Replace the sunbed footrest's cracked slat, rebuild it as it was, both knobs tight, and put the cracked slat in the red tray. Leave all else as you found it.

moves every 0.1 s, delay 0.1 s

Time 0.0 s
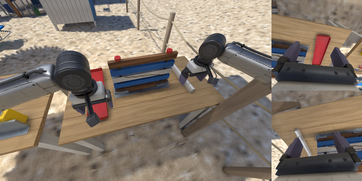C554 R570595333500600500403500477094e628561277 L461587293500600500403500478094e388552257

hold
R500497500 L500498500
R500491500e500491500 L500491500e500491500
R500483500e500482500 L500482500e500482500
R500475501e500476500 L500475500e500476500
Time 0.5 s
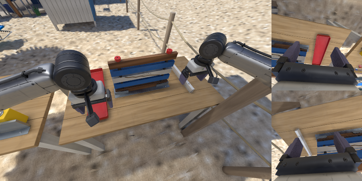C554 R570595333500600500403500477094e628561277 L461587293500600500403500478094e388552257

R500472501e500476500 L500472500e501475500
R500474500e500477500 L500475500e500476500
R500477499e500477500 L500477500e500477500
R500478500e500477500 L500478500e500478500
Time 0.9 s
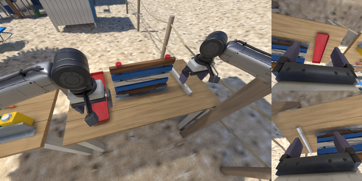C554 R570594333500600500403500477094e628560277 L461586293500600500403500478094e388552257

R500479500e500478500 L500479500e500478500
R500484500e501480500 L500484500e500481500
R500492500e501488500 L500492500e499489500
hold
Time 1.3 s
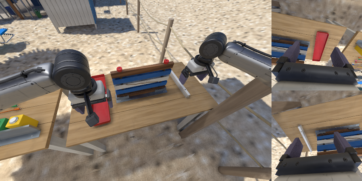C554 R570595333500600500403500477094e628561277 L461587293500600500403500477094e388552257

hold
hold
hold
R495500503500505500460 L497500506500507500460
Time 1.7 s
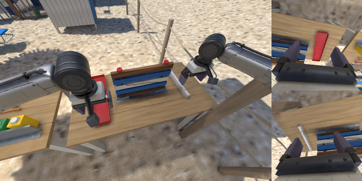C554 R570595333500600500403500477094e628561277 L461587293500600500403500477094e388552257

R488500507500510500460 L493502513500516500460
R478500513500518500460 L487503522500527500460
R471500517500524500500 L483503529500535500500
R465500521500529500466 L481504533500541500466
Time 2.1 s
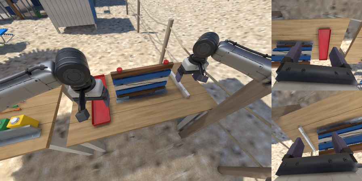C554 R562595338500600500400500501075e622560283 L457589301501600499401501512075e388556258

R462500523500531500500 L480505535500544500500
R461500523500533500500e463492524 L479505535500546500500e505506505
R461501523501533500500e462492521 L478505536501546501500e505503505
R461500523501533500500e461495520 L479505536501546501500
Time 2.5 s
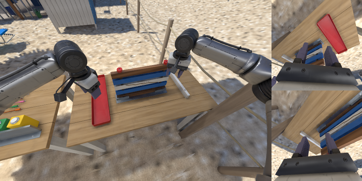C554 R547596348500600500411500545050e607557293 L449591315500600499427501569050e390559260

R461501523500533500500e458497519 L480505536500545500500
R461500523500534500500e456495517 L479505536500545500500
R460500523501533500500 L479505536501545500500
R460500523501533500500 L479505536501546500500
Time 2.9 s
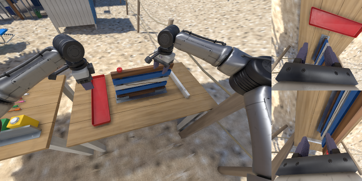C554 R531596358500600499442501581050e589556301 L440593330500600499483501599050e395561264

R461501523501533500500 L480504536501546500500
R461501524500533500500 L479504536501546500500
R462501523500533500500 L480505536501545500500
R464501521501530500500 L480505534501543501500
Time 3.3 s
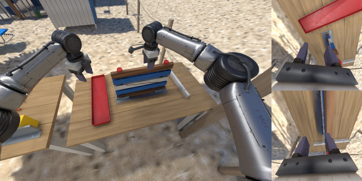C554 R515596368500600499485501599050e567557305 L432595345500600499546500589050e404562270

R470500518501526500500 L483504531501539501500
R478501513501519500500 L487502523501530501500
R486501509500513500500 L492501516500520500500
R493500504 L496500508500510500500
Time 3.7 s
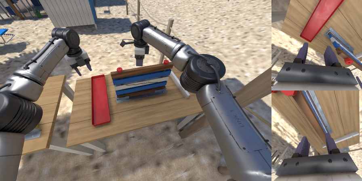C554 R505596374500600500515500599050e548558305 L426596355500600499580500561050e417562275

R498500501
R501500500501500500500 L500500501
hold
hold
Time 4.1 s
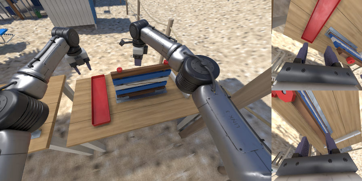C554 R504596374500600500517500599050e547558305 L426596356500600500581500558050e419562276

L500500500 B500499500
B500492500
B500480500
B500464500
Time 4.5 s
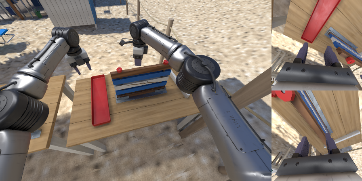C554 R504596374500600500516500599050e548558305 L426596356500600500581501558050e419562276

B500451500
B500442500
B500438500
B500438500
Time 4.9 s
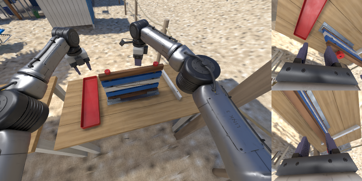C554 R504596374500600500517500599050e547558305 L426596356500600500581500558050e419562276

R499500500 B500442500
B500451500
B500462500
B500477500
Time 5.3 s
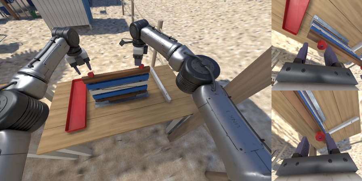C554 R504596374500600500516500599050e547558305 L426596356500600500581500558050e419562275

hold
hold
hold
hold
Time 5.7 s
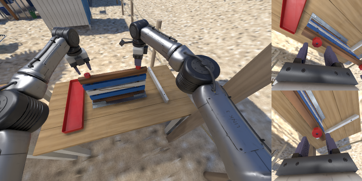C554 R504596374500600500516500599050e548558305 L426596356500600500581501558050e419562276

hold
hold
hold
hold
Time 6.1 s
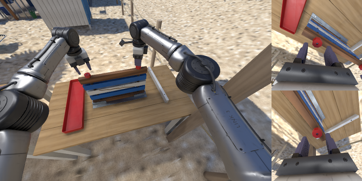C554 R504596374500600500516500599050e547558305 L426596356500600500581500558050e419562276

hold
hold
R500506501 L500506500
R500514501 L501514500
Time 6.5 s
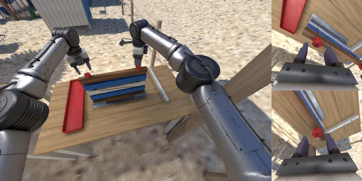C554 R504597374500600500516500599050e547559305 L426597356500600500581500558050e419562276

R500521501 L501522499
R500523500 L501524499500499500500
R500521500 L500521500
R500515500500500500473 L499515501500500500473
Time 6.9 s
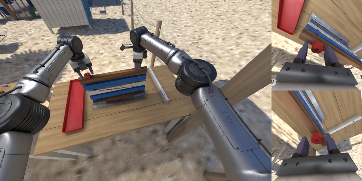C554 R504606374500600500516500599050e548563306 L427606356500600500581500559050e417567275

R500508501 L499508500
L500503500
R500500500
hold
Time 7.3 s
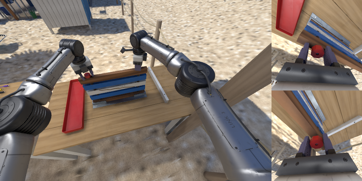C554 R504608374500600500516500599033e549564306 L426608356500600500581500559036e416568275

hold
hold
hold
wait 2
R500500500500488500500 L499500500500488500500
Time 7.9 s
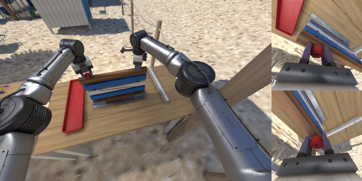C554 R504608374500600500516500599033e549564306 L427608356500600500581500558032e417568275

R500500500500474500500 L499500500500474500500
R500500500500458500500 L499500500500457500500
R500500500500447500500e501498499 L499500500500446500500
R500500500500440500500 L499500500500440500500e499497499
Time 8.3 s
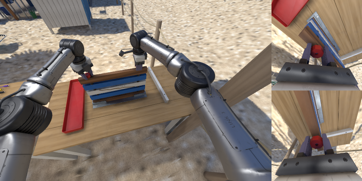C554 R504608374500600500464500593033e549565306 L427608356500600500540500592032e417569275

R501500500500439500500 L499500500500439500500
R500500500500439500500 L499500500500439500500
R500500500500439500500 L499500500500438500500
R500500500500439500500 L499500500500438501500
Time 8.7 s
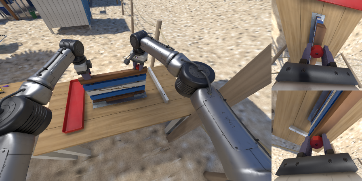C554 R504608374500600500406500533033e549565306 L427608356501600500456501590032e416569275

R500500500500439500500 L499500500500439501500
R500500501500439500500e498498500 L499500500500439500500e499499498
R500500501500439500500 L499500499500439501500
R500500500500439500500 L499499499500439501500
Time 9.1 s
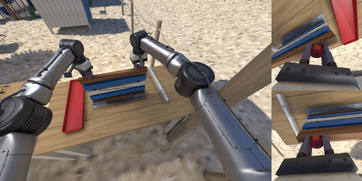C554 R504608374500600500414500450033e549565306 L427608356501600500403501524032e416569275

R500500500500439500500 L499500499500439501500
R500500500500439500500 L499499500500439501500
R500500500500439500500e498498501 L499499500500439500500e498498501
R499500500500439500500 L499499499500439500500
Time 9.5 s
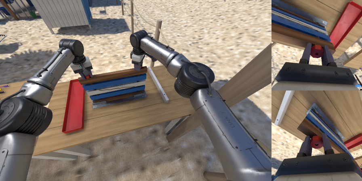C554 R504608374500600500483500402033e549565306 L427608356501600500419501442032e416569275

R499500500500439500500 L499499499500439500500
R499500500500439500500 L500499500500439500500
R500500500500439500500 L500499500500440500500
R500500500500439500500e501499500 L500499500500439500500e500498501
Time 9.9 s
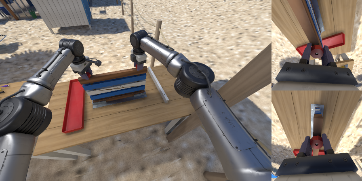C554 R504608374500600500564500423033e549566306 L427608356500600500491500400032e416570275

R499500500500439500500 L500499500500439500500
R499500500500439500500 L499499500500439500500
R500500500500441500500 L499499500500441500500
R500500499500451500500 L500499500500451500500
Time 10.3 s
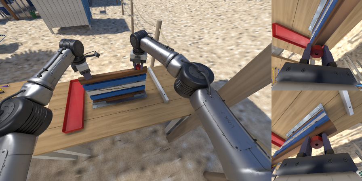C554 R504608374500600500600500498033e548566306 L427608356500600500570500428032e416570275

R500500499500464500510e501496501 L500499500500464500510
R500500500500480500500 L499500500500480500500
hold
L500500500
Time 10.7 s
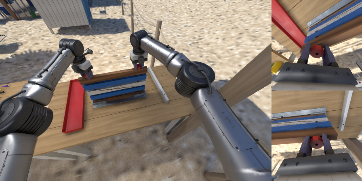C554 R504607374500600500595500531042e549565306 L426608356500600500590500456042e416570275

hold
hold
hold
hold
R500500500500516500500 L500500500500516500500
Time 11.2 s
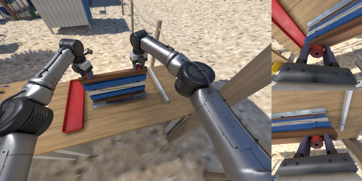C554 R504607374500600500595500531043e549565306 L426608356500600500590500455042e416570275

R500500500500533500500 L500500500500533500500e499496499
R500500500500548500500 L500500500500548500500
R500500500500557500500 L500499500500557500500
R500500500500562500500 L500500500499562500500
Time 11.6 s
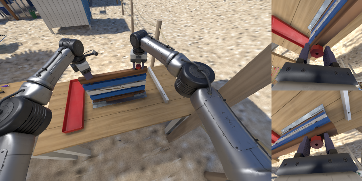C554 R504607374500600500596500470043e549565306 L426607356500600500547500412042e416569275

R500500499500563500500 L500501500500563500500
R500500499500563500500e500497501 L500501500500563500500
R500500500500563500500 L500500500500563500500
R500500500500563500500 L501499500500563500500e500497500
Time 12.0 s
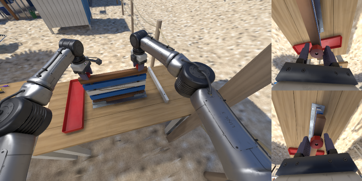C554 R504607374500600500537500407043e549565306 L426608356500600500461500408042e416570275

R500500500500563500500 L500500500500563500500
R500500500500563500500e500498499 L499500499500563501500
R500499500500563500500 L500500500500563500500
R500500500500563500500 L500500500499563500500
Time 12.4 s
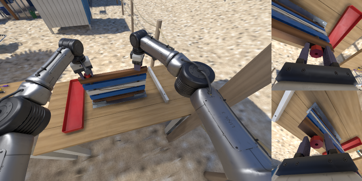C554 R504607374500600500450500413043e549565306 L426608356500600501404500473042e416569275

R500501500500563500500 L500501500499563500500
R500500500500563500500e499498499 L501500500500563500500
R500500500500563500500 L500500500500563500500e500496500
R500499500500563500500 L500499500500563500500
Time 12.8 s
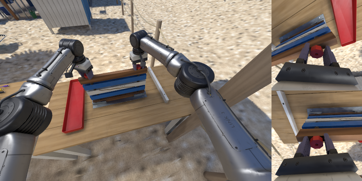C554 R504608374500600500401500485043e548565306 L427608356501600500419501558042e416569275

R500499500500563501500 L499499500500563500500
R500500500500563500500 L500500500500563500500
R501501500500563500500 L500500500500563500500
R500500500500563500500e499497501 L500500500500563500500
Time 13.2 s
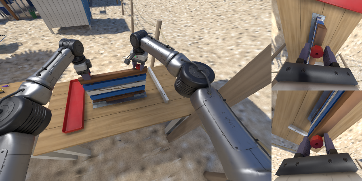C554 R504608374500600500426500568043e548565306 L427608356500600500495500600042e416569275

R500500500500563500500 L500500500500563500500
R499499500500563500500 L500500500500563500500e500498500
R500500500500562500500 L500500500500562500500
R501500500500554500500 L500500500500554500500
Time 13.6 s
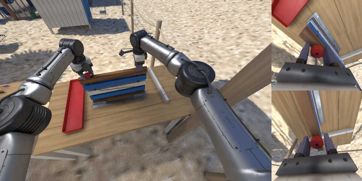C554 R504607374500600500506500600043e548564306 L426607356500600500575500567042e416568275

R500500500500543500480 L500500500500543500480
R500500500500525500500e500497500 L500500500500525500500
hold
hold
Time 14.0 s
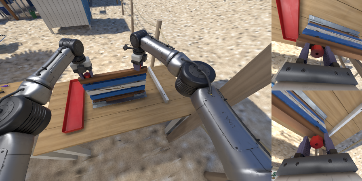C554 R504607374500600500545500589037e549564306 L426607356500600500595500532040e416568275

R500501500500500500500
hold
R500501500500497500500 L499500500500497500500
R500501500500484500500 L499500500500484500500
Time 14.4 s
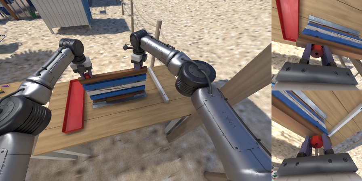C554 R504607374500600500544500590032e549564306 L427607356500600500594500533032e416568275

R500501500500469500500 L499500500500469500500e500496500
R500501500500453500500 L499500500500453500500
R500500500500443500500 L499500500500443500500
R500500500500438500500 L499500500500437500500
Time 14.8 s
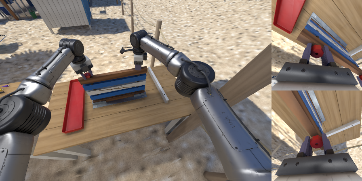C554 R504607374500600500486500599032e548565306 L427608356500600500559500581032e416568275

R500500500500437500500e500499499 L499500500500437500500
R500500500500436500500 L499500500500437500500
R500500500500437500500 L499500500500437500500
R500500500500437500500 L499500499500437500500e497497499
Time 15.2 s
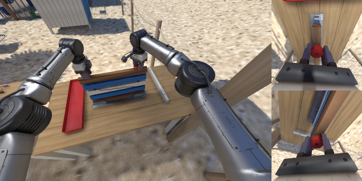C554 R504607374500600500414500551032e548564306 L427607356501600500474500597032e416569275

R500500500500437500500 L499500500500437500500
R500500500500437500500 L499500500500437500500
R500500500500437500500 L499500500500436500500
R500500500500437500500 L499500499500436500500
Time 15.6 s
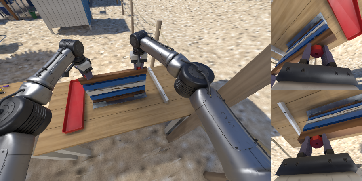C554 R504608374500600500407500464032e548566306 L427608356500600500408500540032e416569275

R500500500500437500500e500498500 L499500500500437500500
R500500500500437500500 L499500500500437500500e500498500
R500500500500437500500 L500500500500437500500
R500500500500437500500 L499500499500437500500
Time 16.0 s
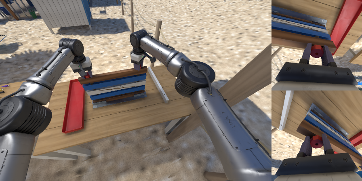C554 R504607374500600500469500405032e549565306 L427608356500600500412500453032e416569275

R500500500500437500500 L499500500500437500500
R500500500500436500500 L500500500500437500500
R500500500500436500500e499498501 L500500500500437500500
R500500500500437500500 L500500500500436500500e500499499
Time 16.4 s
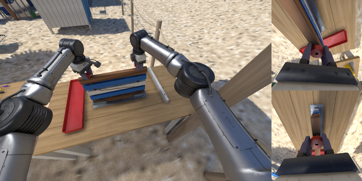C554 R504607374500600500556500417032e549565306 L427607356500600500481500402032e416570275

R500500500500437500500 L500500500500437500500
R500500499500437500500 L500500499500437500500
R500500500500438500500 L500500500500438500500
R500500500500446500500 L499500500500446500500
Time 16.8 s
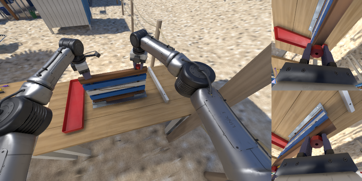C554 R504607374500600500600500491032e549565306 L427607356500600500565500424032e416570275

R500500500500457500511 L499500500500457500511e500498500
R500500500500475500500 L500500500500475500500
hold
L500500500
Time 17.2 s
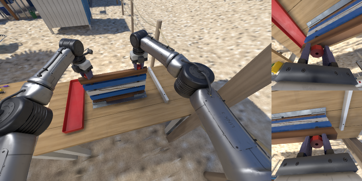C554 R504607374500600500595500531037e549566306 L426608356500600500590500456043e417570275

R500500500500500500500 L500500500500500500500
R500500500
hold
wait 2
R500500500500516500500 L500500500500516500500
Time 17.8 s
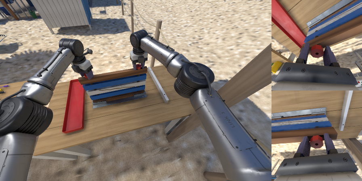C554 R504607374500600500595500531043e549566306 L426608356500600500590500456043e417570275

R500500500500533500500 L500500500500533500500
R500500500500548500500e498497501 L500500500500548500500
R500500500500557500500 L500500500500557500500
R500500500500562500500 L500500500500562500500
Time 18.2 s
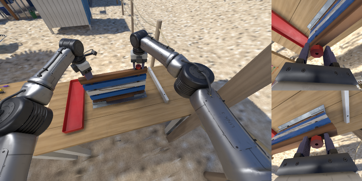C554 R504607374500600500598500481043e549565306 L426607356500600500557500418043e416570275

R500500500500563500500 L500500500500563500500e498496498
R500500500500563500500 L500500500500563500500
R500500500500563500500 L500499500500563500500
R500501499499563500500e498498500 L500501500500563500500
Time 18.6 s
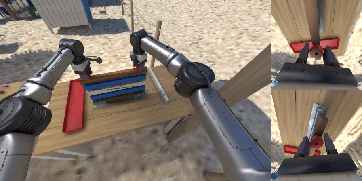C554 R504608374500600500547500412043e549566306 L426608356500600500472500404043e416569275

R500500499499563500500 L500500500500563500500
R500499500500563500500 L500500500500563500500
R500499501500563500500 L501499500500563500500e500496500
R501500500500563500500 L500501500500563501500
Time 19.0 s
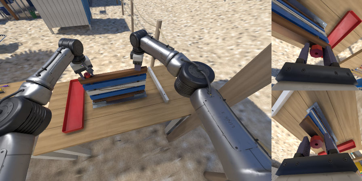C554 R504607374500600500460500408043e548565306 L427607356501600500407501463043e416569275

R500501500500563500500 L500500500500563501500
R500501500500563500500e502498499 L500500500500563500500
R499500500500563500500 L501499500499563500500
R500499500500563500500 L500499500500563500500
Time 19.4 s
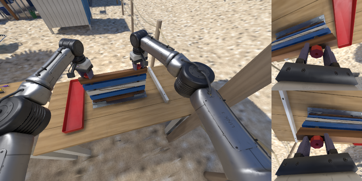C554 R504607374500600500404500474043e549565306 L427608356500600500413500549043e416569275

R500500500500563500500 L500500500500563500500
R501500500500563500500e501499500 L499501500500563500500
R500500500500563500500 L500500500500563500500
R500499500500563500500 L500500500500563500500e500495501
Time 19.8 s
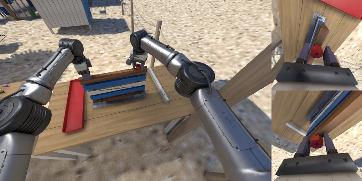C554 R504607374500600500419500559043e549565306 L427607356500600500484500599043e416569275

R500500500500563500500 L500500500500563501500
R500500500500563500500 L500500500500563501500
R500500500500562500500e499498500 L500500500500562500500
R500500500500554500500 L500500500500554500500
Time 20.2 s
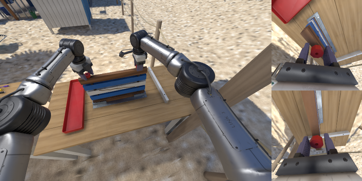C554 R504607374500600500496500600043e548565306 L427608356500600500567500574043e416568275

R500500500500543500480 L500499500500543500480
R500500500500525500500 L500500500500525500500
R500500500
hold
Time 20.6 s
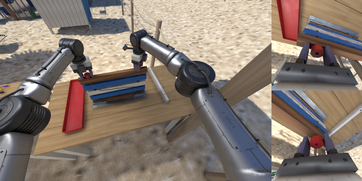C554 R504607374500600500545500589043e548564306 L426607356500600500595500532038e416568275

hold
hold
R500500500500498500500 L500500500500497500500
R500500500500485500500 L499500500500484500500
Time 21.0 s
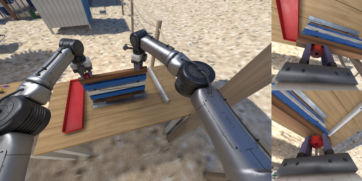C554 R504607374500600500545500589033e548564306 L427607356500600500595500532032e416568275

R500500500500468500500 L499500500500469500500
R500500500500452500500e500498500 L499500500500453500500e500497500
R500500500500443500500 L499500500500443500500
R500500500500438500500 L499500500500438500500
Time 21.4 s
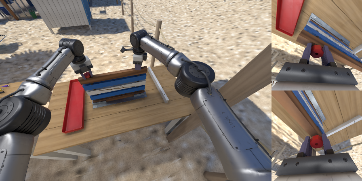C554 R504607374500600500496500600032e548564306 L427607356500600500568500574032e416568275

R500500500500437500500 L499500500500437500500
R500500500500437500500 L499500500500437500500
R500500500500437500500e499498501 L499500500500436500500
R500500500500437500500 L499500500500436500500
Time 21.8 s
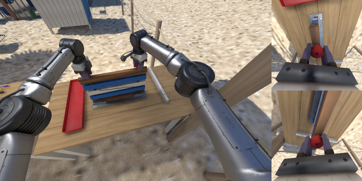C554 R504607374500600500420500560032e548565306 L427607356500600500485500599032e416569275

R500500500500437500500 L499500500500437500500e500499499
R500500500500437500500 L499500500500437500500
R500500500500437500500 L499500500500437500500
R500500500500437500500 L499500499501437500500e496499500
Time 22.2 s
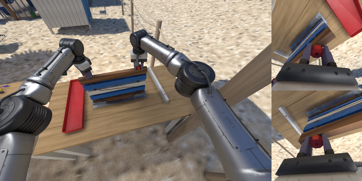C554 R504607374500600500403500475032e548565306 L427607356500600500413500550032e417569275

R500500500500437500500e500498500 L499500499501437500500
R500500500500437500500 L499500500500437500500
R501500500500436500500 L500500500500436500500
R501500500500436500500 L500500500500436500500
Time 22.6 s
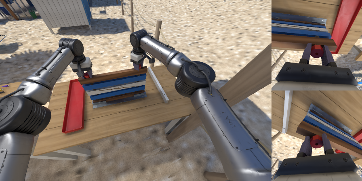C554 R504607374500600500459500409032e549565306 L427607356500600500407500464032e417569275

R500500500500437500500 L500500500500437500500
R500500500500437500500e498498501 L499500500500437500500
R500500500500437500500 L500499500500437501500e499498498
R500500500500437500500 L500499500500437501500
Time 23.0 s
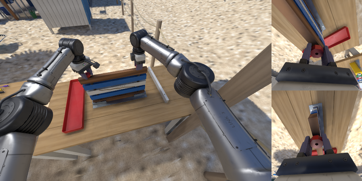C554 R504607374500600500546500411032e549564306 L427607356500600500471500404032e417569275

R501500500500437500500 L500500500500437501500
R500500500500437500500 L500499500500437501500
R500500500500438500500 L500499499500438501500
R500500500500446500500e499502499 L500499500500446501500e499498500
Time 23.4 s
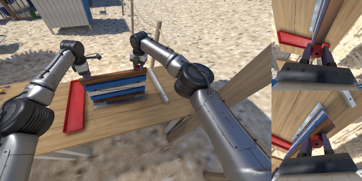C554 R504609374500600500598500480032e549567306 L427609356500600500556500417032e417572275

R500500501500457500511 L500499500500457501511
R500500500500475500500 L500500500500475501500
hold
hold
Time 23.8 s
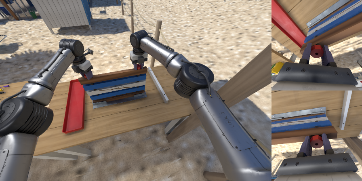C554 R504608374500600500595500531032e549566306 L427608356500600500590500455036e417570275

R500500500500500500500 L500500500500500500500
hold
hold
hold
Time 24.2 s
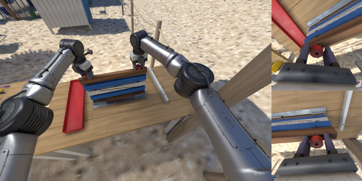C554 R504608374500600500595500531043e549566306 L427608356500600500590500456043e417570275

R500500500500516500500 L500500500500516500500
R500500500500533500500 L500500500500533500500
R500500500500548500500 L500500500500548500500
R500500500500557500500e498497501 L500500500500557500500
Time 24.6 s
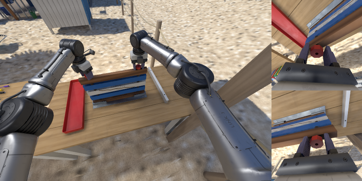C554 R504608374500600500600500501043e549567306 L427608356500600500572500431043e416571275

R500500500500562500500 L500500500500562500500e499498499
R500499500500563500500 L500500500500563500500
R500499500500563500500 L500499500500563500500
R500500500500563500500 L500500500500563500500
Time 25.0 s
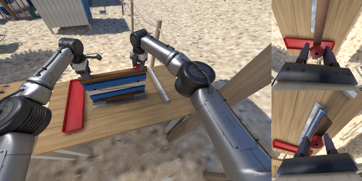C554 R504606374500600500565500424043e549565306 L427607356500600500494500400043e416569275

R500501500500563500500e500499500 L500500500500563500500e499497501
R500500500500563500500 L500500500499563500500
R500499500500563500500 L500500500500563501500
R500500500500563500500 L500500500500563500500
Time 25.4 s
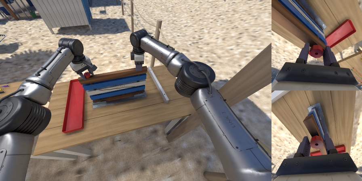C554 R504607374500600500481500402043e549565306 L427607356500600500418500443043e416569275

R500501500499563500500e498498499 L499500499500563500500
R500501500499563500500 L500500500500563500500
R500499500500563500500 L500500501500563500500
R500500500500563500500 L501501500499563500500
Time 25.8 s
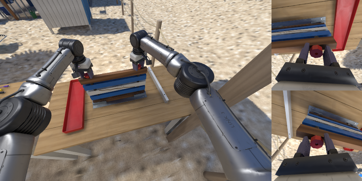C554 R504608374500600500412500453043e548566306 L426608356500600500404500528043e416570275

R501500500500563500500e501498499 L501500499500564501500
R500501500500563500500 L500500500500563500500e500497499
R500500500500563500500 L499500500500563500500
R499499500500564500500 L500499501500563500500
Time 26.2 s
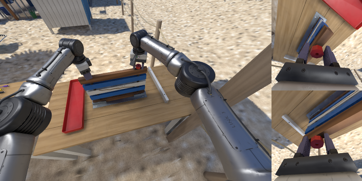C554 R504607374500600500408500539043e549564306 L426607356500600500462500592043e416568275

R500500500500564500500 L500500500500563500500
R500500500500563500500 L500500500500563500500
R501500500500563500500e501497500 L500500500500563500500e500497500
R500500500500561500500 L500500500500562500500
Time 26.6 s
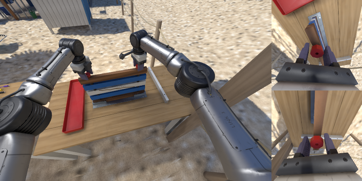C554 R504607374500600500474500597043e548565306 L426608356500600500549500587043e416568275

R500499500500554500500 L500499500500554500500
R500500500500543500480 L500500500500543500480
R500500500500525500500 L500500500500525500500
R500500500
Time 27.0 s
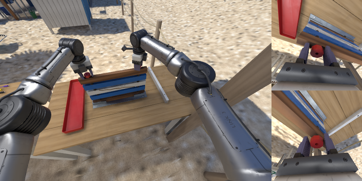C554 R504607374500600500543500591043e548564306 L427607356500600500594500535043e416568275

L500500500500501500500
hold
hold
R500500500500498500500 L499500500500497500500
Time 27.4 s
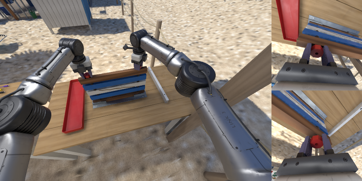C554 R504607374500600500545500589032e549564306 L427607356500600500595500532032e416568275

R500500500500485500500 L499500500500484500500
R500500500500468500500 L499500500500468500500
R500500500500452500500e499497500 L499500500500453500500
R500500500500443500500 L499500500500443500500e500499500
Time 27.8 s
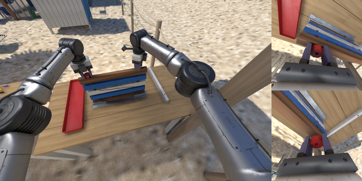C554 R504607374500600500517500599032e548564306 L427607356500600500581500559032e416568275

R500500500500439500500 L499500500500438500500
R500500500500437500500 L499500500500437500500
R500500500500436500500 L499500500500437500500e499500499
R500500500500437500500 L499500500500437500500
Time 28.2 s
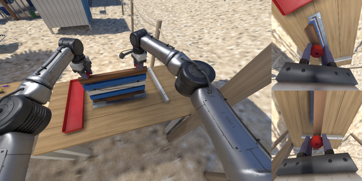C554 R504607374500600500435500576032e548564306 L427607356500600500507500600032e416568275

R500500500500437500500 L499500500500437500500
R500500500500437500500 L499500500500436500500
R500500500500437500500e501498500 L499500500500437500500e500499499
R500500500500437500500 L499500500500437500500
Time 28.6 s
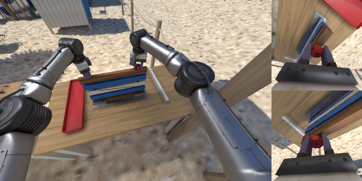C554 R504607374500600500400500497032e548565306 L427607356501600500426500568032e416568275

R500500500500437500500 L499500500500437500500
R500500500500437500500 L499500499500436500500
R500500500500437500500 L499500499500437500500e498499500
R500500500500436500500e502498499 L500500500500437500500
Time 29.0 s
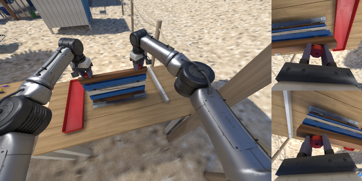C554 R504607374500600500440500420032e548565306 L427607356501600500401501485032e416569275

R500500500500437500500 L500500500500437500500
R500500500500437500500 L500500500500437500500
R500500500500437500500 L500500500500437500500
R500500500500437500500 L500500499500437500500
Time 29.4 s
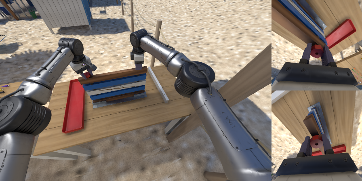C554 R504607374500600500525500403032e549565306 L427607356500600500450500414032e416569275

R500500500500437500500e500498500 L500500500500437500500
R500500500500437500500 L500500500500437500500e500497500
R500500500500436500500 L500500500500436500500
R500500500500438500500 L500500500500438500500
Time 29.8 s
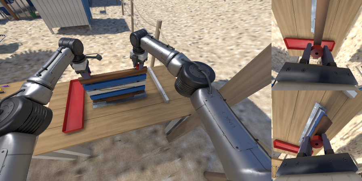C554 R504607374500600500591500459032e549565306 L427607356500600500536500407032e416569275

R500500500500446500500 L500500500500446500500
R500500500500457500511 L500500500500457500511
R500500500500475500500 L500500500500475500500
hold
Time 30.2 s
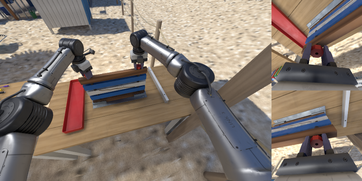C554 R504607374500600500596500528032e549566306 L427607356500600500588500453032e417570275

hold
R500500500500500500500 L500500500500500500500
hold
hold
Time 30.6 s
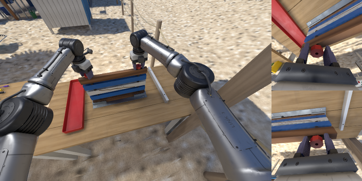C554 R504607374500600500595500531043e549566306 L427607356500600500590500456043e417570275

hold
R500500500500512500500 L500500500500512500500
R500500500500526500500 L500500500500526500500
R500500500500541500500e498497501 L500500500500542500500
R500500500500552500500 L500500500500553500500e499497499
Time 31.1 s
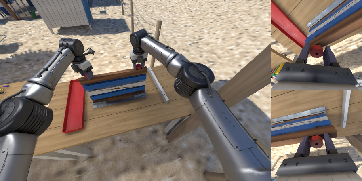C554 R504607374500600500600500508043e549566306 L427607356500600500576500436043e417570275

R500499500500559500500 L500500500500559500500
R500499500500560500500 L499499500500560500500
R500500500500561500500 L500500500500560500500
R500501500500561500500 L500500500500560500500
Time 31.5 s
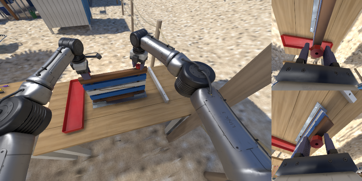C554 R504606374500600500573500432043e549565306 L426607356500600500504500400043e416569275

R500501500500560500500e498498501 L500501500500560500500
R500500500500560500500 L500500500500560500500e500497501
R500499500500560500500 L500500500500560500500
R500499500500560500500 L500499500500560501500
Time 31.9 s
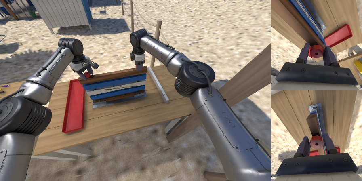C554 R504607374500600500496500400043e549564306 L426607356500600500427501431043e416569275

R500500500500560500500 L500500500500560500500
R500500499500560500500 L500500500500560500500
R500500500500560500500e500498500 L500500500500560500500e501497500
R500500500500561500500 L501500500500561501500
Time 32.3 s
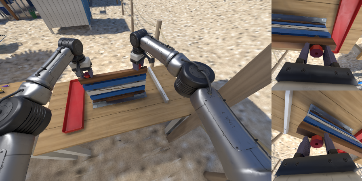C554 R504607374500600500422500437043e549565306 L426607356501600500400501510043e416569275

R500500500500560500500 L500500500500560501500
R500500500500560501500 L500500500500560500500
R501500500500560501500e501497501 L500500500499560500500
R501500500500560500500 L500500500499561500500e502497499
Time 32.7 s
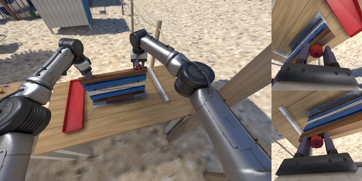C554 R504607374500600500402500518043e549565306 L426607356500600500442500582043e416569275

R500500500500560500500 L500500500500560500500
R499500500500558500500 L499499500500558500500
R499501500500549500500 L500501500500548500500
R500500500500536500480 L501500500500536500480
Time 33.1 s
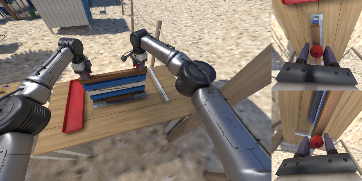C554 R504607374500600500447500585043e548564306 L426607356500600500522500598043e417568275

R501500500500519500500 L500500500500519500500
R500500500500507500500 L499500500500507500500
hold
L500500500
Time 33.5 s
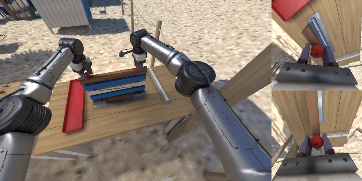C554 R504607374500600500469500595033e548564306 L427607356500600500545500589033e416568275

R500500500
R500500500500498500500 L500500500500498500500
R500500500500488500500 L500500500500488500500
R500500500500475500500 L500500500500475500500
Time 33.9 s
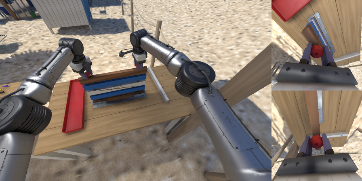C554 R504607374500600500467500594032e548564306 L427607356500600500542500591032e417568275

R500500500500459500500 L500500500500459500500e499498498
R500499500500447500500 L500500500500447500500
R500499500500441500500e501497499 L500499500500441500500
R500499500500440500500 L500499500500440500500
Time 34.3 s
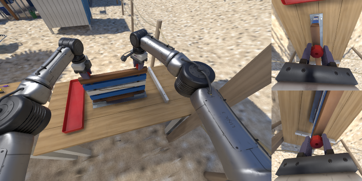C554 R504606374500600500418500558032e548564306 L427607356500600500482500598032e417568275

R500499500500440500500 L500499500500440500500
R500499500500440500500 L500499500500440500500
R500499500500440500500 L500499500500440500500e499499499
R500499500500440500500e499497501 L500499500500440500500
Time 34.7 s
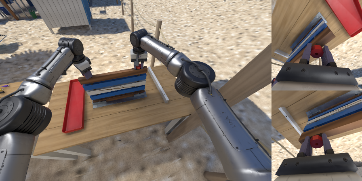C554 R504606374500600500403500477032e549565306 L427607356501600500414501551032e416568275

R500499500500440500500 L499499501500440500500
R500499500500439500500 L499499500500439500500
R500499500500439500500 L499499500500439501500
R500499500500440500500 L499499500500440500500
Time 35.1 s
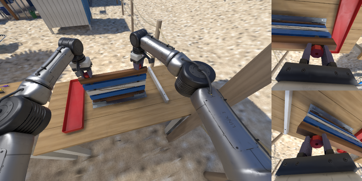C554 R504606374500600500454500411032e549565306 L427607356501600500405501469032e416569275

R500499501500440500500 L499499500500440500500e500498501
R500499501500440500500 L499499500500440501500
R500499501500440500500e498496500 L499499500500439500500
R501499500500439500500 L499499500500439500500
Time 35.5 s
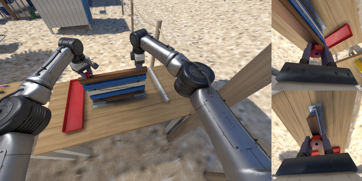C554 R504606374500600500537500407032e548565306 L427606356500600500461500408032e416569275

R501499500500439500500 L499499500500440500500
R501499500500440500500 L499499500500440500500
R500499500500440500500 L500500500500439500500e500497500
R500500500500442500500 L500500500500441501500
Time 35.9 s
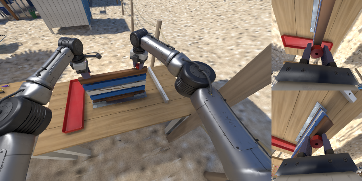C554 R504606374500600500595500467032e549565306 L427606356500600500545500411032e416569275

R500500500500452500500 L499499500500452500500
R500500500500464500500 L500500500500465500500
R500498500500480500500 L500498499500481500500
R500497500 L500497500
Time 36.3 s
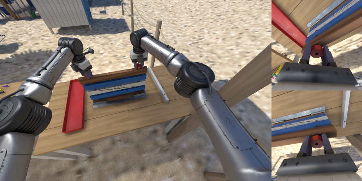C554 R504606374500600500596500529032e549565306 L427606356500600500588500453032e416569275

L499497500500499500500
hold
hold
R499491500 L500492500
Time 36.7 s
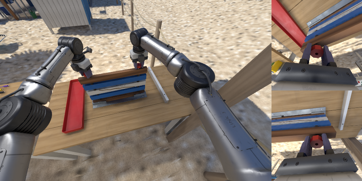C554 R504605374500600500595500531032e548565306 L427605356500600500590500456032e416568275

R499482499500501500500 L500484499
R498477494501505500500e507484500 L500478496500502500500
R497480487500512500500 L499479491500506500500
R494489473500523500500 L499486480500514500500
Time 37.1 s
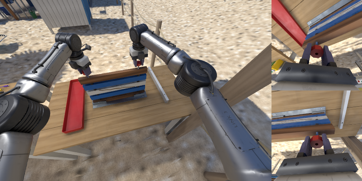C554 R504598373500600501596500526032e551560305 L426599355500600500589500454032e414565274

R491496461500532500500 L499494469499521500500
R489500453499539500500 L497500459499527500500e451507475
R488501449499543500500 L497501453499531500500e451508470
R487505450499546500500e522497499 L497505450499536499500e454509468
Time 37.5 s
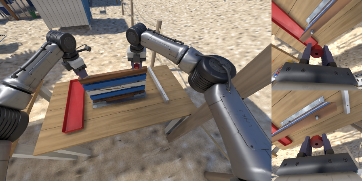C554 R500596357500600500598500480032e564559306 L425596342499600501570501428032e395567265

R488511452499547500500e517499499 L498511450499539499500e459512468
R490517458499547500500e511502500 L498519453499541500500e464514471
R491524462500548500500e505504501 L498529458499543500500e471518472
R492530468500548500500e505512501 L498536465499543500500
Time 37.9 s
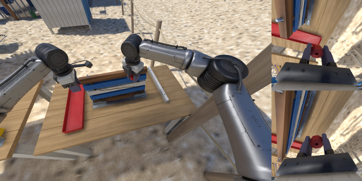C554 R495602338500600500565500424032e570559306 L424602322499600501522501402032e380573253

R493535474500548501500e504515501 L499543472499542499500
R494541478499548501500 L499547477499541499500
R496542480500548500500 L499548480499540500500
R496544481500548500500 L499548481500539500500e490518483
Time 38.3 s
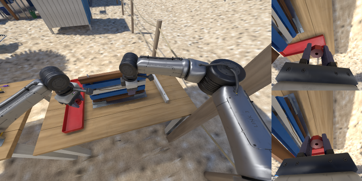C554 R492616328500600500502500400032e570566306 L423618311500600500463500407032e374582245

R496545482500547500500 L499549481500538500500
R495545482500547500500 L499548482500537500500
R495546482500548500500 L499549483500535500500
R496547483500545500500e493526499 L499549485500531500500
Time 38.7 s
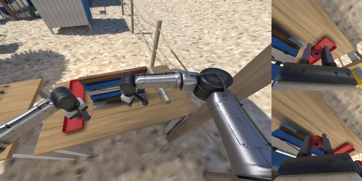C554 R490635320500600500439500421032e569577306 L423639303500600500420500439032e371590239

R497551484500542500500e493527498 L499550487500526500500
R497553487500535501500 L499550491500520500500
R497555489500527501500 L500550493500515500500
R498555493500517500500 L500550495500510500500e506517500
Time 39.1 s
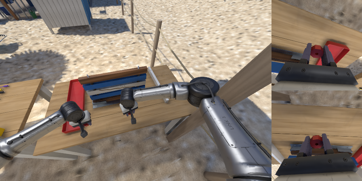C554 R488657314500600500406500465032e566590305 L422660298500600500405500470032e372599236

R499554496500510500500 L500548498500505500500e508518501
R500546499 L500539500e508517501
R501536500 L500530500e507514501
R501525501 L500520500501500500500
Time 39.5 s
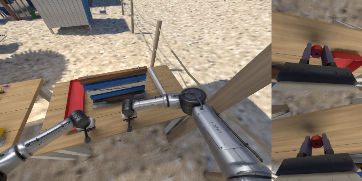C554 R488678312500600499403500477032e563601302 L422678297500600500403500477032e375606237

R499516501501500500518 L500514500501501500518
R499509500 L500507500
L500503500
hold
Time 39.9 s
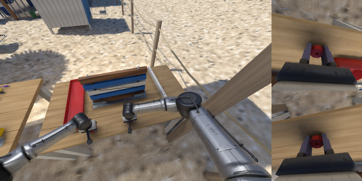C554 R488684313500600500403500477040e561604301 L422684297500600500403500478035e376607237

hold
hold
hold
hold
R500491500 L500491500
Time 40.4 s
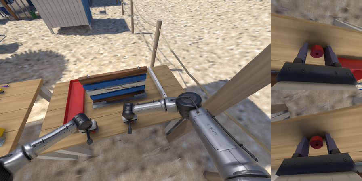C554 R488684313500600500403500477050e561604301 L422684297500600500403500478050e376607237

R500480500500500500497 L500481500
R500468501 L499468501500500500497
R500463501e506477507 L500463501
R500467500 L500466500
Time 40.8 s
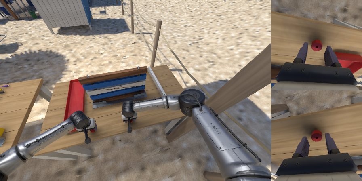C554 R488672313500600501403500477047e564597303 L422672298500600501403501478050e373603236

R500477500 L500477500
R500489499 L500489500
L500496500
R500500500
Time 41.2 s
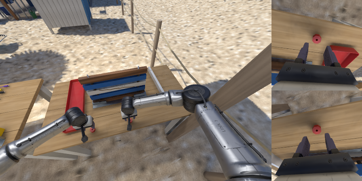C554 R488666312500600500403500477047e565594304 L422666297500600500403500478047e372600236

L500500500
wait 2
R500500500 B500504505
B500514518
B500527537
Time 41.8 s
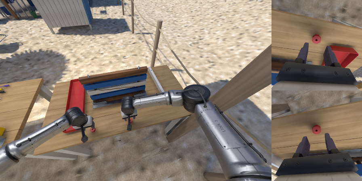C554 R489666313500600500403501477047e564594304 L423666298501600501403501478047e371600236

B501539552
B502545560
B504543559
B505535549
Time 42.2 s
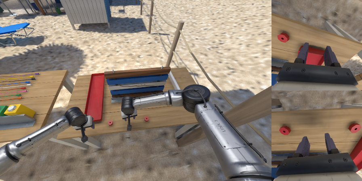C554 R487666312500600500403500477047e565594304 L421666297500600500403500478047e372600236

B504523532
hold
hold
hold
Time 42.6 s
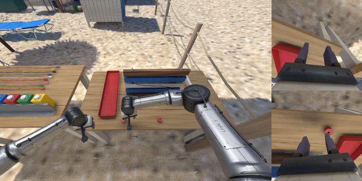C554 R488666312500600500403500477047e565594304 L422666297500600500403500478047e372600236

hold
hold
hold
hold
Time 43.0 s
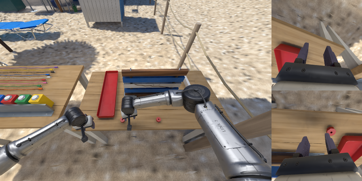C554 R488666312500600500403500477047e565594304 L422666297500600500403500478047e372600236

hold
hold
hold
R502492503500497500495
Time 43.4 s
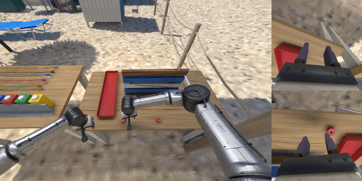C554 R488666313500600500403500477047e565594304 L422666297500600500403500478047e372600236

R506483507500494500500
R510470514500490500500
R513462517500487500500
R514455520500485500500
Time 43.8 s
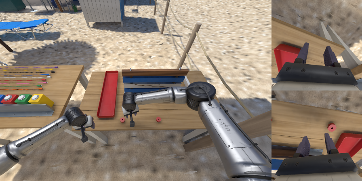C554 R491655317500600501407500464042e569587305 L422666297500600500403500478047e372600236

R515453520500484500500e517471502
R515452521500483500500e516470501
R515452521500483500500e515470500
R515452521500484499500
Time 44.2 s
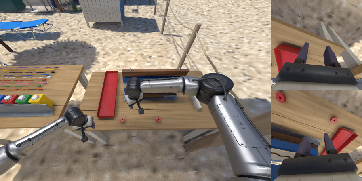C554 R498636326499600501418500443042e576575305 L422666297500600500403500478047e372600236

R515453521500484499500
R516454523500483500500
R518456525500481500500
R522460529500480500500
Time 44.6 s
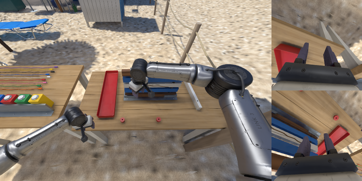C554 R505616335500600501434500425042e581566304 L422666297500600500403500478047e372600236

R525466533500478500500
R527474537500477500500e506488498
R529480540500476499500e502490499
R531486543500476499500e502495498
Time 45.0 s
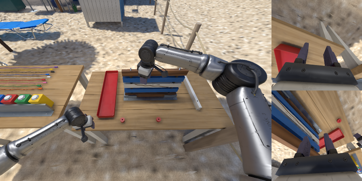C554 R516605349499600500461500408042e584561303 L422666297500600500403500478047e372600236

R531492543500476500500e498499500
R529496540501478500500
R525499535501480500500
R518510525501486499500
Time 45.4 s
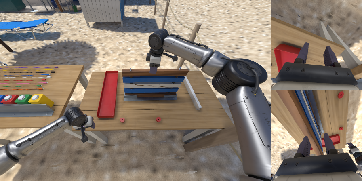C554 R529602366499600500492500400042e582561304 L422666297500600500403500478047e372600236

R511521515500491499500
R504531506
R501533502
R500529500501500500500
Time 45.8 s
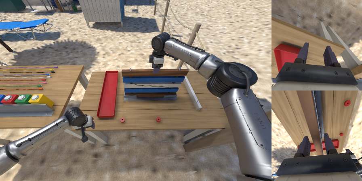C554 R532613369500600500500500400042e581567304 L422666297500600500403500478047e372600236

R500522500501500500471
R500512500
hold
hold
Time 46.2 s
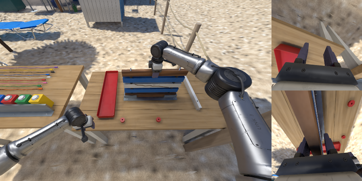C554 R532619369500600500500500400035e581570304 L422666297500600500403500478047e372600236

hold
hold
hold
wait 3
R500490500
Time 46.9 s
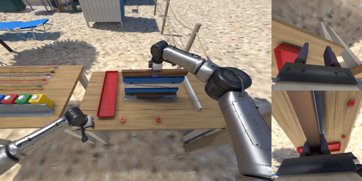C554 R532619369500600500500500400022e581570304 L422666297500600500403500478047e372600236

R500479500e499486500
R499464501
R500456501
R500454498
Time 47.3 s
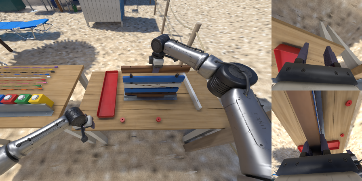C554 R531606370500600501500501400022e581563304 L422666297500600500403500478047e372600236

R500460494
R500472482
R501485470e526490492
R502497457e535496490
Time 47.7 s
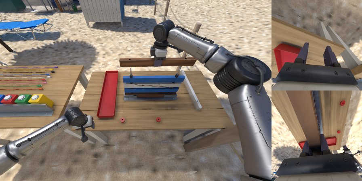C554 R531594363500600501500501400022e586558302 L422666298500600500403500478047e372600236

R501505451e537501488
R501519456e531508490
R500532468e522514493
R500545482e513521497
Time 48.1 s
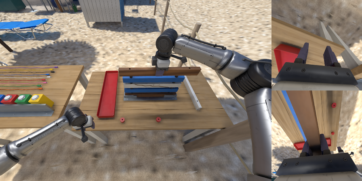C554 R531601346500600501500501400022e598560298 L422666297500600500403500478047e372600236

R500553493e507524499
R500557498e502526501
R500557500e500525501
R500556500e498524501
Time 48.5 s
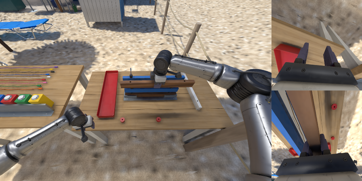C554 R531624344500600500500500400022e599571299 L422666297500600500403500478047e372600236

R501557500e498527500
R500556500e494528501
R500556500e494525500
R500557500
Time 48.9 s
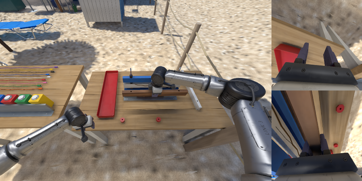C554 R531648344500600500500500400022e597582299 L422666297500600500403500478047e372600236

R500556500
R500556500
R500553500
R500545500e487522499
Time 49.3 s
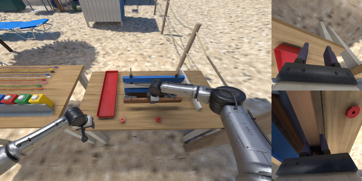C554 R532671344500600500500500400022e592594298 L422666297500600500403500478047e372600236

R500535500e489516499
R500523501
R500515501500500500520
R500507501
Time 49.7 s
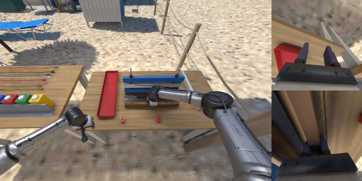C554 R531683344500600500500500400022e589600298 L422666297500600500403500478047e372600236

hold
hold
hold
hold
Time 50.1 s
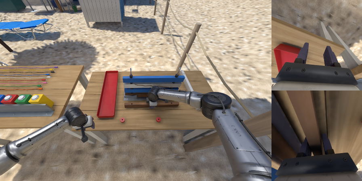C554 R531683344500600500500500400042e588600298 L422666297500600500403500478047e372600236

hold
hold
R500491500 L506496505502501500493
R500480500 L513490512504501501500
R501466501 L524483521508502501500
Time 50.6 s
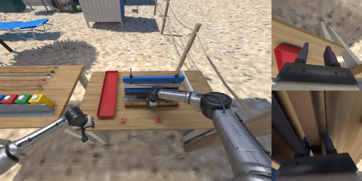C554 R531681344500600500500500400042e590598298 L423665299500600502402501478047e373600238

R502457502501501501500 L531479528510503501500
R506451502503507503500e522473499 L535476531512503501500
R512452503505513505500e528474495 L537473533512503502500
R518457506507520509500e535479489 L538473533512504502500
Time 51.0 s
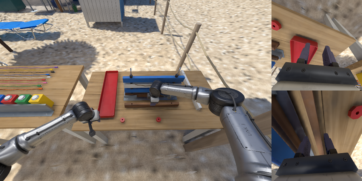C554 R533663344497600504494503400042e598588297 L436656310499599517402502482040e380598247

R522464508510525511500 L538473533512504502500
R525469508511528512500 L537473532513503501500e524491526
R526470508511529512500 L537472532513503501500e526489526
R526470509512529513500 L537473533513504502500
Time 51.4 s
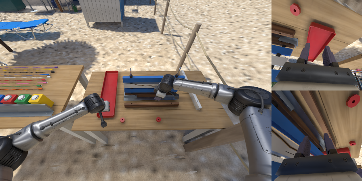C554 R542648347487597521458514410042e614583289 L452645323498594534401503487040e390595258

R526471510512529513500 L538473534513504502500
R527471509512529512500 L538473533512504502500
R528470509512529512500 L537472532512503501500
R528469509512530512500 L537472533513503501500e532487521
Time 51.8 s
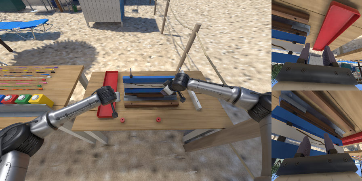C554 R553636351484589544423517438042e625581280 L468634336498587550400502493040e403592267

R528470509512530513500 L537472533513504502500
R527471509511529512500 L537472533513504502500
R527473511511527512500 L535475534512503501500
R523480518509523510500 L528482536509503501500
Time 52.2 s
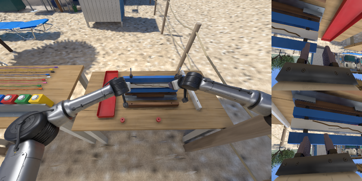C554 R565623354493577563403509478042e632579273 L484622350500576565400501498040e418587275

R517487526507517507500e497497504 L519490538507502501500
R509496531504510504500 L510497538
R504502532503505502500 L504503534502500500500e527497506
R501505526 L501505527
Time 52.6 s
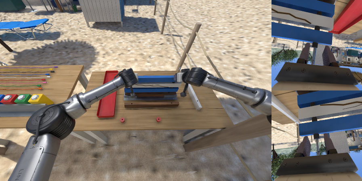C554 R571618365500571571400501499042e629579276 L492618365501571571400500501040e431585278

R500505519500500500470 L499506520501500500471
R499503510 L499505511
R499501504500500500500
hold
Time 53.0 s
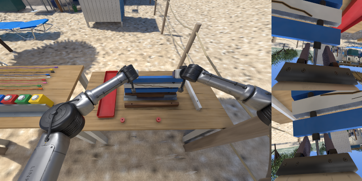C554 R572620372500571571400500500042e626580279 L492620372501570571400500501037e436585279

hold
L499500500
hold
hold
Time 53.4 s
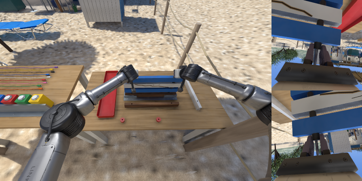C554 R571620372500571571400500500020e626580279 L492620372501570571400500501020e436585279

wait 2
R500491500 L499491500
R500480500 L499480500
R500467500 L499467501
R499460500 L499459501
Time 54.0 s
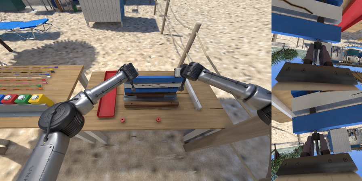C554 R572615372500571571400500500020e627578279 L492615372501570571400500501020e435582279

R499455500 L499454500e500472503
R500457500 L499455499
R500464494 L500463493
R500475485 L501475484
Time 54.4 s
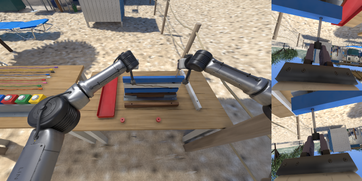C554 R572598371500570571400500500020e627572279 L491598372500570571400500500020e435573279

R500488470 L504489469
R502501459 L505501459
R502517456 L507517457e476508494
R502529460e519504478 L509530461
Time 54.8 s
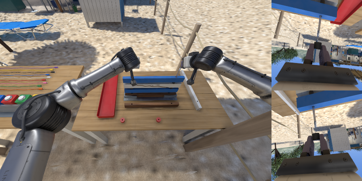C554 R572594358500570571400500500020e634572272 L493594359501570572400500501020e425573278

R502540466 L510541466
R503545470 L510546470
R502550472 L510550473
R502549472 L510549473
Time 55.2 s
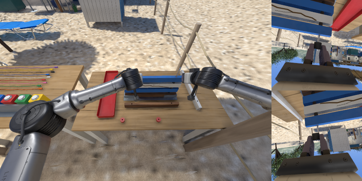C554 R572610345501570571400500500020e639576264 L496610345501570571400500501020e422583276

R502549472 L510549473e499527495
R502549472 L510548473e501526495
R502549473 L510549473e503528494
R502549473 L510549473499500500500e504530493
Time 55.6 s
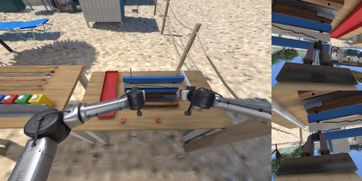C554 R573631333500570571400500500020e642581260 L500630334501570571400500500020e423595274

R503548472 L510548473e505530492
R502548472 L510548473e506530491
R502549475 L509549475e507530490
R502551478 L508550478e508531489
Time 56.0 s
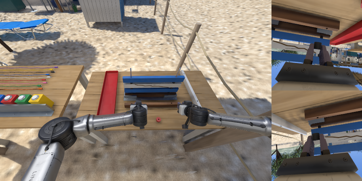C554 R573651322500570571400500500020e641587258 L504651322501571571400500501020e425607271

R501552483 L506552483e509530488
R500550488 L505551488e509527488
R500543494 L502544494e508522490
R500533498 L500534498e506517492
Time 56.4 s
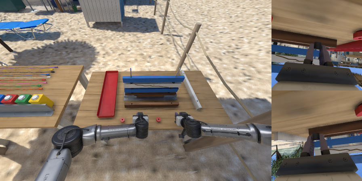C554 R574672315500570571400500500020e638596260 L506672316500571571400500501020e429619266

R500522500 L500522500e504511494
R500515500500500500520 L500514501500501500520e503506496
L500507500e502503498
L500503500500500500500e500501500
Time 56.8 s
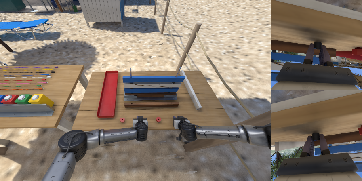C554 R574681315500570571400500500020e636599262 L506680316501570571400500501020e430622264

hold
R500500501
hold
hold
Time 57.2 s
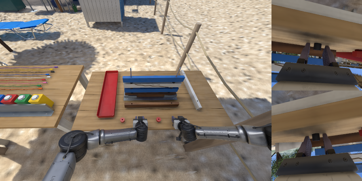C554 R574680315500570571400500500040e636599262 L506680316501571571400500501040e431622264

R500500500
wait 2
R500491499 L500498500
R500481498499499500503 L500496500
R497468501496495498500 L500494499
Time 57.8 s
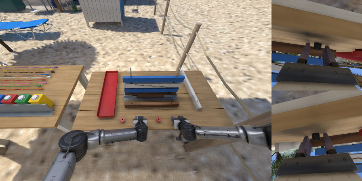C554 R574678315500570571400500500040e637597261 L506680316501571571400500501040e430621264

R493459505492491496500 L500492499
R487454513488484493500 L500490499
R483455519484479491500e498472512 L499489499
R481456523482477490500 L499488498
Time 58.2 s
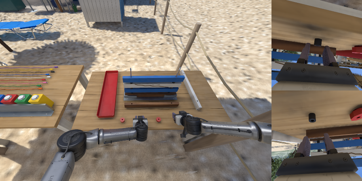C554 R570662318495579560402506483043e639587262 L506676315501571571400500501040e429620265

R481456523481476490500 L497486498
R481456521480475490500 L496484497
R481456520480476490500 L493484496e491490503
R480457522481475490500 L491485496
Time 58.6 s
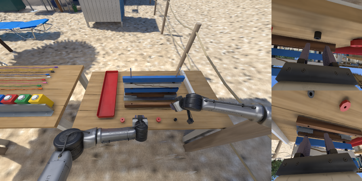C554 R563643328491594534415510449043e633578272 L505670314501571571400500501040e426617266

R479458524483475490500 L489486496
R477462527485474491500 L488487495
R475467531488474492500 L487487494
R472474536491474494500e453486534 L486487495e491497498
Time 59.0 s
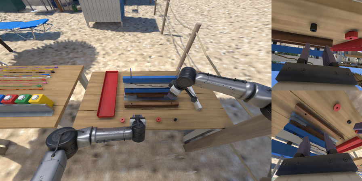C554 R554627338496600508439504421043e618571287 L500665312501570571400500501040e420614266

R470480539494474496500e451488531 L486487495e485491499
R468486542497474498500e449493528 L487488495e484490499
R467491543500475499500e448497524 L488488495e486491499
R469495540501477499500 L489489495e488493498
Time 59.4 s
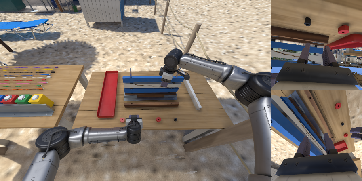C554 R542619355499600500472499404043e598568299 L495660310501570571400500501040e414611265

R473499536501480500500 L490490496
R481509527501485500500 L491491497
R489521517501491500500 L492493497
R496531507501496499500 L494494497
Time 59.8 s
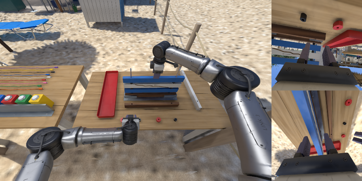C554 R532620368499600500498500400043e582570304 L491656309501570571400500501040e410609264

R499535502 L495496497
R500531500 L497497498
R501522501500500500470 L498498499
R501512500
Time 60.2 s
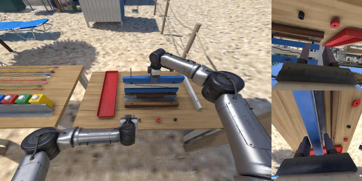C554 R531632369500600500500500400043e580577305 L489654308501571571400500501040e408608264

hold
hold
hold
hold
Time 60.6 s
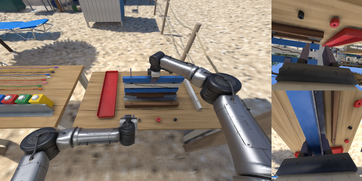C554 R532634369500600500500500400022e580577305 L489654308501571571400500501040e408608264

hold
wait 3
R500491500
R500481500
R500467501e504480499
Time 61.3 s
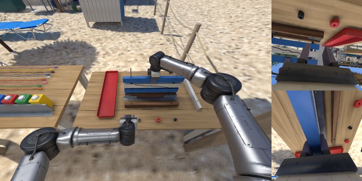C554 R532632369500600500500500400022e580576305 L489654308501571571400500501040e408608264

R500458501
R500452501
R499452500
R500454500
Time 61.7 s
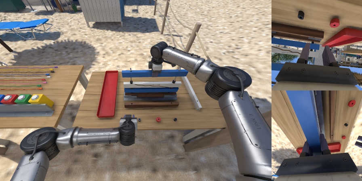C554 R532615370500600500500500400022e581566304 L489653308501571571400500501040e408608264

R500454499
R500459496e501478497
R500466491
R500479478
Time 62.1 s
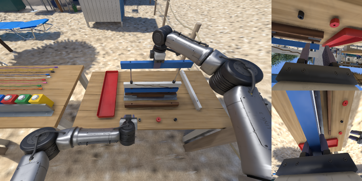C554 R532598368500600500500500400022e581558303 L489654308501570571400500501040e408608264

R501491465 L500500500
R501498454
R501500448e537498487
R501506446e534499487
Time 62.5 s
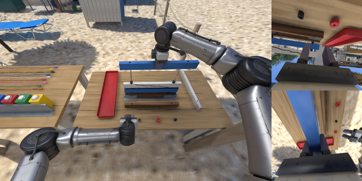C554 R531594353500600500500500400022e594557299 L489654308501571571400500501040e408608264

R501514448e528504489
R501528457e524513491
R500539468e517516494
R500549481
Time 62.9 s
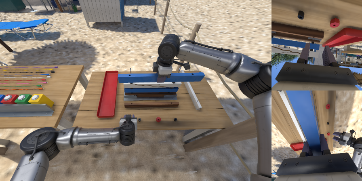C554 R532602334500600500500500400022e604561295 L489654308501571571400500501040e408608264

R500553491
R500555497
R500555499
R500554500e496523502
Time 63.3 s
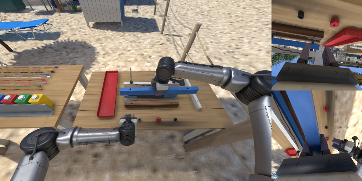C554 R531624330500600499500499400022e605571296 L489653308501571571400500501040e408608264

R500554500e497521501
R500554500
R500555500
R500554500
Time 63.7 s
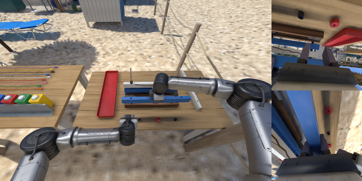C554 R531646330500600500500500400022e602581296 L489653308501571571400500501040e408608264

R500554500
R500553500e489525500
R500550500e488523500
R501542500e490520499
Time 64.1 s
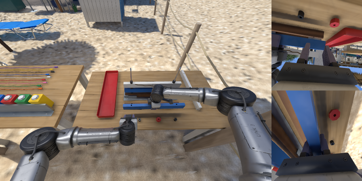C554 R531669330500600499500499400022e598592296 L489653308501571571400500501040e408608264

R500532500e492516499
R500521501
R500514501501500500520
R500506501
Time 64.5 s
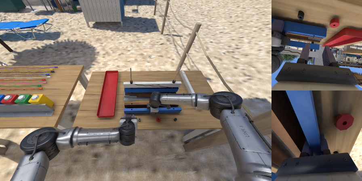C554 R531682330500600500500500400022e595598296 L489653308501571571400500501040e408608264

hold
hold
hold
hold
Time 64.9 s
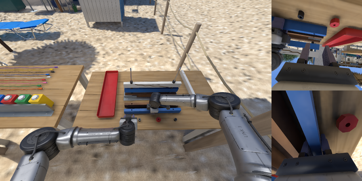C554 R531683330500600500500500400035e595598296 L489653308501571571400500501040e408608264

hold
R500500500
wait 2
R500492500 L500498504
R500481500 L500496509
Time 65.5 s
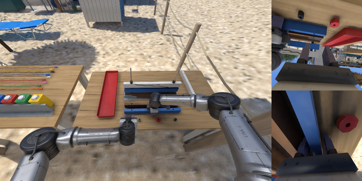C554 R531682330500600500500500400042e595598296 L489653308501571571400500501040e408608264

R501467501 L501493516e503491505
R502457501500501501500 L501490522e504488507
R505453504502507503500 L502487527e506487508
R511456508505513505500 L502486531e507489508
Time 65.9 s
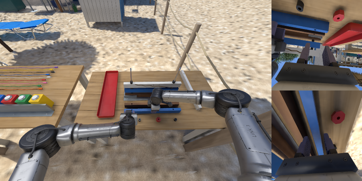C554 R532666331498600502496502400042e601590296 L489650317501571571400500501040e410604267

R518465512508520508500 L502485533e507488508
R522474515510525511500 L501485533e509487509
R525479517511528512500 L501485533e509486509
R526481518512528512500 L501485533
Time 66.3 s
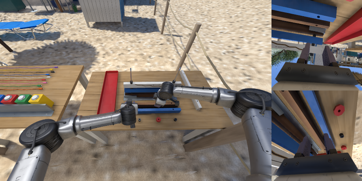C554 R541653337488598518463512408042e614585289 L490643330501571571400500501040e413599270

R526482518512529512500 L501484533
R526481518512529513500 L501485533
R527481518512529513500 L501486533
R528481519512530512500 L501486533e515488508
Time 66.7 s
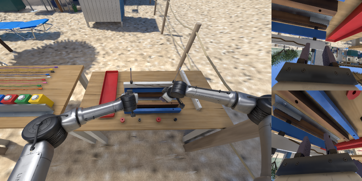C554 R552645344484590541427517434042e625584280 L491637344501571571400500501040e419594273

R528481518512530512500 L501489532e517490508
R527480518512529512500 L501491531e517491507
R527481518512528512500 L501496529
R527482520511527512500 L500499527
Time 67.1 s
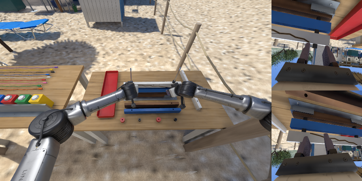C554 R563638351491579561405510472042e631584274 L491634357501571571400500501040e426591276

R523488526509523510500 L499501525
R517494532507518507500e493502507 L500503523
R509500535505511504500e487503513 L499504522
R504504533503505502500e486503514 L499504520
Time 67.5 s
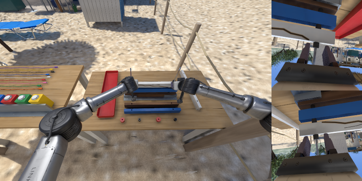C554 R571635363500571570400501499042e629585275 L491635367501571571400500501040e434591277

R501506526 L500504515
R500504519500500500470 L500503510500500500472
R499502511 L500501505
hold
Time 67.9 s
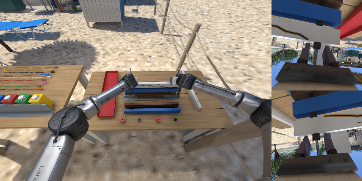C554 R572636372501570571400501500042e625586280 L491636372501571571400500501035e438592278

hold
hold
hold
hold
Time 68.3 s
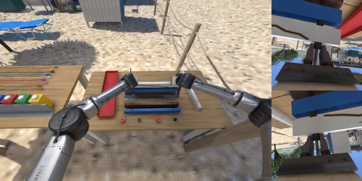C554 R571636372501570571400501500020e625586280 L492636372501571571400500501020e438592278

L499500500
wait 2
R500491500 L499491500
R500481500 L499481500
R500468500 L499468501
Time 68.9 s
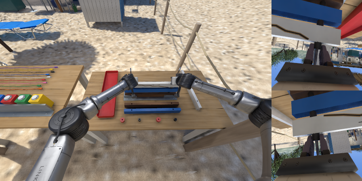C554 R572634372500570571400501500020e625585280 L492634372501571571400500501020e438590278

R499461500 L499460501e494476503
R499455500 L499455500e494474503
R500454501 L499454500e496474503
R500455501 L499454501e498476502
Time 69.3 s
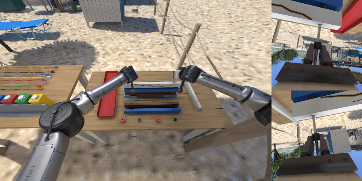C554 R572618372500570571400501500020e627579279 L492618372501571571400501501020e435581279

R499455500 L499454500e498475501
R499456499 L499456500e499475501
R499459497 L499459498
R499471489 L499469489
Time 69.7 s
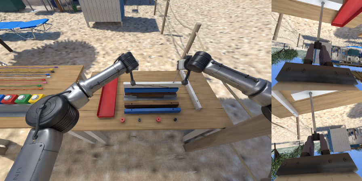C554 R572599371500570571400501500020e627573279 L492600372501571571400500501020e435571280

R498483478 L501482478
R497497465 L501496465
R497507457 L501506458
R495522458e516503482 L500521459e473509493
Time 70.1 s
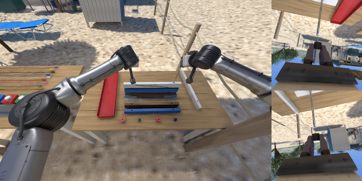C554 R570593361501570571400501500020e632572274 L491593361501570571400500501020e425569278

R493534463e508501489 L500534463e478515494
R492543469e508510490 L500544468e483522494
R492546472 L500547472e487525495
R492548472 L500548473
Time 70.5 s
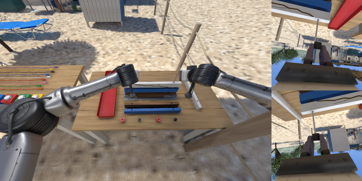C554 R567607346501570571400501500020e636575269 L491606347501570571400500501020e417577276

R492547473 L500547473
R492547473 L499548473
R492547473 L500548474e493528492
R492547473 L500548474e495527492
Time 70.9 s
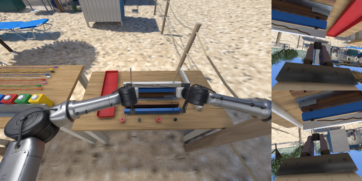C554 R564626335501570571400501500020e636582267 L490626336501570571400500501020e414589273

R492547473 L500547474e495527491
R492548473 L500548473e496530490
R492547473 L500547473e498529490
R493548475 L499549476e499530489
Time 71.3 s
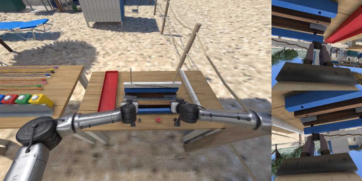C554 R560647324500570571400501500020e634591268 L490646325501571571400500501020e412601269

R494549479 L499549479e501530488
R496551484 L499551484e504529488
R497550489 L500549490e507527489
R498542495 L500542495e507523491
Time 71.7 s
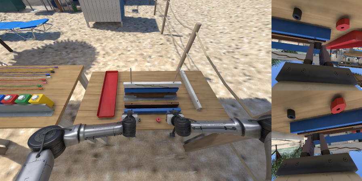C554 R558667316501570571400501500020e630601269 L490667317501571571400500501020e414613264

R499532499 L500532498e506517494
R500521500 L500521500e505511496
R500514500500500500520 L500514501500500500520e504507497
R501507500 L501507500
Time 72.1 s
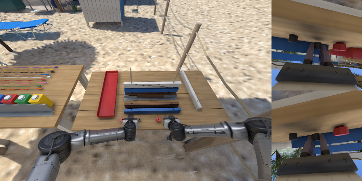C554 R557679315500570571400501500020e627606270 L490679316501570571400500501020e416618262

hold
L500500500
R500500500
hold
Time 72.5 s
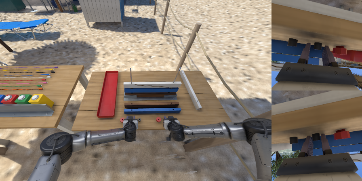C554 R558681315501570571400501500036e627607270 L490681316501571571400500501040e416619262

hold
hold
R500491499 L500496500
R500481498499499500500 L500491499
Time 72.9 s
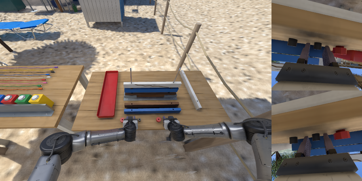C554 R558680315501570571400501500040e627606270 L490680316501571571400500501040e416619262

R498469501496495498503 L500485498
R495464507492490495500 L499481496
R491464515486483493500 L495477495499500500500e489486503
R488467521482478491500 L490475493498500500500e485483503
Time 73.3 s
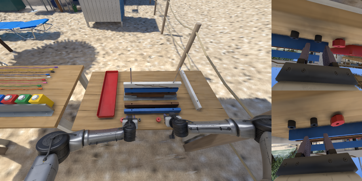C554 R556666318496578562401506486042e630597271 L489673314501571570400500501040e413615263

R486467524480475489500 L484475491496500500500
R486467524479474489500e487467523 L481477488495500500500
R487467523479473489500 L478479487494500500500
R487467523479473489500 L477479487494500500500
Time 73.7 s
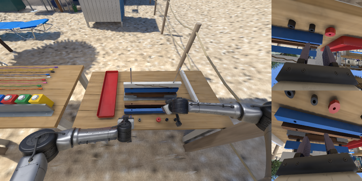C554 R551652328491593535414510449043e626584280 L482663310501575566400500501040e404608262

R486468526480472489500 L477479487494500500500
R484469530482471490500 L477479487494500500500e477480493
R482472536486469491500 L477480487494500500500e477479492
R480477542489469493500 L477479487494500500500e477480490
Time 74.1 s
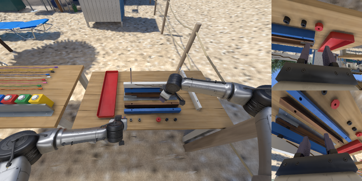C554 R545640340496600507443504418043e612576291 L472654305501581559400500501040e394600259

R478483546494470495500 L477479487494500500500e478480489
R477489548498471497500 L477479487494500500500
R478493546500473499500 L478479487494500500500
R480497542500476500500 L478480486494499500500
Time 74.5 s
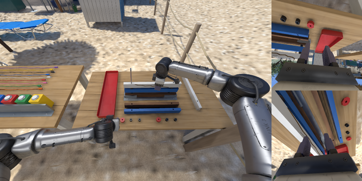C554 R536634360499600500481500402043e592575301 L463645299501585552400500501040e384592254

R485508531500482500500 L479480487494499500500
R491520520501488499500 L480481488494500500500
R497531510 L483484489495500500500
R500535503e491515500 L486487491496500500500
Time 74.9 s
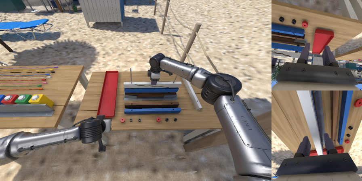C554 R531640369500600500500500400043e579580305 L454637294501589545400500501040e377586248

R501531500501500500500 L490491494497500500500
R501523500501500500470 L494494497
R501513501 L497497499
R501505500500500500500
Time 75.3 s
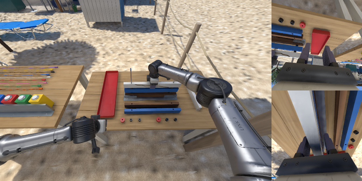C554 R532650369500600500500500400040e577584304 L451634293501590543400500501040e374584245

hold
hold
hold
hold
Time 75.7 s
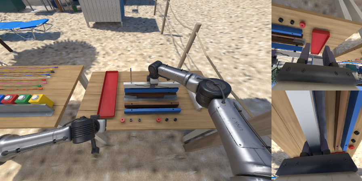C554 R532650369500600500500500400022e577584304 L451634293500590543400500501040e374583245

hold
R500491500
R500480500
R500466501
R500458500
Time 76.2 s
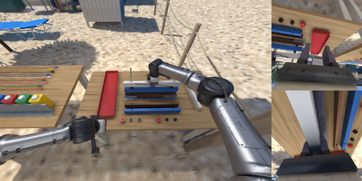C554 R532643369500600500500500400022e579581305 L451634293501590543400500501040e374583245

R499452500e507474500
R500453500e505474500
R500453501e502475500 L500500500
R500453500e501476500
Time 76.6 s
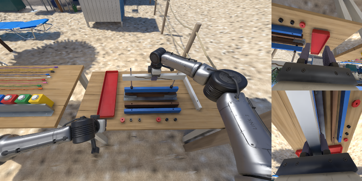C554 R532624369500600500500500400022e581571305 L451634293501590543400500501040e374583245

R499453500
R500453500
R500454500
R500456500
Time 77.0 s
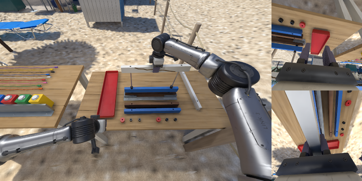C554 R532605369500600500500500400022e581562304 L451635293501590543400500501040e374584245

R500465500
R500476501
R500488501
hold
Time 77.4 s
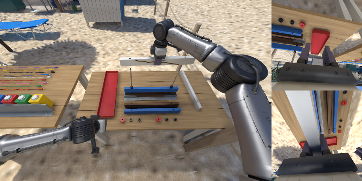C554 R532594370500600500500500400022e579557304 L451635293500590543400500501040e374584245

hold
R500500500
B500500501
B501506508
B504516522
B507528538
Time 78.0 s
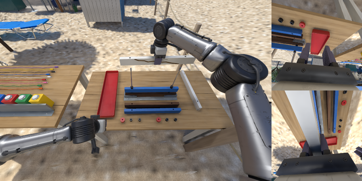C554 R532594370500600500500500400022e576557305 L452635293501590543400501501040e372584244

B510538553
B514546564
B518551571
B521553574
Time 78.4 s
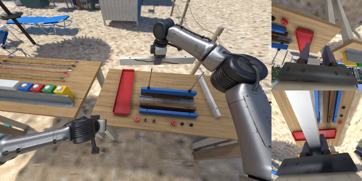C554 R532594369500600500500500400022e573557306 L451635293500590543400500501040e370584242

B523551574
B524546570
B523539561
B520530549
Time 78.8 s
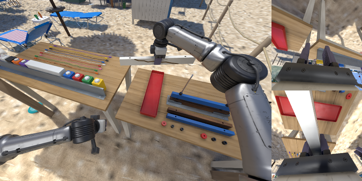C554 R531594369500600500500500400022e575557306 L451634293500590543400500501040e371584243

B515520534
B508510518
hold
hold
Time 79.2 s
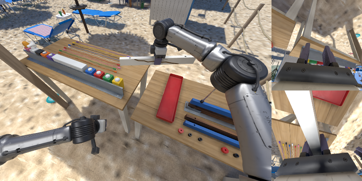C554 R531594370500600500500500400022e580557303 L451634293501590543400500501040e375584245

hold
hold
hold
hold
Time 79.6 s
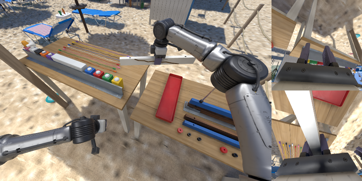C554 R532594370500600500500500400022e579557304 L451635293500590543400500501040e374584245

hold
R505506500500497500500
R510515500500493500500
R518528500500488500500
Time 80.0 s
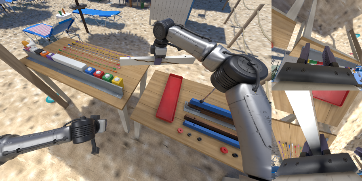C554 R533596369500600500503500400022e581559303 L451635293500590543400500501040e374584245

R523537500500484500500
R527543500500481500500
R528544499500480500500
R529545499500480500500e521520495
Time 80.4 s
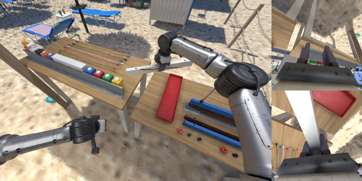C554 R542612369500600500527500404022e590568302 L451635293501590543400500501040e374584245

R529545500500480500500e519517494
R529545500500481500500
R529545500500481500500
R529544500500480500500
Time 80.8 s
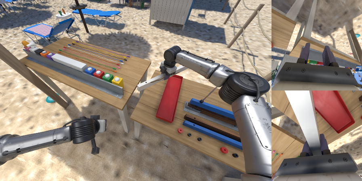C554 R554630369500600500553500415022e597576299 L451634293501590543400500501040e374583245

R529545500500480500500
R528545500501480500500
R529545499501480500500
R529545499500480500500e504519495
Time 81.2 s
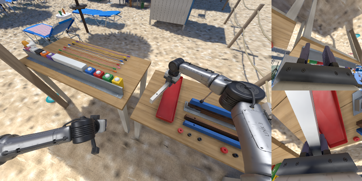C554 R566649368500600500576500434022e601585296 L451634293500590543400500501040e374583245

R527545500500481500500e499519497
R521546501500485500500e493522498
R514547500501490500500e489525500
R506540500501495500500
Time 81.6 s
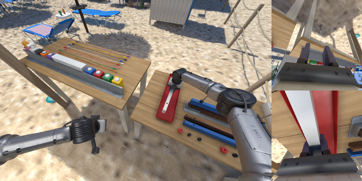C554 R576669368500600499589500455022e599595295 L451635293501590543400500501040e374584245

R502530500
R500520501
R500514501500500500520
R500507501
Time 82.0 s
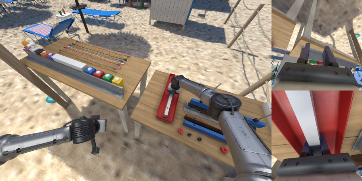C554 R577681368499600500590501457022e594601296 L451635293500590543400500501040e374584245

R500502500
hold
hold
hold
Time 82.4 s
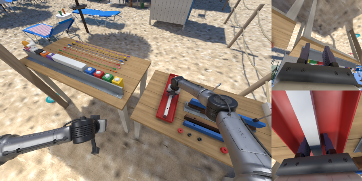C554 R577682368499600500590501457042e594601296 L451635293501590543400500501040e374584245

hold
hold
R500491500
R500481500
R500467500500502500500
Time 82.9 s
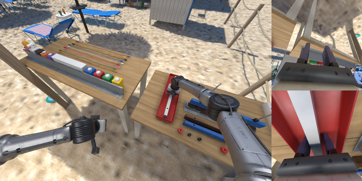C554 R577679368500600500590500457042e596599295 L451635293500590543400500501040e374584245

R499459500500505500500
R497461499500513500500
R494467498499521500500e510480500
R492471497499528500500e507481501
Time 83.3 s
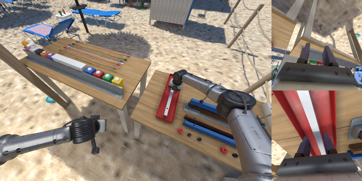C554 R576664367500600500582500442042e602591295 L451635293501590543400500501040e374584245

R491470497500532500500
R492470497500535500500
R492470497500536500500
R491471497500535500500
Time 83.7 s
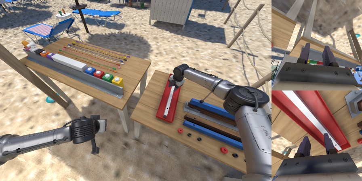C554 R572651366500600500546500411042e606584294 L451635293501590543400500501040e374584245

R491470497500535500500
R491470497500535500500e503483500
R491470497500535500500
R491471497499535501500
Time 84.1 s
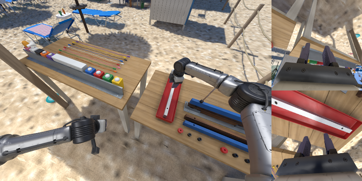C554 R569639365500600501498501400042e607578294 L451635293501590543400500501040e374584245

R492471497499535501500
R492470497500536500500
R491470497500535500500
R491470497500535500500e499484501 Le500501500
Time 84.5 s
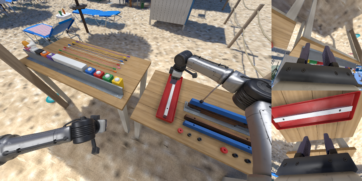C554 R565627364500600501450501414042e608573294 L451635293501590543400500501040e374584245

R491470497499535500500
R491470497500535500500
R491471497500535500500
R492470497500535500500
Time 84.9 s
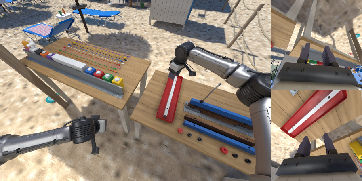C554 R562614363500600501414500448042e607567294 L451635293500590543400500501040e374584245

R491470497500535500500e496485501
R491470497500535500500e495482501
R491471496499535500500
R492472497500534500500
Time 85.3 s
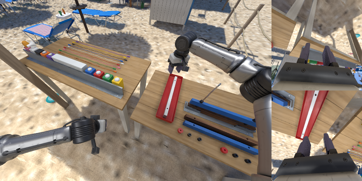C554 R558601361500600500400500496042e605561295 L451635293500590543400500501040e374584245

R492474497500531500500
R494480498500523500500
R496487499500515500500
R498494499500508500500
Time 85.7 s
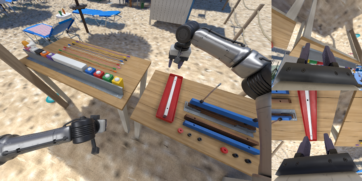C554 R555593361501600500405500530042e603557295 L451634293500590543400500501040e374584245

hold
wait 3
B499499500
B496495499
B490488496
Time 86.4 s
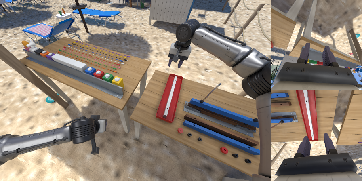C554 R555592360500600500405500533042e604557295 L451634293500590543400500501040e375584245

R502500500 B483479494
B476470491
B469463489
B464456488
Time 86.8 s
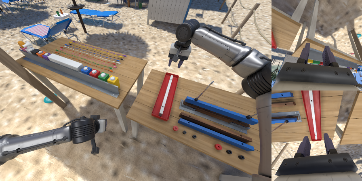C554 R555592361500600500405500533042e606557293 L451634293501590543400500501040e377584244

B461451487
B458447485
B457445484
B458443484
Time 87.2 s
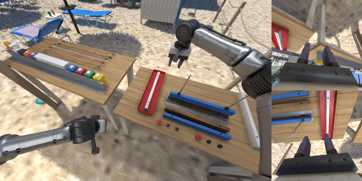C554 R555592361500600500405500533042e607557293 L451634293501590543400500501040e378584244

B460444485
B462447486
B466452487
B471457488
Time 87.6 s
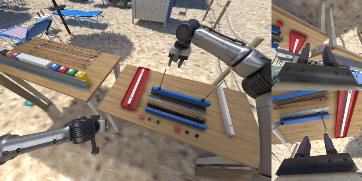C554 R555592360501600500405500533042e606557294 L451635293501590543400500501040e377584245

B476464490
B482473493
B488482495
B495491498
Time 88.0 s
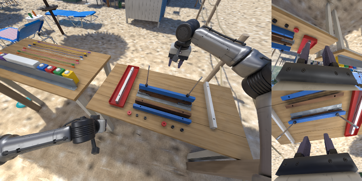C554 R555592360501600500405500533042e604557295 L451635293501590543400500501040e375584245

hold
hold
hold
hold
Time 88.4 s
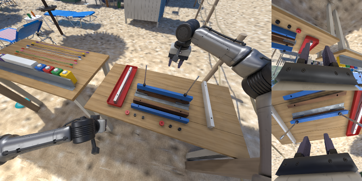C554 R555592361500600500405500532042e603557295 L451634293500590543400500501040e374584245

hold
hold
hold
R505500502500506500500
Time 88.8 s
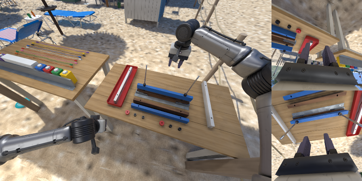C554 R555592360500600500405500533042e603557295 L451634293500590543400500501040e374584245

R513500506500512500500
R523501510500521500500
R530502512500527500500
R537505512500532500500
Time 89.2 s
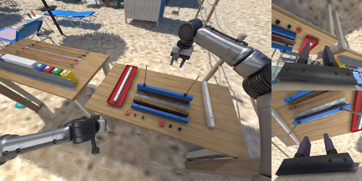C554 R562593363500600500415500552042e605558294 L451634293501590543400500501040e374584245

R542510511500534500500
R546516507500533500500e517505491
R548521504500530500500
R548525499500526500500
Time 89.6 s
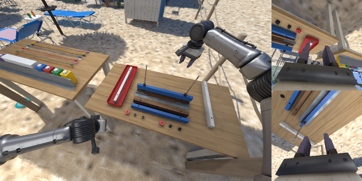C554 R579597367500600500447500585042e611560291 L451634293501590543400500501040e374584245

R546530496500523500500
R543532492500518500500
R542534490500515499500
R542534489500514499500
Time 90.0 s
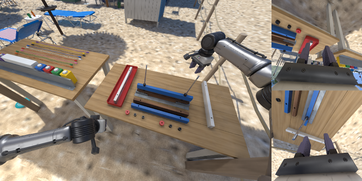C554 R598610364500600499476501597042e621566285 L451634293501590543400500501040e374584245

R542534489500513500500
R542534489501513500500e518511484
R541534489501513500500e516509486
R541534490500513500500
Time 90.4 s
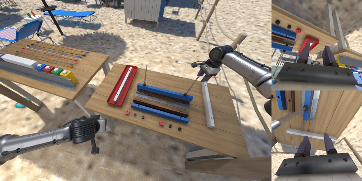C554 R615624359500600500495500600042e628571278 L451634293501590543400500501040e374584245

R541535490500513500500
R541534489500513500500
R541534489500513500500
R539532490500513500500
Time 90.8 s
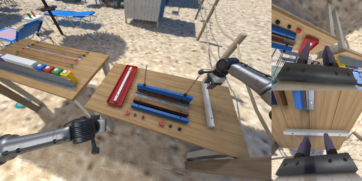C554 R632638354500600499514501599042e631577274 L451635293501590543400500501040e374584245

R535529491500512500500
R527522493500509500500
R518515495500505499500
R508507498501502499500
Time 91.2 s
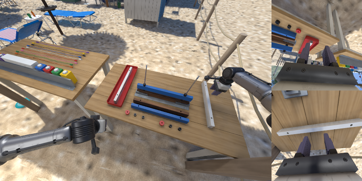C554 R645649351500600499529501596042e632581274 L451635293501590543400500501040e374584245

hold
R500500500
hold
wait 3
R500503499500493500500
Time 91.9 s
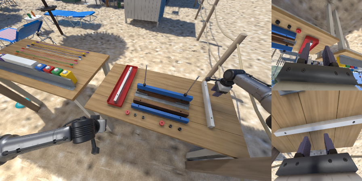C554 R647650350500600500529500596042e632582273 L451634293500590543400500501040e374584245

R500507497500483500500
R501513495499471500500
R501517494499462500500e499503500
R500519494500456500500
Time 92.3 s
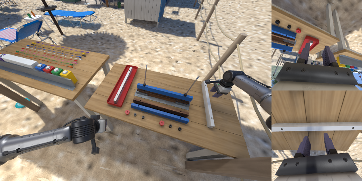C554 R647654349501600499500501600042e632583273 L451635293501590543400500501040e374584245

R500519494500454500500
R501520493500453500500
R501520493500452501500
R501519493500454500500
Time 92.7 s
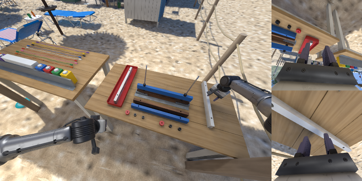C554 R647662346501600500439500580042e632587272 L451635293501590543400500501040e374584245

R500518494500458500500
R500518495500467500500
R500520497500477500500
R500525499500488500500e491511507
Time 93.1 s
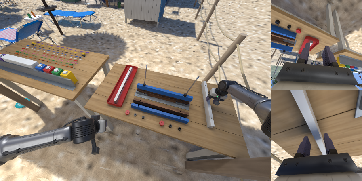C554 R647670344500600500407500537042e632591271 L451635293501590543400500501040e374584245

R500529499500495500500
R500527500
R500521500500500500471
R500512500
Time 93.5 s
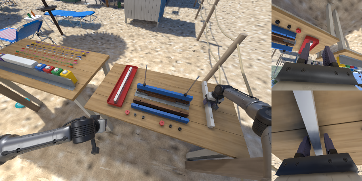C554 R647681344500600500404500530042e627596275 L451634293500590543400500501040e374583245

hold
hold
hold
hold
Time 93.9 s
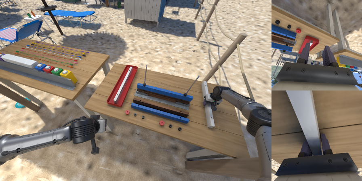C554 R647683344500600500405500530022e626597275 L451634293501590543400500501040e374584245

hold
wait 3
R500491500
R499481501
R496467504500497500500
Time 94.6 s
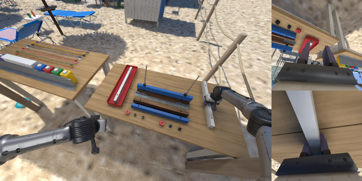C554 R647681344500600500405500530022e628595274 L451634293500590543400500501040e374584245

R491459508500494500500
R482455513501489500500
R475456517500485500500e502479502
R471456519500483500500e497479509
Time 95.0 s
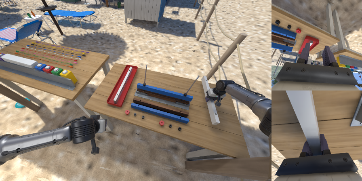C554 R642664347500600500402500519022e632586273 L451634293501590543400500501040e374584245

R471456520500483500500
R471457520500483500500
R472457519500483500500
R471457519500483500500
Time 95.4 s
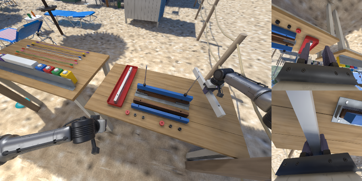C554 R630647356501600500400501494022e629579277 L451635293501590543400500501040e374584245

R472457519500483500500
R471457519500482501500
R472457519500483501500
R472456520501483500500
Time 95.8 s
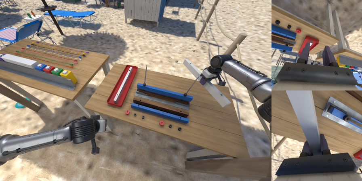C554 R618629363500600500405500469022e623574283 L451635293500590543400500501040e374584245

R472456520501483500500e477481518
R471457519501483500500e475479519
R470457518500483500500
R467459515500482500500
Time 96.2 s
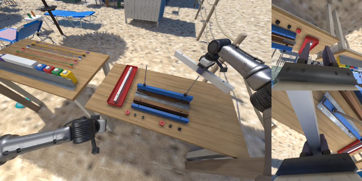C554 R607611371500600500416500446022e612566291 L451635293500590543400500501040e374584245

R463462510500481500500
R458469502500480500500
R454476493500479500500
R452484485500480500500e501491497
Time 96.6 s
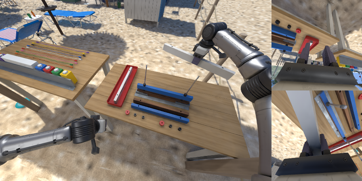C554 R591597375500600500434500425022e605560295 L451635293500590543400500501040e374584245

R453492479500482501500e505494497
R454497475500483501500e507498496
R456501475500484501500e505500497
R464508479500487500500
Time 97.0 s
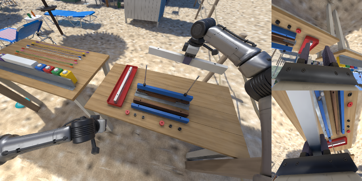C554 R571594366500600501456501410022e607559293 L451635293501590543400500501040e374584245

R474514485500491500500
R486517492499495501500
R494516497
R499510499
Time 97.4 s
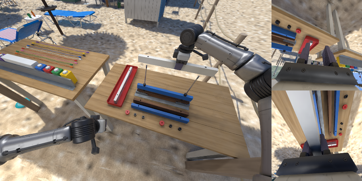C554 R562599361500600500467500406022e607562294 L451634293500590543400500501040e374584245

R500504500
R501500500501500500500
hold
R500499500
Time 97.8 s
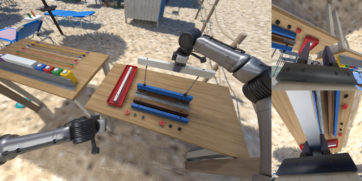C554 R561601361500600501467501406022e608562293 L451634293500590543400500501040e374584245

hold
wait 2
R500499501
R499499501
hold
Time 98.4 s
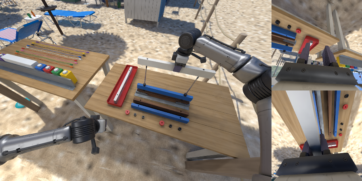C554 R561601361500600501467501406022e607562294 L451634293500590543400500501040e374584245

hold
hold
R500501500
R500503501
R500505501
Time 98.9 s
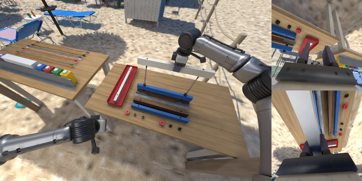C554 R561602361500600501467501406022e607562294 L451634293500590543400500501040e374584245

R500505500
R500505500
R500504500
hold
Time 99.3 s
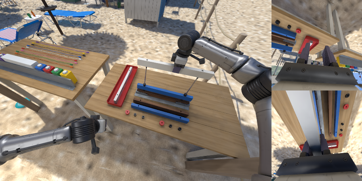C554 R561604361500600501467501406022e607563294 L451634293500590543400500501040e374584245

hold
hold
R501508500
R500519500
R500530500
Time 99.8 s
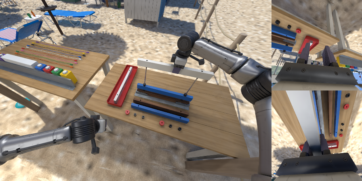C554 R561607361500600501467501406022e608565294 L451634293501590543400500501040e374584245

R500535500e501512500
R500537500
R500537500
R500538500
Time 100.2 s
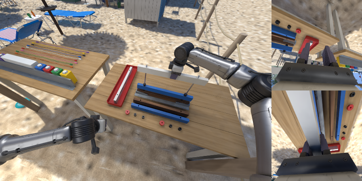C554 R561621361500600500467500406022e608571294 L451634293500590543400500501040e374583245

R500538500
R500538500
R500537500e496514501
R500535500e495513502
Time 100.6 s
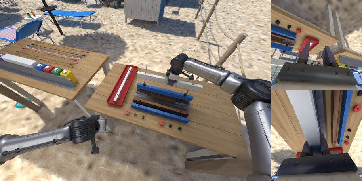C554 R561637361500600500467500406022e607578294 L451634293500590543400500501040e374583245

R500530501e494512503
R500523500
R500515500500500500520
hold
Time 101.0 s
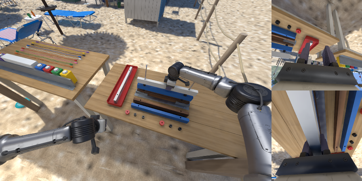C554 R561648361500600501467500406022e605582295 L451634293500590543400500501040e374583245

R500502500
hold
hold
hold
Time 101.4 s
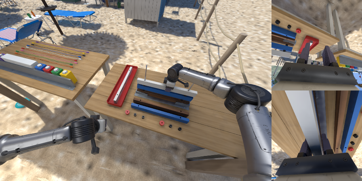C554 R561650361500600500467500406040e605583295 L451634293500590543400500501040e374583245

hold
hold
R500492500 L503503502
R500482500 L508506504
R501471501 L514510507
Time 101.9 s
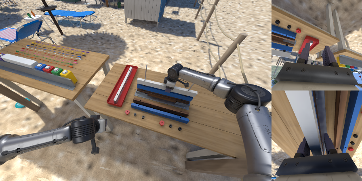C554 R561648361500600500467500406042e606581295 L452635293500590543400500501040e376584247

R500465499500501500500 L518513509
R496469492502506502500 L521517511
R491478483503511503500 L524520512
R487490472505519504500e522492487 L527521513e524513520
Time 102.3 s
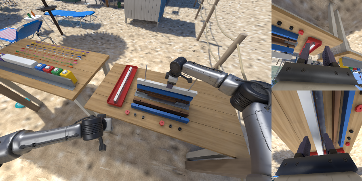C554 R560635359499600502462502408042e610577292 L459641297500590543400500501040e383590253

R482498463507525506500 L528521513e527512520
R480507459509529507500 L527521514
R480514459509530507500 L527522513
R481522461509531507500 L527522513
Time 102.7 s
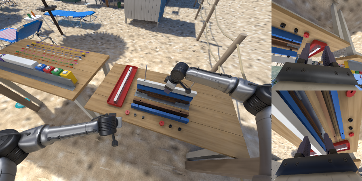C554 R552636344494599515432507427042e619577286 L471650302500590543400500501040e394596261

R482527463509531508500 L527521513
R484531464509531508500 L526520513
R484531464509531507500 L525520512e528511512
R484530466508529507500 L522517511
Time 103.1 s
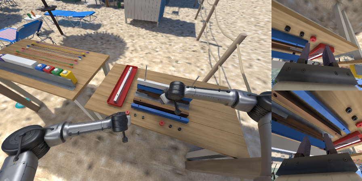C554 R545647329494595531407506464042e620585284 L482659307500590543400500501040e406602266

R486527470508526506500 L518513510
R490520478506520505500 L513509507
R493513485504513503500e494512502 L509507504
R497506493502507502500e496504502
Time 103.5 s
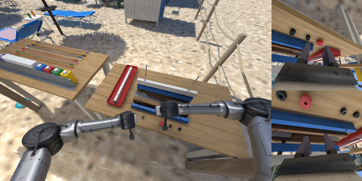C554 R540656318499591542400501497042e617593285 L489664311500590543400500501040e413605268

L501501501
hold
hold
B500501499
B504507490
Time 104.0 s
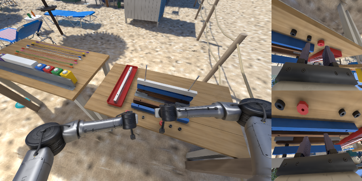C554 R539657317500590543400500501042e617593285 L490665311501590543400500501040e413605268

B510516474
B518528456
B523538442
B524545434
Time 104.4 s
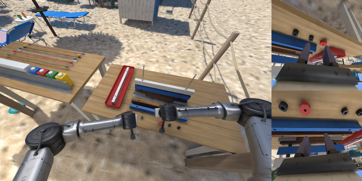C554 R539657317500590543400500500042e616593283 L490665311501590543400500501040e412605271

B522547432
B519544436
B515538446
B509527462
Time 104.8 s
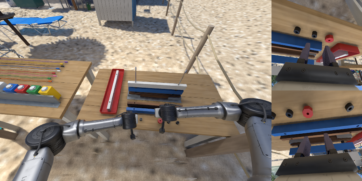C554 R539657317500590543400500500042e617593283 L490665311500590543400500501040e413605270

B503514481
hold
hold
hold
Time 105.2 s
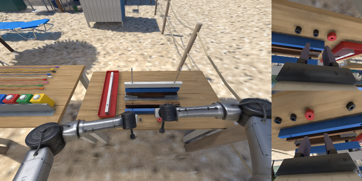C554 R539657317500590543400500500042e617593285 L490665311501590543400500501040e413605268

hold
hold
hold
hold
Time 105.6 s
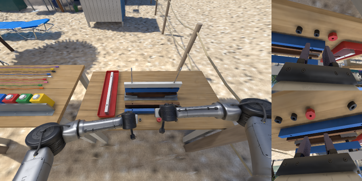C554 R539657317500590543400500500042e617593285 L490665311500590543400500501040e413605268

hold
hold
R506502498
R513505496 L501500500
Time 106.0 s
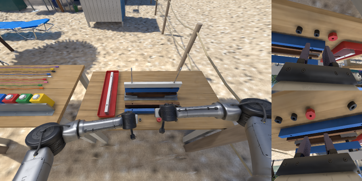C554 R539657317500590543400500500042e617593284 L490665311501590543400500501040e413605268

R524509492
R531511490 L502500500
R533512489
R531512489
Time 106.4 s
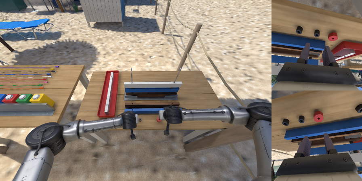C554 R549661314500590543400500500042e626593277 L490665311501590543400500501040e414605268

R524509492 L500499501
R516506495
R507503498
L500500500
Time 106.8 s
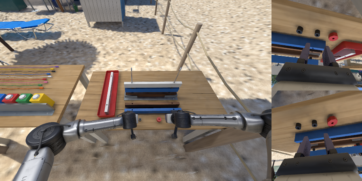C554 R558664310500590543400500500042e631592271 L490664311501590543400500501040e414605268

R500500500
hold
L501501500
R500505502504501500500 L501505502504501500500
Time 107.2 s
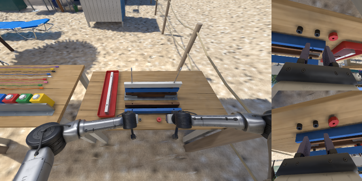C554 R558665310500590543400500500042e631592271 L490665311501590543400500501040e414605268

R500510504510501500500 L500510504510501500500
R500518505516500500500e496514499 L499517505516500500500
R500522506520500500500e494519499 L500522506520500500500
R500523507519500500500e493521499 L501524507519500500500
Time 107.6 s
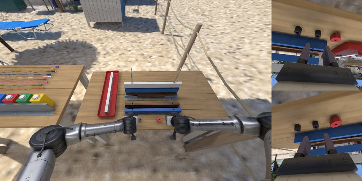C554 R558671313501580560400500501042e630598271 L490671314501580560400500501040e414611265

R500522507515500500500e493520499 L501523507515500500500
R500519506509500500500e493515500 L500520506509500500500
R500517504504500500470e495510501 L500517504504500500472
R500510503 L500510502
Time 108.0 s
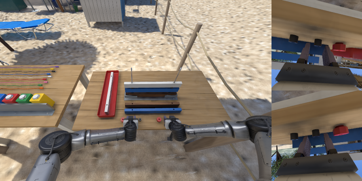C554 R558679315501570571400500501042e627604271 L491679316501570571400500501040e416618263

R500504501
R500500500
hold
hold
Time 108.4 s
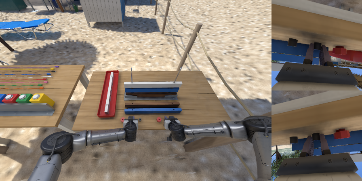C554 R558680315501570571400500501020e627605271 L491680316501570571400500501020e417618262

hold
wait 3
R500490500 L500490500
R500479500 L500479501
R501464502 L500464503e493479509
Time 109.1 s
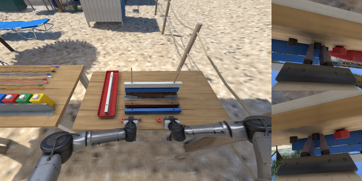C554 R558678315501570571400500501020e628603271 L491678316501570571400500501020e416617263

R501453506 L500455505e493472512
R503446512 L501447510e494468513
R506446517 L501446516e496469512
R508448522 L501447521e499469512
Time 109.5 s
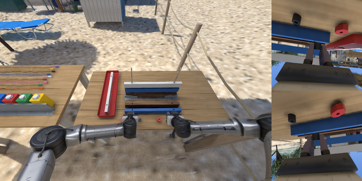C554 R559658318501571571400500501020e633592269 L491659319501570571400500501020e413604268

R509450526 L501449525e501469511
R509450528 L501450527e503468511
R509450529 L501450528
R509451528 L501450528
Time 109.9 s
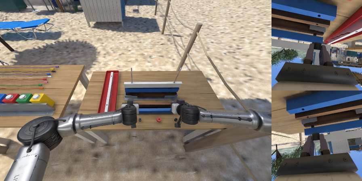C554 R563638328501571571400500501020e637583267 L491638329501570571400500501020e414592272

R510450528 L501449527
R510450528 L501449528e508467508
R510450528e500482502 L501450528
R509451528e499481504 L501450528
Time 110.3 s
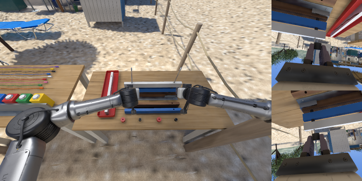C554 R567617340501571571400500501020e638575267 L492617341501570571400500501020e417578275

R509451529 L500451528
R509454531 L501454530
R508459534 L501459534
R505471541 L500471541
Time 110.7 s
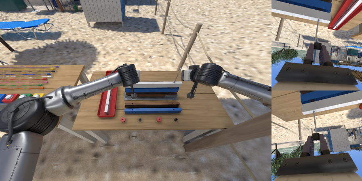C554 R572597352501571571400500501020e635570270 L493597353501571571400500501020e424569277

R502485546 L499485545
R500500541 L499501540
R500511530 L500512529
R501518515 L500519515e512506502
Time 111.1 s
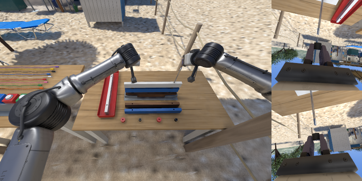C554 R573592369501571571400500501020e628570278 L493592369501571571400501501020e435569279

R500519505 L500518505e503506500
R499512501 L499512501
R500506500
L500500500
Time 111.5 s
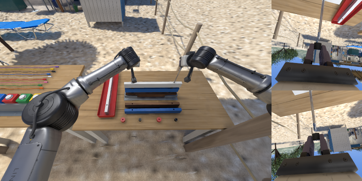C554 R573598372501570571400500501020e627571279 L493598372501570571400500501020e436570280

hold
hold
hold
R499503500 L500503500
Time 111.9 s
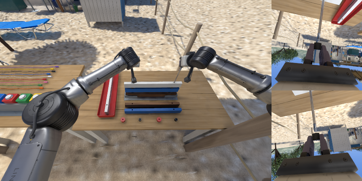C554 R573598372501570571400500501020e628571279 L493598372501570571400500501020e436570280

R499505500 L500506500
R499507499 L500508500
R500506499 L500506500
R500504500 L500503500
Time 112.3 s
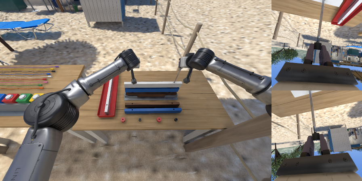C554 R573600371501570571400500501020e628572279 L493601372501570571400501501020e436572280

L501501500
hold
L500500500
R500501500 L499501500
R500508500 L500507500
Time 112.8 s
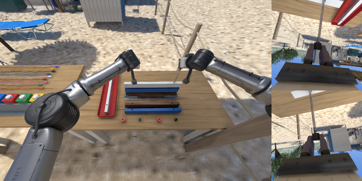C554 R573601372501570571400500501020e627572279 L493601372501570571400500501020e436572280

R500516500e501502499 L500516500
R500527500 L500527500
R500533500 L500535500
R500539500 L500538500
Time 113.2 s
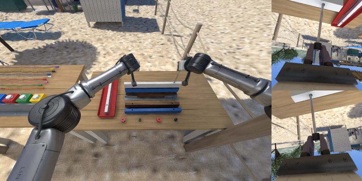C554 R573609372501570571400501501020e627575279 L493609372501570571400500501020e437578280

R500538499 L500538499
R500539500 L500538500e503518498
R500538500 L500538500
R500533500e497508502 L500533500
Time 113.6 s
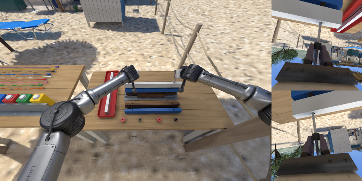C554 R573625372501571571400500501020e626581279 L493625372501570571400500501020e438586279

R500526500e497506502 L500528500
R500518500 L500519500
R500514500499500500520 L500513500500500500520
R500507500
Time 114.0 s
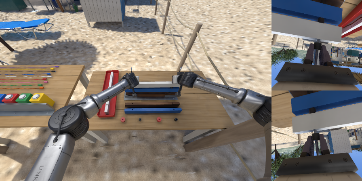C554 R573635372501570571400500501020e625584280 L493635372501570571400501501020e439591278

L500502500
hold
hold
hold
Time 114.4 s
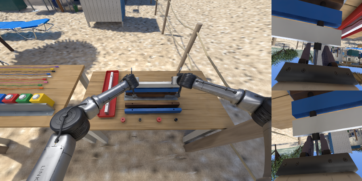C554 R573636372501571570400500501031e625584280 L493636372501570571400500501040e439591278

R500500500
hold
hold
hold
R500499493 L500499492
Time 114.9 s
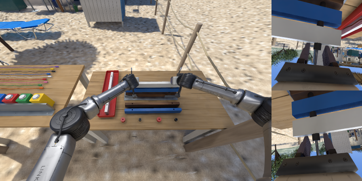C554 R573636372501571570400500501040e625584280 L493636372501570571400500501040e439591278

R500498484 L500498483
R499497472 L500497469499500500500
R497497463498500500503 L500498460e469497495
R489500460494500500500 L499502453497500500500e469498494
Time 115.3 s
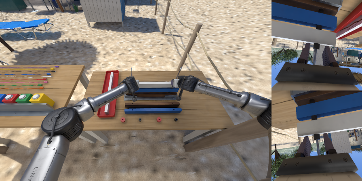C554 R572635361501571570400500501040e630583275 L493635361501571571400501501040e430591277

R480506462488500500500 L498507450495500500500e471502492
R469512467483500500500 L497513450493500500500e475507491
R462515470479500500500 L496518450491500500500e478508491
R459517471477499500500 L495522451490500500500e481510491
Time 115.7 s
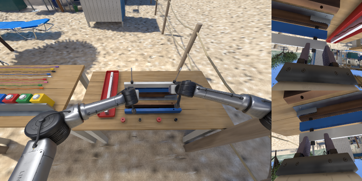C554 R561639347501585553400500501043e627583278 L492640340501577564400500502040e419593274

R459517471476500500500 L494523452489500500500e483511491
R459517471476500500500 L495524452489500500500e485512491
R460516472477500500500 L495525452489500500500
R463515474479500500500 L495523454489500501500
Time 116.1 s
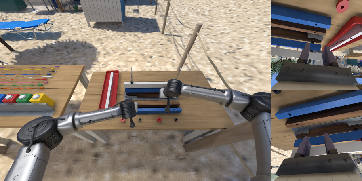C554 R544646336500597523400500501043e615586288 L489649320501585553400500502040e412598270

R467513476481500500500 L496520459490500501500
R476509482486500500500 L498515469493500500500
R484505489491500500500e485501508 L498510480495500500500
R493503495495500500500 L499505491
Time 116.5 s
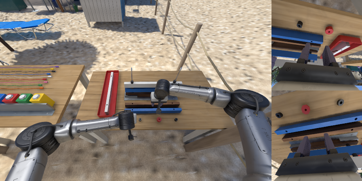C554 R533650328500600502400500501043e606589293 L487655307501590543400500502040e409602267

L500502497499500500500
hold
hold
R500503500500492500500
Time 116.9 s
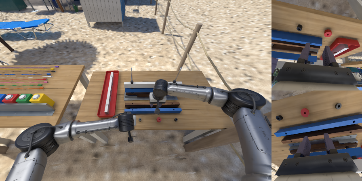C554 R532650328500600500400500501043e605588294 L487656306500591543400500501040e408603266

R500507501500483500500
R500513502500471500500
R500517502500462500500
R500519502500456500500
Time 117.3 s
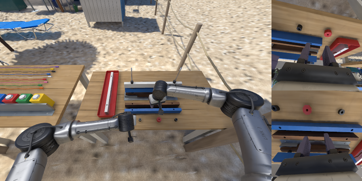C554 R532655328500600500407500464043e604590294 L487656306500591542400500502040e408603266

R500520502500453500500e495503502
R499520503501452500500e495502502
R500519503501453500500e496503501
R500519502500454500500e495504501
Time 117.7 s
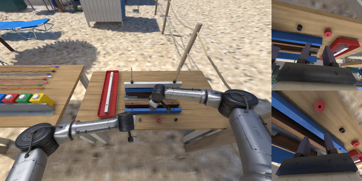C554 R532663329500600500449500414043e602592295 L487656306500591543400500502040e408603266

R500519502500458500500e494504502
R500518502500467500500
R500519502500477500500
R500524501500487500500
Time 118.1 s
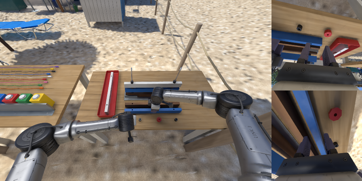C554 R532671330500600500495500400043e600594295 L487656306500591542400500502040e408603266

R500530500
R500528499 L500500500
R500521499500500500470
R500511500
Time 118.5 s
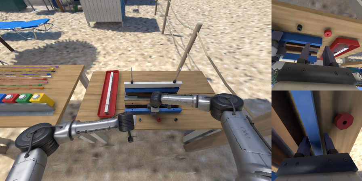C554 R532681330500600500500500400043e597600295 L487656306500591542400500502040e408603267

hold
hold
hold
hold
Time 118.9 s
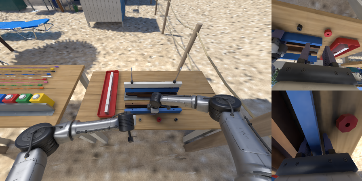C554 R532683330500600500500500400028e596600295 L487656306500591543400500502040e408603267

hold
hold
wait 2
R500491500
R500480500
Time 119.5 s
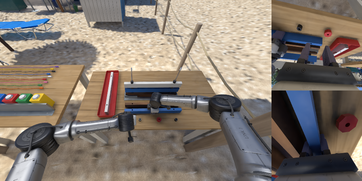C554 R532682330500600500500500400022e597600295 L487656306500591542400500502040e408603267

R500465501
R501455501e511475502
R500447501e512470502
R500445501
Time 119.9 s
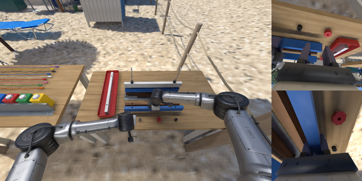C554 R532668330500600500500500400022e601591295 L487656306501591542400500502040e408603267

R500445501
R500444500
R500444500
R500445500e505474500
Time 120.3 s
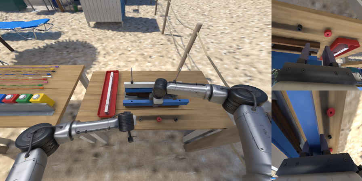C554 R532645330500600500500500400022e605581295 L487656306501591542400500502040e408603267

R500445501e504472500
R500445501
R499445500
R499444501
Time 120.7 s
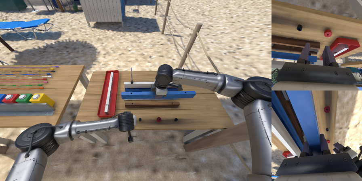C554 R532622330500600500500500400022e606570295 L487656306501591542400500502040e408602267

R500446506
R500448512e494475501
R499457524e488480504
R499468536e481483507
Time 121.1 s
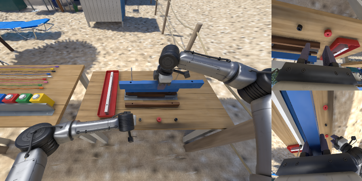C554 R532600333500600500500500400022e603561296 L487656306500591543400500502040e408602267

R499482547500501500500
R500491553
R500498554
R499501552
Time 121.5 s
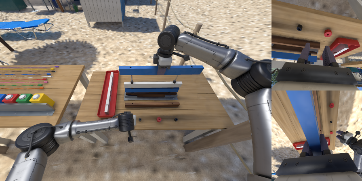C554 R533593353500600499499499400022e592559300 L487656306500591543400500501040e408603267

R499508543
R500514531
R500519518
R500518508
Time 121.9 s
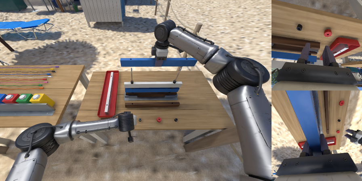C554 R533596368500600499499499400022e581561304 L487656306500591543400500501040e409603267

R500512502
R501504501
hold
hold
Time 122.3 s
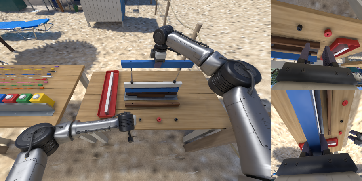C554 R533601369500600500499500400022e581563304 L487656306500591542400500502040e408603267

hold
hold
R500502500
R500504500
R500506500e500498500
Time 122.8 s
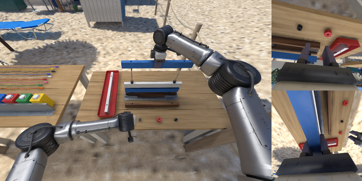C554 R533602369500600500499500400022e581563304 L487656306500591542400500502040e408603267

R500505500e501499500 Le500497501
R500504500
hold
R499502500
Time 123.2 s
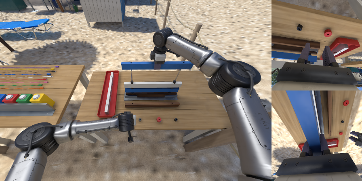C554 R533604369500600500499500400022e581564304 L487656306500591542400500502040e409602267

hold
hold
R500509500
R500519500
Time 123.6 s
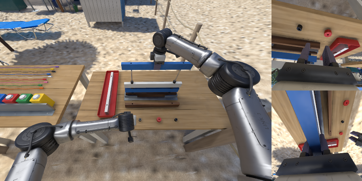C554 R532605369500600500499500400022e581564304 L487656306500591542400500502040e408602267

R501530500
R500534500
R500538500
R500538500e501516499
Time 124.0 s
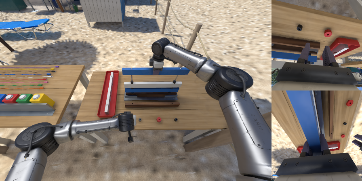C554 R533619369500600500499500400022e582572304 L487656306500591542400500502040e408602267

R500536500
R500531500
R500523500
R500516500500500500520
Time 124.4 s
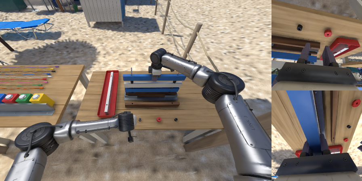C554 R533632369500600500499500400022e581577304 L487656306500591542400500502040e408602267

R500508500
hold
hold
hold
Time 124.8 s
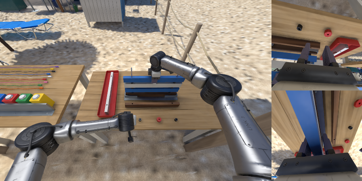C554 R532634369500600500499500400042e581578304 L487656306500591542400500502040e408602267

hold
hold
hold
R500490500 L501500500
R501479500 L503501501
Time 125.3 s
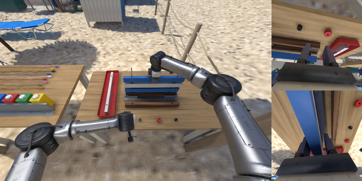C554 R533633369500600500499500400042e581578304 L487656306500591542400500502040e409602267

R501468500501501500500 L505502502
R503466497501503501500 L506503502
R507473489500509502500e521485496 L507503501
R514486480500516503500e533491491 L508504502
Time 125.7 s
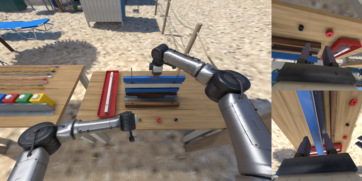C554 R534620368499600501493501400042e586572303 L490657307500591543400500501040e411603267

R521498470501525504500e547497485 L510504502
R527506462502531505500 L511505502
R530511458503534506500 L512505502
R531514457503535506500 L513506503
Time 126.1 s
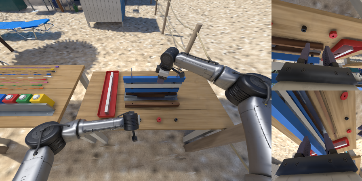C554 R544622353493600506454502411042e606573295 L494659308500591542400500502040e415605269

R530520458504534506500 L514506504
R529526460505532506500 L515506505
R527533463506528506500 L514506504
R526537465506526505500e534510468 L513506503
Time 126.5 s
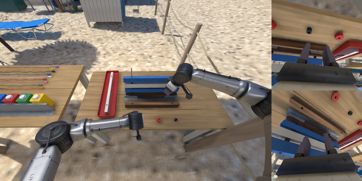C554 R555632337490598518420503440042e625577281 L500662309500591542400500501040e421607270

R524539467507524504500e529509470 L511505503
R523540469508522504500 L510505503
R524541470508522503500 L509504503
R524541469507522503500 L508504502e509499502
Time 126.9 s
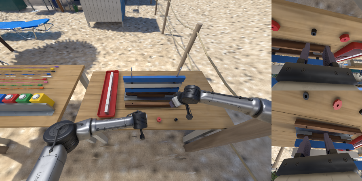C554 R565648323493595531405503470042e635582269 L504663311500591542400500501040e426608271

R523539470507521504500 L507502501
R521535473507519503500 L505502502
R516527479505515502500 L503502501
R510518486503510502500 L502501501
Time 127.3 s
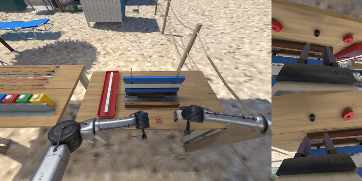C554 R573663312499591541400501496042e640586261 L507665311501591542400500501040e428608271

R506509494502505501500 L501500501
hold
hold
hold
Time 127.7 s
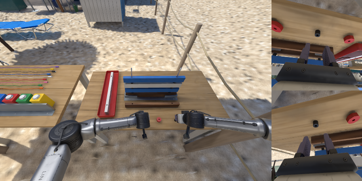C554 R575665310500591543400500501042e641587259 L507665311501591542400500502040e429608271

R500505502504500500500 L500505501504500500500
R500511504510500500500 L500510504510500500500
R500518506516500500500 L500518505516500500500
R500521507520500500500 L500522506520500500500
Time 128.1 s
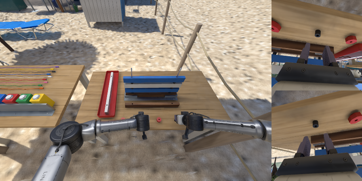C554 R575669312501584554400500501042e640590259 L507669313501585553400500501040e429611270

R500523507519500500500 L500523507519500500500e504518492
R499522506515500500500 L500522506515500500500e506515494
R500520506509500500500 L500520506509500500500
R500517505504500500470 L500517505504500500472
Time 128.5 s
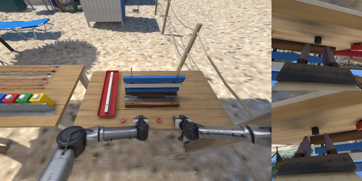C554 R575678314501571570400500501042e637598260 L507678315501571570400500501040e431618267

R500510502e496503505 L500510503
hold
hold
hold
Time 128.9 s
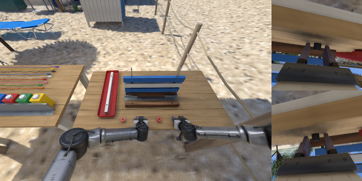C554 R575680315501571571400500501033e636598262 L507680316501571571400500501031e432619266

hold
hold
hold
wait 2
R500491501 L500490500
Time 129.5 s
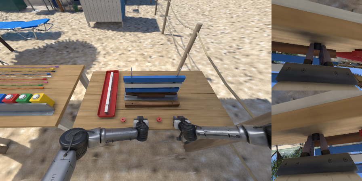C554 R575680315501571571400500501020e636598262 L507680316501571571400500501020e432619266

R500479501 L500479500
R500464502 L499464502e492480509
R500454504 L498454505e491473512
R499447511 L496447511e490469512
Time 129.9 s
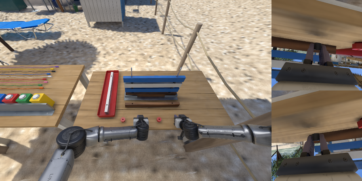C554 R575670315501571571400500501020e640592259 L507670316501571571400500501020e429612269

R499446517 L495446516e490469511
R498447522 L492447522e490468510
R498450525 L490449525e491468509
R498450528 L489450527e492468508
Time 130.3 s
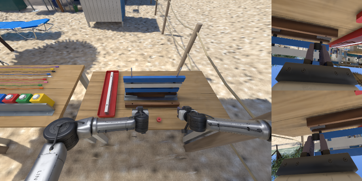C554 R574648322501571571400500501020e642584258 L504648323501571571400500501020e425599274

R498450528 L489450528e494468507
R498450528 L489450528e493469505
R498450528 L489450527e497470505
R497450528 L489451527e498472504
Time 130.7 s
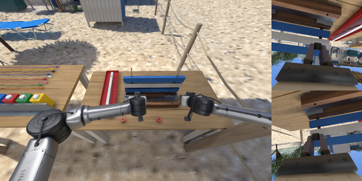C554 R574627334501571571400500501020e641578260 L500627335501571571400500501020e422586276

R498450528 L490450527e498469503
R498450528 L490451527
R498451528 L490451528
R498454531 L490454530
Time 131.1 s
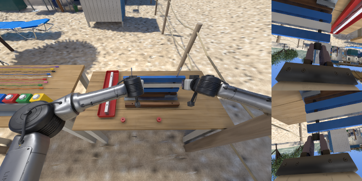C554 R573607345501571571400500501020e638574266 L496607346501571571400500501020e423575277

R498459535 L491459534
R499472542 L493472541
R499486546e480493523 L496485545e528491506
R500501539e483498519 L499500540e527497504
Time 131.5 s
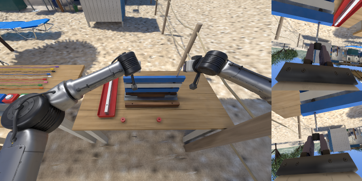C554 R573592361501571570400500501020e631570275 L493593361501571570400500501020e430568279

R500510528 L500510529
R500518515 L500518515
R500519506 L500519506
R500512501 L500513501
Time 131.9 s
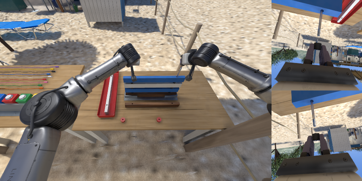C554 R573596371501571571400500501020e627572279 L493596372501571571400500501020e437570280

R500505500
hold
hold
hold
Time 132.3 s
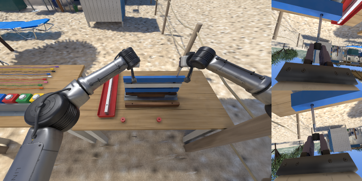C554 R573598372501571571400500501020e627573279 L493599372501571571400500501020e437571280

R500503499 L500502500
R500505499 L500505500
R500507499 L500507500
R500506500 L500506500
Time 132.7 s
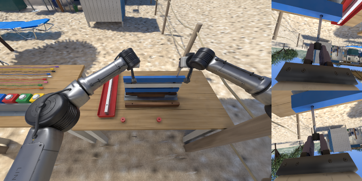C554 R573600371501571571400500501020e628573279 L493600372501571571400500501020e437572280

R500504500
R500502500
hold
hold
R500508500 L500508500
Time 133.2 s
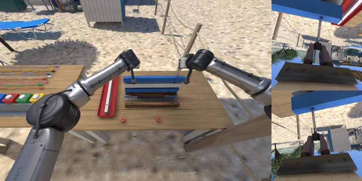C554 R573601371501571571400500501020e628574279 L493601372501571571400500501020e437573280

R500517500 L500517500
R500528500 L500529499
R500533499 L500533499
R500532499 L500533500e501515499
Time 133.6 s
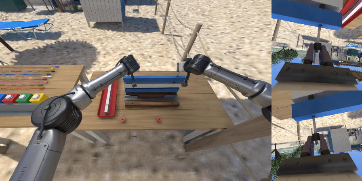C554 R573611371501571571400500501020e628577278 L493611372501571571400500501020e437579280

R500527500 L500527500
R500520500e499502501 L500520500
R500514500500500500520e499500501 L500514500500500500520
R500506500e500500500 L500507500
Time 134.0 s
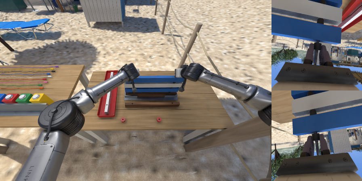C554 R573620371501570571400500501020e627579279 L493620372501571571400500501020e437583279

Re500501500
hold
hold
hold
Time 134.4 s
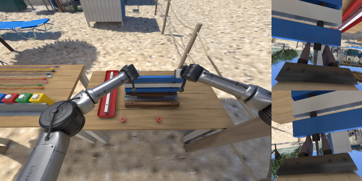C554 R573620371501571571400500501037e627579279 L493620372501570571400500501040e437583279

hold
hold
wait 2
R500499496 L500499492
R500499491 L500498481
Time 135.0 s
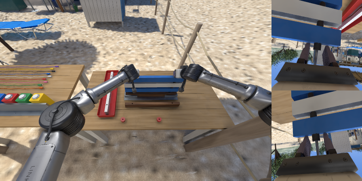C554 R573620371501571571400500501040e627579278 L493620372501570571400500501040e436583279

R500498484 L498498467499500500500
R500498480 L496499457498499500510e467497493
R499498476499500500500 L489504453496499499500e462499490
R497499474498500500503 L481511453493498499500e462504488
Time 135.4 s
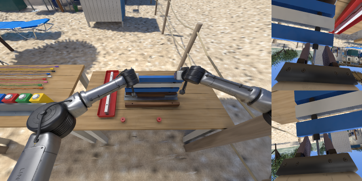C554 R573620365501571571400500501040e631578275 L492620358501571570400500501040e423583277

R493503475496500500500 L471520458490497499500e462508486
R489507478493500500500 L466524463488497499500e463509484
R484512484490500500500 L462527468488496499500e465510483
R478516487488500500500 L461528469487496498500e466511481
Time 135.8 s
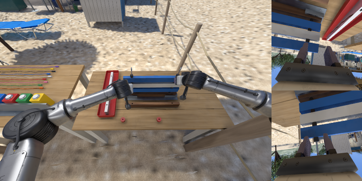C554 R569621355501576566400500501043e631578274 L479627341499580560400501497050e408587271

R475520489486500500500 L462528468487496498500e467510480
R474521490485500500500 L462527468487497499500
R473522491485500500500 L462528468487497499500
R473521490485500500500 L462527469487496498500
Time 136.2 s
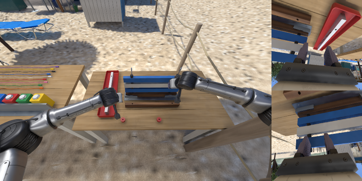C554 R559629350501587549400500501043e624581282 L463639328498590544400502492050e394591262

R473522490485500500500 L463527468487496498500
R473522490484500500500 L463526468488496498500e473505475
R473521490484500500500 L463526468488497499500
R473520490485500500500 L462526468487497499500
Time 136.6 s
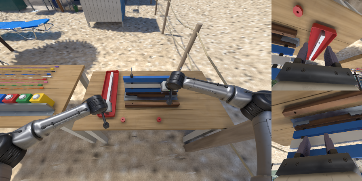C554 R548639347500596529400500501043e614584289 L448650316498596528401503485050e383594252

R474520490486499500500 L463527468487496499500
R476519491486499500500 L463526468488496498500
R480516492488500500500 L465524470489497498500
R483513494491500500500 L468522473489497499500
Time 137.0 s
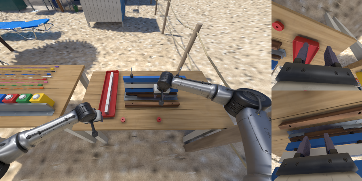C554 R537647343500600509400500500043e604589295 L432661303499599511402501480050e374597241

R488509495493500500500 L476517479492497499500e490500485
R493506497495500499500 L485511486495498499500
R497503499 L493505494
L497502498498500500500
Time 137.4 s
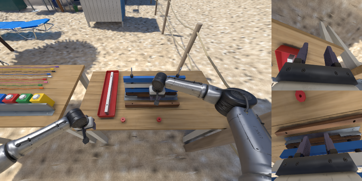C554 R532650341500600500400500501043e599591296 L423667295500600501403501477050e371597236

L500500500
hold
hold
hold
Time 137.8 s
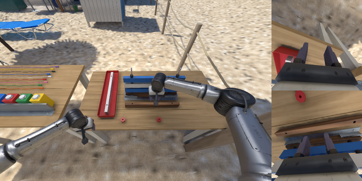C554 R533650341500600500400500501043e599591296 L423667295500600499403500477050e371597236

R500503500500492501500
R500507501500483501500
R500512502500472500500
R500516502500462500500e495502502
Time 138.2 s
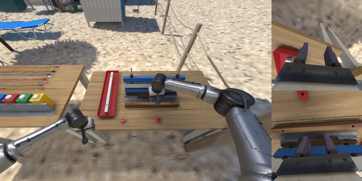C554 R533653342500600500402500479043e599592296 L423667295500600499403500477050e371597236

R499519502500456500500e494503502
R500520503500453500500e495504501
R500520503500452500500e494506501
R500520502500453500500e494506501
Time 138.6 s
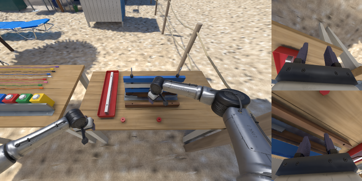C554 R533661343500600500435500424043e597593297 L423667295500600499403500477050e371597236

R499519502500455500500e493506501
R500519502500458500500e493507501
R500518502501466500500e495506500
R501519502501476500500
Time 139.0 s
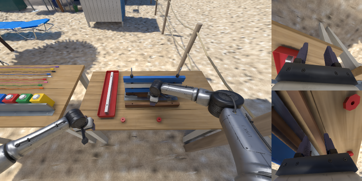C554 R532669344500600500488500401043e594596297 L423667295500600499403500477050e371597236

R500525501500488500500
R500530500500496500500
R499527499
R500521499500500500470
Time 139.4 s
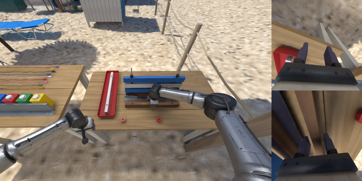C554 R532680344500600500499500400043e591601297 L423667295500600499403500477050e371597236

R500511501
R500504501
hold
hold
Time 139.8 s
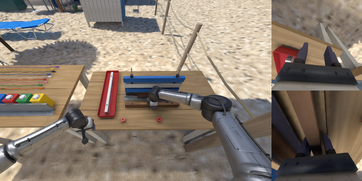C554 R532683344500600500499500400029e590603296 L423667295500600499403500477050e371597236

hold
hold
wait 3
R500491500
R500480500
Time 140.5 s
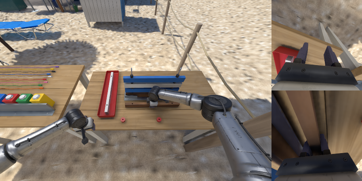C554 R532683344500600500499500400022e590603296 L423667295500600499403500477050e371597236

R500464501
R501453501e513476503
R500446501e512472504
R500444500e512470503
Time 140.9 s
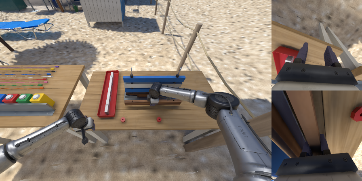C554 R533667344500600500499500400022e595594297 L423667295500600499403500477050e371597236

R500444500e512472501
R500443500e508473502
R500444501e507473501
R500444501
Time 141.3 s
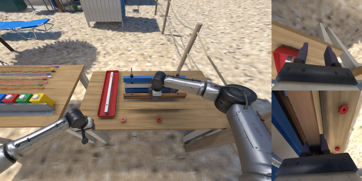C554 R533644344500600500499500400022e599582298 L423667295500600499403500477050e371597236

R500444501
R500444500
R499444500
R500444501e498474501
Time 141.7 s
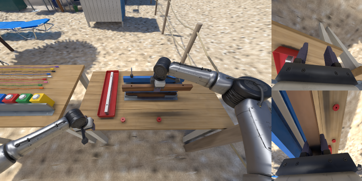C554 R533621344500600500499500400022e600573298 L423667295500600499403500477050e371597236

R500445504e496472501
R500448508
R499458518
R499469530
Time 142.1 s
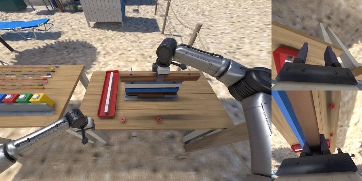C554 R533599346500600500499500400022e597563299 L423667295500600499403500477050e371597236

R499483543
R499494549
R500506543
R500514531
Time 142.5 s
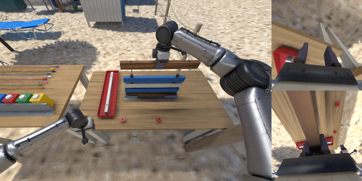C554 R533593363500600499499499400022e584561303 L423667295500600499403500477050e371597236

R500518518
R500518508
R500512502e501504500
Re501498500
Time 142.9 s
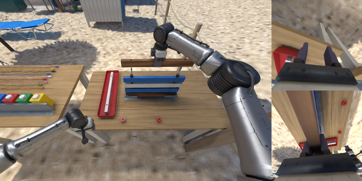C554 R533600369500600499499499400022e581564304 L423667295500600499403500477050e371597236

hold
hold
hold
hold
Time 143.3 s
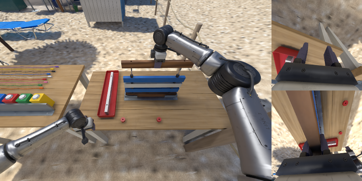C554 R533601369500600500499500400022e581563304 L423667295500600499403500477050e371597236

hold
R500502501
R500504501
R500505500
R500505500
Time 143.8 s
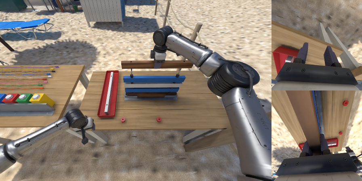C554 R533602370500600500499500400022e581564304 L423667295500600499403500477050e371597236

R500505501
R500503500500500500500
hold
hold
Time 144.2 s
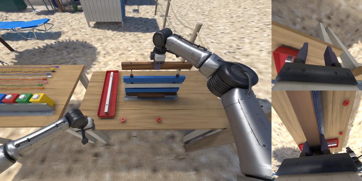C554 R533604370500600500499500400022e581565304 L423667295500600499403500477050e371597236

hold
R500505501
R500512501
R500520500
R500524500
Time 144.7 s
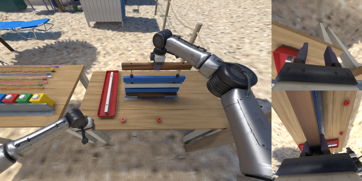C554 R533607370500600500499500400022e581567304 L423667295500600499403500477050e371597236

R500523500
R500519500
R500513500
R500510500500500500520
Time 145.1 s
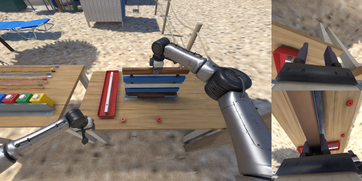C554 R533616370500600500499500400022e582572304 L423667295500600499403500477050e371597236

R500505500
hold
hold
hold
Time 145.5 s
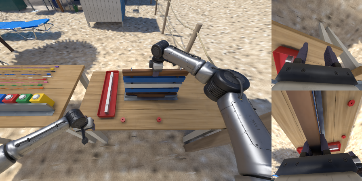C554 R533618370500600500499500400031e582573304 L423667295500600499403500477050e371597236

hold
hold
hold
R500491500
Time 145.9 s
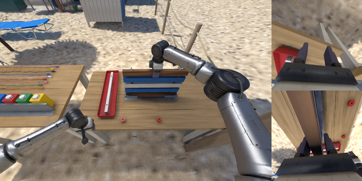C554 R533618370500600500499500400042e582573304 L423667295500600499403500477050e371597236

R500480500
R499469500500501500500
R498466497500503500508e500479499 L500499501
R492473489500507500500e503482498 L500499500
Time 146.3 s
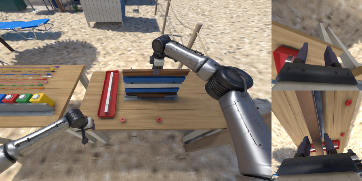C554 R532607369500600500497500400042e582567304 L423667295500600499403500477050e371597236

R486485479500513500500e507491498
R477498468500520500500
R471505460500526500500
R469512456500528500500 L500500500
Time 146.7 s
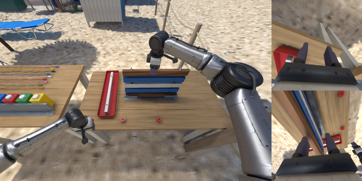C554 R524605357500600501471501404050e585565303 L423667295500600499403500477050e371597236

R469517456499528500500
R470525458499527500500
R472532462499525501500
R476539466500522501500e493517502
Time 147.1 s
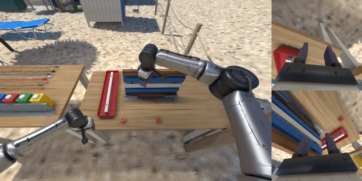C554 R511614341500600500438500422050e584570304 L423666295500600499403500477050e371597236

R479543470500519500500e491517502
R480545472500517500500 L500500500
R481546473500517500500
R481547473499517501500
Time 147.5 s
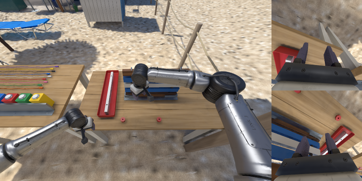C554 R502632329500600501420501441050e580578304 L423666295500600499403500477050e371597236

R481547474499516501500
R481547474500516500500 L500499500
R481546474500516500500
R482544475500516500500e482526496
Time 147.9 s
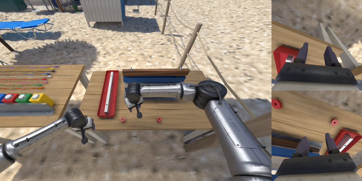C554 R494651318500600500408500461050e573590304 L423666295500600499403500477050e371596236

R484541477500514500500e483524495
R488531483500511500500e486518496 L501500500501500500500
R492521488500507500500
R496509495500504500500 L500500500
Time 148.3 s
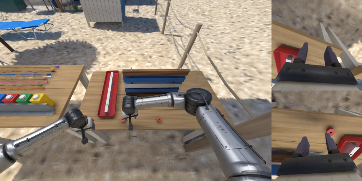C554 R489665311500600500403500477050e567599302 L423666295500600500403500477050e371597236

hold
R500500501
hold
hold
hold
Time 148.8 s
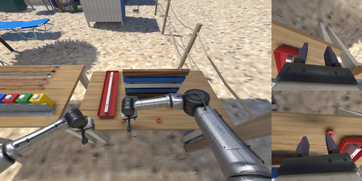C554 R488666310500600500403500478050e567600302 L423666295500600500403500477050e371597236

B500496495
B497487482
B493474463
B491462447
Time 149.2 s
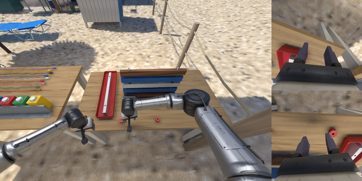C554 R487666310500600500403500478050e568600302 L422666295500600500403500477050e372597236

B492456439
B494456441
B496463450
B498476467
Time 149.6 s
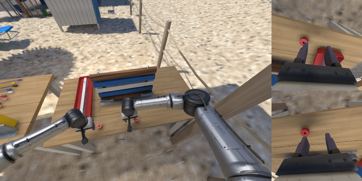C554 R489666311500600500403500478050e567600302 L423666295500600500403501477050e370597236

B500490485
hold
hold
hold
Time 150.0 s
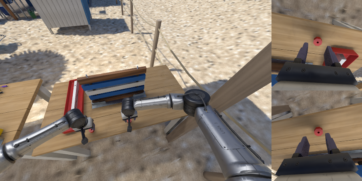C554 R488666310500600500403500478050e567600302 L422666295500600500403500477050e371597236

hold
hold
hold
hold
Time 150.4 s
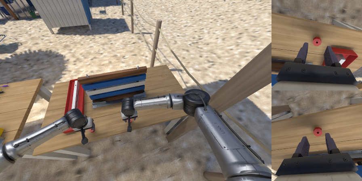C554 R488666310500600500403500478050e567600302 L423666295500600500403500477050e371597236

hold
hold
R500501500 L500501500
R499506502 L499506502
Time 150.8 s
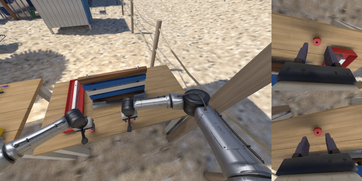C554 R488666310500600500403500478050e567600302 L423666295500600500403500477050e371597236

R498513503 L498513503
R498522505 L498522505
R498527505 L498527505
R499528503 L499528504
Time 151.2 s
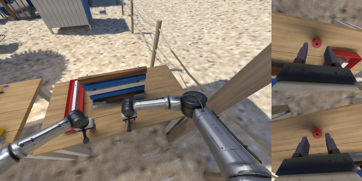C554 R488674312500600500402500478050e565604301 L422674297500600500403500477050e373601237

R500525501 L499524502
R500519501 L500519500
R500514500500500500473 L500514500500500500473
R500507500 L500508500
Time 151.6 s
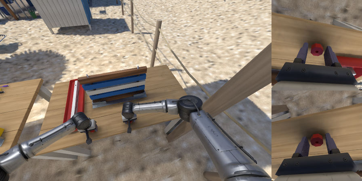C554 R488683313500600500403500478050e563609299 L422683297500600500403500477050e375605238

R500503500
hold
hold
hold
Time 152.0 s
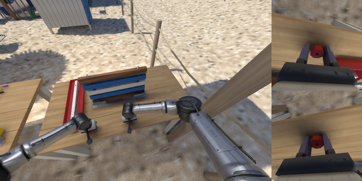C554 R488683313500600500403500478033e563609299 L422683297500600500403500477033e375605238

hold
hold
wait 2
R500491500 L500492501
R500480500e503485506 L500483501
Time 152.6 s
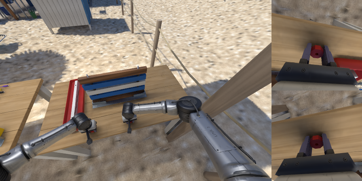C554 R488683313500600500403500478033e563609299 L422683297500600500403500477032e375605238

R500464501500499500500e507479508 L500469501
R500454502500498500500e508475509 L500460501500499500500e491479499
R501447504500494500500e508471509 L500453502500497500500e491476500
R501445505500488500500e507468509 L500451504500494500500e493477501
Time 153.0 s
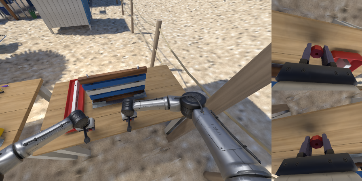C554 R488668313500600500403500475033e566598303 L422670297500600500403500476032e372597237

R502445509500480500500e506467508 L500450506500489500500e495479502
R503446512500473499500 L501449508500484500500e497479504
R504446515500466500500 L501450511499479500500
R504447517500460500500 L501451514500475500500
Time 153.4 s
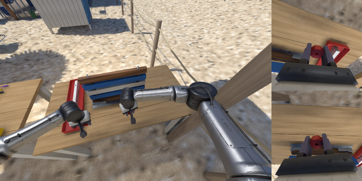C554 R489645317500600500415500447033e569585305 L422649300500600501409500459032e370589238

R505449519500456500500 L501452516500471500500
R505451520500453499500 L501452517500468500500
R504451520500453499500 L501452518500466500500e506478513
R504452521500453500500 L501453519500466500500
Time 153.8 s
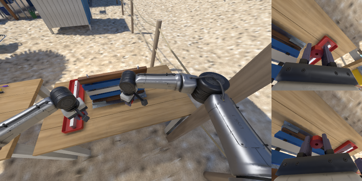C554 R491624324500600500464500407033e570573306 L423629307500600500434500425032e372581243

R505453522500452500500e501474499 L501452519500466500500
R506458524500452500500e499477499 L501453519500465500500
R507463527500452500500e497481499 L501456523500463500500
R507469530500453500500e493486500 L501459528500460500500
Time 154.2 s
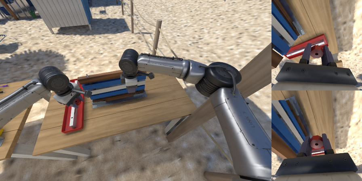C554 R493605334500600500530500405033e570564306 L423609314500600500478500402032e377572250

R508476534500453500500e493490499 L502467535500458500500
R509482538501452500500e489492500 L503474540501458500500
R511490542501452500500e487496500 L503484545501458501500
R511494545501453500500e482497500 L503491548501459501500
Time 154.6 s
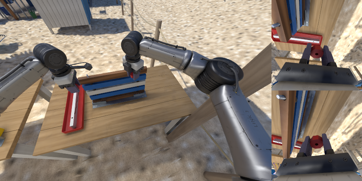C554 R497596348500600500583500444033e565561306 L424596329500600500536500407032e389565260

R511498546501454500500e477499500 L503497548500461500500
R511500544501456500500e471498500 L502500547501464500500
R510502539501462500500 L501503540501470501500
R508504533501468500500 L501506532501476501500
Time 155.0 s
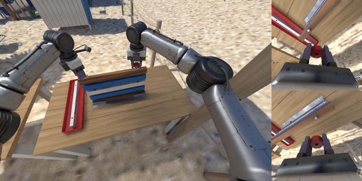C554 R502595366500600499600500504033e554560306 L426595349501600499579499439032e409562272

R505509522501478500500 L501510520501485501500
R502515511501489500500 L500514510501492501500
R500512504501496500500 L499512503
R500506501
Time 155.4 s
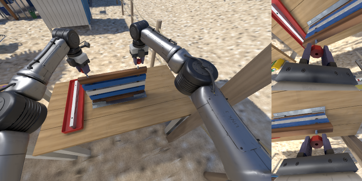C554 R504599374499600500595500530033e548562305 L426599356500600500590500456032e417564275

hold
hold
hold
hold
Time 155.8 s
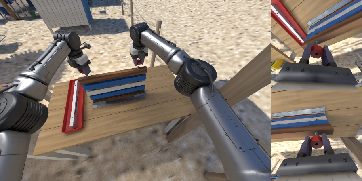C554 R504599374499600501595500531033e548562305 L426599356500600500590500456032e417564275

hold
R500503500 L500503501
R500506500 L500506501
R499508499 L500508500
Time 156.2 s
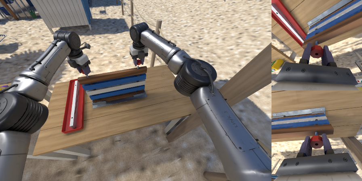C554 R504600374499600500595500531033e548563305 L426600356500600500590500456032e417564275

R499508499 L500508500
R499507500 L500508500
R500506500 L500506501
L500503501
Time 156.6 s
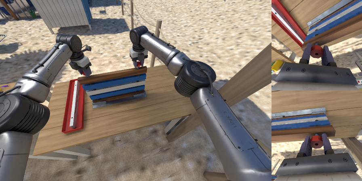C554 R504603374499600501595500531033e549565306 L426603356500600500590500455032e417566275

L500501500
R500500500
hold
R500501500 L500501500
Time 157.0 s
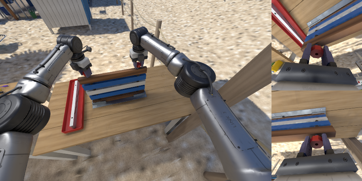C554 R504604374499600501595500531033e549565306 L426604356500600500590501455032e417566275

R500503500 L500503500
R500506500 L500506500
R500507500 L499507500
R500507500500502500500 L500507500500502500500
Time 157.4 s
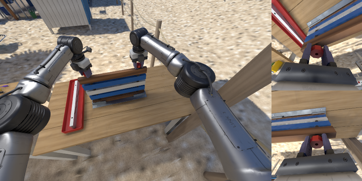C554 R504606374499600500595500531033e549566306 L426606356500600500590500456032e416568275

R500504500500512500500 L500504500500512500500
R500502500500525499500 L500502500500525500500
R500502500500541499500 L500502500500541500500
R500502500500554500500e498498500 L500502500500554500500e500497500
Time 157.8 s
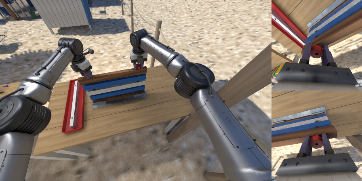C554 R504606374500600500600500508033e549567306 L426607356500600500577500436032e417568275

R501502500500560500500 L500501500500560500500
R501502499500561500500 L500501500500561500500
R501502499500562500500 L500501500500561501500
R501502500499562500500 L500501500500562500500
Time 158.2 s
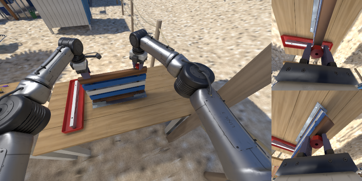C554 R504606374500600501573501431033e549566306 L426606356500600500504500400032e416567275

R501502500499562500500e498499499 L499501500500562500500
R501502499500562500500 L500501500500561501500
R501502499500562500500 L500501500500561501500
R501502499500562500500 L500501500500561500500e501498501
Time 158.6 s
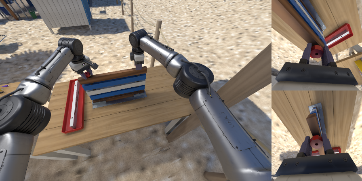C554 R504607374501600501494501400033e548566306 L426607356500600500426500433032e416568275

R501502499500562501500 L500501501500561500500
R501502499500561501500 L500501501500561501500
R501502499500561500500e501499500 L500501501500561500500
R501502499500562500500 L500501501500561500500
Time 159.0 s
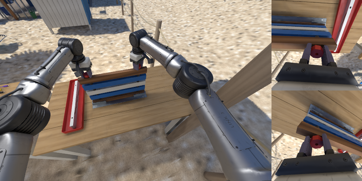C554 R504607374501600500420501439033e548566306 L426607356501600500401501513032e416568275

R501501499500562500500 L500501501500561500500e502497499
R500501499500562500500 L500501501500561500500
R500501499500562500500 L500501501500561500500
R500501499500562500500 L501501501500561500500
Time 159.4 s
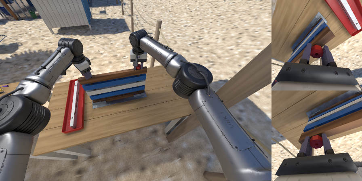C554 R504607374500600500402500522033e547567306 L426607356500600499446501584032e417567275

R500501499500561500500e503499500 L501501500500562500500
R500501499500561500500 L501501500500561500500
R500501499500561500500 L501501500500561500500
R499501499500561500500 L501501500500561500500
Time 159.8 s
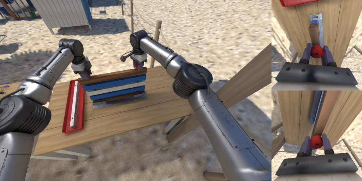C554 R504608374500600499454500589033e548568306 L426608356500600500529500596032e416568275

R499501499500561500500e502499499 L501501500500561500500
R499501500500559500500 L501501500500559500500e501497501
R499501500500549500500 L501501500500549500500
R499501500501537500510 L501501500500537500510
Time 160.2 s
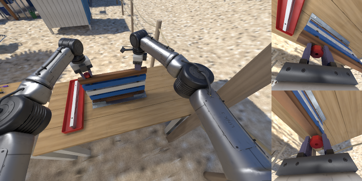C554 R504607374500600499535501594033e548566306 L426607356500600500591500542032e417566275

R499501500500520500500 L501501499500520500500
R499501500500507500500 L500501500500508500500
L500501500
hold
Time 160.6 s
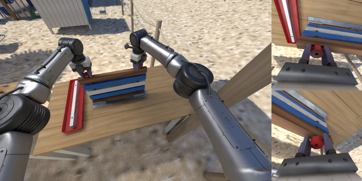C554 R504607374499600500557501582043e548566306 L426607356500600500598500518042e417567275

hold
R500499500500498500500 L500499500500497500500
R500500500500485500500 L500499500500484500500
R500500500500468500500 L500500500500468500500
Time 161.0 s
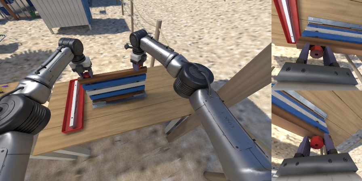C554 R504607374500600500555501583043e548566306 L426607356500600500598500521042e417567275

R500500500500452500500 L500500500500453500500
R500500500500443500500e500497499 L500500500500443500500
R500500500500439500500 L500500500500438500500
R501499500500437500500 L500500500500437500500e499498499
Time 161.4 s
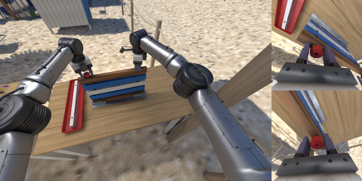C554 R504607374500600500489500599043e548566306 L426607356500600500561500579042e417567275

R500500500500437500500 L500500500500437500500
R500501500500437500500 L500500500500437500500
R500501500500437500500 L500501500500437500500
R500500500500437500500 L500500500500437500500e499499498
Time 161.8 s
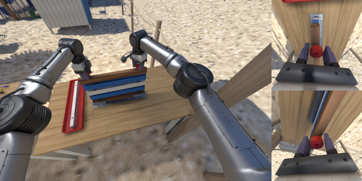C554 R504607374500600500415500553043e548567306 L426607356501600500477500597042e417568275

R500500500500437500500 L500500500500437500500
R500500500500437500500 L500499500500437500500
R500500500500437500500e499497501 L500500499500437500500
R500500500500437500500 L500500500500437500500
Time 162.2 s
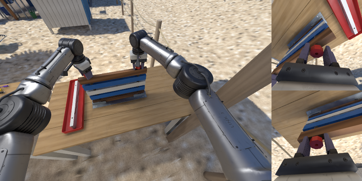C554 R504607374500600500406500467043e549567306 L426607356501600500410500543042e416568275

R500499500500437500500 L500500500500437500500e500498500
R500499500500437500500 L500500500500437500500
R500500500500437500500 L499499500500437500500
R500500500500437500500 L500500500500437500500
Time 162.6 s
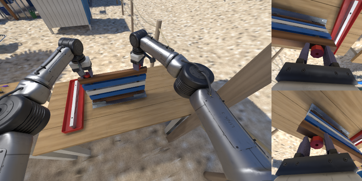C554 R504607374500600500467500406043e549566306 L426607356500600500410500456042e416567275

R500500500500437500500e499498501 L501500500500437500500
R500500500500436500500 L500500500500436500500
R500500500500437500500 L500500500500437500500e500498499
R500500500500437500500 L500500500500437500500
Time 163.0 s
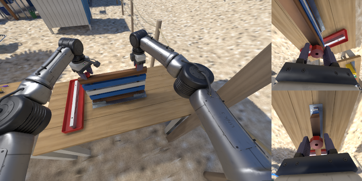C554 R504607374500600500553500415043e549567306 L426607356500600500479500402042e417568275

R500499500500437500500e499498500 L500499500501437500500
R500499500500439500500 L500500500501438500500
R500500500500446500500 L499500500500446500500
R500501500500457500480 L500500500500457500480
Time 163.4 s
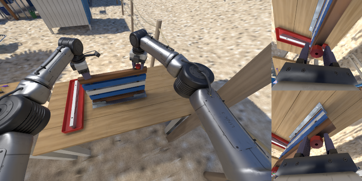C554 R504606374500600500599500486043e549566306 L426607356500600500562500421042e416568275

R500500500500475500500 L501500500500475500500
hold
hold
R500500500500500500500
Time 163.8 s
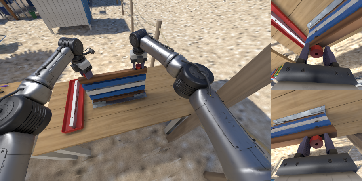C554 R504607374500600500599500517038e548567306 L426607356500600500583500444033e417568275

hold
hold
hold
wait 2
R500500500500516500500 L500500500500516500500
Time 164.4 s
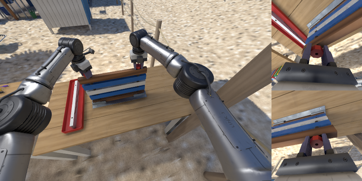C554 R504607374500600500599500517033e548567306 L426607356500600500582500443032e417568275

R500500500500533500500 L500500500500533500500
R500500500500548500500e501497500 L500500500500548500500e500498500
R500500500500557500500 L500500500500557500500
R500500500500562500500 L500500500500562500500
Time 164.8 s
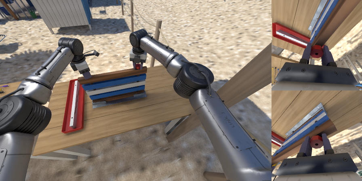C554 R504607374500600500590500457033e548566306 L426607356500600500535500406032e416568275

R500500500500560500500 L499500500500560500500
R500500500500546500500 L499500500500546500500e500498501
R500500500500531500500 L499500500500531500500
R500500500500523500500 L500500500500523500500
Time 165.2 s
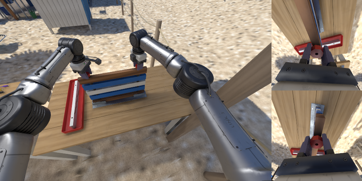C554 R504606374500600500544500410033e548567306 L426606356500600500469500405032e416567275

R501500500500522500500e502497500 L500500501500521501500
R501500500500521500500 L500500501500521500500
R500500500500523500500 L500500501500524500500
R500500500500537500500 L499500500500537501500
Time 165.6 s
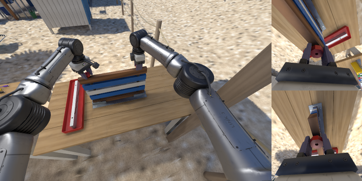C554 R504607374500600500514500401033e548566306 L426607356500600500441500420032e416568275

R500500500500553500500 L499500500500552500500
R500500500500561500500 L500500501500561500500
R501500500500563500500e501498500 L500500501500563501500e501497501
R501500500500563500500 L500500501500563500500
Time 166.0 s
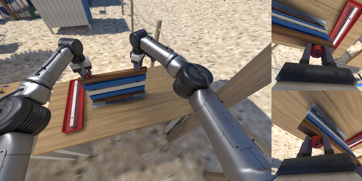C554 R504607374500600500438500421033e548567306 L426607356500600500401500487032e416568275

R500500499500560500500 L500500501500561500500
R500500499500547500500 L500500501500547501500
R500500499500532500500 L500500501500531500500
R500500499499523500500 L500500501500523500500
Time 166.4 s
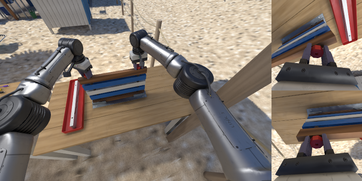C554 R504607374500600500403500478033e549567306 L426607356501600500414501552032e416568275

R500500499499521500500 L500500501500521500500
R500500499500520500500e501497501 L500500501500521500500
R500500499500523500500 L501500501500523500500
R500500499499537500500 L501500501500537500500
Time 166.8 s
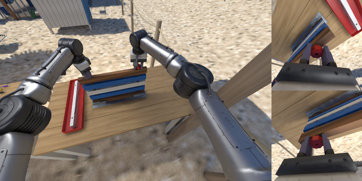C554 R504607374500600500400500508033e549567306 L426607356501600500435501576032e416568275

R500500499499553500500 L501500501500553500500e502497499
R500500499500561500500 L501500501500561500500
R500501499500560500500e500497501 L501500500500560500500
R500500499500546500500 L501500500500547500500
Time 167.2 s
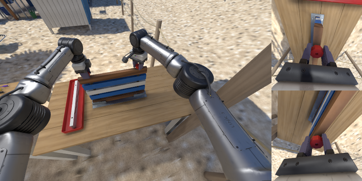C554 R504607374500600500436500577033e549566306 L426607356500600500507500600032e417567275

R500500500499531500500 L501500500500532500500
R500500500499523500500 L501500500500523500500
R500500500500521500500 L501500500500521500500
R500500499500521500500 L501500500500521500500
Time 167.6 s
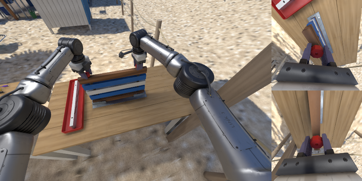C554 R504607374500600500470500595033e548566306 L426607356500600500545500589032e417567275

R500500500500524500500 L501500500500523500500
R500500500500537500500 L501500500500537500500
R500501500500551500500 L501500500500551500500e500498500
R500501500500552500500 L501500500500552500500
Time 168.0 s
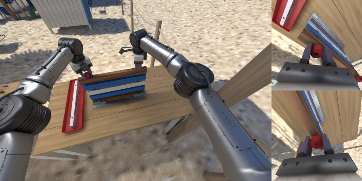C554 R504607374500600500521500598033e549566306 L426607356500600500583500556032e417567275

R500501500500543500510 L500500500500543500511
R500501500500525500500 L500500500500525500500
L500500500500510500500
hold
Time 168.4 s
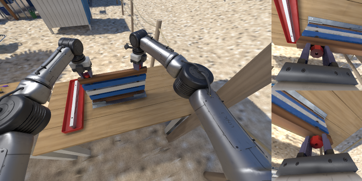C554 R504607374500600500557500582038e548567306 L426607356500600500598500518043e417567275

R500500500500500501500
hold
R500499500500499500500 L500500500500499500500
R500500500500495500500 L500500500500494500500
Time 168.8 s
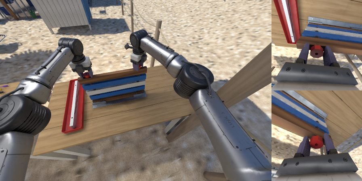C554 R504607374500600500557500582043e549567306 L426607356500600500598500518043e417567275

R499500500500490500500 L500500500500489500500
R500500500500487500500 L500500500500487500500
R500500500500487500500 L500500500500487500500
R501500500500487500500 L500500500500487500500
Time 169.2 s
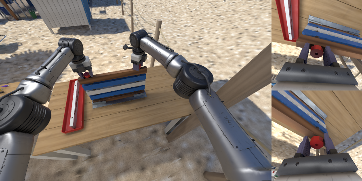C554 R504607374500600500543500590043e549567306 L426607356500600500594500534043e417567275

R500500500500484500500e501496499 L500500500500484500500
R500500500500467500500 L500500500500468500500e500496500
R500499500500449500500 L500500500500449500500
R500500500500439500500 L500500500500439500500
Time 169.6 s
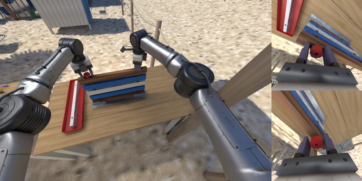C554 R504607374500600500500500600043e549566306 L426607356500600500570500572043e417567275

R500500500500440500500 L500500500500440500500
R500500500500454500500 L500500500500454500500
R500500500500469500500 L500500500500469500500
R500500500500477500500 L500500500500477500500
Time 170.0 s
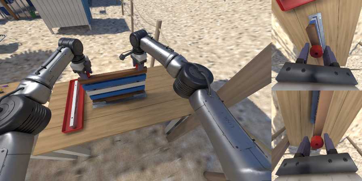C554 R504607374500600500437500578043e548567306 L426607356500600500510500600043e417567275

R500500500500479500500 L500500500500479500500
R500500500500480500500 L500500500500479500500
R500500500500477500500 L500500500500477500500
R500500500500463500500e500497500 L500500500500463500500e499497498
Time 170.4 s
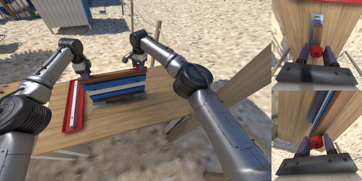C554 R504607374500600500416500555043e548567306 L426607356500600500478500598043e417568275

R500500500500447500500 L500500500500448500500
R500500500500439500500 L500500500500439500500
R500500500500440500500 L500500500500440500500
R500500500500454500500 L500500500500453500500
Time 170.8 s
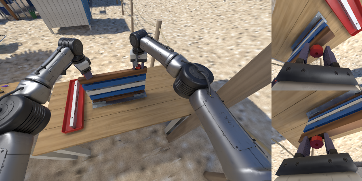C554 R504607374500600500402500479043e548567306 L426607356500600500415500553043e417567275

R500500500500469500500 L500500500500469500500
R500500500500477500500 L500500500500477500500
R500500500500479500500e500495500 L500500500500479500500
R500500500500479500500 L500500500500479500500
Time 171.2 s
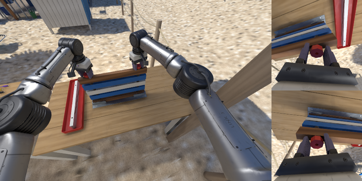C554 R504607374500600500418500443043e548566306 L426607356500600500401500517043e417568275

R500499500500479500500 L500500500500480500500e499496499
R500500500500479500500 L500500500500480500500
R500500500500480500500 L500499500500479500500
R500501500500480500500 L500501500500479500500
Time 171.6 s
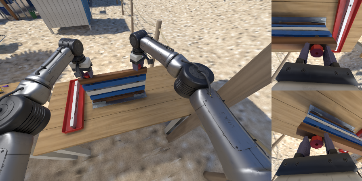C554 R504607374500600500438500421043e549566306 L426607356500600500401500487043e417567275

R500500500500479500500 L500500500500479500500
R500500500500479500500 L500500500500480500500
R500500500500477500500 L500500500500477500500
R500500500500463500500 L500500500500463500500
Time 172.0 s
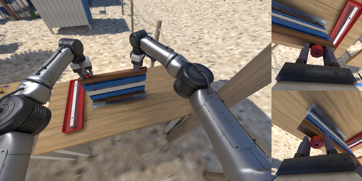C554 R504607374500600500465500406043e549567306 L426607356500600500410500457043e417568275

R500500500500448500500 L500500500500448500500
R500500500500439500500 L500500500500439500500e500499499
R500500500500437500500 L500500500500437500500
R500500500500437500500e500497500 L500499500501437500500
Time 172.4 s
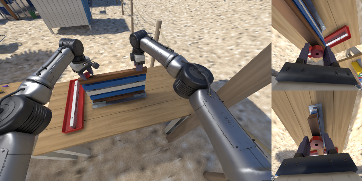C554 R504607374500600500543500410043e549567306 L426607356500600500468500405043e417567275

R500500500500440500500 L500500500501440500500
R500500500500453500500 L499500500500453500500
R500500500500468500500 L500500500500468500500
R500500500500477500500 L501500500500477500500
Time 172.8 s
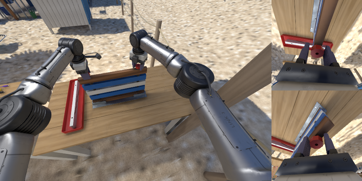C554 R504607374500600500590500457043e549566306 L426607356500600500535500406043e417568275

R500500500500480500500 L500500500500479500500
R500500500500480500500 L500500500500480500500e500496500
R500500500500478500500 L500500500500479500500
R500500501500472500500 L500500500500472500500
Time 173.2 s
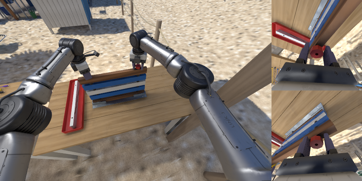C554 R504607374500600500599500486043e549567306 L426607356500600500561500421043e417568275

R500500500500468500480 L500501500500468500480
R499500500500477501500 L500500499500477500500
R500500500
R500500500500499500500
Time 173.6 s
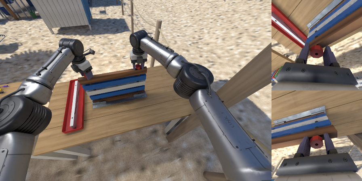C554 R504608374499600500599501517035e549567306 L426607356500600500582500443042e416568275

L500500500500500500500
hold
hold
hold
R500500500500516500500 L500500501500516500500
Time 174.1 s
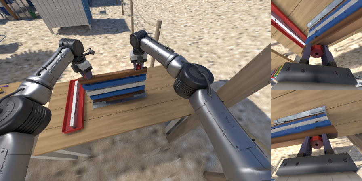C554 R504608374499600500599501517033e549567306 L426607356500600500583500444032e416568275

R500500500500533500500 L500500501500533500500
R500500500500548500500e499498501 L500500500500548500500
R500500500500554500500 L500500500500555500500
R500500500500546500500 L500500500500546500500
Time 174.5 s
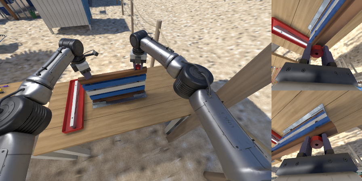C554 R504607374500600500595501468033e549567306 L426607356500600500546500411032e416568275

R500500500500532500500 L500500500500531500500
R500500500500523500500 L500500500500523500500e499495500
R500500500500521500500 L500500500500521500500
R500500500500521500500 L500500500500521500500
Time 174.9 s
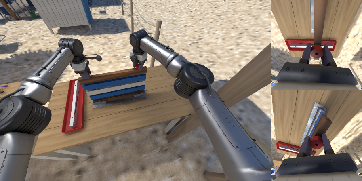C554 R504608374500600500571501429033e549567306 L426607356500600500501500400032e416568275

R500500500500523500500 L500500501500524500500
R500500500500537500500 L500500500500537500500
R500500500500550500500 L500500500500550500500
R500500500500544500500e498497501 L500500500500544500500
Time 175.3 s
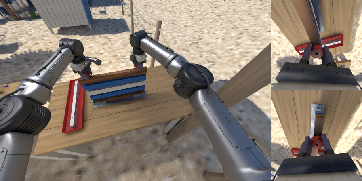C554 R504608374500600501533501406033e549568306 L426608356500600500458500409032e416568275

R500500500500531500500 L500500500500531500500
R500500500500523500500 L500500500500523500500
R500500500500521500500 L500500500500521500500
R500500500500521500500 L500500500500521500500
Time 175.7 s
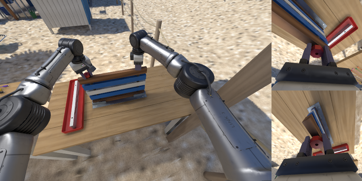C554 R504607374500600501489501401033e549566306 L426607356500600500423500437032e416568275

R500500500500523500500 L500500500500523500500
R500500500500537500500 L500500500500537500500e500498500
R500500500500553500500 L500500500500552500500
R500500500500561500500 L500500500500561500500
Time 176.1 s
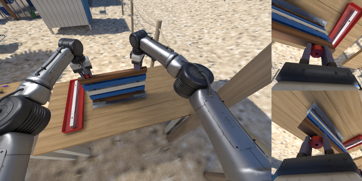C554 R504607374500600500447501415033e549567306 L426607356500600500403500476032e416568275

R500500500500560500500e500498499 L500500500500560500500
R500500500500547500500 L500500500500547500500
R500500500500531500500 L500500500500532500500
R500500500500523500500 L500500500500523500500
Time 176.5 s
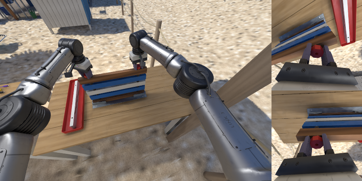C554 R504607374501600500404501473033e548567306 L426607356501600500412500548032e416568275

R500500500500521500500 L500500500500521500500
R500500500500521500500 L500500500500521500500
R500500500500523500500 L500500500500523501500e501496501
R500500500500537500500e501498499 L500500500500537501500
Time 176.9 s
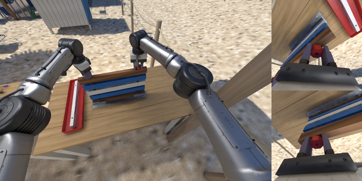C554 R504607374501600500400501504033e548567306 L426607356501600500431500573032e416568275

R500500500500553500500 L500500500500552501500
R500500500500561500500 L500500500500561501500
R500500500500560500500 L500500500500560501500
R500500500500546500500 L500500500500547500500
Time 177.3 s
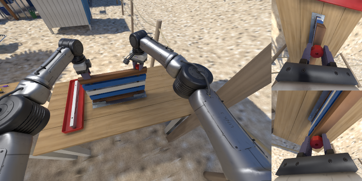C554 R504608374500600500428501570033e548567306 L426607356501600500497500600032e416567275

R500500500500532500500 L500500500500532500500
R500500500500523500500 L500500501500523501500
R500500500500521500500e502497499 L500500500500521501500
R500500500500521500500 L500500500500521500500
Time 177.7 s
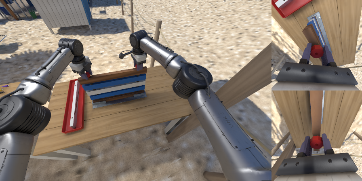C554 R504608374500600500466500594033e548567306 L426607356500600500542500591032e416568275

R500500500500524500500 L500500500500523500500
R500500500500537500500 L500500500500537501500
R500500500500551500500 L500500500500551501500
R500500500500552500500 L500500500500552501500
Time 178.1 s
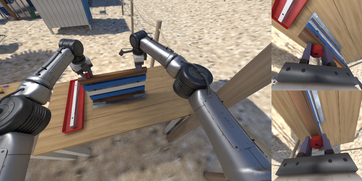C554 R504608374500600500511500599033e548567306 L426608356500600500577500564032e416568275

R500500500500542500510 L500500501500543501511
R500500500500525500500e501497500 L500500500500525501500e501496501
hold
hold
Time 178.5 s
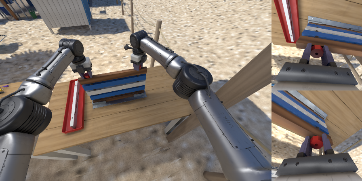C554 R504608374500600500557501582033e549567306 L426608356500600500598500519033e416567275

L500500500500500500500
hold
R500500500500498500500 L500500500500498500500
R500500500500485500500 L500500500500484501500
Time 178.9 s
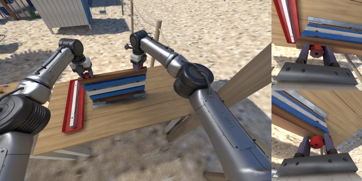C554 R504608374500600500557501582043e549567306 L426607356500600500598500519043e417567275

R500500500500468500500 L500500500500468500500
R500500500500452500500 L500500500500453500500
R500500500500446500500 L499500500500446500500
R500500500500455500500 L500501500500455500500
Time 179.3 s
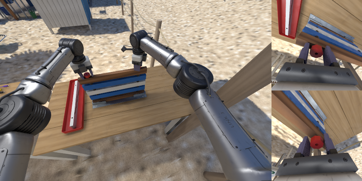C554 R504608374500600500511500599043e548567306 L426607356500600500577500563043e417568275

R500500500500469500500 L500501500500469500500
R500500500500477500500 L500500500500477500500
R500500500500479500500 L500499500500479500500e500496500
R500500500500480500500e500497500 L500500500500479500500
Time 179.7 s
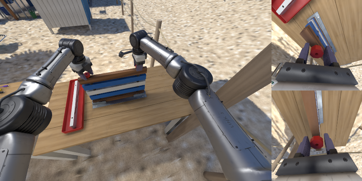C554 R504608374500600500466500594043e548567306 L426608356500600500542500591043e417568275

R500500500500477500500 L500499500500477500500
R500500500500463500500 L500500500500463500500
R500500500500447500500 L500500500500448500500
R500500500500439500500 L500501500500439500500
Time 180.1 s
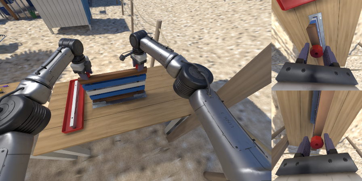C554 R504608374500600500429500570043e548567306 L426607356500600500498500600043e417568275

R500500500500437500500e500498500 L500500500500437500500
R500500500500437500500 L500500500500437500500e499498499
R500499500500437500500 L500500500500437500500
R500500500500437500500 L500499500500437500500
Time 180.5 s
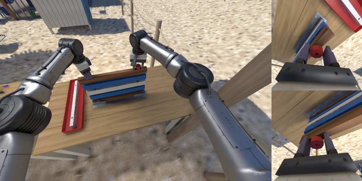C554 R504607374500600500401500489043e548566306 L426607356501600500421500562043e416567275

R500501500500437500500 L500500500500436500500
R500500500500437500500 L500500500500437500500
R500500500500437500500e500497500 L500501500500437500500e499498500
R500500500500437500500 L500500500500437500500
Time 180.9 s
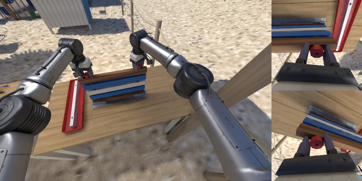C554 R504607374500600500446500416043e549567306 L426607356500600500403500477043e416568275

R500499500500437500500 L500499500500437500500
R500500500500436500500 L500500500500437500500
R500500500500436500500 L500500500500437500500
R500500500500437500500e500498500 L500500500500437500500e500499499
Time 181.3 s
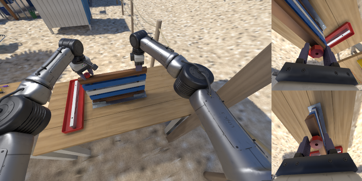C554 R504607374500600500533500406043e549567306 L426607356500600500457500410043e417568275

R499500500500437500500 L500500500500437500500
R500500500500437500500 L500500500500437500500
R500500500500439500500 L500500500500438500500
R500500500500446500500 L500500500500446500500
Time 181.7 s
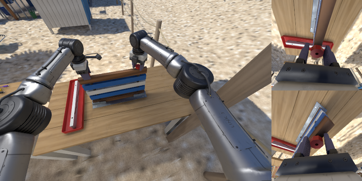C554 R504608374500600500594500467043e549567306 L426608356500600500544500410043e417568275

R500500500500457500480 L500500500500457501480e500498499
R500500500500475500500 L500500500500475501500
hold
hold
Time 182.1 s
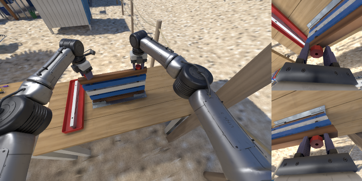C554 R504608374500600500599500517043e549568306 L426608356499600500582500443038e417568275

R500500500500500500500 L500500500500500500500
hold
hold
hold
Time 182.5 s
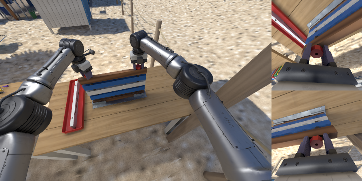C554 R504608374500600500599500517033e549568306 L426608356499600500582500443032e417568275

hold
hold
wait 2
R500500500500516500500 L500500500500516500500
R500500500500533500500 L500500500500533500500
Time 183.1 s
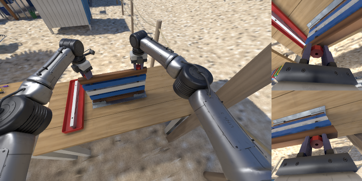C554 R504608374500600500599500516033e549568306 L426608356499600500582500442032e417568275

R500500500500548500500e500497500 L500500500500548500500
R500500500500557500500 L500500500500557500500
R500500500500562500500 L500500500500562500500
R500500500500563500500 L500500500500563500500e499498500
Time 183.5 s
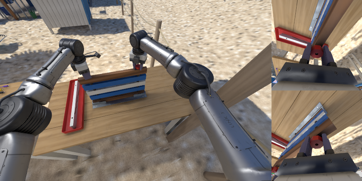C554 R504608374500600500585500447033e549567306 L426607356499600500524500403032e416569275

R500500500500563500500e502499499 L500500500499563500500
R500500500500560500500 L500500500499560500500
R500500500500546500500 L500500500500546500500
R500500500500532500500 L499500500499532500500
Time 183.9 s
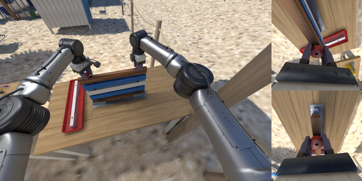C554 R504608374500600500516500401033e548567306 L426608356500600501442501418032e416568275

R500500500500523500500 L500500501499523500500
R500500500500521500500 L500500501500521500500
R500500500500521500500 L500500500500521500500
R500500499500521500500 L500500500500521500500
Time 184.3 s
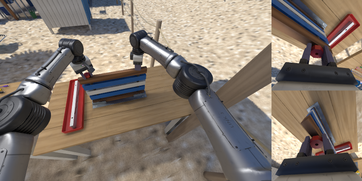C554 R504608374500600500482500402033e548567306 L426608356500600500418500442032e416568275

R500500500500521500500 L500500501500521500500
R500500500500521500500 L500500501500521500500
R500500500500520500500e500497500 L500500501500520500500
R500500499500520500500 L500500501500520500500
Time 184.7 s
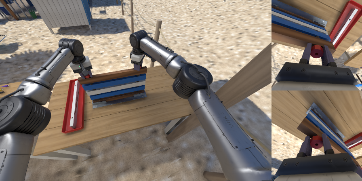C554 R504608374500600500453500412033e548567306 L426608356500600500405500469032e416568275

R500500499500521500500 L500500501500521500500e501497499
R500500499500521500500 L500500500500521500500
R500500499500521500500 L500500501500521500500
R500500500500521500500 L500500501500521500500
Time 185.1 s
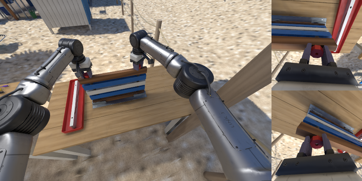C554 R504607374500600500430500429033e549567306 L426607356500600500400500498032e416568275

R500500500500521500500 L500500501500521500500
R500500499500520500500 L500500501500520500500
R500500499500520500500 L500500501500520500500
R500500499500523500500 L500500501500524500500
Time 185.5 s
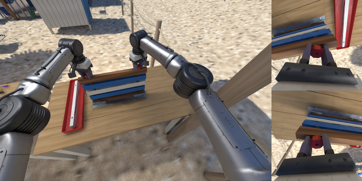C554 R504607374500600500412500453033e548567306 L426607356500600500404500528032e416568275

R500500499500538500500 L500500501500538500500
R500500499500553500500e501498501 L500501501500552500500
R500500499500561500500 L500501501500561500500
R500501499500562500500 L501501501500563500500
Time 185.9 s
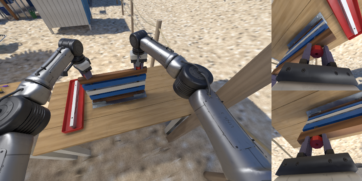C554 R504608374500600500401500510033e549567306 L426608356500600500436500577032e416568275

R500501499500563500500 L501501501500563500500e503498501
R500501499500561500500e500498501 L501501500500560500500
R500500499500547500500 L501501500500547500500
R500500499500531500500 L501500500500532501500
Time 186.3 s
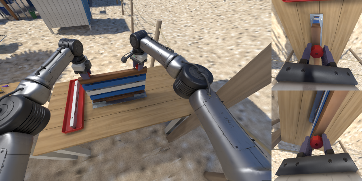C554 R504608374500600500443500582033e549567306 L426608356501600500516500599032e416567275

R500500500500523500500 L501500500500523501500
R500500500500521500500 L501500500500521500500
R500500500500521500500 L501500500500521500500
R500500500500523500500 L501500500500524500500
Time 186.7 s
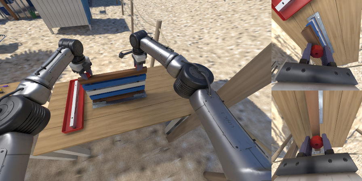C554 R504608374500600500474500597033e549567306 L426608356500600500549500587032e416568275

R500500500500537500500 L501501500500537501500
R500501500500549500500 L501501500500549501500
R500500500500541500500e501498499 L500501500500541501500
R500500500500525500500 L500501500500525501500
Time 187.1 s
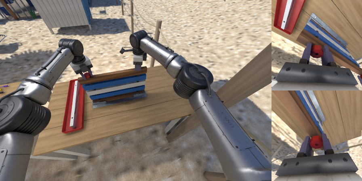C554 R504608374500600500528500596033e549567306 L426608356500600500587500549032e416568275

R500500500500516500500 L500501500500516501500
R500500500500514500500 L500501500500513501500
R500500500500513500500 L500501500500513501500
R500500500500512500510 L500501500500512501511e500495500
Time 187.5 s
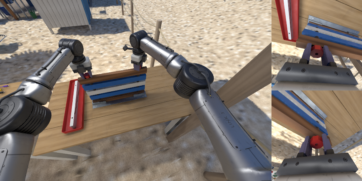C554 R504608374500600500550500587033e549567306 L426608356500600500596500528032e416568275

R500500500500508500500 L500501500500508501500
hold
hold
hold
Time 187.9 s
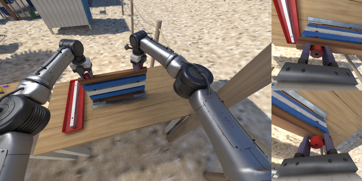C554 R504608374500600500558500582043e549567306 L426608356500600500598500518043e416567275

L500499500
R500500500500499500500 L500499500500499500500
R500500500500496500500 L500500500500496500500
R500500500500492500500 L500500500500492500500
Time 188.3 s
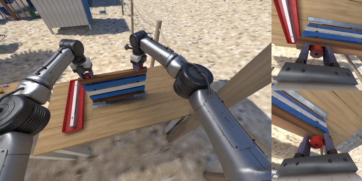C554 R504608374500600500557500582043e549567306 L426608356500600500598500519043e416567275

R500500500500490500500 L500500500500491500500
R500501500500490500500 L500500500500490500500
R500501500500490500500 L500500500500490500500
R500500500500487500500 L500500500500487500500
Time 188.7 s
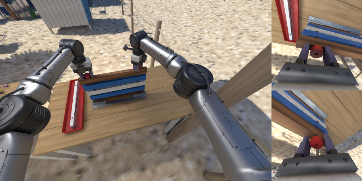C554 R504608374500600500545500589043e549567306 L426608356500600500595500532043e416567275

R500500500500470500500 L500500500500470500500
R500500500500452500500 L500500500500452500500
R500500500500443500500 L500500500500442500500
R500500500500440500500e501497499 L500500500500440500500
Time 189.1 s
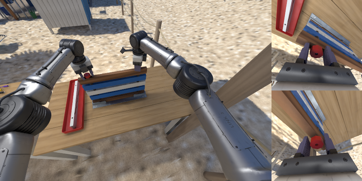C554 R504608374500600500497500600043e549568306 L426608356500600500568500573043e417568275

R500500500500440500500 L500500500500440500500e500499499
R500500500500440500500 L500500500500440500500
R500499500499440500500 L499499500500440500500
R500500500499439500500 L500501500500440500500
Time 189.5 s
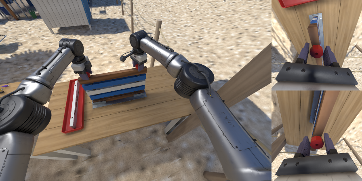C554 R504608374500600500423500564043e548567306 L426608356500600500489500599043e417568275

R500500500500439500500 L500500500501440500500e497499499
R500500500500440500500 L500500500501439500500
R501500500500440500500 L500499500500439500500
R500500500500440500500e502498499 L500500500500440500500
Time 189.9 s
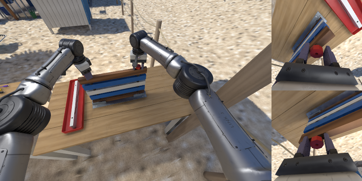C554 R504608374500600500401500483043e548567306 L426608356500600501418500557043e416568275

R501501500500440500500 L500500500500440500500
R500500500500440500500 L500500500500440500500e500498499
R499500500500440500500 L500500500500440500500
R499499500500440500500 L500500500501440500500
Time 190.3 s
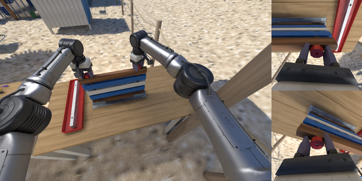C554 R504608374500600500448500415043e549567306 L426608356500600500403500475043e417568275

R500500500500440500500 L500501500500440500500
R500500500500440500500 L500500499500440500500
R500501500500439500500 L501500500500440500500e501498500
R500500500500441500500 L500500500501441500500
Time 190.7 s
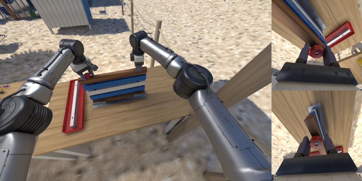C554 R504608374500600500530500405043e549568306 L426608356500600500455500411043e416569275

R500500500500451500500e500496500 L499499500501451500500
R500500500500465500480 L500500500500464500480
R500500500500481500500 L500500500500481500500
R500499500 L501499500500493500500
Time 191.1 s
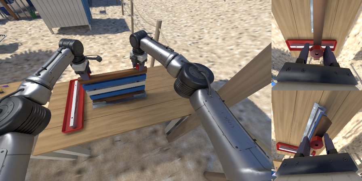C554 R504607374500600500580500440043e549566306 L426607356500600500516500401043e417568275

R500500500500499500500 L499500500
hold
hold
hold
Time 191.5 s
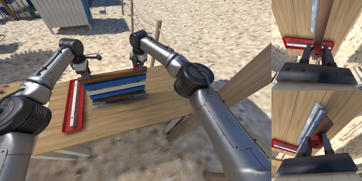C554 R504607374500600500582500443033e549566306 L426607356500600500519500402032e417568275

hold
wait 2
R500500500500512500500 L500500500500512500500
R500500500500526500500 L500500500500526500500
R500500500500542500500 L500500500500542500500e499498500
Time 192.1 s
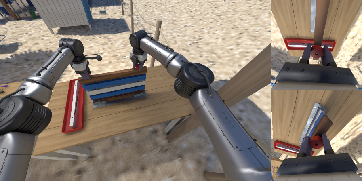C554 R504607374500600500571500430033e549566306 L426607356500600500502500400032e416568275

R500500500500551500500 L500500500500551500500
R500500500500543500500 L500500500500543500500
R501500500500530500500 L500500500500530500500
R501500500500522500500 L500500500500522500500
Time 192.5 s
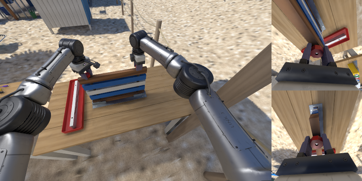C554 R504608374500600500520500402033e549567306 L426608356500600500446500416032e416568275

R501500500500520500500 L500500500500521500500
R500500500500520500500 L500500501500520500500
R500500500500523500500 L500500500500522500500
R500500500500536500500e501497500 L500500500500536500500e500495500
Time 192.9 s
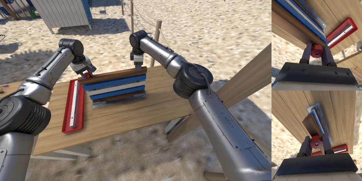C554 R504608374500600500490500400033e548567306 L426608356500600501424500436032e416568275

R501500500500548500500 L500500500500548500500
R501500500500543500500 L500500500499543500500
R501500500500530500500 L500500500499530500500
R500500500500522500500 L500500500500522500500
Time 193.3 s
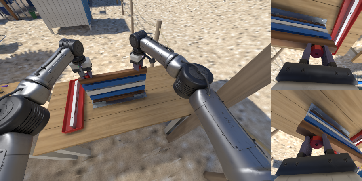C554 R504608374500600500439500421033e548567306 L426608356500600500401500486032e416568275

R500500499500520500500 L500500500500520500500
R500500500500520500500 L500500500500520500500
R500500500500523500500 L500500501500523500500
R500500500500536500500 L500500501499536500500
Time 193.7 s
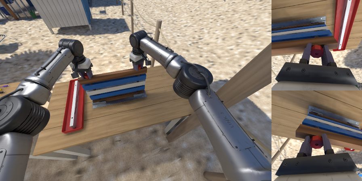C554 R504608374500600500418500443033e548567306 L426608356500600500401500517032e416568275

R500500499500548500500e501498501 L500500500500548500500
R500500499500542500500 L500500500500542500500
R500500499500530500500 L500500500500530500500
R500500499500522500500 L500500500500522500500
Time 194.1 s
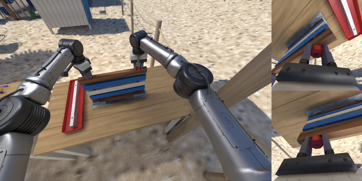C554 R504608374500600500400500495033e548567306 L426608356501600500425500566032e416568275

R500500499500520500500 L500500500500520500500
R500500499500520500500 L500500501500520500500
R500500500500520500500 L500500501500520500500
R500500499500520500500 L500500500500520500500
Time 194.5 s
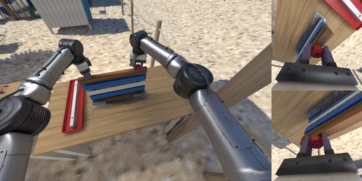C554 R504608374500600500403500524033e548567306 L426608356501600500447500585032e416568275

R500500499500520500500 L500500500500520500500e501496501
R500500499500520500500e501498501 L500500500500520500500
R500500499500520500500 L500500500500520501500
R500500499500520500500 L500500500500521501500
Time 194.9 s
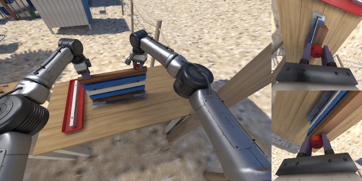C554 R504608374500600500414500550033e549567306 L426608356500600500473500596032e416567275

R500500500500523500500 L500501501499523500500
R500500500500537500500 L500501501500536500500
R500500499500549500500 L500501500500549500500
R500500499500543500500 L500501500500544500500
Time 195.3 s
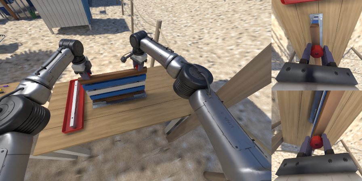C554 R504608374500600500447500585033e549568306 L426608356500600500521500598032e416568275

R500500500500498500500 L500500500500498500500
hold
hold
hold
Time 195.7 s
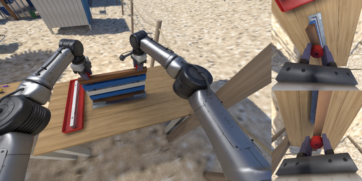C554 R504608374500600500447500585033e549568306 L426608356500600500520500598032e416568275

hold
R500500500500517500500 L500500500500517500500
R500500500500532500500 L500500500500532500500
R500500500500528500500 L500500500500528500500
hold
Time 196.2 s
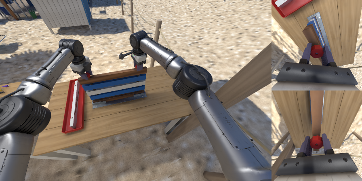C554 R504608374500600500470500595033e549568306 L426608356500600500545500590032e416568275

hold
hold
R500500500500502500517 L500500500500502500518
hold
hold
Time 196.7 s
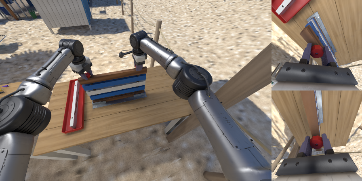C554 R504608374500600500474500596033e549568306 L426608356500600500548500588032e416568275

hold
hold
hold
hold
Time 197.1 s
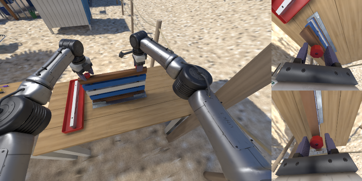C554 R504608374500600500475500597050e549568306 L426608356500600500549500587050e416568275

hold
R500495500 L500495500
R500487500 L500487500
R500477499 L500477499
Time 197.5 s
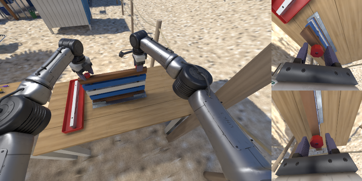C554 R504606374500600500475500597050e548567306 L426606356500600500550500587050e417567275

R500471496e503482499 L500471496e496482497
R501472487 L501472487
R502480474 L502481474
R504490462 L503490462
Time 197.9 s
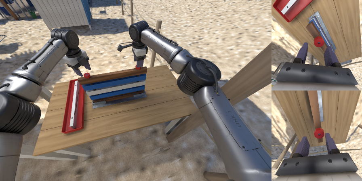C554 R504595369500600501475499597050e555562306 L427595351500600500550500587050e409561272

R505494455 L504494455
R504496460 L504496459
R503497471e523500499 L503497470
R501499483e512498499 L501499483
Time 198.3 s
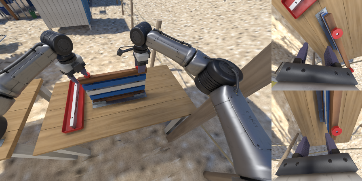C554 R505593353500600501475499597050e570562306 L427593335500600500550500587050e393563263

L501500493
R500501498
hold
hold
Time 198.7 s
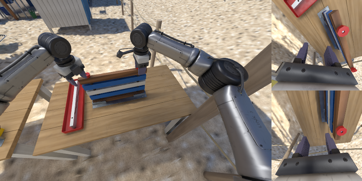C554 R505593351500600500475500597050e571562306 L428593333500600500550500587050e391563262

hold
hold
hold
hold
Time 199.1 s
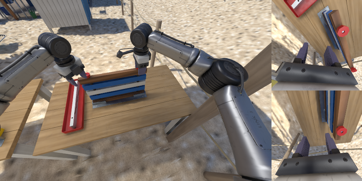C554 R505593351500600500475500597050e571562306 L428593333500600500550500587050e391563262

hold
hold
hold
hold
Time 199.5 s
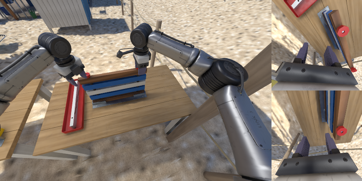C554 R505593351500600500475500597050e571562306 L428593333500600500550500587050e391563262

done
